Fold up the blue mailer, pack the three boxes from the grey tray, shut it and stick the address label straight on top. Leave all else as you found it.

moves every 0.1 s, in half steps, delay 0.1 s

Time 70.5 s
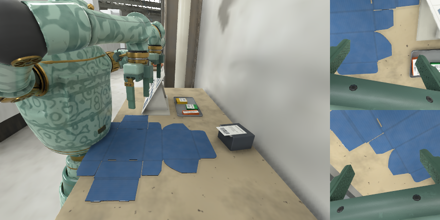C524 R474551377500600500527500596110e437500315 L484547449500600499528501596110e481511519

hold
B497498503
B490492512
R496498500 L496498500 B482485523
B474479533
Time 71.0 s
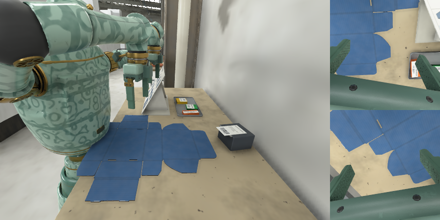C524 R473552378499600500525500597110e437500315 L481548450500600499526501597110e478511520

B467473542
B462469548
B461467550
B462468549
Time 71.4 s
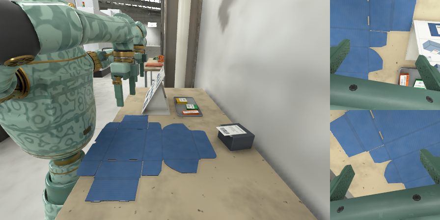C524 R461551382499600500513500599110e434500315 L459547454500600499513501599110e451511523

B465471544
B470476537
B477482528
L502500502 B487490516
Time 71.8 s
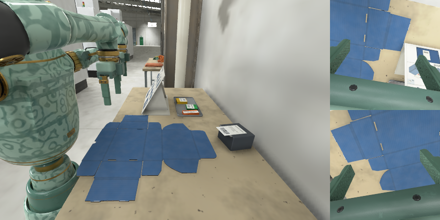C524 R449551384500600500500500600110e430500314 L439547456501600500501500600110e420511523

hold
hold
hold
hold
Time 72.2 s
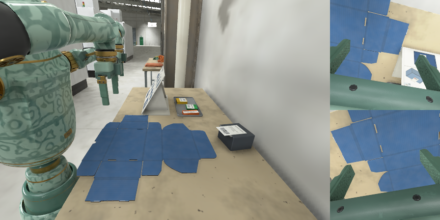C524 R448551384499600500499500600110e430500314 L436548456500600499499501600110e413511523

hold
hold
hold
R498496500 L498496500
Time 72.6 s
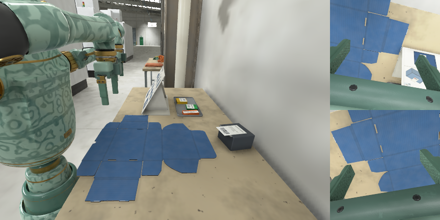C524 R448551384500600500499500600110e430500314 L436547456500600499499501600110e414511523

R496484500e494482500 L496484500e494480500
R496468500e488462501 L496468500e488460499
R496454500500500498500e484448503 L496454500500500498500e484446497
R496446500e482446503 L496446498e486442497
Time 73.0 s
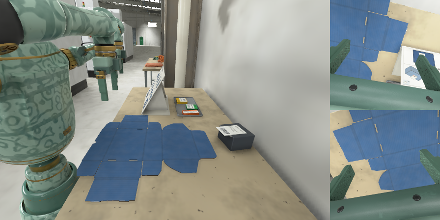C524 R447546384500600500499500600110e428496314 L436543456501600500499500600110e412507523

R500446500e484448503 L498448498e488446495
R502454500e486452503 L500454500e490452497
R500462500e490458503 L500462500e490456497
R498464500e490460503 L500464500e492456497
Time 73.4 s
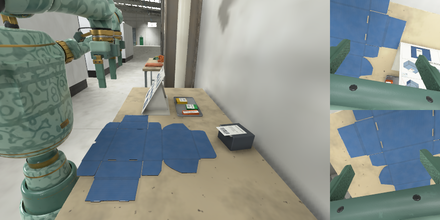C524 R447536384500600500499500600110e425485315 L436532456501600500499500600110e409495522

R498462500e490460503 L500462500e492456497
R500462500e492460503 L500462500e492458499
R500462500e492458503 L500462500e492456499
R502468500e494460502 L500468500e494458498
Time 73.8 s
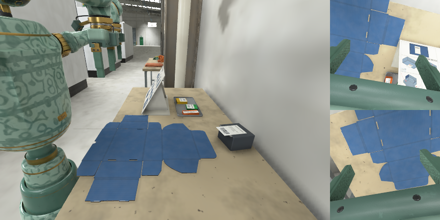C524 R447528384500600500499500600110e423476316 L436524456501600500499500600110e407486521

R500482500500500502500e496474502 L500482500500500502500e498472498
R500496500 Le498488500
hold
hold
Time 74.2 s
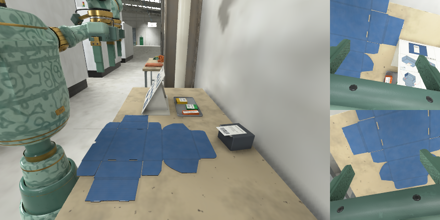C524 R447525384499600500499500600110e422470316 L436521456500600500499500600110e407480521

L498498500
hold
hold
L500500496498498500500
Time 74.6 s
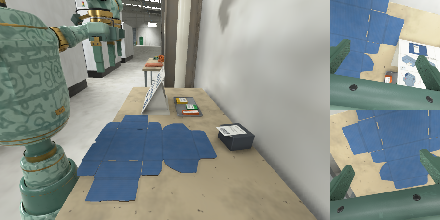C524 R447525384499600500499500600110e423470316 L436521456500600500499500600110e407480521

L501504490494496500500
L503506484490496503500
L502506476486494505500e504508500
L504510468482490505500e506506496
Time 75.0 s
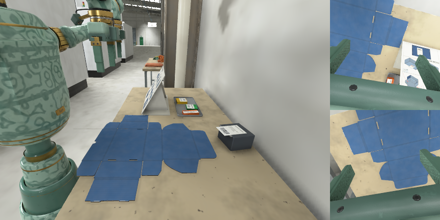C524 R447525384499600500499500600110e422470316 L437522453499600494497506600110e407482521

L505510462478486507500e504512502
L505510456475482510500e508518499
L506510445469478512500e508524501
L508508437463474517500e510528499
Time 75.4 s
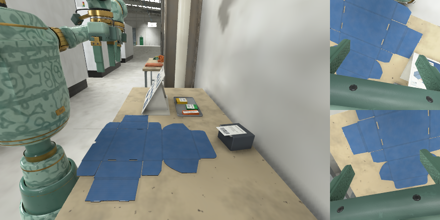C524 R447525384499600500499500600110e422470316 L438524445494597478485521597110e409484521

L509502431459470521500e510530499
L513496427458464525500e510532499
L517490423454460531500e512538499
L525482422448454538500e508542501
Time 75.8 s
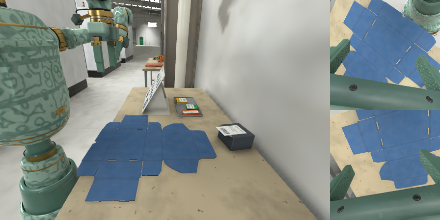C524 R447525384499600500499500600110e422470316 L440525430488585449458542580110e411490520

L535472423447448544500e506540502
L547464431445442552500e506544500
L560458440442438560500e504546500
L575460455440434566500e502552500
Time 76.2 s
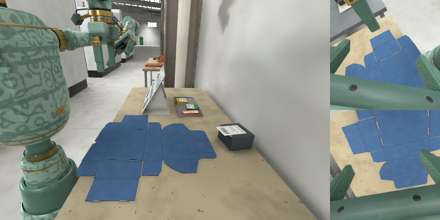C524 R448525384499600500499500600110e422470316 L449519414490554417418543538110e413498519

L596462473439430572500e500554500
L614472494437428578500e498556500
L627488517437428582500e496556500
L637508543434426589500
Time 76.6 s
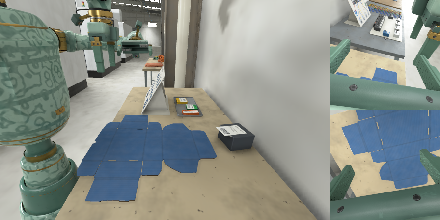C524 R447525384499600500499500600110e422470316 L470512410518515403402495481110e414508519

L641534567434424591500
L636566591432420591500
L626596610430418593500
L606626615426420597500
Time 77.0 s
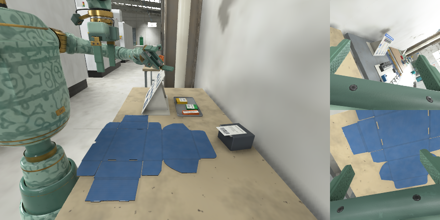C524 R447525384499600500499500600110e422470316 L500522426565499424450424458110e412520518

L577638595422428597500
L544636559424440591500
L518630525428452585500e502558464
L498626502431458581500e499558460
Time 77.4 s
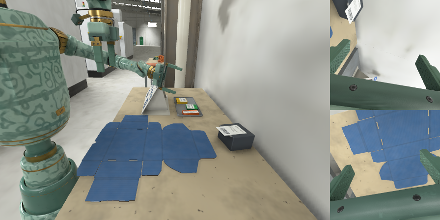C524 R448525384499600500499500600110e422470316 L514550443587522457526404504110e411532515

L486628495433458583500e501552460
L478622496441456582500e505538462
L476614506452452583500
L475602520464444583500
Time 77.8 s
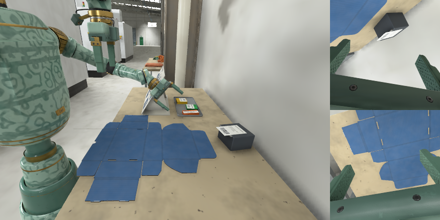C524 R447525384499600500499500600110e422470316 L511577442576555465564448557110e411542507

L474580530479444576500e530490464
L472558536489446569500e534478468
L473538538496448560500e534472470
L468524536502452554500e532474470
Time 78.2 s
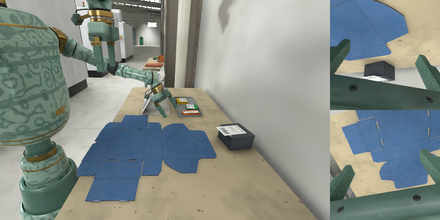C524 R447525384499600500499500600110e422470316 L506593449549585480550492586110e417541499

L468512530503458548500e528474472
L468504526505462542500e524476474
L469498522506466536500e520478475
L473492520506470530500e519478479
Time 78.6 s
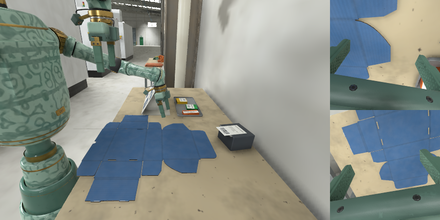C524 R447525384499600500499500600110e422470316 L499596455522597493522502598110e422537494

L477488516506476526500
L481488513505480522500
L483490509505484516500
L486490507505488512500
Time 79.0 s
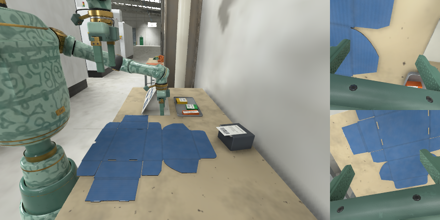C524 R447525384499600500499500600110e422470316 L494594458505600499504501600110e426533490

L490492507503492508500
hold
L498498502500498502500
hold
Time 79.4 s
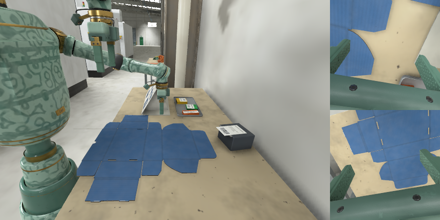C524 R447525384499600500499500600110e422470316 L492593459501600501499499600110e426531489

hold
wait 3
L498498498
hold
hold
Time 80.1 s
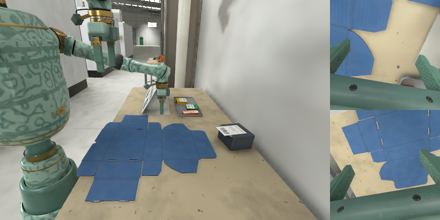C524 R447525384499600500499500600110e422470316 L492593459500600501498499600110e427531489

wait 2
R496502504502502502500
R493506513508504503500e502504500
R491510521513508507500e504508500
R486514529517512513500e506514498
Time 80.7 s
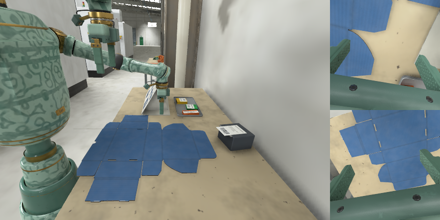C524 R447526386497600503501497600110e423471316 L492593459500600501498499600110e427531489

R483518539521516519500e508518497
R479518550526522522500e510522499
R476516558530528526500e510526495
R474512566534534532500e510530493
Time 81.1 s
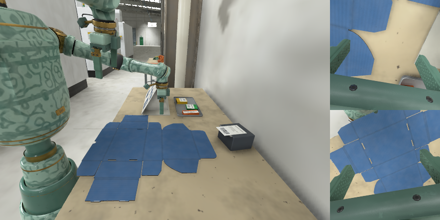C524 R443530395485597521516482597110e424474316 L492593459500600501498499600110e426531489

R475506572537540540500e512536495
R479496578539548545500e512540493
R488488583540556553500e511546491
R498480584540564563500e509548489
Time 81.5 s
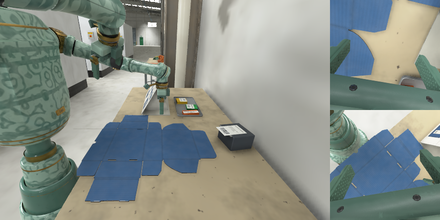C524 R439530411471580552553468579110e427481316 L492593459500600501498499600110e427531489

R513474579539570572500e507550491 L498500500
R537470572537576580500e507554489
R558472562536580588500e505554490
R581484547533584596500e503556490
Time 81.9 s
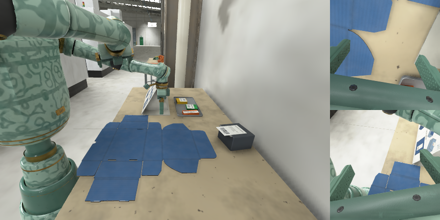C524 R443526428473545585594494532110e429491315 L492593459500600501498499600110e426531489

R602502527529588602500e501558490
R619526506527590608500
R629552483526592611500
R640574458524596613500
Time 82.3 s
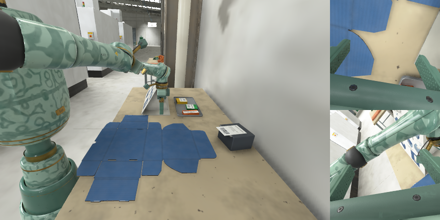C524 R465528432511519598575563479110e430502314 L492593459500600501498499600110e426531489

R648588432526600611500
R652592405529606604500
R652594377533612600500
R631598359534612594500
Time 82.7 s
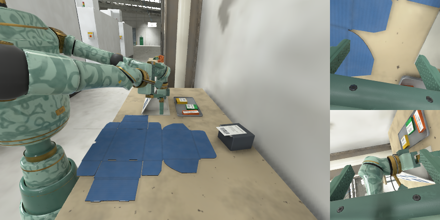C524 R496547416560530575486595473110e429513313 L492593459500600501498499600110e426531489

R600608347536612590500
R562614345536608586500e492548505
R524616354532604580500e490544505
R491616364527598574500e492538507
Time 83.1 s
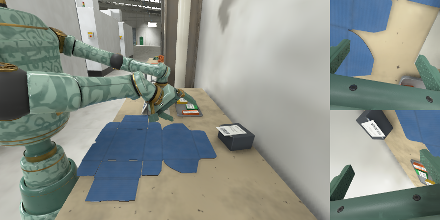C524 R514570384573562530431565533110e427522314 L492593459500600501498499600110e426531489

R464608384523590569500e492532507
R447596401518582565500e492530507
R438582418514574559500e492526507
R435568434512566553500e492524507
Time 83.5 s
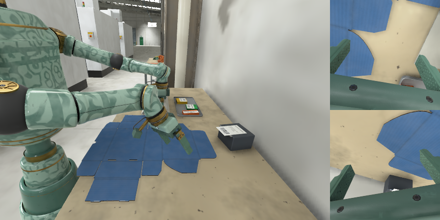C524 R506591361545589503448523582110e425530314 L492593459500600501498499600110e426531489

R436556446509558547500e494520506
R441544454507550542500e494518506
R451530463506542534500e496514506
R460520473506536528500e496512504
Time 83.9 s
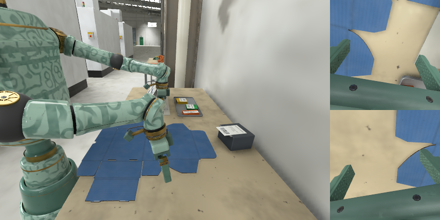C524 R493602350515599498480505598110e424534315 L492593459500600501498499600110e426531489

R471514480503528522500e498508506
R481510487503518516500
R490504495
R494500498500502502500
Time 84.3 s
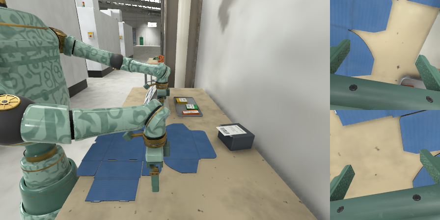C524 R488605347501600499498501600110e423536316 L492593459500600501498499600110e426531489

hold
hold
R498510500500500500460 L493524509500502500460
R496520498500502500460 L487550519500502500460
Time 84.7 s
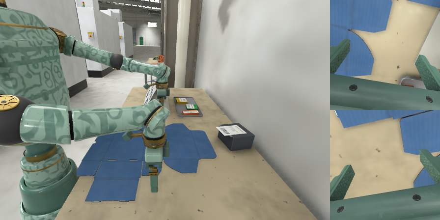C524 R487605346500600499498501600110e423536316 L492593459500600501498499600110e426531489

R494524498500502500460 L484560525502500500460
R494522498500500500463 L484558523502500500460
R494524498 L481558521500500500460
R496524498 L481556519500500500484
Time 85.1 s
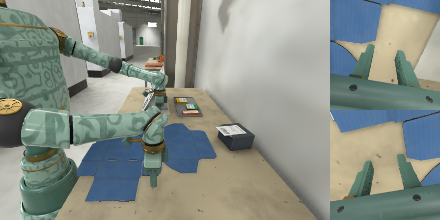C524 R486611346500600499499501600040e422538317 L489606464500600501499499600025e424537490

R496524500 L483544513
R498524500 L486528505500500498500
R498520498 L490518501
R500514500500500500500 L496512500
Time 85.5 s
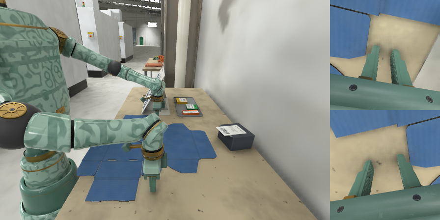C524 R486616346500600499499501600040e422541318 L486614466500600501499499600020e421541491

L496514500
R500508500
hold
hold
R501504510 L495506490
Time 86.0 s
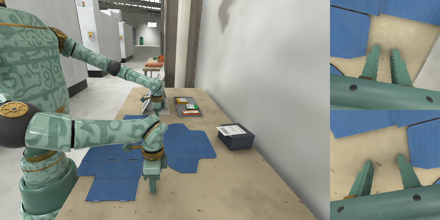C524 R486616346500600499499501600040e422541319 L486614466501600501499499600020e421541491

R501502518 L493502482
R502500524 L494500476
R499500520 L496500476
R501496512 L499496484
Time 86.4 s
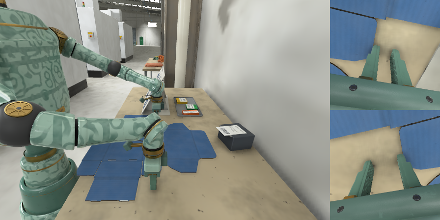C524 R486616349500600499499501600039e423541321 L485614463500600502499498600019e421542491

R501492510 L499492486
R499488512 L499488488
R499482512 L499482488
R499480512 L499480486
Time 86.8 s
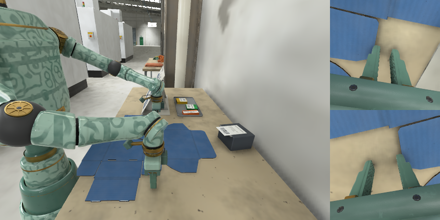C524 R486615349500600498499502600038e423541321 L485613463500600503499497600018e421541491

R499478512 L501478486
R499474512 L501474486
R499470514 L501468484
R499466520 L499464478
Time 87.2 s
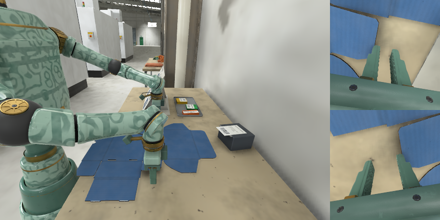C524 R486610350500600498499502600039e423539319 L485608462500600503499497600018e421540492

R500464526 L500462472
R498462534 L500464466
R499466538 L501466462498500500506
R499472542 L501472460
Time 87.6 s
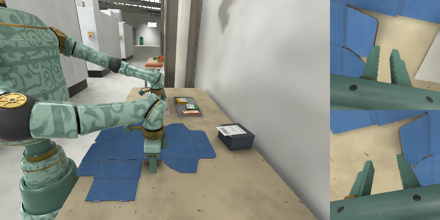C524 R486603354500600498499502600039e424536319 L485601458500600502499498600019e422537493

R499478544 L501478458498500500506
R499486544 L501486458
R499494546 L501496458498500500505
R499506546 L499506458
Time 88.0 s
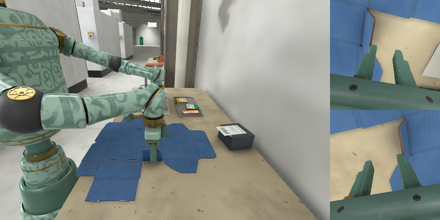C524 R486598363500600499499501600040e426534322 L485596450500600502498498600033e425535489

R499518546 L501512458500500500507
R499524548 L501520458
R497528546 L499528460
R497536544 L499536460
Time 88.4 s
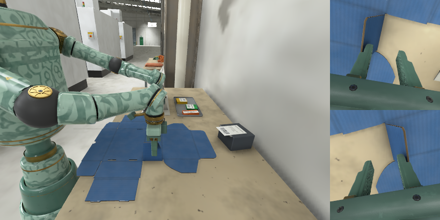C524 R486602373500600499499501600040e428536330 L486599441500600501498498600040e426536482

R499540538 L499542462
R498544532 L500546468
R500544524500500500500 L499544478
R499534514 L499534488
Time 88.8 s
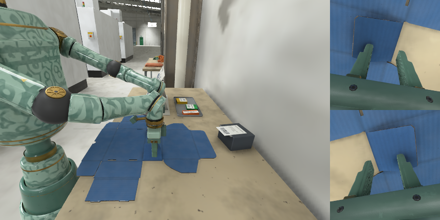C524 R485610381500600499499501600040e428539339 L486608433499600502498498600040e426539473

R498524506 L500524494
R498512502 L500512498
R500508500
hold
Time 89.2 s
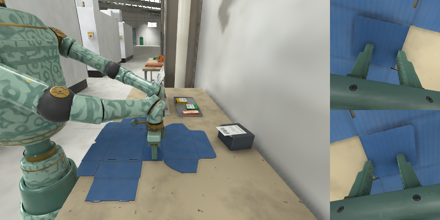C524 R485614382500600499499501600040e427540344 L486612432500600501498499600040e426540469

hold
R498478500 L498478498
R494446498 L494448498e508480534
R484414497 L484414501e510468551
R466404494e508466439 L466404504e506466562
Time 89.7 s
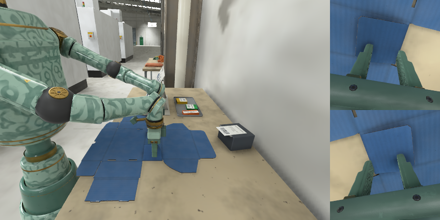C524 R485609382500600499499501600040e428539340 L485607432500600501498499600040e427539473

R435424488 L436424508
R406458480 L407458516
R395492465 L394488531
R396506449 L393506547
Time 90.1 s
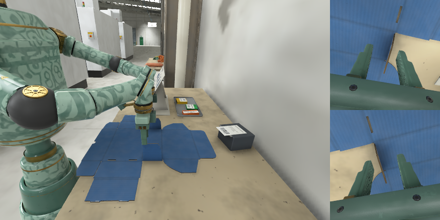C524 R473594380501600499499501600040e427535324 L473592434501600501498499600040e425535488

R403516436 L400516559
R411522430 L406522567
R413526426 L411522570
R413524424498500502500 L411522570
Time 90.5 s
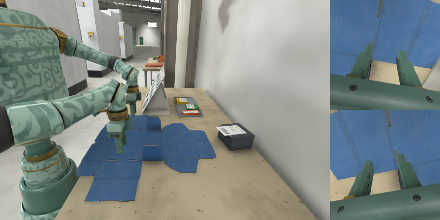C524 R453597368501600500499500600040e417537306 L453595445501600501498499600040e415536507

R413524426 L411522570
R415528428 L411528570
R425546435 L420546562
R440562448 L435562551
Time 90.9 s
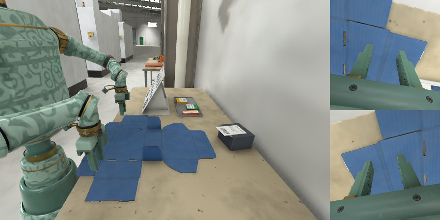C524 R435603353501600499499501600040e403537289 L435601460501600501498499600040e400536523

R464560468 L462560531
R485546487 L485546511
R496532496 L498530502
R500520500 L500518500
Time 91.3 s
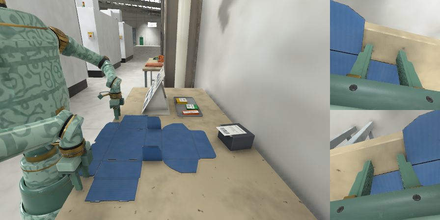C524 R426615346500600499499501600040e394540285 L425613467500600502499498600040e391539527

R500508500 L498508500
hold
hold
R498504506 L498502494
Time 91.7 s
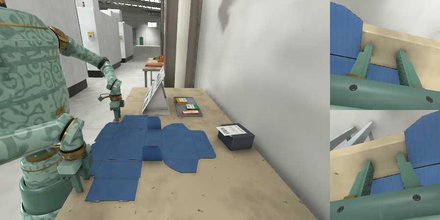C524 R426616346500600499499501600040e394540285 L426615467500600501498499600040e391539527

R497500512 L497500486
R497500518 L497500480
R497498518 L499500480
R499496512 L499496488
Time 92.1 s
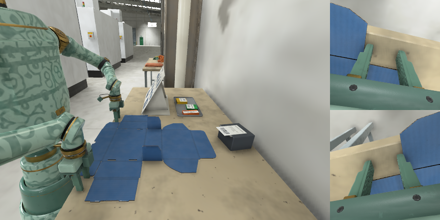C524 R426616348500600499499501600040e395541286 L425615465500600501498499600040e392540526

R499492510 L499492490
R499486510 L499488490
R499482510 L499484490496502500500
R499480510 L499480490
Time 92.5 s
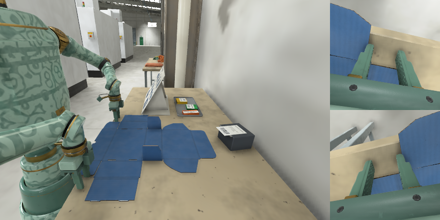C524 R426615348500600497499503600038e395541287 L425614465500600503498497600038e393540525

R499478510 L499478488
R501476512 L499476488
R499472514 L499472486
R499466520 L499466482
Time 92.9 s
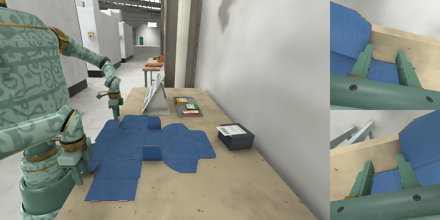C524 R426611349500600498499502600038e396539286 L425610464500600502499498600038e393539526

R500462524 L500462476
R498462530 L500462470
R498466536 L500466464
R499472540 L499472460
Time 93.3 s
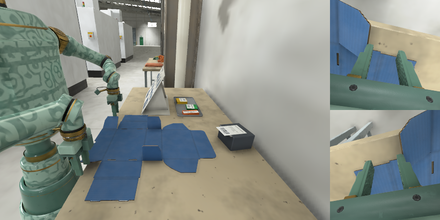C524 R426603353500600498499502600039e399537287 L425602460500600502499498600039e397537525

R499476542 L499478458
R499484544 L499486458
R499492546 L501490456
R499504546 L501500454
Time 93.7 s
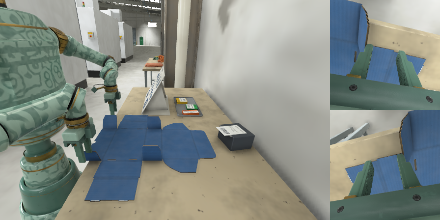C524 R426598361500600499499501600040e406537292 L425597451500600501499499600040e403537520

R499516546 L501510454
R499522548 L501522454e517530459
R497528546 L501530454
R497536544 L499536456
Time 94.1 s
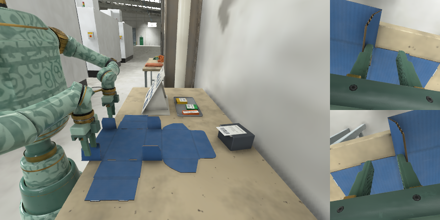C524 R426600371500600499499501600040e411541301 L425599442500600502499498600040e408541511

R499540540 L499540460
R500544530 L500544470
R499542522e490532523 L499544478
R499536512e487526515 L499536486
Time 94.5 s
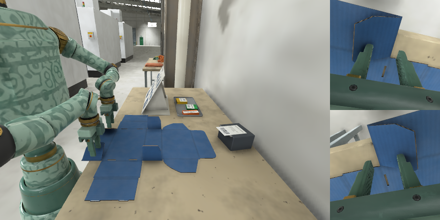C524 R426609379500600499499501600040e413547309 L426608433500600502499498600040e410548503

R498524506e491516509 L500524494
R500512502 L500512498
R500506500500500502500
R500506500
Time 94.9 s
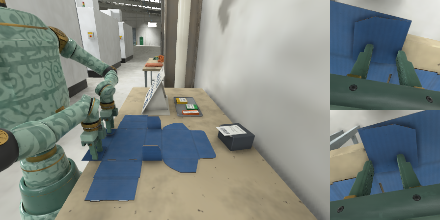C524 R426614381500600499499501600039e411551311 L426612431500600501499499600039e409550501

hold
R500500500 L498502500
R500476500 L498478500
R498446500 L500446500
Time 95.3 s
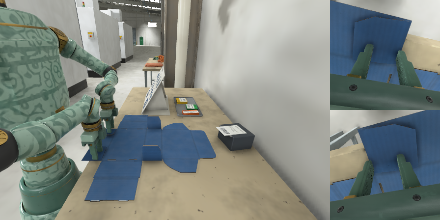C524 R426614381499600499499500600040e411551311 L426612432500600501499499600040e409551501

R498416498 L502414498500512498500
R498406498498494500540 L504402496498528496500
R500428500498472500540 L519418485494552494500
R500458500500448500540 L536444471491572493540e517486489
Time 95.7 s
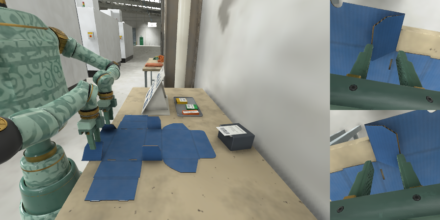C524 R426598381500600499497501600042e417542310 L426597431502600500509500600040e414542503

R498476496500436500531 L549470461489580493540e510508477
R495480492500434500500e498500494 L555486452489582491540e506518470
R493484488500434500500e491502491 L559496452489582489528
R491490485500434500500e489502487 L557500450489582489500
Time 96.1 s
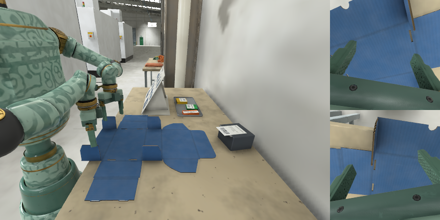C524 R425592381500600499456500590104e418540309 L435589423504599491561505579091e417542498

R491494483500434500500e487504485 L553508448489582489500
R491498483500434500500 L550516444489580489500
R493502482500434500500 L544530445489572489500
R493506484500434500500 L536550441489562491500
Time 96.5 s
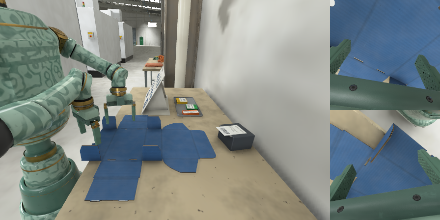C524 R424590377500600500419500559104e415540305 L447591412502598481595504530108e418546489

R493512486498434500500 L526580444493538492500
R495520490500436498500 L517600451
R496542496500450500500e472538498 L508590467
R498560498500470500500e466546504 L501558482
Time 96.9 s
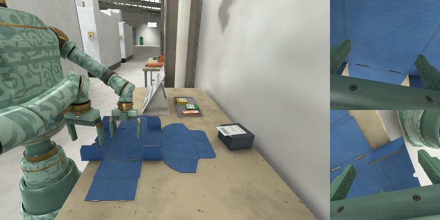C524 R423593374500600500401500513104e412543303 L453607400499597477600501500108e416554476

R500562500500486500500e468540504 L499536492
R500552500500496498500 L500522496
R500530500 L498522498
hold
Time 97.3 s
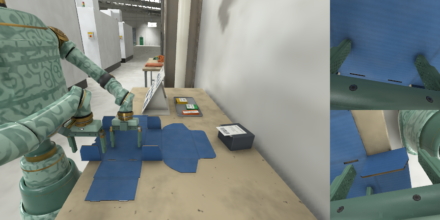C524 R422605374499600500400499499104e405551304 L453614398501597476600499501107e414557472

hold
hold
hold
R504500498
hold
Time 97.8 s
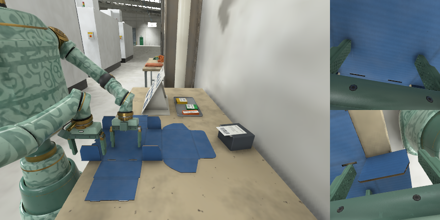C524 R422606374500600500400500499104e405552304 L453614398501597476600499501107e414557472

R504500498
hold
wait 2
R518502499
R530502498
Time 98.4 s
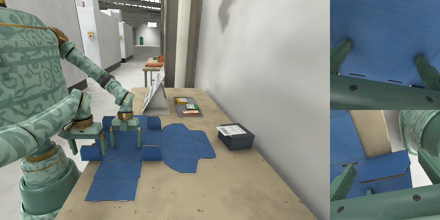C524 R422606374500600500400500499104e405552304 L453614398501597476600499501107e414557472

R528494498
R520484499
R520478499
R524476498500500498497
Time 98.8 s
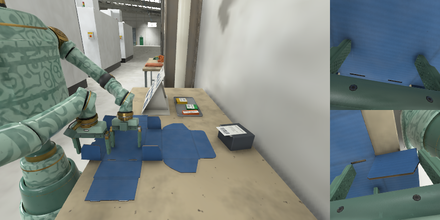C524 R427604374499600500400499499105e407550304 L453614398501597476600499501107e414557472

R528476498
R532476500500500498494
R536476500
R540478499500500496493
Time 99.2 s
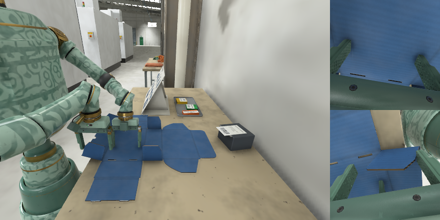C524 R430600374498600500400498499099e410547305 L453614398501597476600499501107e414557472

R546480501
R550484501500500496492
R554490500
R556496500500502496493
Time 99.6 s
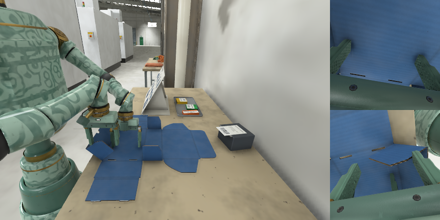C524 R439594374498600500400498498087e414543307 L453614398501597476600499501107e414557472

R554504502e507508520
R552510502
R544516501
R536518500
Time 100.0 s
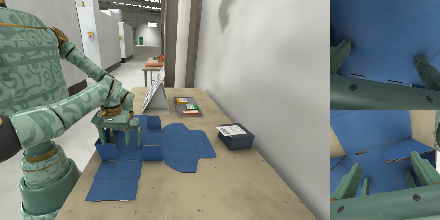C524 R449595375499600500400499499080e416544311 L453614398501597476600499501107e414557472

R522514501
hold
hold
hold
L496488502
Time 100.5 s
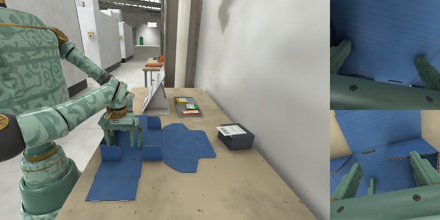C524 R453597375499600500400499499080e417544313 L453614398501597476600499501107e414557472

L496452506
L501414512506500502500
R498504498500500498500 L495402516512500503500
L475412522516500503500
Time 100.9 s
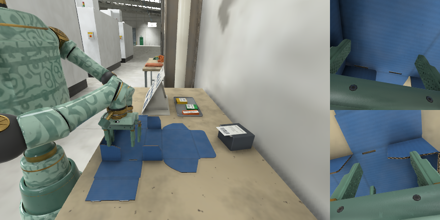C524 R453597375499600500400499499080e417544313 L453604399500598478600500501108e417553474

L456436529518500505500
L450494527518500505500
L457550521518500505500
L481590511518500505500
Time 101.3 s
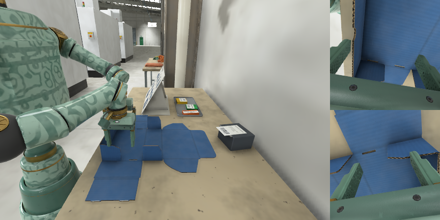C524 R453597375499600500400499499080e417544313 L446592404498599489600502501108e422545478

L502600504516500503500
L510580499e478536469
L508556499
L504536500
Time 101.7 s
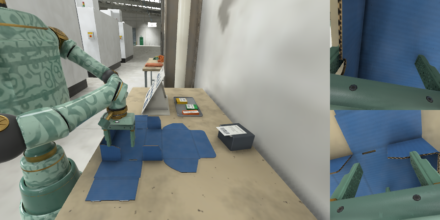C524 R453597375499600500400499499080e417544313 L445611405496600500600504501108e418552472

R500502500 L500522500500500500487
R502492500 L500522500
R504502500500500500520 L504502500500500500500
L504500500500500502504
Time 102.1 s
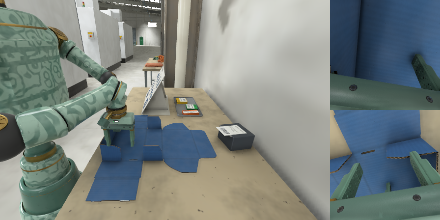C524 R453596375499600500400499499080e417544313 L445614405499600500600501501096e417554472

hold
L500500500
hold
L500500500500500502495
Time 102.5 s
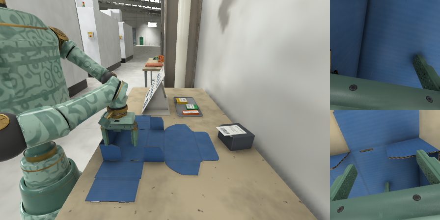C524 R453596375499600500400499499099e418544313 L446614405499600500600501501100e417554471

L502500500500502502500
L506498498498504504500
L508504497498504504500
L506514500
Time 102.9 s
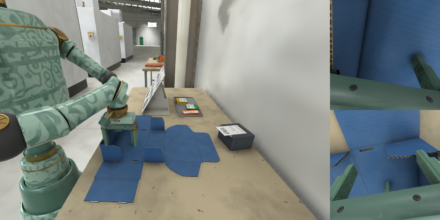C524 R454596375499600500400499499099e418544313 L446614405498600500600502499096e417554471

R498496498 L502518500
R500482498 L500518502500500504500
R524468498
R556464498
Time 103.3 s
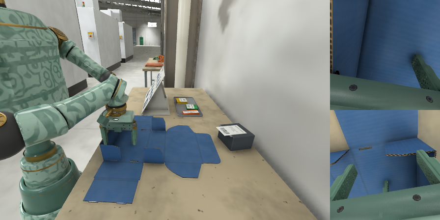C524 R453593375499600500400499499099e418543312 L447614405500600500600500499095e417554471

R582476498500502500500
R598492495
R604506495502502498500
R602512495
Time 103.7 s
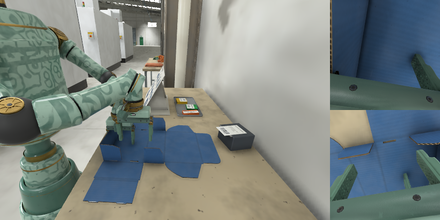C524 R471590374499600500400499500099e423538318 L447614405500600500600500499095e417554471

R582536496500502498500
R550570499500502496500
R522580499500502496500
R510568497
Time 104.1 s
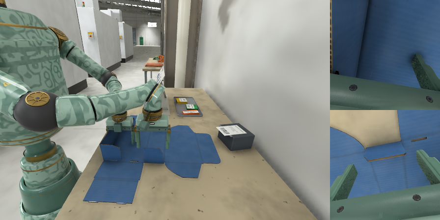C524 R484599373499600500400499501099e427539330 L447614405500600500600500499095e417554471

R504544500
R502522502
hold
hold
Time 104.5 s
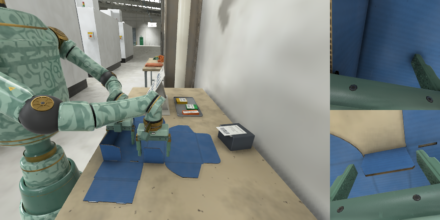C524 R485607373500600500400500502099e425542334 L447614405500600500600500499095e417554471

hold
hold
hold
R502504500
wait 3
R503500492500504500500 L500518502
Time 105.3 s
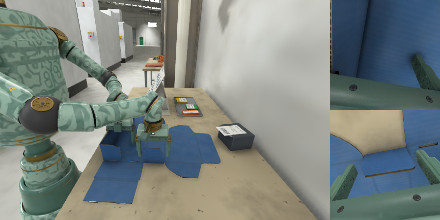C524 R485607373501600500400501502099e425543333 L447614405500600500600500499095e417554471

R505498486500508500500 L500520500
R505498488
hold
hold
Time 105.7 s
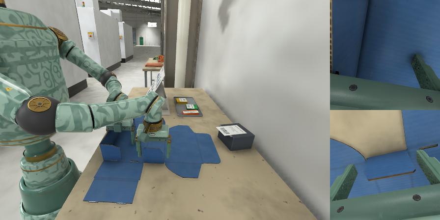C524 R485607371501600500400501505099e425542332 L447614405501600500600499499094e417554471

hold
R488504499
R476504500
R478498499
R486488501
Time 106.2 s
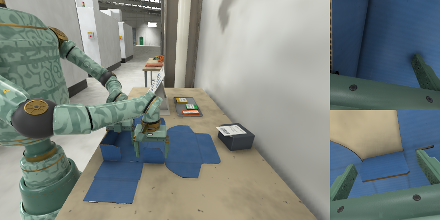C524 R482607371501600500400501505099e424544329 L447614405501600500600499499094e417554471

R488482499
R484478501
R480476501
R476478502
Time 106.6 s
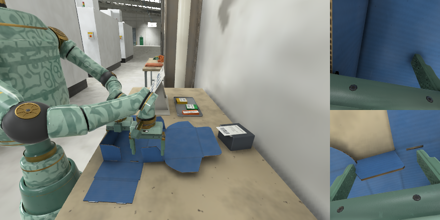C524 R479603372501600500400501505100e423544326 L447614405501600500600499499094e417554471

R470478502
R464478502
R458480503
R452484503
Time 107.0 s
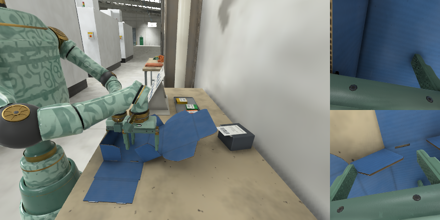C524 R473598372502600500400502505101e422543320 L447614405501600500600499499094e417554471

R446492504
R444500504500500504493
R450508505
R458514505500500506477
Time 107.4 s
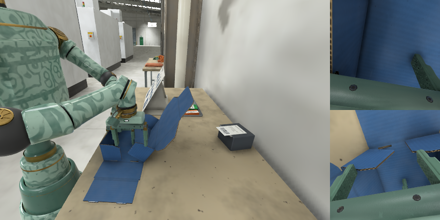C524 R462594373503600500400503506096e419542314 L447614405501600500600499499094e417554471

R472520502
R482520501500500504491e488516501
R488524501
R488526501 L498520502
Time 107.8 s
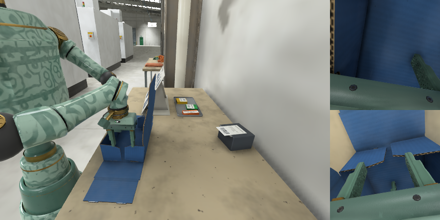C524 R456596374502600500400502506064e417544312 L447614405501600500600499499094e417554471

R488528501
hold
hold
L496508502499502510516
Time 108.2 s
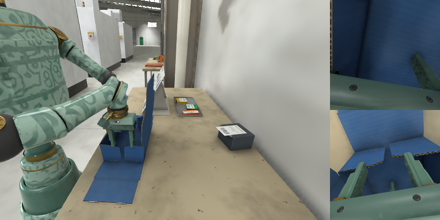C524 R455596374501600500400501505062e417544312 L447614405501600500600499499094e417554471

L494490502
L500446502
L500396502
L501378514
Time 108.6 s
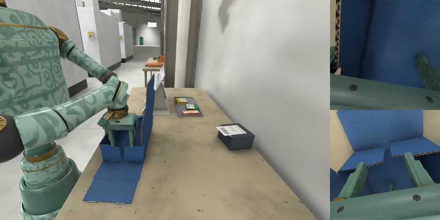C524 R455596374501600500400501505062e417544312 L446610405498600500600502499110e418552472

L502386536502496502500
L505426572502478502500
L505466604502456502460
L506494618502436502460e473486604
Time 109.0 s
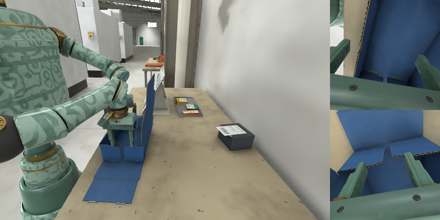C524 R455596374501600501400501505062e417544312 L447588413498600499600502505110e425539482

L506500622502424500460e461488603
L506504620504420500460e454484597
L506504622504418500462e450480592
L506510620502420500500
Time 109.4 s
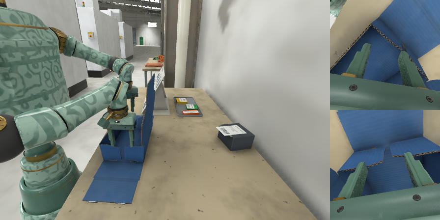C524 R455596374501600500400501505062e417544312 L448587438498600499584502554033e417536504

L506514618502422500500
L506522618504422500500
L506528616504424500500
L506534616502438500500
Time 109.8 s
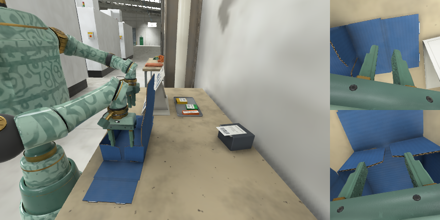C524 R455596374501600500400501505062e417544312 L450590464499600500540500592024e405532520

L505544610502454500500
L504570586502476500500
L502592554
L500584524
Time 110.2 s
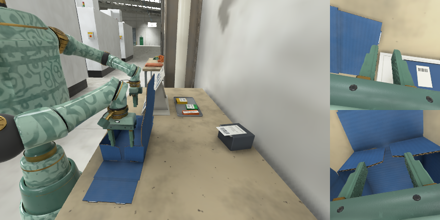C524 R455596374501600500400501505062e417544312 L451601486499600501505500600024e394532528

L500560506
L500536498
L500522496
L500512498
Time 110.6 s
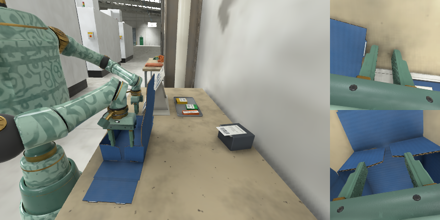C524 R455596374501600500400501505062e417544312 L451615490499600501505499600023e393537526

L500512498500500500500
hold
hold
L501508492
L503504486500502502500
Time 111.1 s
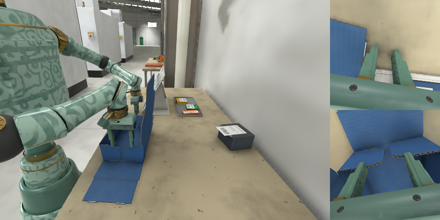C524 R455596374501600500400501505062e417544312 L451615490500600501505499600023e393537527

L504504478
L503502478
L501500486
L501494488
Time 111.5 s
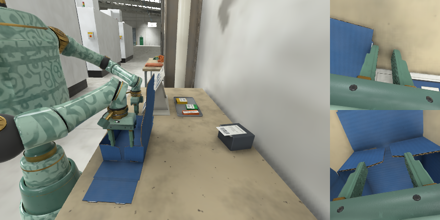C524 R455596374501600500400501505062e417544312 L451615487499600501506499600022e394538525

L501486488
L501480486
L501472484
L501464480
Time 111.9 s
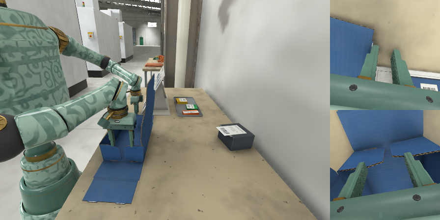C524 R455596374501600500400501505062e417544312 L451612487499600502506498600022e395537526

L500454474
L500450466
L499452458
L499460458
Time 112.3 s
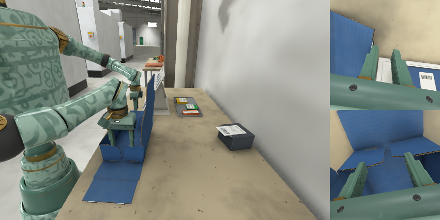C524 R455596374501600500400501505062e417544312 L451604484499600502506498600022e396534527

L499494492
L502532530
L503566544
L502580536
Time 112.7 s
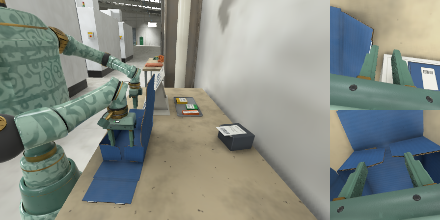C524 R455596374501600501400501505062e417544312 L451602483499600501506499600023e396533527

L501562510
L499526484
L498494478
L498474478
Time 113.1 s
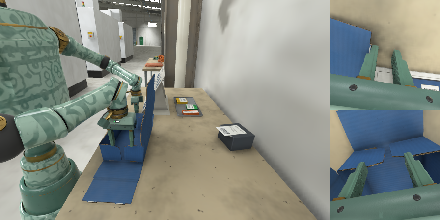C524 R455596374501600500400501505062e417544312 L451614487499600501506499600023e395538525

L498462472
L497456462
L498456448
L498458436498500500507
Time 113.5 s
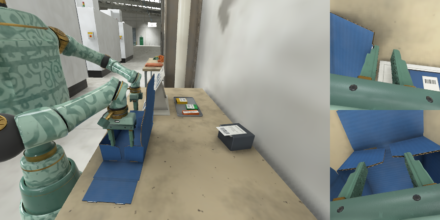C524 R455596374501600500400501505062e417544312 L451606483499600502506499600022e396535526

L499456426
L501452422498500500518
L505446423
L507438423500500500515
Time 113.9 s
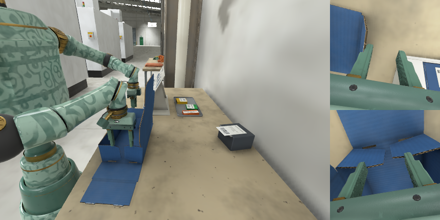C524 R455596374501600501400501505062e416545312 L451596470500600501507499600041e402533522

L506446417
L506460413500500500515
L508482413
L508500411498500502508
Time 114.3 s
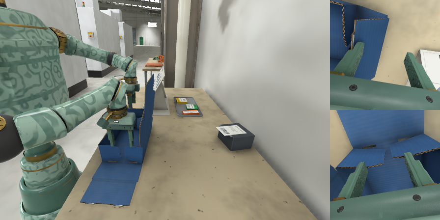C524 R455596374501600501400501505062e416545312 L451585454500600501507499600070e412530514

L506520411
L505536420e526532434
L504542446500498502500e511534451
L502540474498498506495
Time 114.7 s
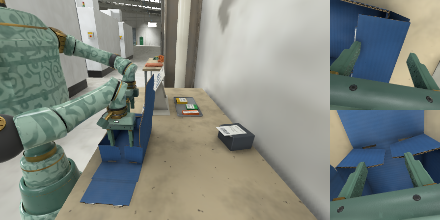C524 R455596374501600501400501505062e416545312 L452589436499600501507499600078e420534500

L501540492498500506500
L500542496498500506487
L500546498501500508500
L500544500501500508491
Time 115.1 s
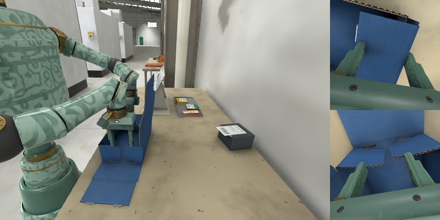C524 R455596374501600501400501505062e416545312 L452597432494600500506500600065e420539495

L500544506501500508500
L501548514503500510486
L503534514503500508500
L501524514501500508486
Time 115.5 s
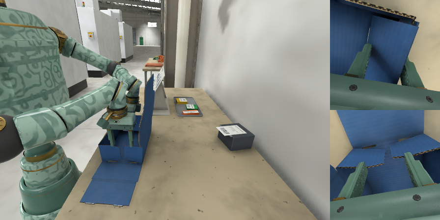C524 R455596374501600501400501505062e416545312 L452606433488599500506501600043e419543493

L501518514501500508500
L503514520503500508488
L503514518503500508500
L503514518503500508492
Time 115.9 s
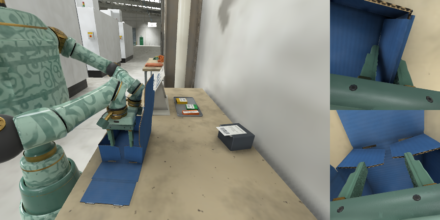C524 R455596374501600501400501505062e416545312 L452609435482598500507502600019e419544492

L503520514504500504494
L503524512
L501528510
L501528508
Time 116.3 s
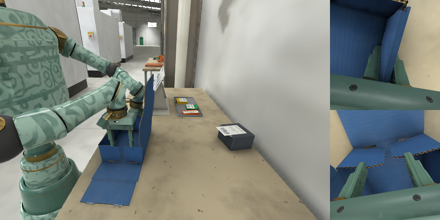C524 R455596374501600501400501505062e416545312 L453612436479598500507501600014e419545491

L499528508
hold
L497520508
hold
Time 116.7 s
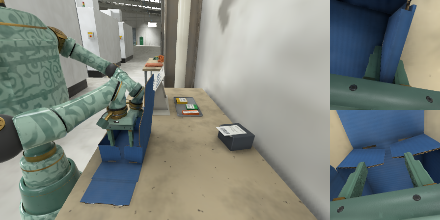C524 R455596374501600501400501506062e416545312 L453613436482598501507500600013e418545491

L495520508501498508486
hold
hold
hold
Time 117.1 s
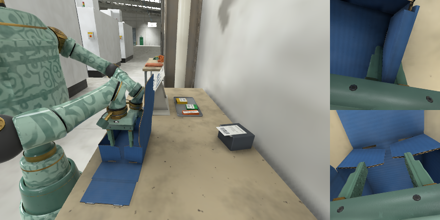C524 R455596374501600501400501506062e416545312 L453613436483599501506500600009e418546491

L495520510501500510504
hold
hold
hold
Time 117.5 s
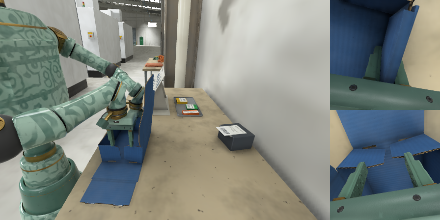C524 R455596374501600501400501506062e416545312 L453613436483598501507500600013e418545491

L495520510
hold
hold
L495524510
L495526510
hold
L495526510
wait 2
L495526510501498510487
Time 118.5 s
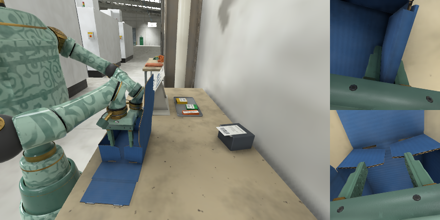C524 R455596374501600501400501506062e416545312 L453613436483599501507500600013e418546491

hold
hold
hold
L493524511501500512504
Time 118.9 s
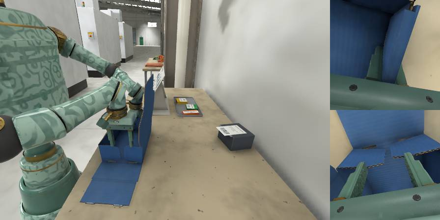C524 R455596374501600501400501506062e416545312 L453613436484599501507500600009e418546491

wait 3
R498526498
hold
hold
L495526510
L495528510
hold
hold
L495528510501498512487
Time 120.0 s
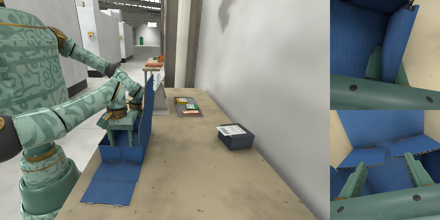C524 R454596374501600501400501506062e416545312 L453613436484599501507500600013e418546491

hold
hold
hold
L495528510501498512504
hold
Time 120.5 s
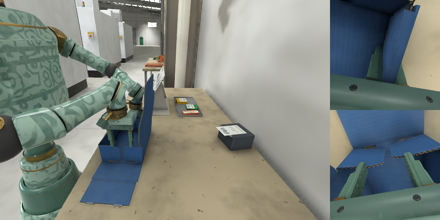C524 R454596374501600501400501506062e416545312 L453613436484599501507500600009e418546491

hold
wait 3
L496512504501500512500
L498500500501500512515
L500496494
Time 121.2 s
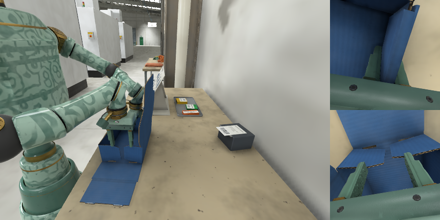C524 R454596374501600501400501506062e416545312 L453613436483599502507500600013e418545491

L501496490
L499498492
L500500496
hold
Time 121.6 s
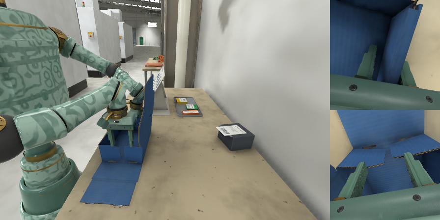C524 R455596374501600501400501505062e416545312 L453612435479598502507500600028e419545489

hold
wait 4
L504504498
hold
hold
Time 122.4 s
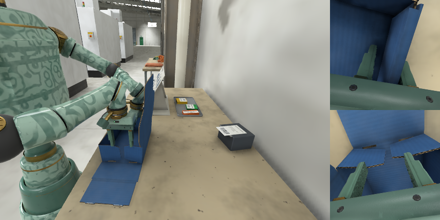C524 R455596374501600501400501505062e416545312 L453612435479598501507500600028e419545488

hold
R496512496 L500506504500500500486
R495494490498502502500 L501508508500500502472
R490470471498516500500
R487452449500536500460
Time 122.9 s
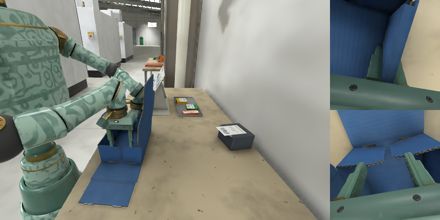C524 R454596374500600500400500506064e417544312 L454613435480598501507500600009e419545489

R483468431500554500500
R485492421500568500500 L498506504
R486510417500574502500
R488514419502574502500
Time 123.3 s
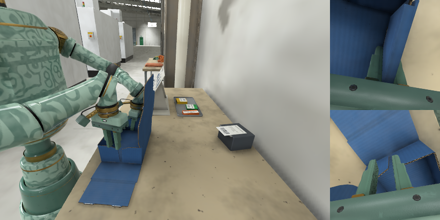C524 R451589360501600500409501541025e412537299 L454613435480598501508500600009e419545489

R490518418502574500500e450492447
R493520420500574500500e451494453
R495522420500574502500
R497524420500574502500
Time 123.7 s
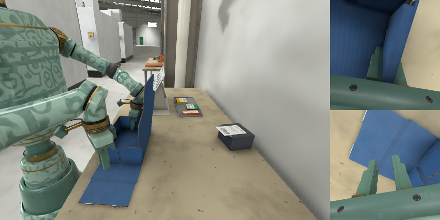C524 R448593343501600500444501583025e401535287 L454613435480598501508500600009e419545489

R497530422500574500500
R497538426500570500500
R498562444500548500500
R499586462500526500500
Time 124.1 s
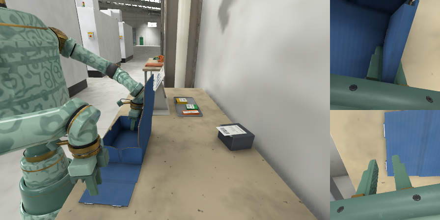C524 R447599326500600499495501600025e392532280 L454613435480598501508500600009e419545489

R499580482500510500500
R500558494
R500536502
R500522504
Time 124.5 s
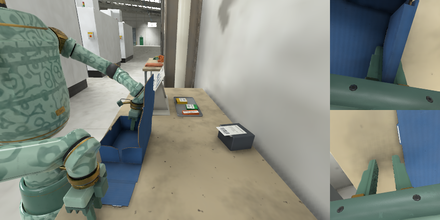C524 R447615320500600499508501600025e390538282 L454613435480598501507500600009e419545489

R502512502
hold
hold
R501510508
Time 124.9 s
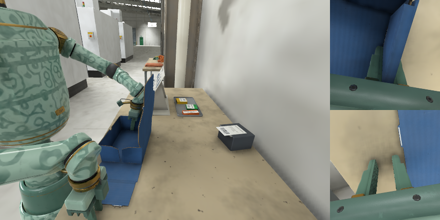C524 R447616320500600499508501600025e390539282 L454613435480598501507500600009e419545489

R501506514
R501506520
R502506524
R501502518
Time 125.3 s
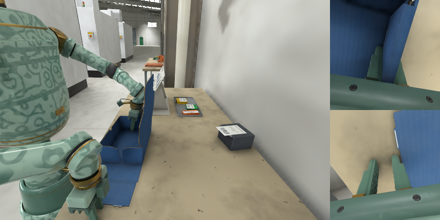C524 R447616322500600499507501600024e391539283 L454613435480598501507500600009e419545489

R501496510
R501490508
R501482508
R501472512
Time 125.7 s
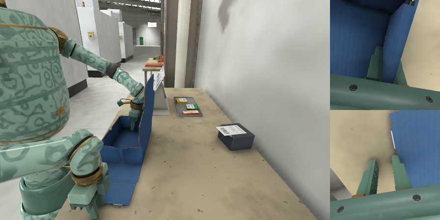C524 R447615323500600498508502600024e391539283 L454613436480598502507500600009e419545490

R501464516
R501456522
R500452528
R501450538
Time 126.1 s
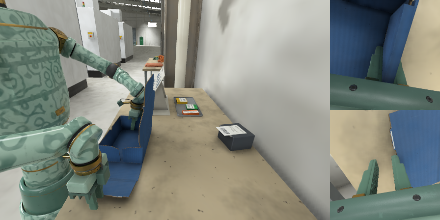C524 R447607325500600498507502600023e392536282 L454613436480598502507500600009e419545490

R501460538
R500492506
R498530470502500500500
R497566456
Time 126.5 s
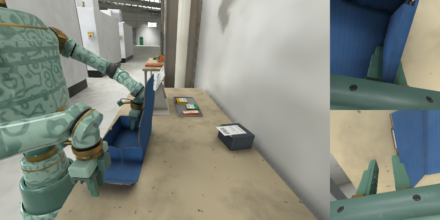C524 R447603328500600498507502600024e394535282 L454613436480598502507500600009e419545490

R500580464
R501558488
R501524510
R499494518
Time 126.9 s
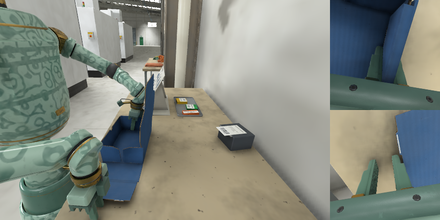C524 R447616323500600499508501600025e391539283 L454613436480598501507500600009e419545490

R499474516
R501460522
R502454532
R503456546
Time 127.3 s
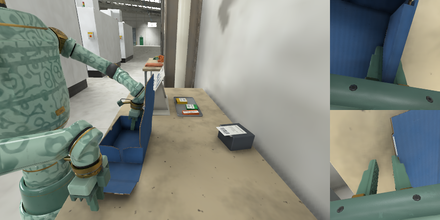C524 R447610326501600499508501600024e392538283 L454613436480598502507500600009e419545490

R502456558502500500505
R501454568
R499454572500500502514
R499444572
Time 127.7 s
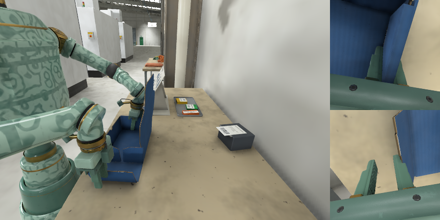C524 R448600338501600499508501600040e397536285 L454613436480598502507500600009e419545489

R497438576500500500515
R497448580
R498462582500498502515
R498480586
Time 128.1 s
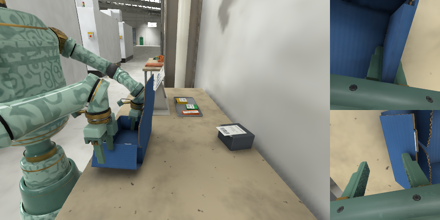C524 R448588354501600499508501600069e407534292 L454613436480598502508500600009e419545490

R498500588500500500508
R498522584e533528566
R499536576502500502500
R500542552502500504500
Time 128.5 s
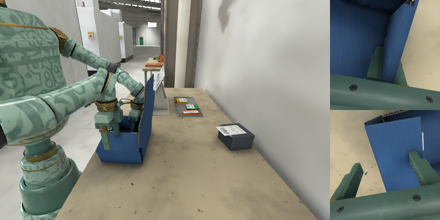C524 R448589370501600498508502600078e417536305 L454613436480598502508500600009e419545489

R500542524502498506494
R501540508503498508500
R502542502503500508493
R502544500501500508500
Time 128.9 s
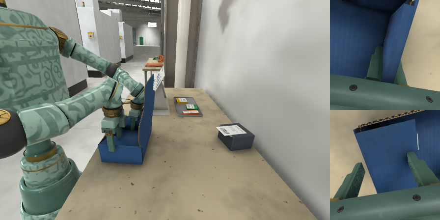C524 R448598378496600500507500600065e418542312 L454613436480598502508500600009e419545489

R502544496501500508490
R502540494501500508500
R499536492501500508488
R499530488500500506500
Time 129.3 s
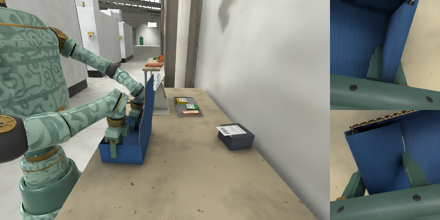C524 R448607377489599501508500600045e417546314 L454613436480598502507500600009e419545489

R499524486500500506486
R499518484501500508500
R499514486501500508487
R501514484501500508500
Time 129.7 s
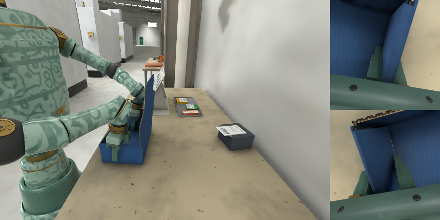C524 R447611374484599501507500600023e416548314 L454613436480598502507500600009e419545489

R501514488501502508490
R501520490498502504494
R500526494
R500526494
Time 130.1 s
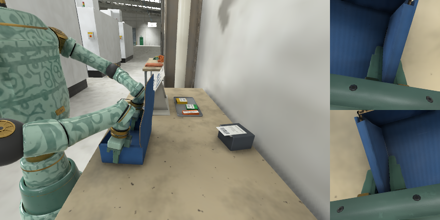C524 R448614373480598502508499600013e415548315 L454613436480598501507500600009e419545489

R500530494
R498528494
hold
hold
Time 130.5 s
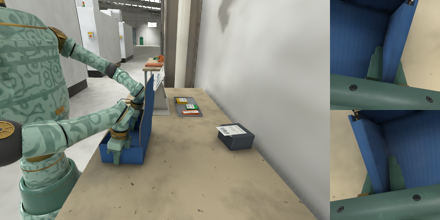C524 R448615373483599502507499600013e415549315 L454613436480598501507500600009e419545489

R494524494499500508493
R494524494499500508493
R494522494501500510494
R494522496501502510495
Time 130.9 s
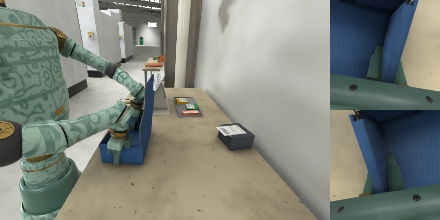C524 R448615372484599501507500600010e415549315 L454613436480598501507500600009e419545489

R494522496501502510503
hold
hold
hold
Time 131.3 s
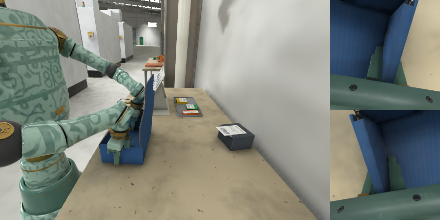C524 R448615373484599502507499600013e415549315 L454613436480598501507500600009e419545489

hold
hold
R494526494
R494528494
R494528494499502510500
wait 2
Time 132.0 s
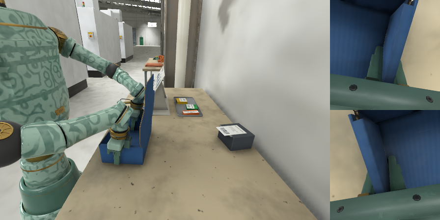C524 R449615373485599502507499600013e414549314 L454613436480598501507500600009e419545489

R492528495499502512487
hold
hold
hold
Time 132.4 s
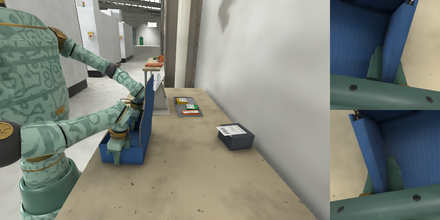C524 R449615372485599501507500600010e414549314 L454613436480598501507500600009e419545489

R492528497501502512503
hold
hold
hold
hold
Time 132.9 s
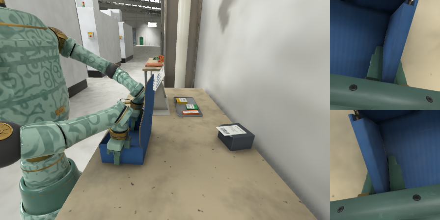C524 R449615373485599502507499600013e414549314 L454613436480598501507500600009e419545489

hold
R494514496
R496502500497500512513
R498500504
R500500506
R498502506501500508500
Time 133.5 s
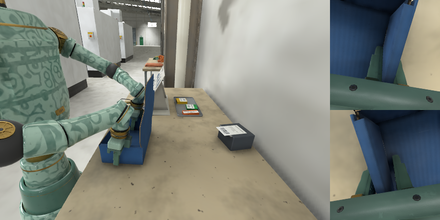C524 R448614373483599501507500600026e415549315 L454613436480598501507500600009e419545489

hold
hold
hold
hold
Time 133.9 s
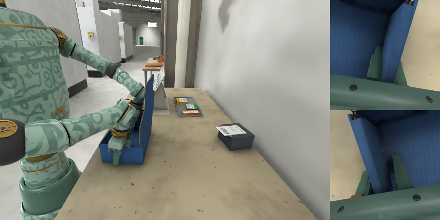C524 R448614373481598502507499600026e415548316 L454613436480598501507500600009e419545489

hold
R492502499499500508487
R486500495499500514500
R484506495501498514500 L498506502
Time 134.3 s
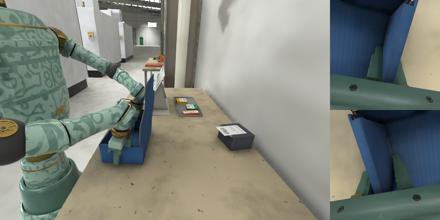C524 R448614373480598502507500600024e416548316 L454613436480598501507500600009e419545489

R484514499501500514500
R486522499
R488530497
R490530497
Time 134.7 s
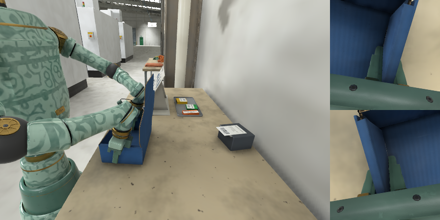C524 R447614373474597502507500600013e416548316 L454613436480598502507500600009e419545489

hold
hold
R486528497501500510487
hold
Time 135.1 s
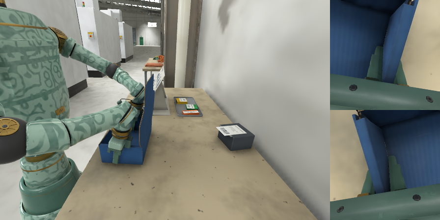C524 R447614373476597502507500600013e416548316 L454613436480598502507500600009e419545489

hold
R486526499501502512500
R486526499501502512503
hold
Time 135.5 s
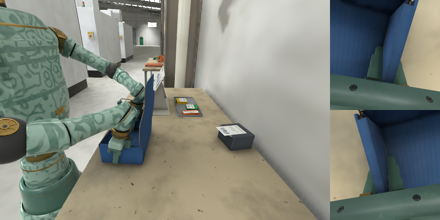C524 R447614373476597501506500600010e416548316 L454613436480598502507500600009e419545489

hold
hold
hold
hold
R490518499499502512487
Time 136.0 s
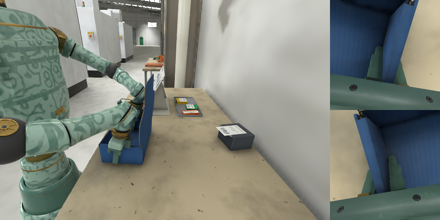C524 R447614373476597502506499600013e416548316 L454613436480598502507500600009e419545489

R494512500
R494510502
hold
R494514502e497512512
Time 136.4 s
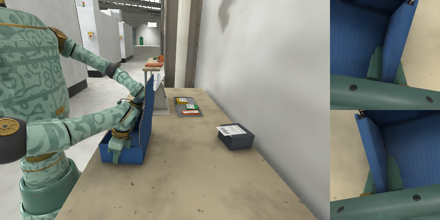C524 R447614373476597501506501600009e416548316 L454613436480598502507500600009e419545489

R494520502
R494524502
R494528502
hold
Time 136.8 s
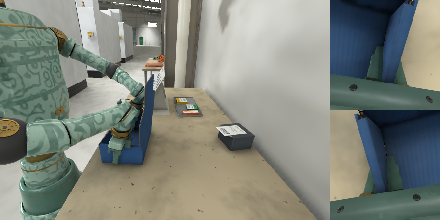C524 R447614373476597501506501600009e416549317 L454613436480598502507500600009e419545489

hold
R494528502503502512510
R494528502503502512505
hold
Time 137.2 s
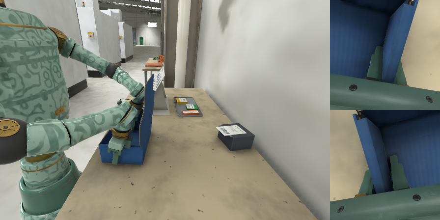C524 R447614373477597501506500600019e416549317 L454613436480598502507500600009e419545489

hold
hold
hold
R492514499
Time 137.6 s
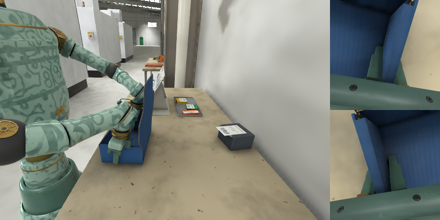C524 R447614373477597502507499600014e415549316 L454613436480598502507500600009e419545489

R492504499499500514486
R492504499
hold
R494506502
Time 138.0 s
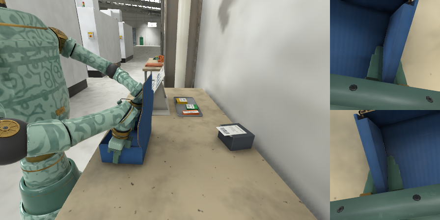C524 R447614373476597501506501600009e416549316 L454613436479598502507500600009e419545489

R494502502 L498504500
R494488502 L498490500
R496476502 L498478500
R508474505502496506500 L502476504500496498500
R517484509502492504500 L503486510500492496500
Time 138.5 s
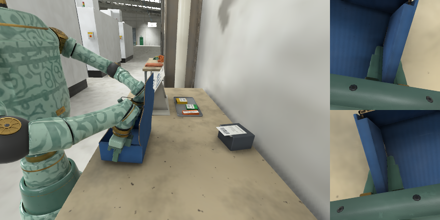C524 R447611373473596501506501600009e417547316 L454610436477597502507500600009e420544490

R521494513502490504500 L503496512500488496500
R523498510502490504500 L503500510500488496500
R513498507502494504500
L500500502
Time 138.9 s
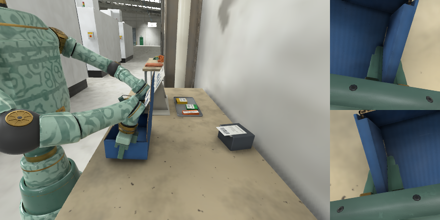C524 R452610375472596499499501600009e420546321 L454609438476597500499500600009e420542492

hold
hold
hold
R498498500502500506500
R498498500
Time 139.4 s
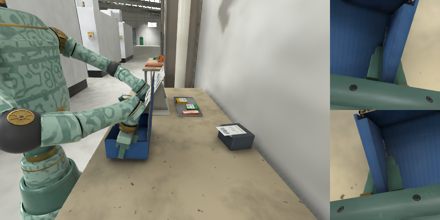C524 R452610375472596499499501600009e420546321 L454609438476597500499500600009e420542492

L500500500
R498498500504502506500
L500500500500500494500
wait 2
B501501498
B503503490
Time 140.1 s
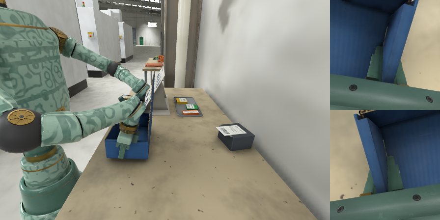C524 R452610375472596499498501600009e420546322 L454608438476597500499500600009e420542492

B507507479
B512510468
L502502502 B516513457
B519516447
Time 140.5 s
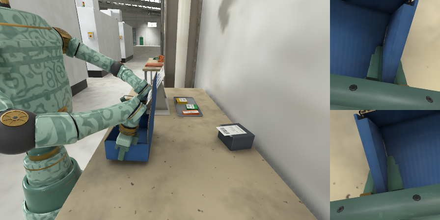C524 R453610371472596501504501600009e418546320 L458608435476597501505500600009e427542491

B521519440
B523520435
R498498500503502505500 B526521429
B528522426
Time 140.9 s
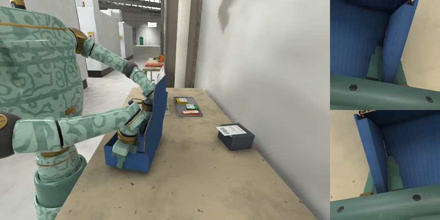C524 R454610361472596505521501598009e412546316 L470608423477597505522500598009e450542483

B528523425
R498498501 B527522426
B526522428
B525521431
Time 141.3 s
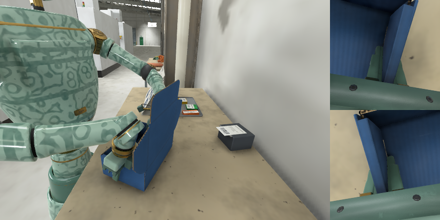C524 R455610347474596511542501591009e403546313 L484609404478597510543500590009e476542467

B522518439
B520517446
R497498502504502505500 B516514456
B512511466
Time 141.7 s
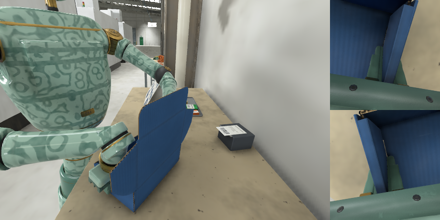C524 R452610336476596516558501582009e395546312 L491609386481597514559500581009e496542450

B508507476
R496498501 B505504487
hold
hold
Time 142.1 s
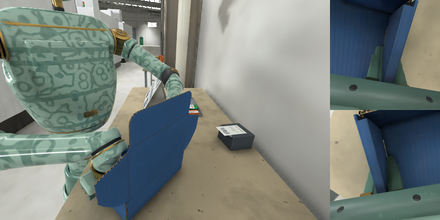C524 R450610332477596518564501577009e392545312 L493609379482597515565500576009e502542442

hold
hold
hold
R500512500501500504500 L500512500500500500500
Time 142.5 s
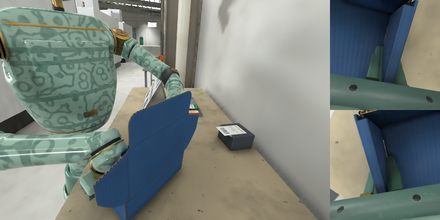C524 R450610332477596518564501577009e392545312 L493609379482597515565500576009e503542442

R500524500 L499524501
R499524501 L499526501
R499518501500502497515 L500518500499500499515
R497514503 L499516501
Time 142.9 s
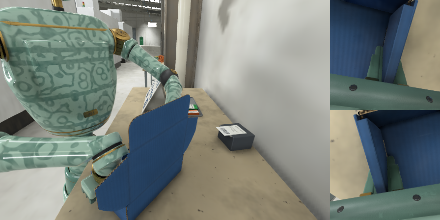C524 R450613332478596516564501577009e392547314 L493612379483597514565500576009e501544442

hold
R497510500503500506500
R499506499501500504500 L500504503503500503500
R504482493497500497500 L503478500500500497500
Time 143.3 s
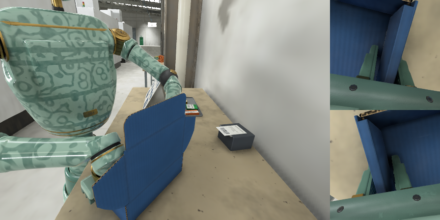C524 R450614332480597516564501577024e391547314 L493613379483598514564501576024e501545442

R511450486490500490500 L507446499494500491500
R514416486485500484500 L509414494489500486500
R510404493482500482500 L507404496487500482500
R509416494477498489500 L509416492496500479500
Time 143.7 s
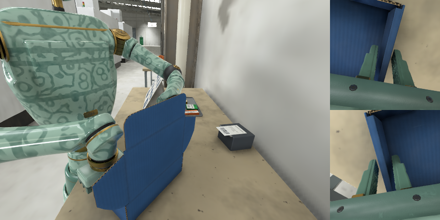C524 R453602329489599508564501577024e389543309 L494600378491599507564500577024e505539445

R513440493475498500476 L510440487506500477476
R514474494477500506500 L509474489511502480500
R510500499482500504500 L506500492510502484500
R504516499 L501516496504500490500
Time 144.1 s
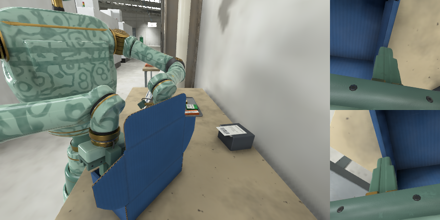C524 R456592328490599490564514576000e393535307 L496590376507599511564487576000e508531441

R500524500 L499524499
R500524500e496522510 L497524500
R500520500 L500520500
R500522500 L500522500
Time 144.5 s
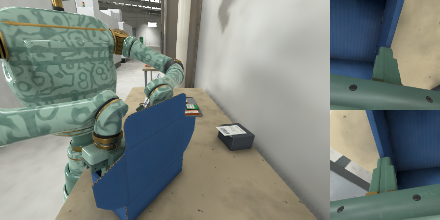C524 R456595328490599488563516576000e394537308 L496593375510599511563485576000e507532439

R499526499 L501526501
R499526499
L501526501501500501500
hold
hold
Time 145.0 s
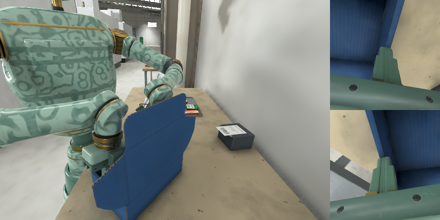C524 R456595328490599487563516576000e394537309 L496593375511599511563484576000e506532439

R499512499 L501512501
R497498500 L500496503
R487476501500500500500 L497478514
R476454498 L494458528500500500540e515480527
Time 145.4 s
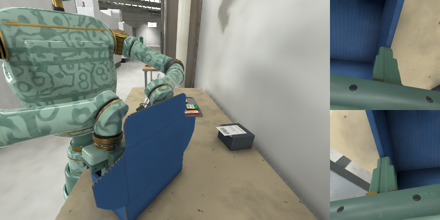C524 R456595328490599488563516576000e394537308 L496593375510599512563484576000e507532439

R458440477 L503452557500500500540
R449442452500496494540 L515462581500498500540
R462458445506480475500 L529482595499488501520
R478474449510462453500 L538500601497480503500
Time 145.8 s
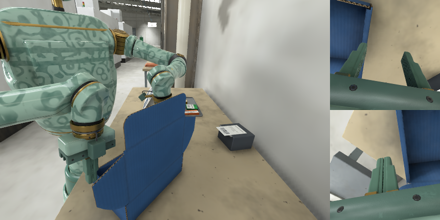C524 R448583321495599488562513578015e386530302 L498584388510599511562485577060e511527449

R485480453509454443500 L539506602497476503500
R487474456509454441500 L541506601496476501500
R493468456509454441500 L543508601496476501500
R499462456509454438500 L543508601499474501500
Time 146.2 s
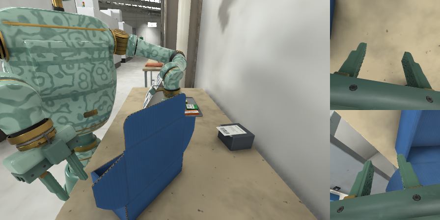C524 R445578312536593501533486593040e358536299 L507585409507599509548489587060e512524473

R507454462509454438500 L542508599499474501500
R514448466509454438500e443506517 L541508598496476501500
R527444473509454441500e480524517 L542508599496476501500
R533442479510456439500 L542508599496476501500
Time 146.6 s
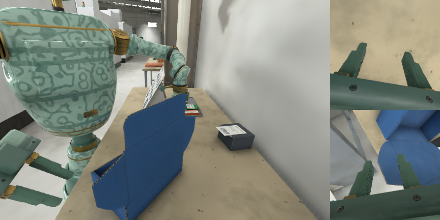C524 R447569304567569525491474596040e339535302 L516587431504600507532492594060e507520495

R537440486510454439500 L543508601496476501500
R538442493510454439500 L542506599496476501500
R540442497512454438500 L542506599497476500500
R538444502510456439500 L543508598497476500500
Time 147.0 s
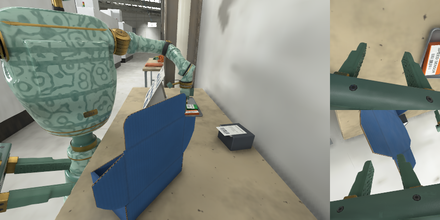C524 R454557302577534555449480584040e346544305 L525589452502600504514496599060e498512511

R542448511510460445500e622530520 L543508598496476501500
R547454521507464453500e627524529 L542506599496476501500
R547470530506478472500e599516529 L541508601496476501500
R539482528501492490500e558512524 L541506595496476501500
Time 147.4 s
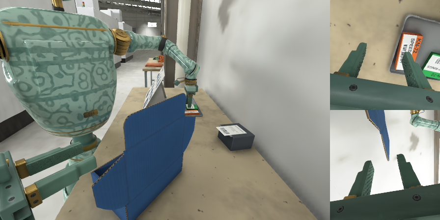C524 R464546305565502576424500565040e370551309 L535591473500600501496499600060e491505520

R520492517 L532504578
L522502559
L513502533
L506500511
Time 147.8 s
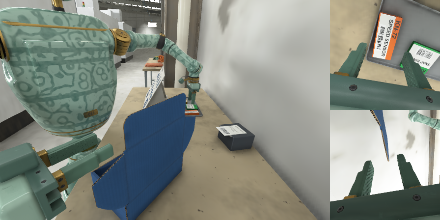C524 R468545308564501577423501564040e378552312 L541592488500600500488500599060e488502523

hold
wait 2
L500500500500498500500
hold
R497498500
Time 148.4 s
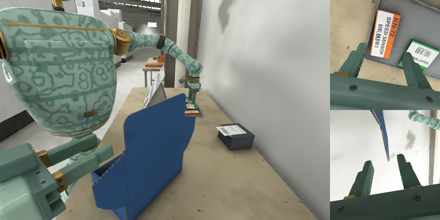C524 R468545308564501577423501564040e378552312 L542592489500600500488500599060e488502523

hold
hold
R499500501
hold
L499524501
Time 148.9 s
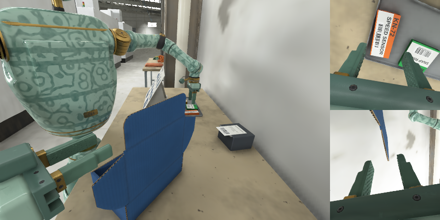C524 R468545308564501577423500564040e378553312 L542592489500600500488500599060e488502523

L499568501
L499588501
L500572503
L499546501
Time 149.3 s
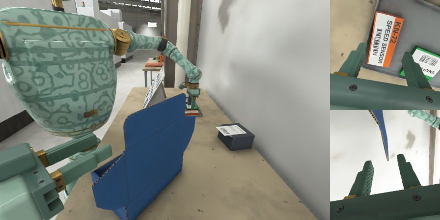C524 R467545308564501577423500564040e378553312 L542603489499600500487500599060e491507520

L499526501500498497500
L499514501
hold
L500500500
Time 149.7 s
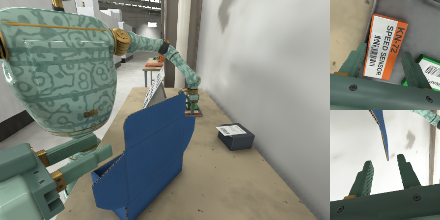C524 R467545308564501577423501564040e378553312 L542610489500600500487500599060e493510518

L499498499500500500460
L499498499500500500460
L500500500500500500460
L500500500500500500490
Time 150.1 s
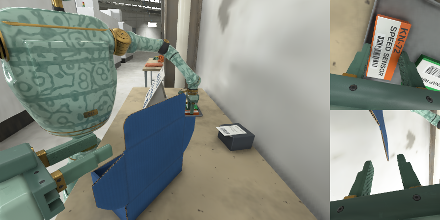C524 R467545308564501577423500564040e378553312 L542611489500600500487500599046e493510518

L500496500500500500490
L500478500500500500490
L500454500
L499426501
L499414501
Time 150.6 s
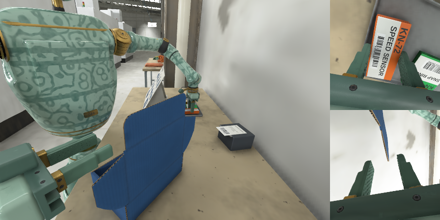C524 R468545308564501577423500564040e378553312 L542606489500600500487500599046e492508519

L499440501
hold
hold
L500500500
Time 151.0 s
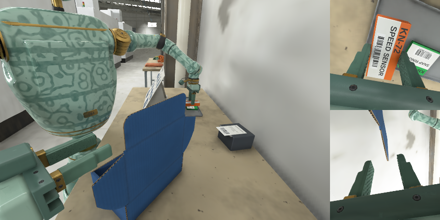C524 R467545308564501577423501564040e378553312 L541594489500600500487500599046e488503522

hold
hold
L499498499
hold
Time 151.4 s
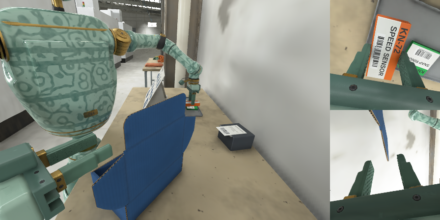C524 R467545308564501577423500564040e378553312 L541594489500600500487500599046e488503522

L500498500
L500498500
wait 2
L490496473
L482492442500502500500
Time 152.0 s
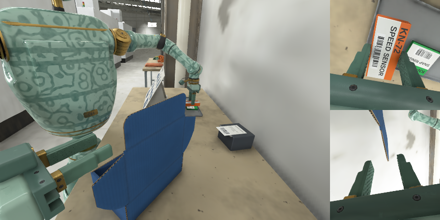C524 R468545308564501577423500564040e378553312 L542594489500600500487500599046e488503522

L472490415500512500500
L469488404500522500500
L468488397500528500500
L468486394499528501500
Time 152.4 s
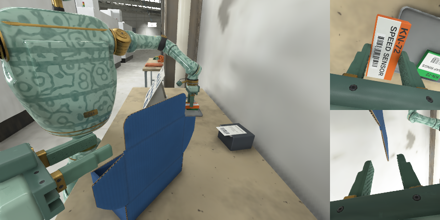C524 R467545308564501577423500564040e378553312 L537592473501600500495500600046e491505520

L467488395499528501500
L467488395500528500500
L468488397500528500500e538530448
L468488397500526500500
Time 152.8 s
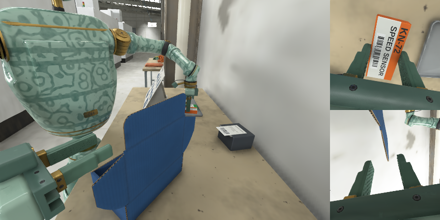C524 R468545308564501577423500564040e378553312 L530590450500600500516500599046e498513512

L467486395499528501500
L465488397499528501500
L468488397500528500500
L468488397499526499500
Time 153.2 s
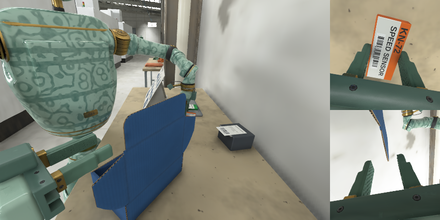C524 R468545308564501577423500564040e378553312 L523587428500600500536500593046e506519497

L465488397497526500500
L461488398500528500500
L455490401500528500500
L450492404500526500500
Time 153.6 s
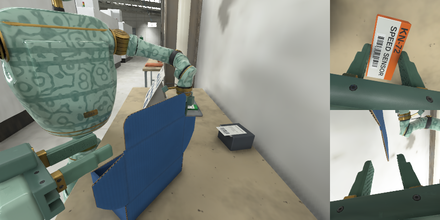C524 R468545308564501577423500564040e378553312 L515585406500600500554500584046e512524478

L442494408497516500500
L434494411
L432496415
L431496416500500500500
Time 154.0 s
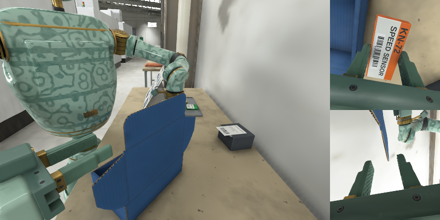C524 R468545308564501577423500564040e378553312 L503583386500600500564500577046e512526458

L431496416
L431496413
L431498413e462508408
L434504419
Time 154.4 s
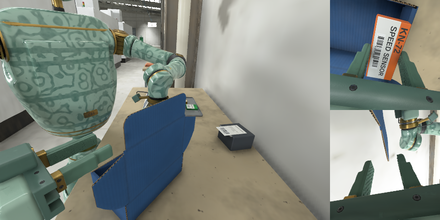C524 R468545308564501577423500564040e378553312 L488583367500600501564499577046e508526437

L447536438
L465570459
L483596480
L494602494
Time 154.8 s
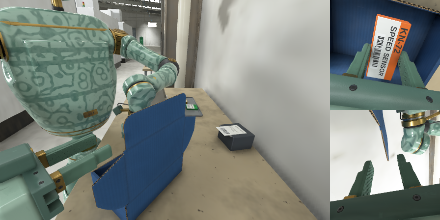C524 R467545308564501577423500564040e378552312 L477590353500600501564499577046e499531422

L500582503
L501560504
L500536503
L500520503500500500515
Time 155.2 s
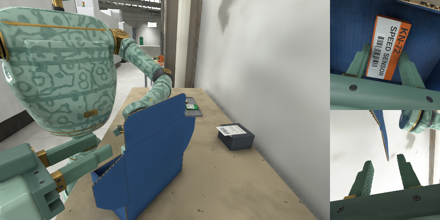C524 R467545308564501577423500564040e378552312 L476608353500600500564500577046e493541422

L501508501
hold
hold
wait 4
L500500503
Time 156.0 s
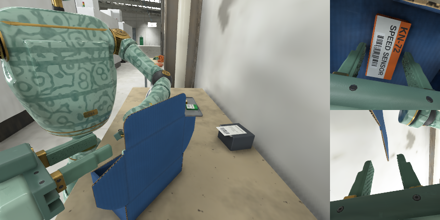C524 R467545308564501577423500564040e378552312 L477611353500600500564500577061e492542422

hold
hold
hold
L500474500
L500448500
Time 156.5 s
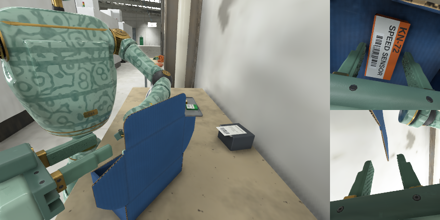C524 R467545308564501577423500564040e378552312 L477611353500600500564500577061e493542422

L500418500
L501402504
L511404523
L520422545500500500535
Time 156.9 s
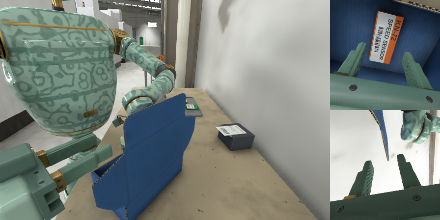C524 R467545308564501577423500564040e378552312 L477595353500600500564500577061e497534423

L532456575501496501500
L541488592501492501500
L543504601501488501500e536502599
L545506602501486501500e528504602
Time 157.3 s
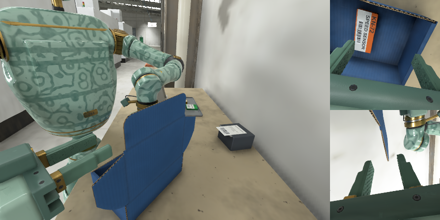C524 R467545308564501577423500564040e378552312 L483585367500600499562500579096e507528436

L545506602503486500500e522498608
L545506602503486500500e515494606
L543506603501486501500
L545506605500486500500
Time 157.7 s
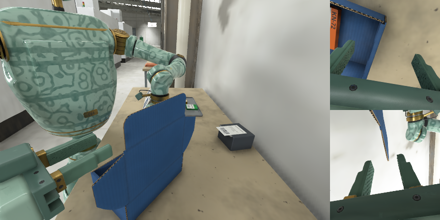C524 R467545308564501577423501564040e378553312 L493586388500600500554500584096e512528458

L546506603501486499500
L545506602503486500500
L545506602501486501500
L543506601500488500500
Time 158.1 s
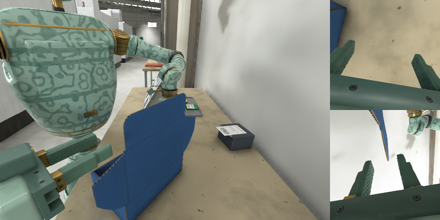C524 R467545308564501577423500564040e378553312 L502588410500600500545500589096e511524482

L542506599501488499500
L543504598501486499500
L543504598501486501500
L545504602501486501500
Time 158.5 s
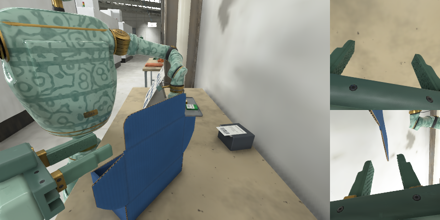C524 R467545308564501577423500564040e378553312 L512589431500600499536500593096e504518502

L545504599500486500500
L545506599501488499500
L545506599501488499500
L543504598500486500500
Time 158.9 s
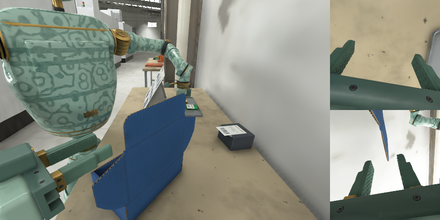C524 R467545308564501577423500564040e378553312 L522590453500600500527500596096e495510515

L543504601500486500500
L545504602501486499500
L545506602501486499500
L545506602500486500500
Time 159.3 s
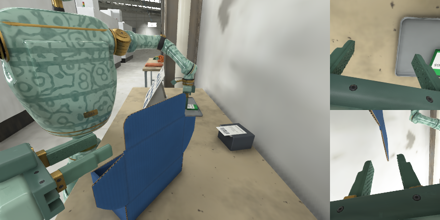C524 R467545308564501577423500564040e378553312 L531591474500600500517500599096e488503522

L543504601500486500500
L545504599501488499500
L545504602501488499500
L543506598501490499500
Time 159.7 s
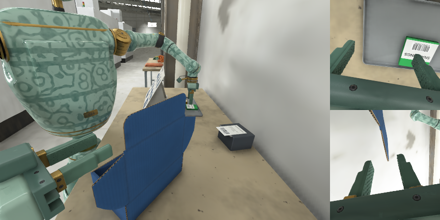C524 R467545308564501577423500564040e378553312 L541593495500600500507500600096e486500524

L534504579
L525502560
L514500531
hold
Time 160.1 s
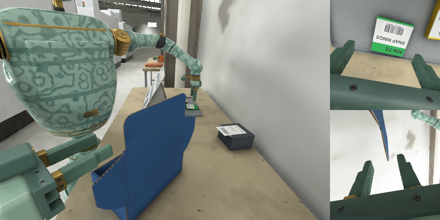C524 R468545308564501577423500564040e378553312 L549594512500600500503500600096e487502524

L500500500
hold
hold
hold
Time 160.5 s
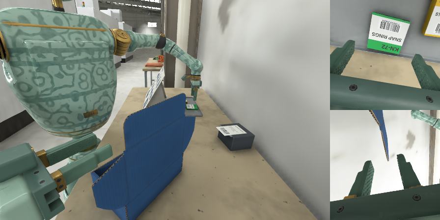C524 R468545308564501577423500564040e378553312 L549594514500600500503500600096e487502523

hold
hold
L500500500
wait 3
L496546504
L493590507
L496588507
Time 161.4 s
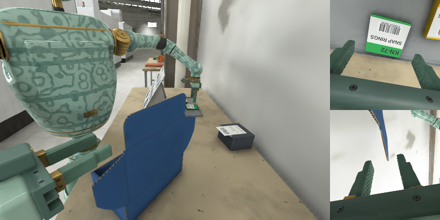C524 R467545308564501577423501564040e378553312 L549600514500600500503500600096e488504522

L499558504500500500500
L499534501
L497520500
hold
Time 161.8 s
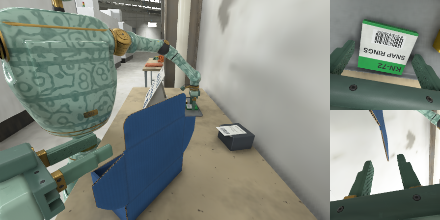C524 R467545308564501577423500564040e378553312 L549612515500600500503500600096e492511518

L500502500
hold
L500500500500500500460
L500500500500500500460
L500498500500500500460
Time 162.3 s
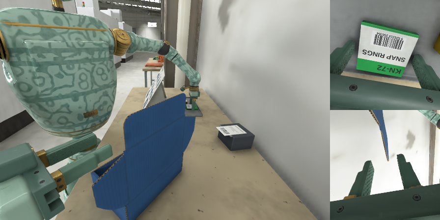C524 R467545308564501577423500564040e378553312 L548613515500600500503500600085e493511518

L500498500500500500490
L500496500500500500490
L500478500500500500490
L500454500
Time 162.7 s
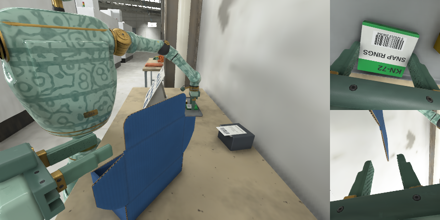C524 R468545308564501577423500564040e378553312 L549612515500600500503500600078e493511518

L500426500
L499414499
L497440500
L499476501
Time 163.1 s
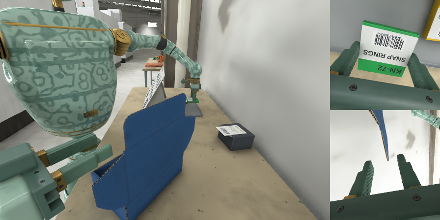C524 R467545308564501577423501564040e378553312 L549597515500600500503500600078e488504522

hold
hold
L490494473
L478488443500504500500e490494510
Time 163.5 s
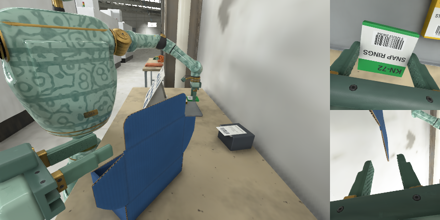C524 R468545308564501577423500564040e378553312 L549596514500600500503500600078e488503523

L469484418500524500500
L466482404500546500500
L462482399499556501500
L464482398499558501500
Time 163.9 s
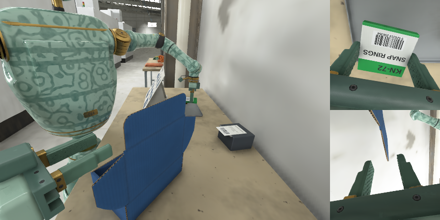C524 R467545308564501577423500564040e378553312 L542593496500600501525499597078e486501524

L462480397499560501500
L462480397499560501500
L464482398499558501500
L462482397500558500500
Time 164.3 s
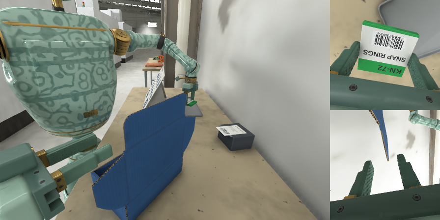C524 R467545308564501577423500564040e378553312 L534589475500600500564500577078e488503522

L464480398500560500500
L464480398499560501500
L464482398499558501500
L464482398500558500500e543530446
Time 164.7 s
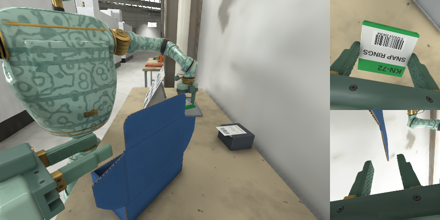C524 R467545308564501577423500564040e378553312 L527585453500600500591500542078e495508516

L462480397500558500500
L465480397499558501500
L464482398499558501500
L466484398500558500500
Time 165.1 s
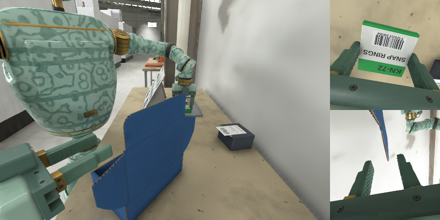C524 R468545308564501577423500564040e378553312 L519581430500600500600500500078e504515503

L469488398499558499500
L472496395497558500500
L483512395497558500500
L488526397500556500500
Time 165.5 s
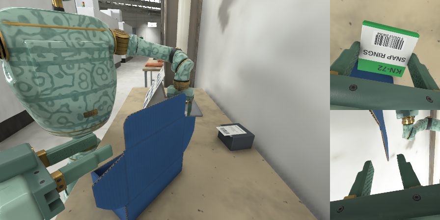C524 R467545308564501577423500564040e378553312 L513579408500600500590500457078e511521484

L474526402500540500500
L454518408499520499500
L440508413
R499498501 L432504415
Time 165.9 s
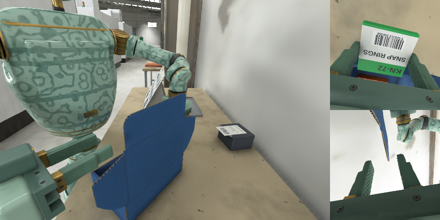C524 R468545308564501577423500564040e378553312 L506584387500600501577501436078e512527462

L431504413497500500500
L434510416
L449538438
L466572460
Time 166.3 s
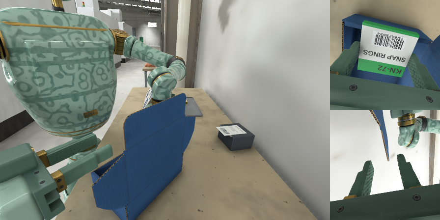C524 R468545308564501577423500564040e378553312 L492586369500600500577500436078e509529442

L482596482
L494602494
L500586503
L501560504
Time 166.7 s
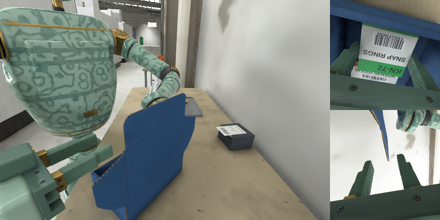C524 R468545308564501577423500564040e378553312 L488606365500600500577500436078e502540436

L499536501
L497518497500500500515
L497508497
hold
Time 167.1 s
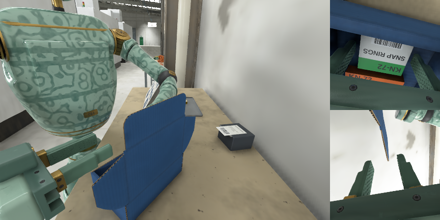C524 R468545308564501577423500564040e378553312 L488613365500600500577500436093e499544436

hold
hold
hold
L499476501
L499448501
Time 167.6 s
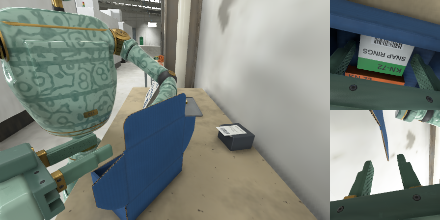C524 R468545308564501577423500564040e378553312 L488612365500600500577500436093e499545435

L500418500
L501398504
L506396520
L511410542501500501503
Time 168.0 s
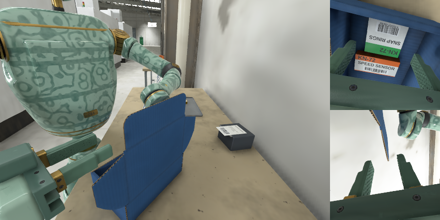C524 R468545308564501577423500564040e378553312 L488594366500600499577499436093e504537436

L519448574501504501500
L525482599500510500500e524492595
L526502612501514501500e516504610
L526506615503516500500
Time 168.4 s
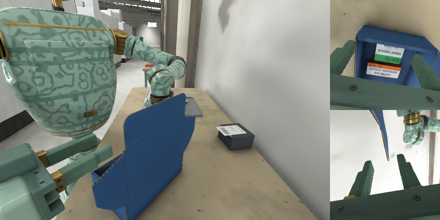C524 R468545308564501577423500564040e378552312 L492585382500600499574499432096e510530450

L526508615503516500500
L526506612501516501500
L528506613500516500500
L528506613500516500500
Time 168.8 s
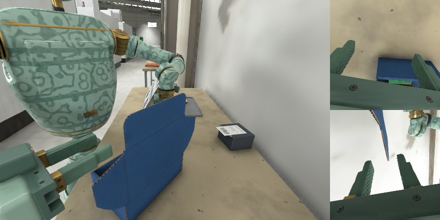C524 R468545308564501577423500564040e378553312 L498587406500600499565500424096e511528474

L528506613503516500500
L526504612503516500500
L526504609500516500500
L526504612500516500500
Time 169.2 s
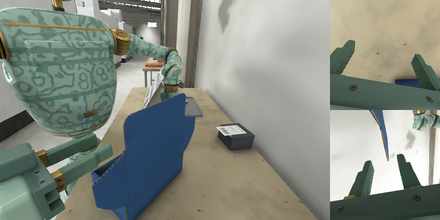C524 R468545308564501577423500564040e378553312 L504588430500600500555500417096e505522499

L526506612500516500500
L528506610501518501500
L528504610503518500500
L528504610501516499500
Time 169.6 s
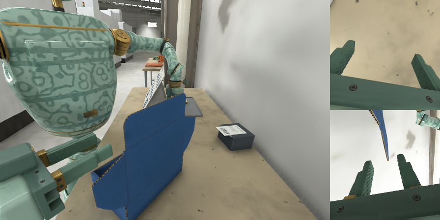C524 R468545308564501577423500564040e378553312 L511589454500600500545500410096e494509517

L528506610500516500500
L528504610500516500500
L528504610500516500500
L528504610500516500500e462468521
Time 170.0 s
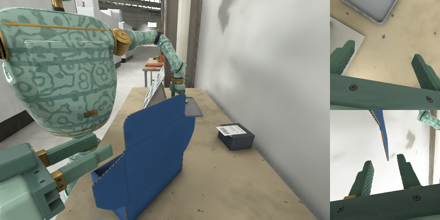C524 R468545308564501577423500564040e378553312 L517590477500600500534500406096e483496526

L528506613500518500500e465478518
L526506612501518499500e473486513
L526506609501516499500e479492510
L528504610501516499500
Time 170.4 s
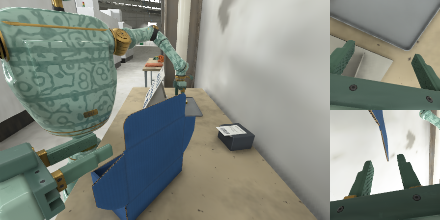C524 R468545308564501577423500564040e378553312 L523592501500600500522500402096e476490530

L528504610500516500500
L528504613500516500500
L528504610501516499500
L526504609501512499500
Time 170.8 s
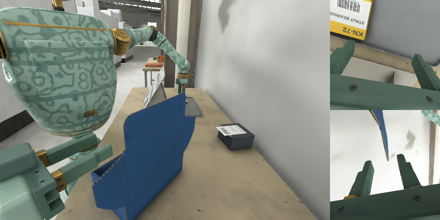C524 R468545308564501577423500564040e378552312 L529593525500600499511499401096e473491531

L521504589
L517504565501504499500
L508502534503502500500
hold
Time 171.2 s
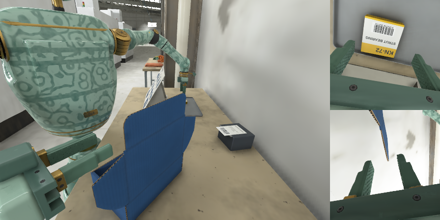C524 R468545308564501577423500564040e378552312 L533594542500600499506499400096e475496531

hold
L493546504
L489590506500498500500
L492588503e530548485
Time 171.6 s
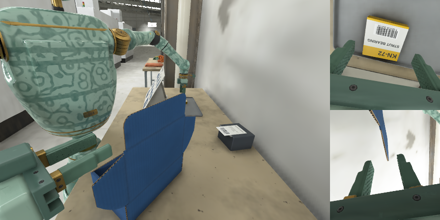C524 R467545308564501577423501564040e378552312 L532600543500600500506500400096e477498530

Re499504499 L496558501e511544494
Re499500499 L497534500e501534499
Re500494500 L500520500e500520500
L500510500
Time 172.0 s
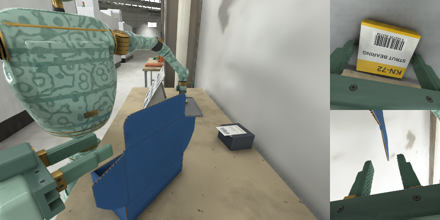C524 R468545308564501577423500564040e378553311 L531612543500600500507500400096e481507528

hold
hold
L499498501500500500460
L499500501500500500460
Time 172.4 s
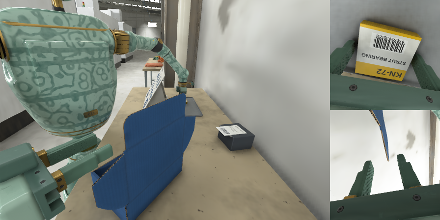C524 R468545308564501577423500564040e377553312 L532613543500600500507500400096e481508528

L500500500500500500460
L500500500500500500490
L499496499500500500490
L499480499500500500490
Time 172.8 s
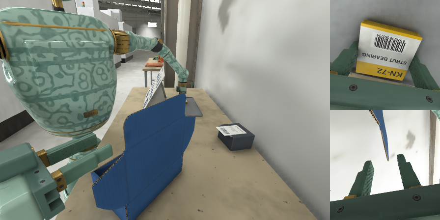C524 R468545308564501577423500564040e378553312 L532613543500600500507500400079e481508528

L500456500
L500426500
L500410500
L499438501
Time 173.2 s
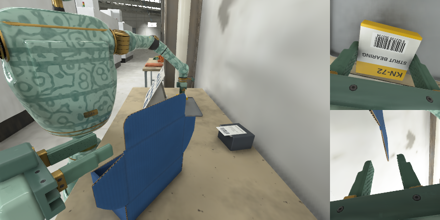C524 R468545308564501577423501564040e378553312 L532601543500600500507500400079e475505531

L500478500
hold
hold
L497496472
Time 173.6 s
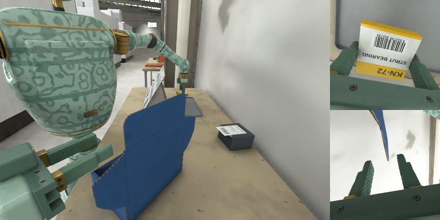C524 R468545308564501577423500564040e377553312 L532596543499600500507500400079e471502533

L496492439
L495490409500492500500
L496490391500486500500
L495490387500484500500e511494494
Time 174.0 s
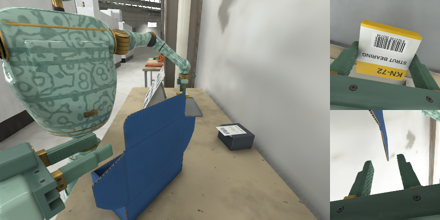C524 R468545308564501577423500564040e377553312 L531595528500600501511501401079e471500533

L495490384497482500500e516504493
L495490384497482500500
L495490384499482501500
L493490383500482500500
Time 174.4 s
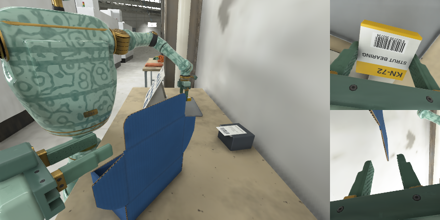C524 R468545308564501577423501564040e378552312 L530593504500600500524500403079e474499532

L493490383500480500500
L493490385499480501500
L495490387499482501500
L495490384500482500500
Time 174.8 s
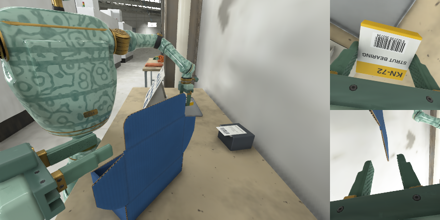C524 R468545308564501577423500564040e378552312 L529591479500600500537500407079e483502526

L495490384500482500500
L495490384500482500500
L495490384497482500500
L496490385497482500500
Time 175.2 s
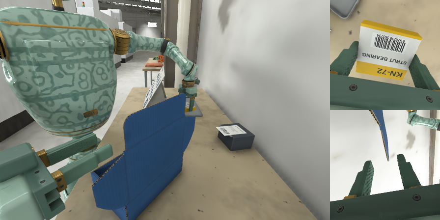C524 R468545308564501577423500564040e378552312 L528589454500600501549501413079e495508516

L495490387500482500500e553522422
L492490384500482500500e551518413
L491488385500482500500e544516411
L482488388500482500500e537514410
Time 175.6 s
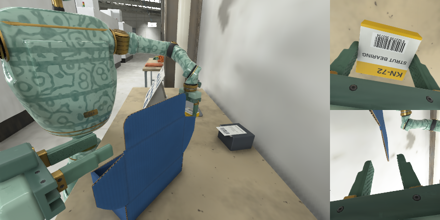C524 R468545308564501577423500564040e378552312 L527588429500600500560500420079e506514499

L471486388499482499500e532508407
L455488395499482499500
L442488402499482499500
L433490406500484500500
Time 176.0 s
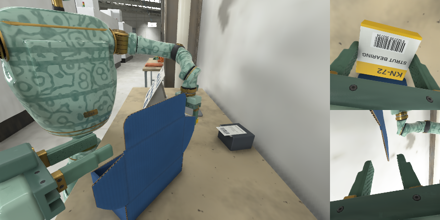C524 R468545308564501577423500564040e378552312 L519585406500600500571500429079e513516479

L431492408499486501500
L427496409499490501500
L427498412
L427498412
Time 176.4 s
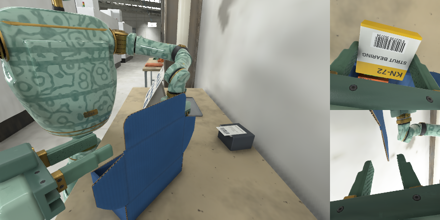C524 R468545308564501577423500564040e378552312 L504584386500600500577500436079e515517459

L427498409
L428500411
L425500411
L425500411
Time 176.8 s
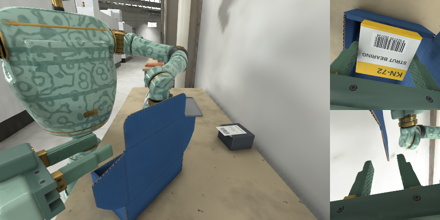C524 R468545308564501577423500564040e378552312 L489585367500600500577500436079e510518438

L427498412
L425498411
L430506412
L442536428
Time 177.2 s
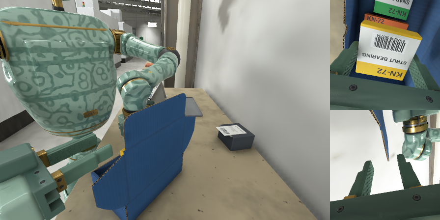C524 R468545308564501577423500564040e378552312 L473585347500600500577500436079e499519417

L459568450
L479594476
L494604494
L501588501
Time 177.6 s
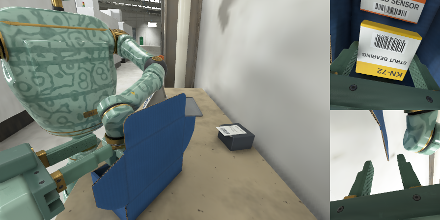C524 R468545308564501577423500564040e378552312 L465601338500600500577500436079e486527406

L503560503
L506536509
L510520513500500500513
L507508510
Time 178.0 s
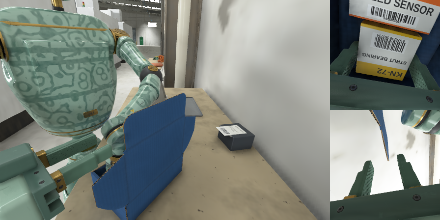C524 R467545308564501577423500564040e378552312 L466612339500600500577500436084e482535406

hold
L501500501
hold
hold
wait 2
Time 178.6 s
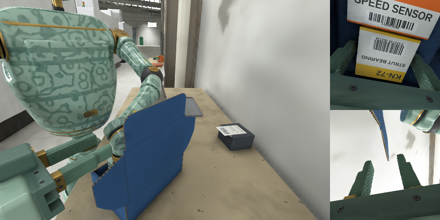C524 R468545308564501577423500564040e378552312 L467613340500600500577500436092e482536407

L500476500
L500448500
L501420501e530450499
L500406506500500500460
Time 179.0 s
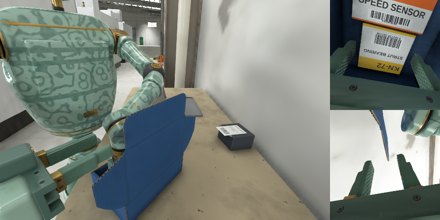C524 R468545308564501577423500564040e378552312 L467606340500600500577500436092e484533407

L501408524500500500460
R500498503 L501424547501500501460
R506500514 L502454576
R513502527501500501500 L504484598
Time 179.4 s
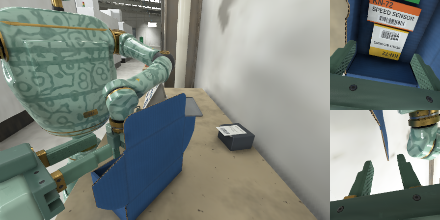C524 R468545308564501577423500564040e378552312 L467588346500600499577499436092e494522411

R518502533 L504498609
R517500531 L504508603503500500464
R518498530500502500500 L501538578
R520498526 L498570549
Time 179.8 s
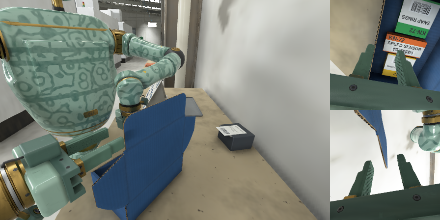C524 R471545315564501577423500564040e378555314 L468589367501600499577499436036e505519427

R518500521 L498570524
R515500518501500499460 L500548508501500501464
L499524501
R501498504500500500500
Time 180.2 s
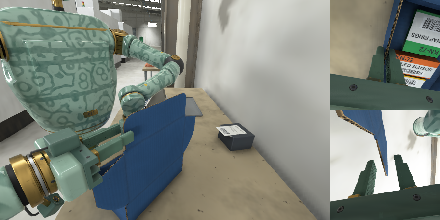C524 R475545319564500577423499564016e381557316 L468601372500600500577500436002e505527431

L499506501
R499500501496500496500
R490502507476500473500
R482504515455500446500
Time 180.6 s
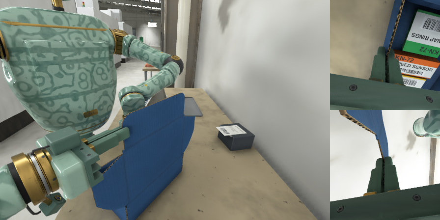C524 R475545320564500577423504564002e381557317 L468601372500600500577500436002e505528431

R477510520444500432500
R479514518440502428500
R480518514438502426500
R484522513440500428500
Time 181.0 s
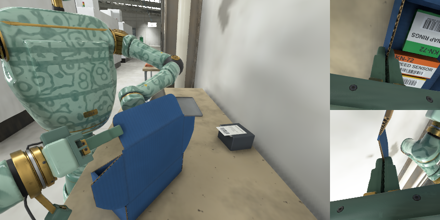C524 R470548323564500576440563550002e379563323 L468601372500600500577500436002e505528431

R487526510440500428500
R490528507440500428500e520522543
R494530503440500428500
R497530500440502428500
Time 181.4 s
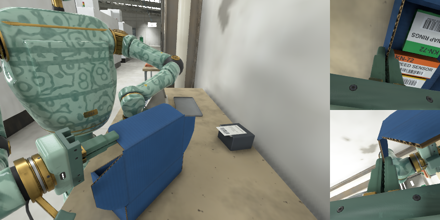C524 R468553326564500577483598514002e381568331 L468601372500600500577500436002e505528431

R503530497440502428500
R507530493438502426500
R510526490440502428500
R511520489448502439500
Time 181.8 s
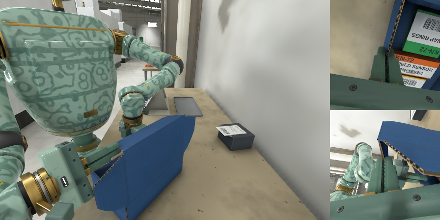C524 R468560325564500577535589471002e387570337 L468601372500600500577500436002e505528431

R501500499493500493500e507496504
R490478507539500548522e479504493 L499506501501500501537
R487466510563500572500e465506481
R489464506568498577538e463502472 L499504501500500500500
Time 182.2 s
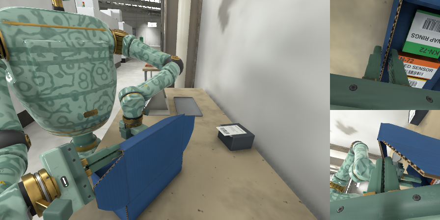C524 R468559325565501576528593475017e389569338 L468602372500600500577500436029e505528431

R490466499563498572500
R492470491555498564500
R494482491534500537500
R497494497513500513500 L500498500
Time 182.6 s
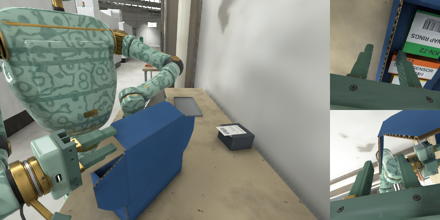C524 R467553324564501577483598513040e381568331 L468602372500600500577500436039e505528431

hold
hold
R489498489500500500504 L500480503500500500504
R480498477500502503500 L501456507
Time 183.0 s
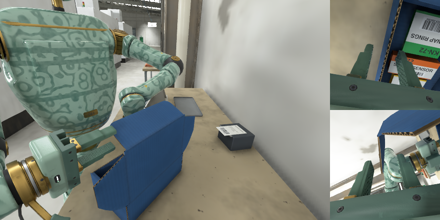C524 R467552324564500577478596519040e381568330 L468602372500600500577500436039e505528431

R478500466503508520500 L514422520
R479506459504516541500 L532396535499500501500
R485510462505522554500 L552396550487500510500
R489512466507526561500 L568410560477500520500
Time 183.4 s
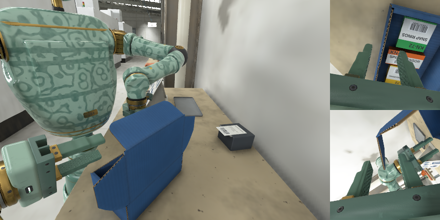C524 R462553316569512571460589523044e375566325 L473584377499600498576499436043e510518436

R494512469507528564500 L580422567473500524500
R496512467507528564500e479464456 L586428567472500523500
R494516466508528565500e489456455 L592432561470500524500
R493516467507526564500 L595438547470500524500
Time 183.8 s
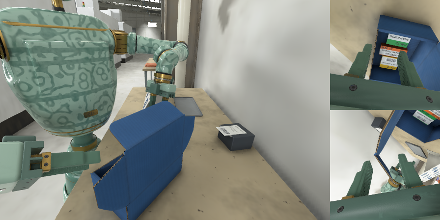C524 R461556308569542558431561539044e368560316 L490567390483596477577499436043e515512470

R492514466507526564500 L606454513470500524500
R489514466508528565500 L617474476472500523500
R489514466508528565500 L618496443474500520500
R490512467507526561500 L608508427479500515500
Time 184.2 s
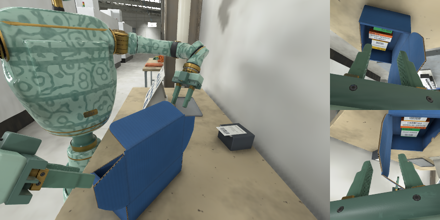C524 R458560301553569549420521557044e368548306 L513559391466584458576499436043e512512485

R494506480503516537500 L578510440487500510500
L548508461494498503500
L521504485
R497498503500500500500
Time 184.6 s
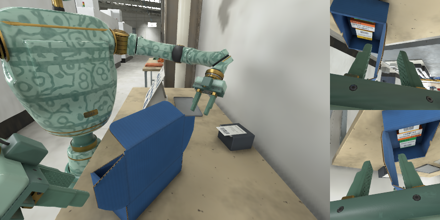C524 R458561298541579546424502564044e372539301 L528560380461578452576499435043e514517471

L500500500
hold
R501502501 L499502499
R510518510500498500500 L486514494500496500500
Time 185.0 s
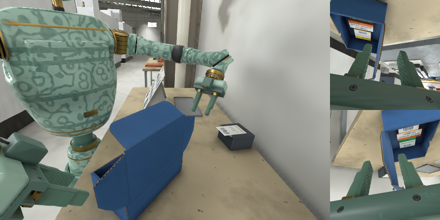C524 R458561298541579546424502565044e372539301 L528561379461579452577498436043e514517470

R521534518 L473528487500494500500
R525542523500496500500 L473538481500492500500
R524542524 L477538477499494499500
R517532520 L482530482499496499500
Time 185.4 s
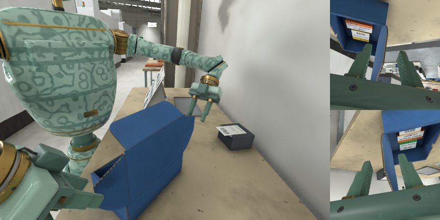C524 R462568302539579547422502563044e376542304 L523567376464579450579498439043e514520470

R510522513499500499460 L489520489500498500460
R504510507499500499460 L494510494500500500460
R500502503500500500464 L497504497500500500460
L500500500500500500489
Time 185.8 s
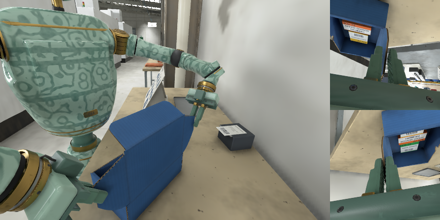C524 R464573304540579547422502562003e377545306 L522571374464579450580498440002e513522469

R497498503500504500500e496510504 L497500503500494500500
R489500511501530499500 L486500508500470500500e498488541
R479500524501558499500 L473500515500442500500
R474500534500572497500 L460500517500428500500
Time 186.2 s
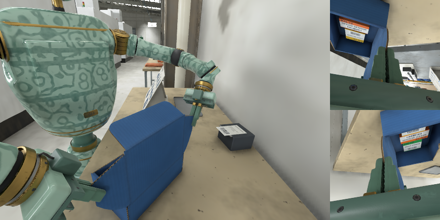C524 R463573305546579541432501573002e374547307 L520571375472579445588497452002e513522472

R477502539501574499500 L458500514500428503500
R486502540503570500500e449532525 L459500507500432503500
R491502540501568499500 L460502500500434503500
R496502541503570500500 L459502493500432503500
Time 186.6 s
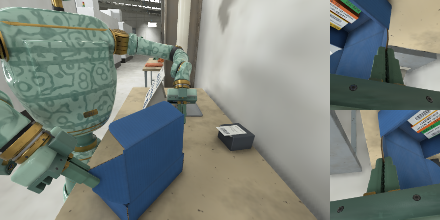C524 R458573313561578510480502598002e358554310 L512571377505578438600497504002e512518483

R500504542504570499500 L460502489499430504500
R507504541504570499500e551546548 L465502481499428504500
R514504540504572499500e573552565 L468502479499428504500
R520506537504572499500e590552582 L472502474499428501500
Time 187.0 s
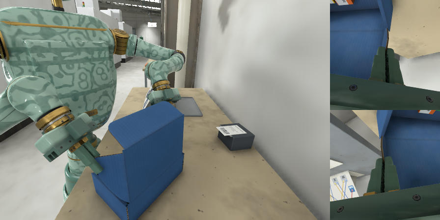C524 R459573321559577478534502594002e362562318 L504571375534578447585499553002e512524473

R522506534503568497500e587546594 L475502472497432500500
R507516530493546484500e524526552 L476512487486454489500
R489528525480518472500e449506494 L476524507476482473500
R474536523475502466500e414496464 L472530520470496465500
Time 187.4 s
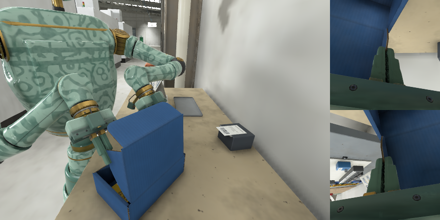C524 R461574328552570451569500572002e376571334 L498573371557571459557501582002e510531452

R474538520472498466500 L474532520470498465500
R479542515470498465500 L482536515469500463500
R482544513472500466500 L484538513472500463500e469550506
R483548511472500466500 L484540513470498462500e465556507
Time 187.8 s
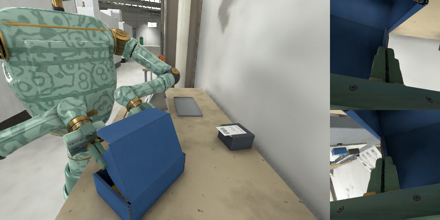C524 R456581332567542439568497573002e360570328 L493581375573543446558503581002e504544455

R486548511472500466500 L486540511470498465500e458562514
R490534507482500479500 L491526508479500476500e467546515
R496516504493500493500 L496508504
hold
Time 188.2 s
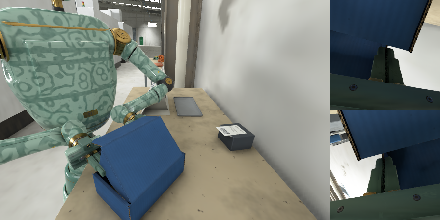C524 R454588334574517435567495574002e354571330 L491587377579518442559504581002e497555457

hold
hold
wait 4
R499504499501500501524
hold
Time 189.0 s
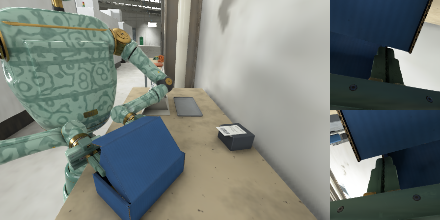C524 R454588334574517435567495574003e354571330 L491587377579518442559504581002e496555457

hold
R500502500
R493500507
R476498521
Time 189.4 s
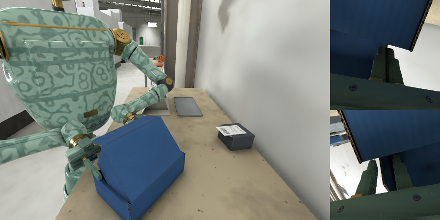C524 R454589334574517435567495574026e353571330 L491587377579518442559504581002e497555457

R462498532e477502508 L499498501499500499500
R459500532
R462502521
R469500497
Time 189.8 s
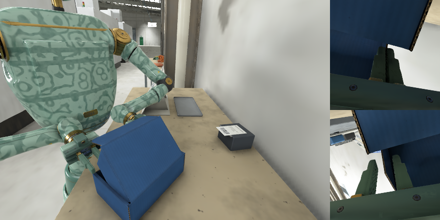C524 R446589340574518435567495574026e349571332 L491587377579518442559504581002e497555457

R466496466499496504500
R455488435499488513500e448436428
R464476423498476527540e448402399
R499460436497460545540e475382392
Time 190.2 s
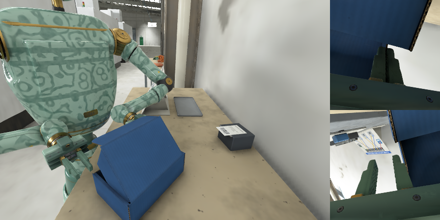C524 R438587331576522439562500578026e341565324 L491587377579518442559504581002e497555457

R531450458497450557540e502378402
R543446469497446559512e520380415
R543448475497446557500
R540448478498448555500
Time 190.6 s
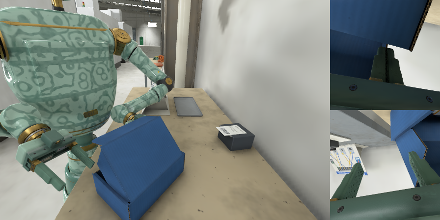C524 R444578321578553467527520594077e339540304 L491587377579518442559504581002e497555457

R538446479498450555500
R542446492498448555500
R547444507498446558500
R545452537498444561500
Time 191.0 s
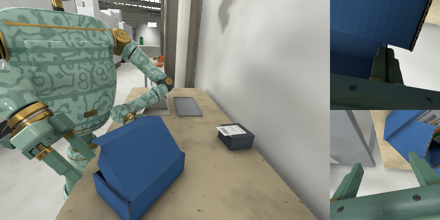C524 R452567317558581492481523596077e351521294 L491587377579518442559504581002e497555457

R538462564497442562500
R529472581495442564500
R524480586495444561500
R526484595497454551500
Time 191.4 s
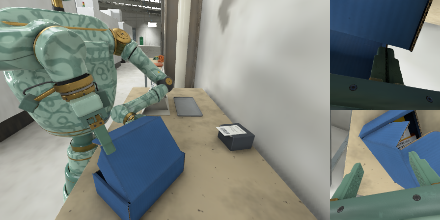C524 R460560330516598507437505578077e381508295 L491587377579518442559504581002e497555457

R531484602497466537500
R529484589497482520500
R525486571499492507500
R513494538
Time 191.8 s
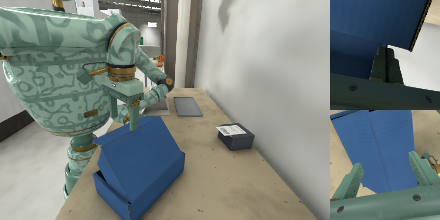C524 R466556350492599506423490563077e407499308 L491587377579518442559504581002e497555457

hold
hold
R506542494500502500500
R511578489
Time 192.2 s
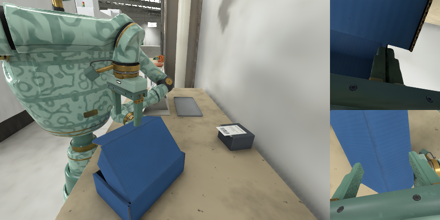C524 R468556352492599506422490562077e410498311 L491587377579518442558504581002e497555457

R509572492
R503542494501500499497
R499520499
R497514500499500499494
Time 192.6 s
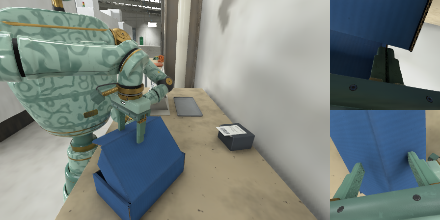C524 R469569351492599507423489563074e411507312 L491587377579518442559504581002e497555457

R500516500497500497500
R503518500494500491491
R504516496486502483500
R506514494479502476490
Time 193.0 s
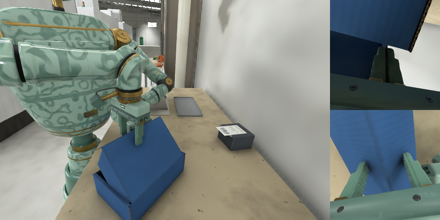C524 R469572351496600503423495563059e410509311 L491587377579518442558504581002e497555457

R506510494477500472492
R506508494479500473490
R507508493480500474491
R507506496483500477500
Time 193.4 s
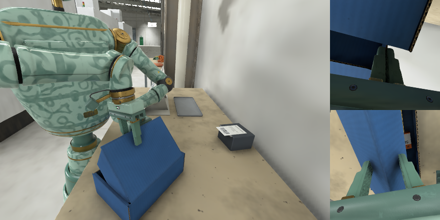C524 R471574349515598487424520562041e408509310 L491587377579518442559504581002e497555457

R504504496489500486500
hold
hold
R501500499500500500496
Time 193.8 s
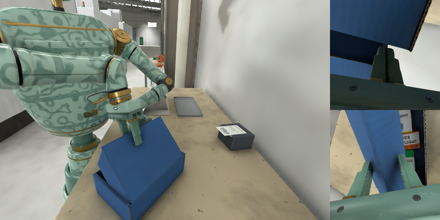C524 R472574349523595481426530560042e408510309 L491587377579518442558504581002e497555457

hold
hold
hold
L500498500499500499524
hold
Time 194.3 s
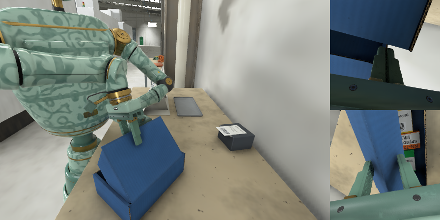C524 R472574349523595481426530560040e408510309 L491587377579518442558504581002e497555457

hold
L499500501
L496500504
L480498514
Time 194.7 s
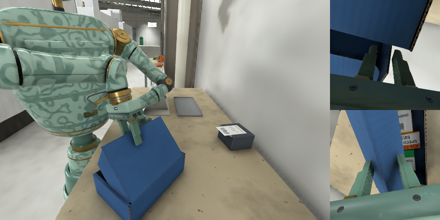C524 R472574349523595481426530560040e408510309 L491587377579517442558504581026e497555457

L466496525e479526527
L459498532e473530532
L463500531e474526531
L479502518
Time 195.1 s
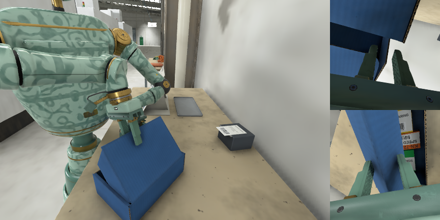C524 R472574349523595481426530560040e408510309 L484587382579518442559504581026e493560461

L493500507
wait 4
L500500500
L500502500
hold
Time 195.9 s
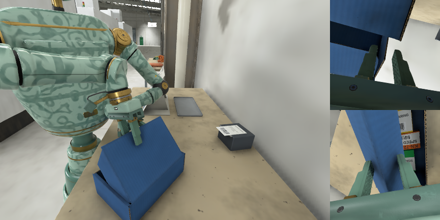C524 R472574349523595481426530560040e408510309 L482587384579517442558504581026e490562464

hold
hold
R493514504492500491500 L510498513
R486526508483500480500 L525496523503500500500
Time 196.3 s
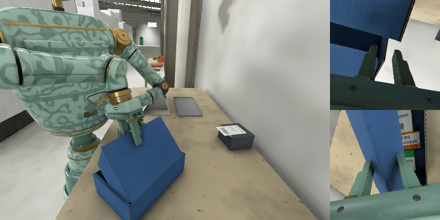C524 R472574349524595480426531560039e408510309 L482587384579517442558504581026e490562464

R484534510480502477500 L564498519520502492500
R486534508482502476500 L600500510541504479500e561430510
R487536507482500476500 L620500510560504469500e565416503
R487536507480500477500 L623498519571502464500e558414504
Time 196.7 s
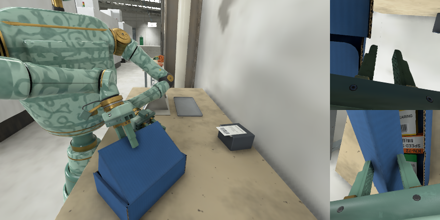C524 R469581351540585467434552554040e408514310 L498587388580521444559481579026e499553468

R489534506480500477500 L613494540575502465500e545418517
R489536508486500483500 L606492561577502464500e537420528
R484532515508500511500 L600490573577502464500e528426534
R480526523531500540524 L599488577577502464500e515438544
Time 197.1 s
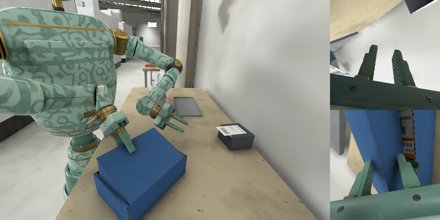C524 R466588353551575459442566548040e410522313 L522586398586525456547429552026e509535471

R479520524538498547500 L599488580575502465500e504452558
R480516520532498538518 L594488578567502468500e494468562
R483514514527500533500 L575490561541502479500e490480558
R489510508521500527500 L552492541e488488548
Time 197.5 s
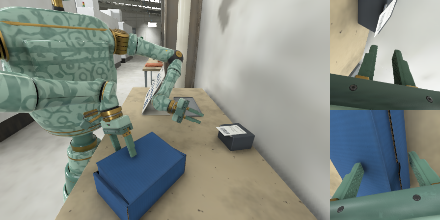C524 R462592357526594479427533559076e408520312 L543583414592523468527404508026e511524482

R493506504513500516500 L525496523
L507496507500500500500
hold
hold
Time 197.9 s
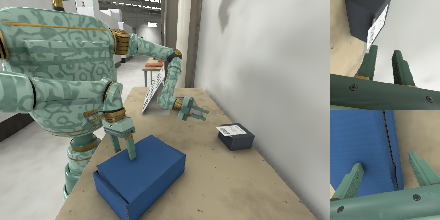C524 R461593358516598487424521562076e408520311 L548582418592523468525403505026e509522489

R499508501508502511500 L520530492501502490500
R500514503518504521500 L543558480503504483500
R501514501520504523500 L558558468503506483500
R501510501515504518500 L564542462503504489500e506528438
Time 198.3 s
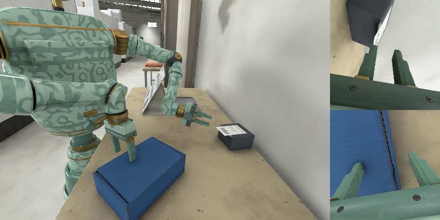C524 R461595358507600494424509564075e408521312 L554590415593516466518402503026e509527483

R501508501510502510500 L552522465503502494500e506512449
R500504500 L538506473e504502465
R500494500501500501500 L524500482
R501478499 L517500489499500501474
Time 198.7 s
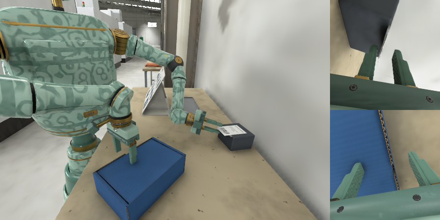C524 R461595358500600500424500565076e408522312 L565594408593512465513401502026e510531473

R511448492 L507500493
R523428480500500500460 L501496499500500500500
R543438463500500500460 L496486499
R561456448500500500460 L493476499
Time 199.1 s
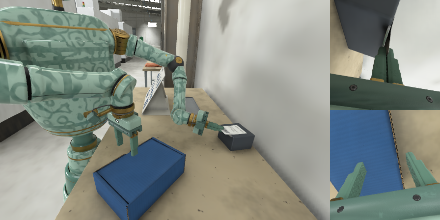C524 R465585355500600500424500566052e409515311 L566594407593512465514401502000e511531471

R570466439500500500463 L489464497501500499500
R571470441 L487454499501500496500
R571474441499500499500 L482444499500500494500e506474520
R568476444 L477442497500500494500e504474518
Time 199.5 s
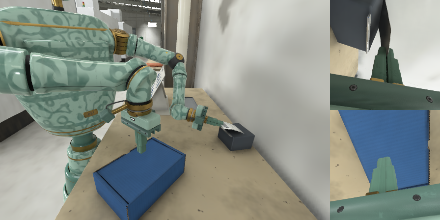C524 R480578343499600501425499566000e413512314 L564585407593511465512401501000e511527475

R543484463 L484462496
L493484499
hold
hold
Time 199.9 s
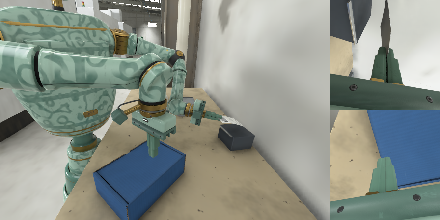C524 R487575336499600500424499566000e417511319 L561579406593509465510401501000e512523477

L480500489
L455500474500504500500
L424498454500518500500e500510486
L403498442499532499500e501506484
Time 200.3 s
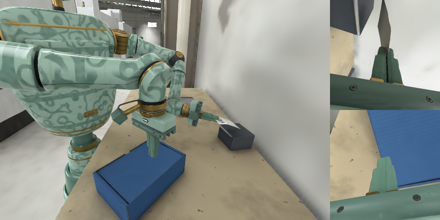C524 R487575336500600500425500566000e417511319 L555579403592509463511401501000e512525476

L391498436499538499500e503504480
L391500436500540500500e499512487
L390500434500542500500e497516489
L389498436500542500500
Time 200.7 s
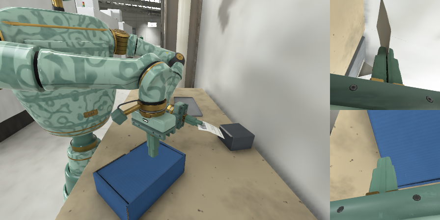C524 R487575336500600500425500566000e417511318 L532579389579509439510401498000e512527473

L389498436500542500500e496518479
L387500434500542500500e497516472
L387500437499542499500e497514466
L386500439497542500500e496516465
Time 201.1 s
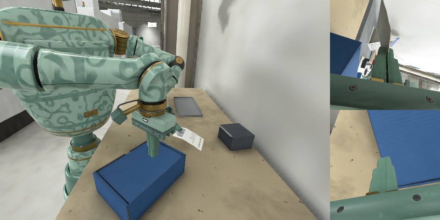C524 R487575336500600500425500566000e417511318 L509579376558509419509401495000e511531468

L387500440499542501500e496514456
L387500440500538500500e495512443
L390498440500524500500e485526431
L397500444e471544428
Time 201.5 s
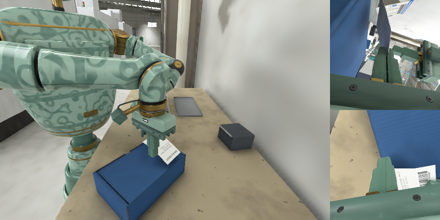C524 R487575336500600500425500566000e417511318 L485579363534509406508401493000e510534459

L417500456e469544440
L438500469
L468500484
hold
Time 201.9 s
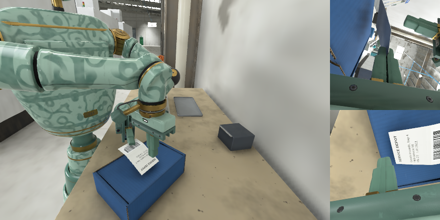C524 R487575336500600500425500566000e417511318 L469580354532509406508401493000e504543446

L499498501
hold
R499502501 L500502500
R491518506 L504512496500502500500
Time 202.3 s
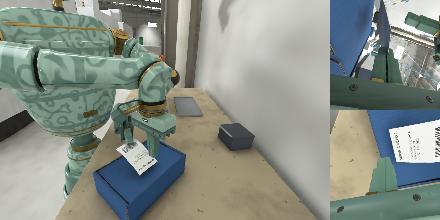C524 R487575336500600500425500566000e417511318 L469580354532509406508401493000e503543445

R484538513 L509524492
R480548514 L507530493500502500500
R480550514 L504534496501504499500
R486550511 L501528499
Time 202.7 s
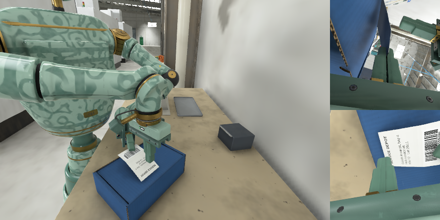C524 R484583339500600500425500566000e416515318 L470585353531509405508401493000e502544445

R493550507 L499522501e494506494
R496544504 L499512501e497502494
R497534500
R499524501
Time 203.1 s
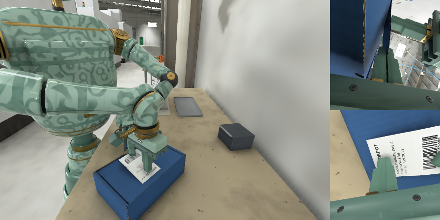C524 R482593340500600500424500565000e415521318 L470589353530509405507401493000e501546444

R500516500 L499498501500500500510
R500512500 L499500501499500501508
L499500501
L491500508500500500500
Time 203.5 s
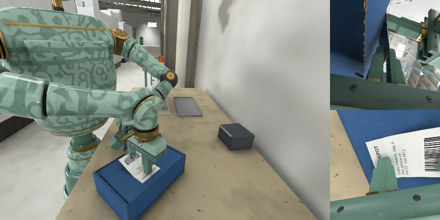C524 R482595340500600500424500566000e415523319 L470589353530509405508401493007e501546444

L484500515
L477502520
R499512501500500500510 L479500521
R496512504500500500508 L494498523
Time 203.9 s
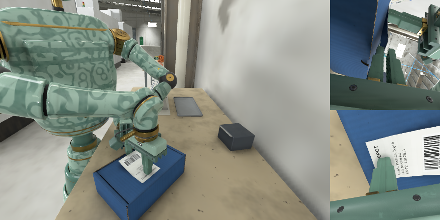C524 R482595340500600499424500566000e415523319 L466589356530509405508401493007e500548445

R489512508503500500523 L515494527e513486518
R483512514 L537484540e527468535
R476514518501500501540 L554474554
R479514518500500500525 L562468560e534456582
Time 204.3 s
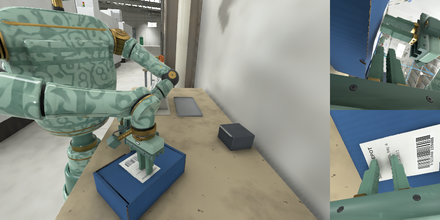C524 R480595342501600500424501566034e414523318 L471587364530509405508401493007e503545451

R474514523501500501529 L565466560e526458595
R474514523 L562464557e517458599
R477514517503500503514 L563466558e507454600
R479514515 L562464557e497454602
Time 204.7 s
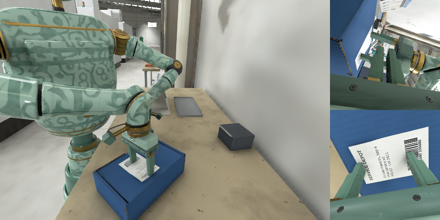C524 R476595346502600498425502566082e412522316 L484580377530510405508401493007e509536470

R484514510504500504504 L561464555
L552470550
L542478540e484470566
L524488521e486490540
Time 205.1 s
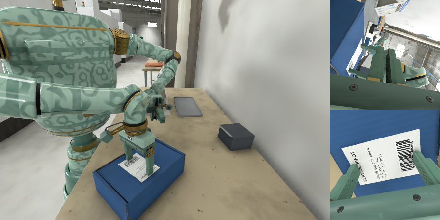C524 R475595347502600498425503566089e412522315 L496573388530509405508401493007e508525489

hold
hold
hold
hold
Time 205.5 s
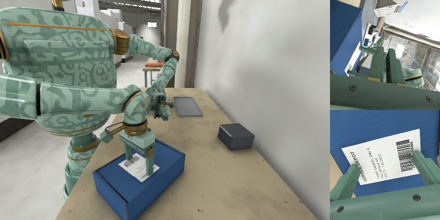C524 R475595347502600498425503566089e412522315 L498572390530509405508401493007e506524495

R492494503 L500498500500500500540
R489472500 L500498500500500500540
R480440486 L500498500500500500540
R466424474 L497500500500500500511
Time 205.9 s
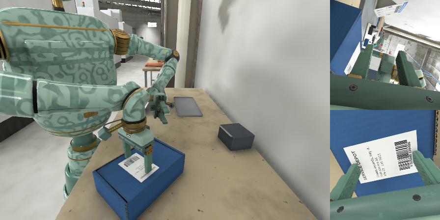C524 R473591347500600499425501566088e411521314 L498572390530509405508401493048e506524495

R445434459 L497500500
R431456445
R424470437
R420474436
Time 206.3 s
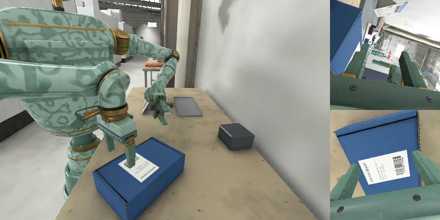C524 R462579337501600500425501566088e400512304 L498572390530509405508401493050e506524495

R420474436
R422474439
R435478449
R449484460
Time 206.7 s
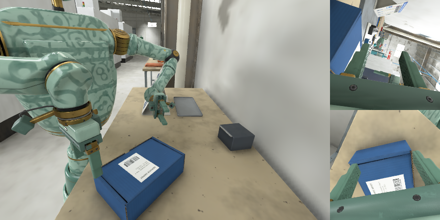C524 R445574324501600500425500566088e382508296 L498572390530509405508401493050e506524495

R473492479
R490496493
hold
hold
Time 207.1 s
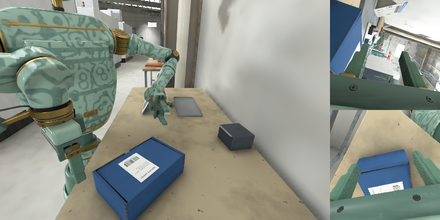C524 R440572320500600500425500566088e373507294 L498572390530509405508401493050e506524495

hold
hold
hold
hold
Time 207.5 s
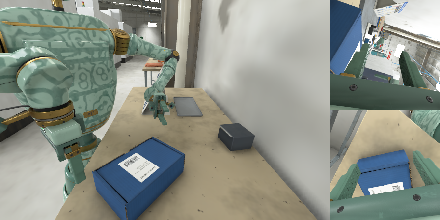C524 R440572320500600500425500566088e374507294 L498572390530509405508401493050e506524495

hold
hold
hold
hold
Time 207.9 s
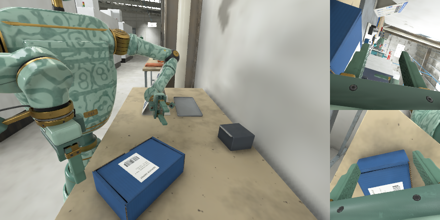C524 R440572320500600500425500566088e374507294 L498572390530509405508401493050e506524495

done
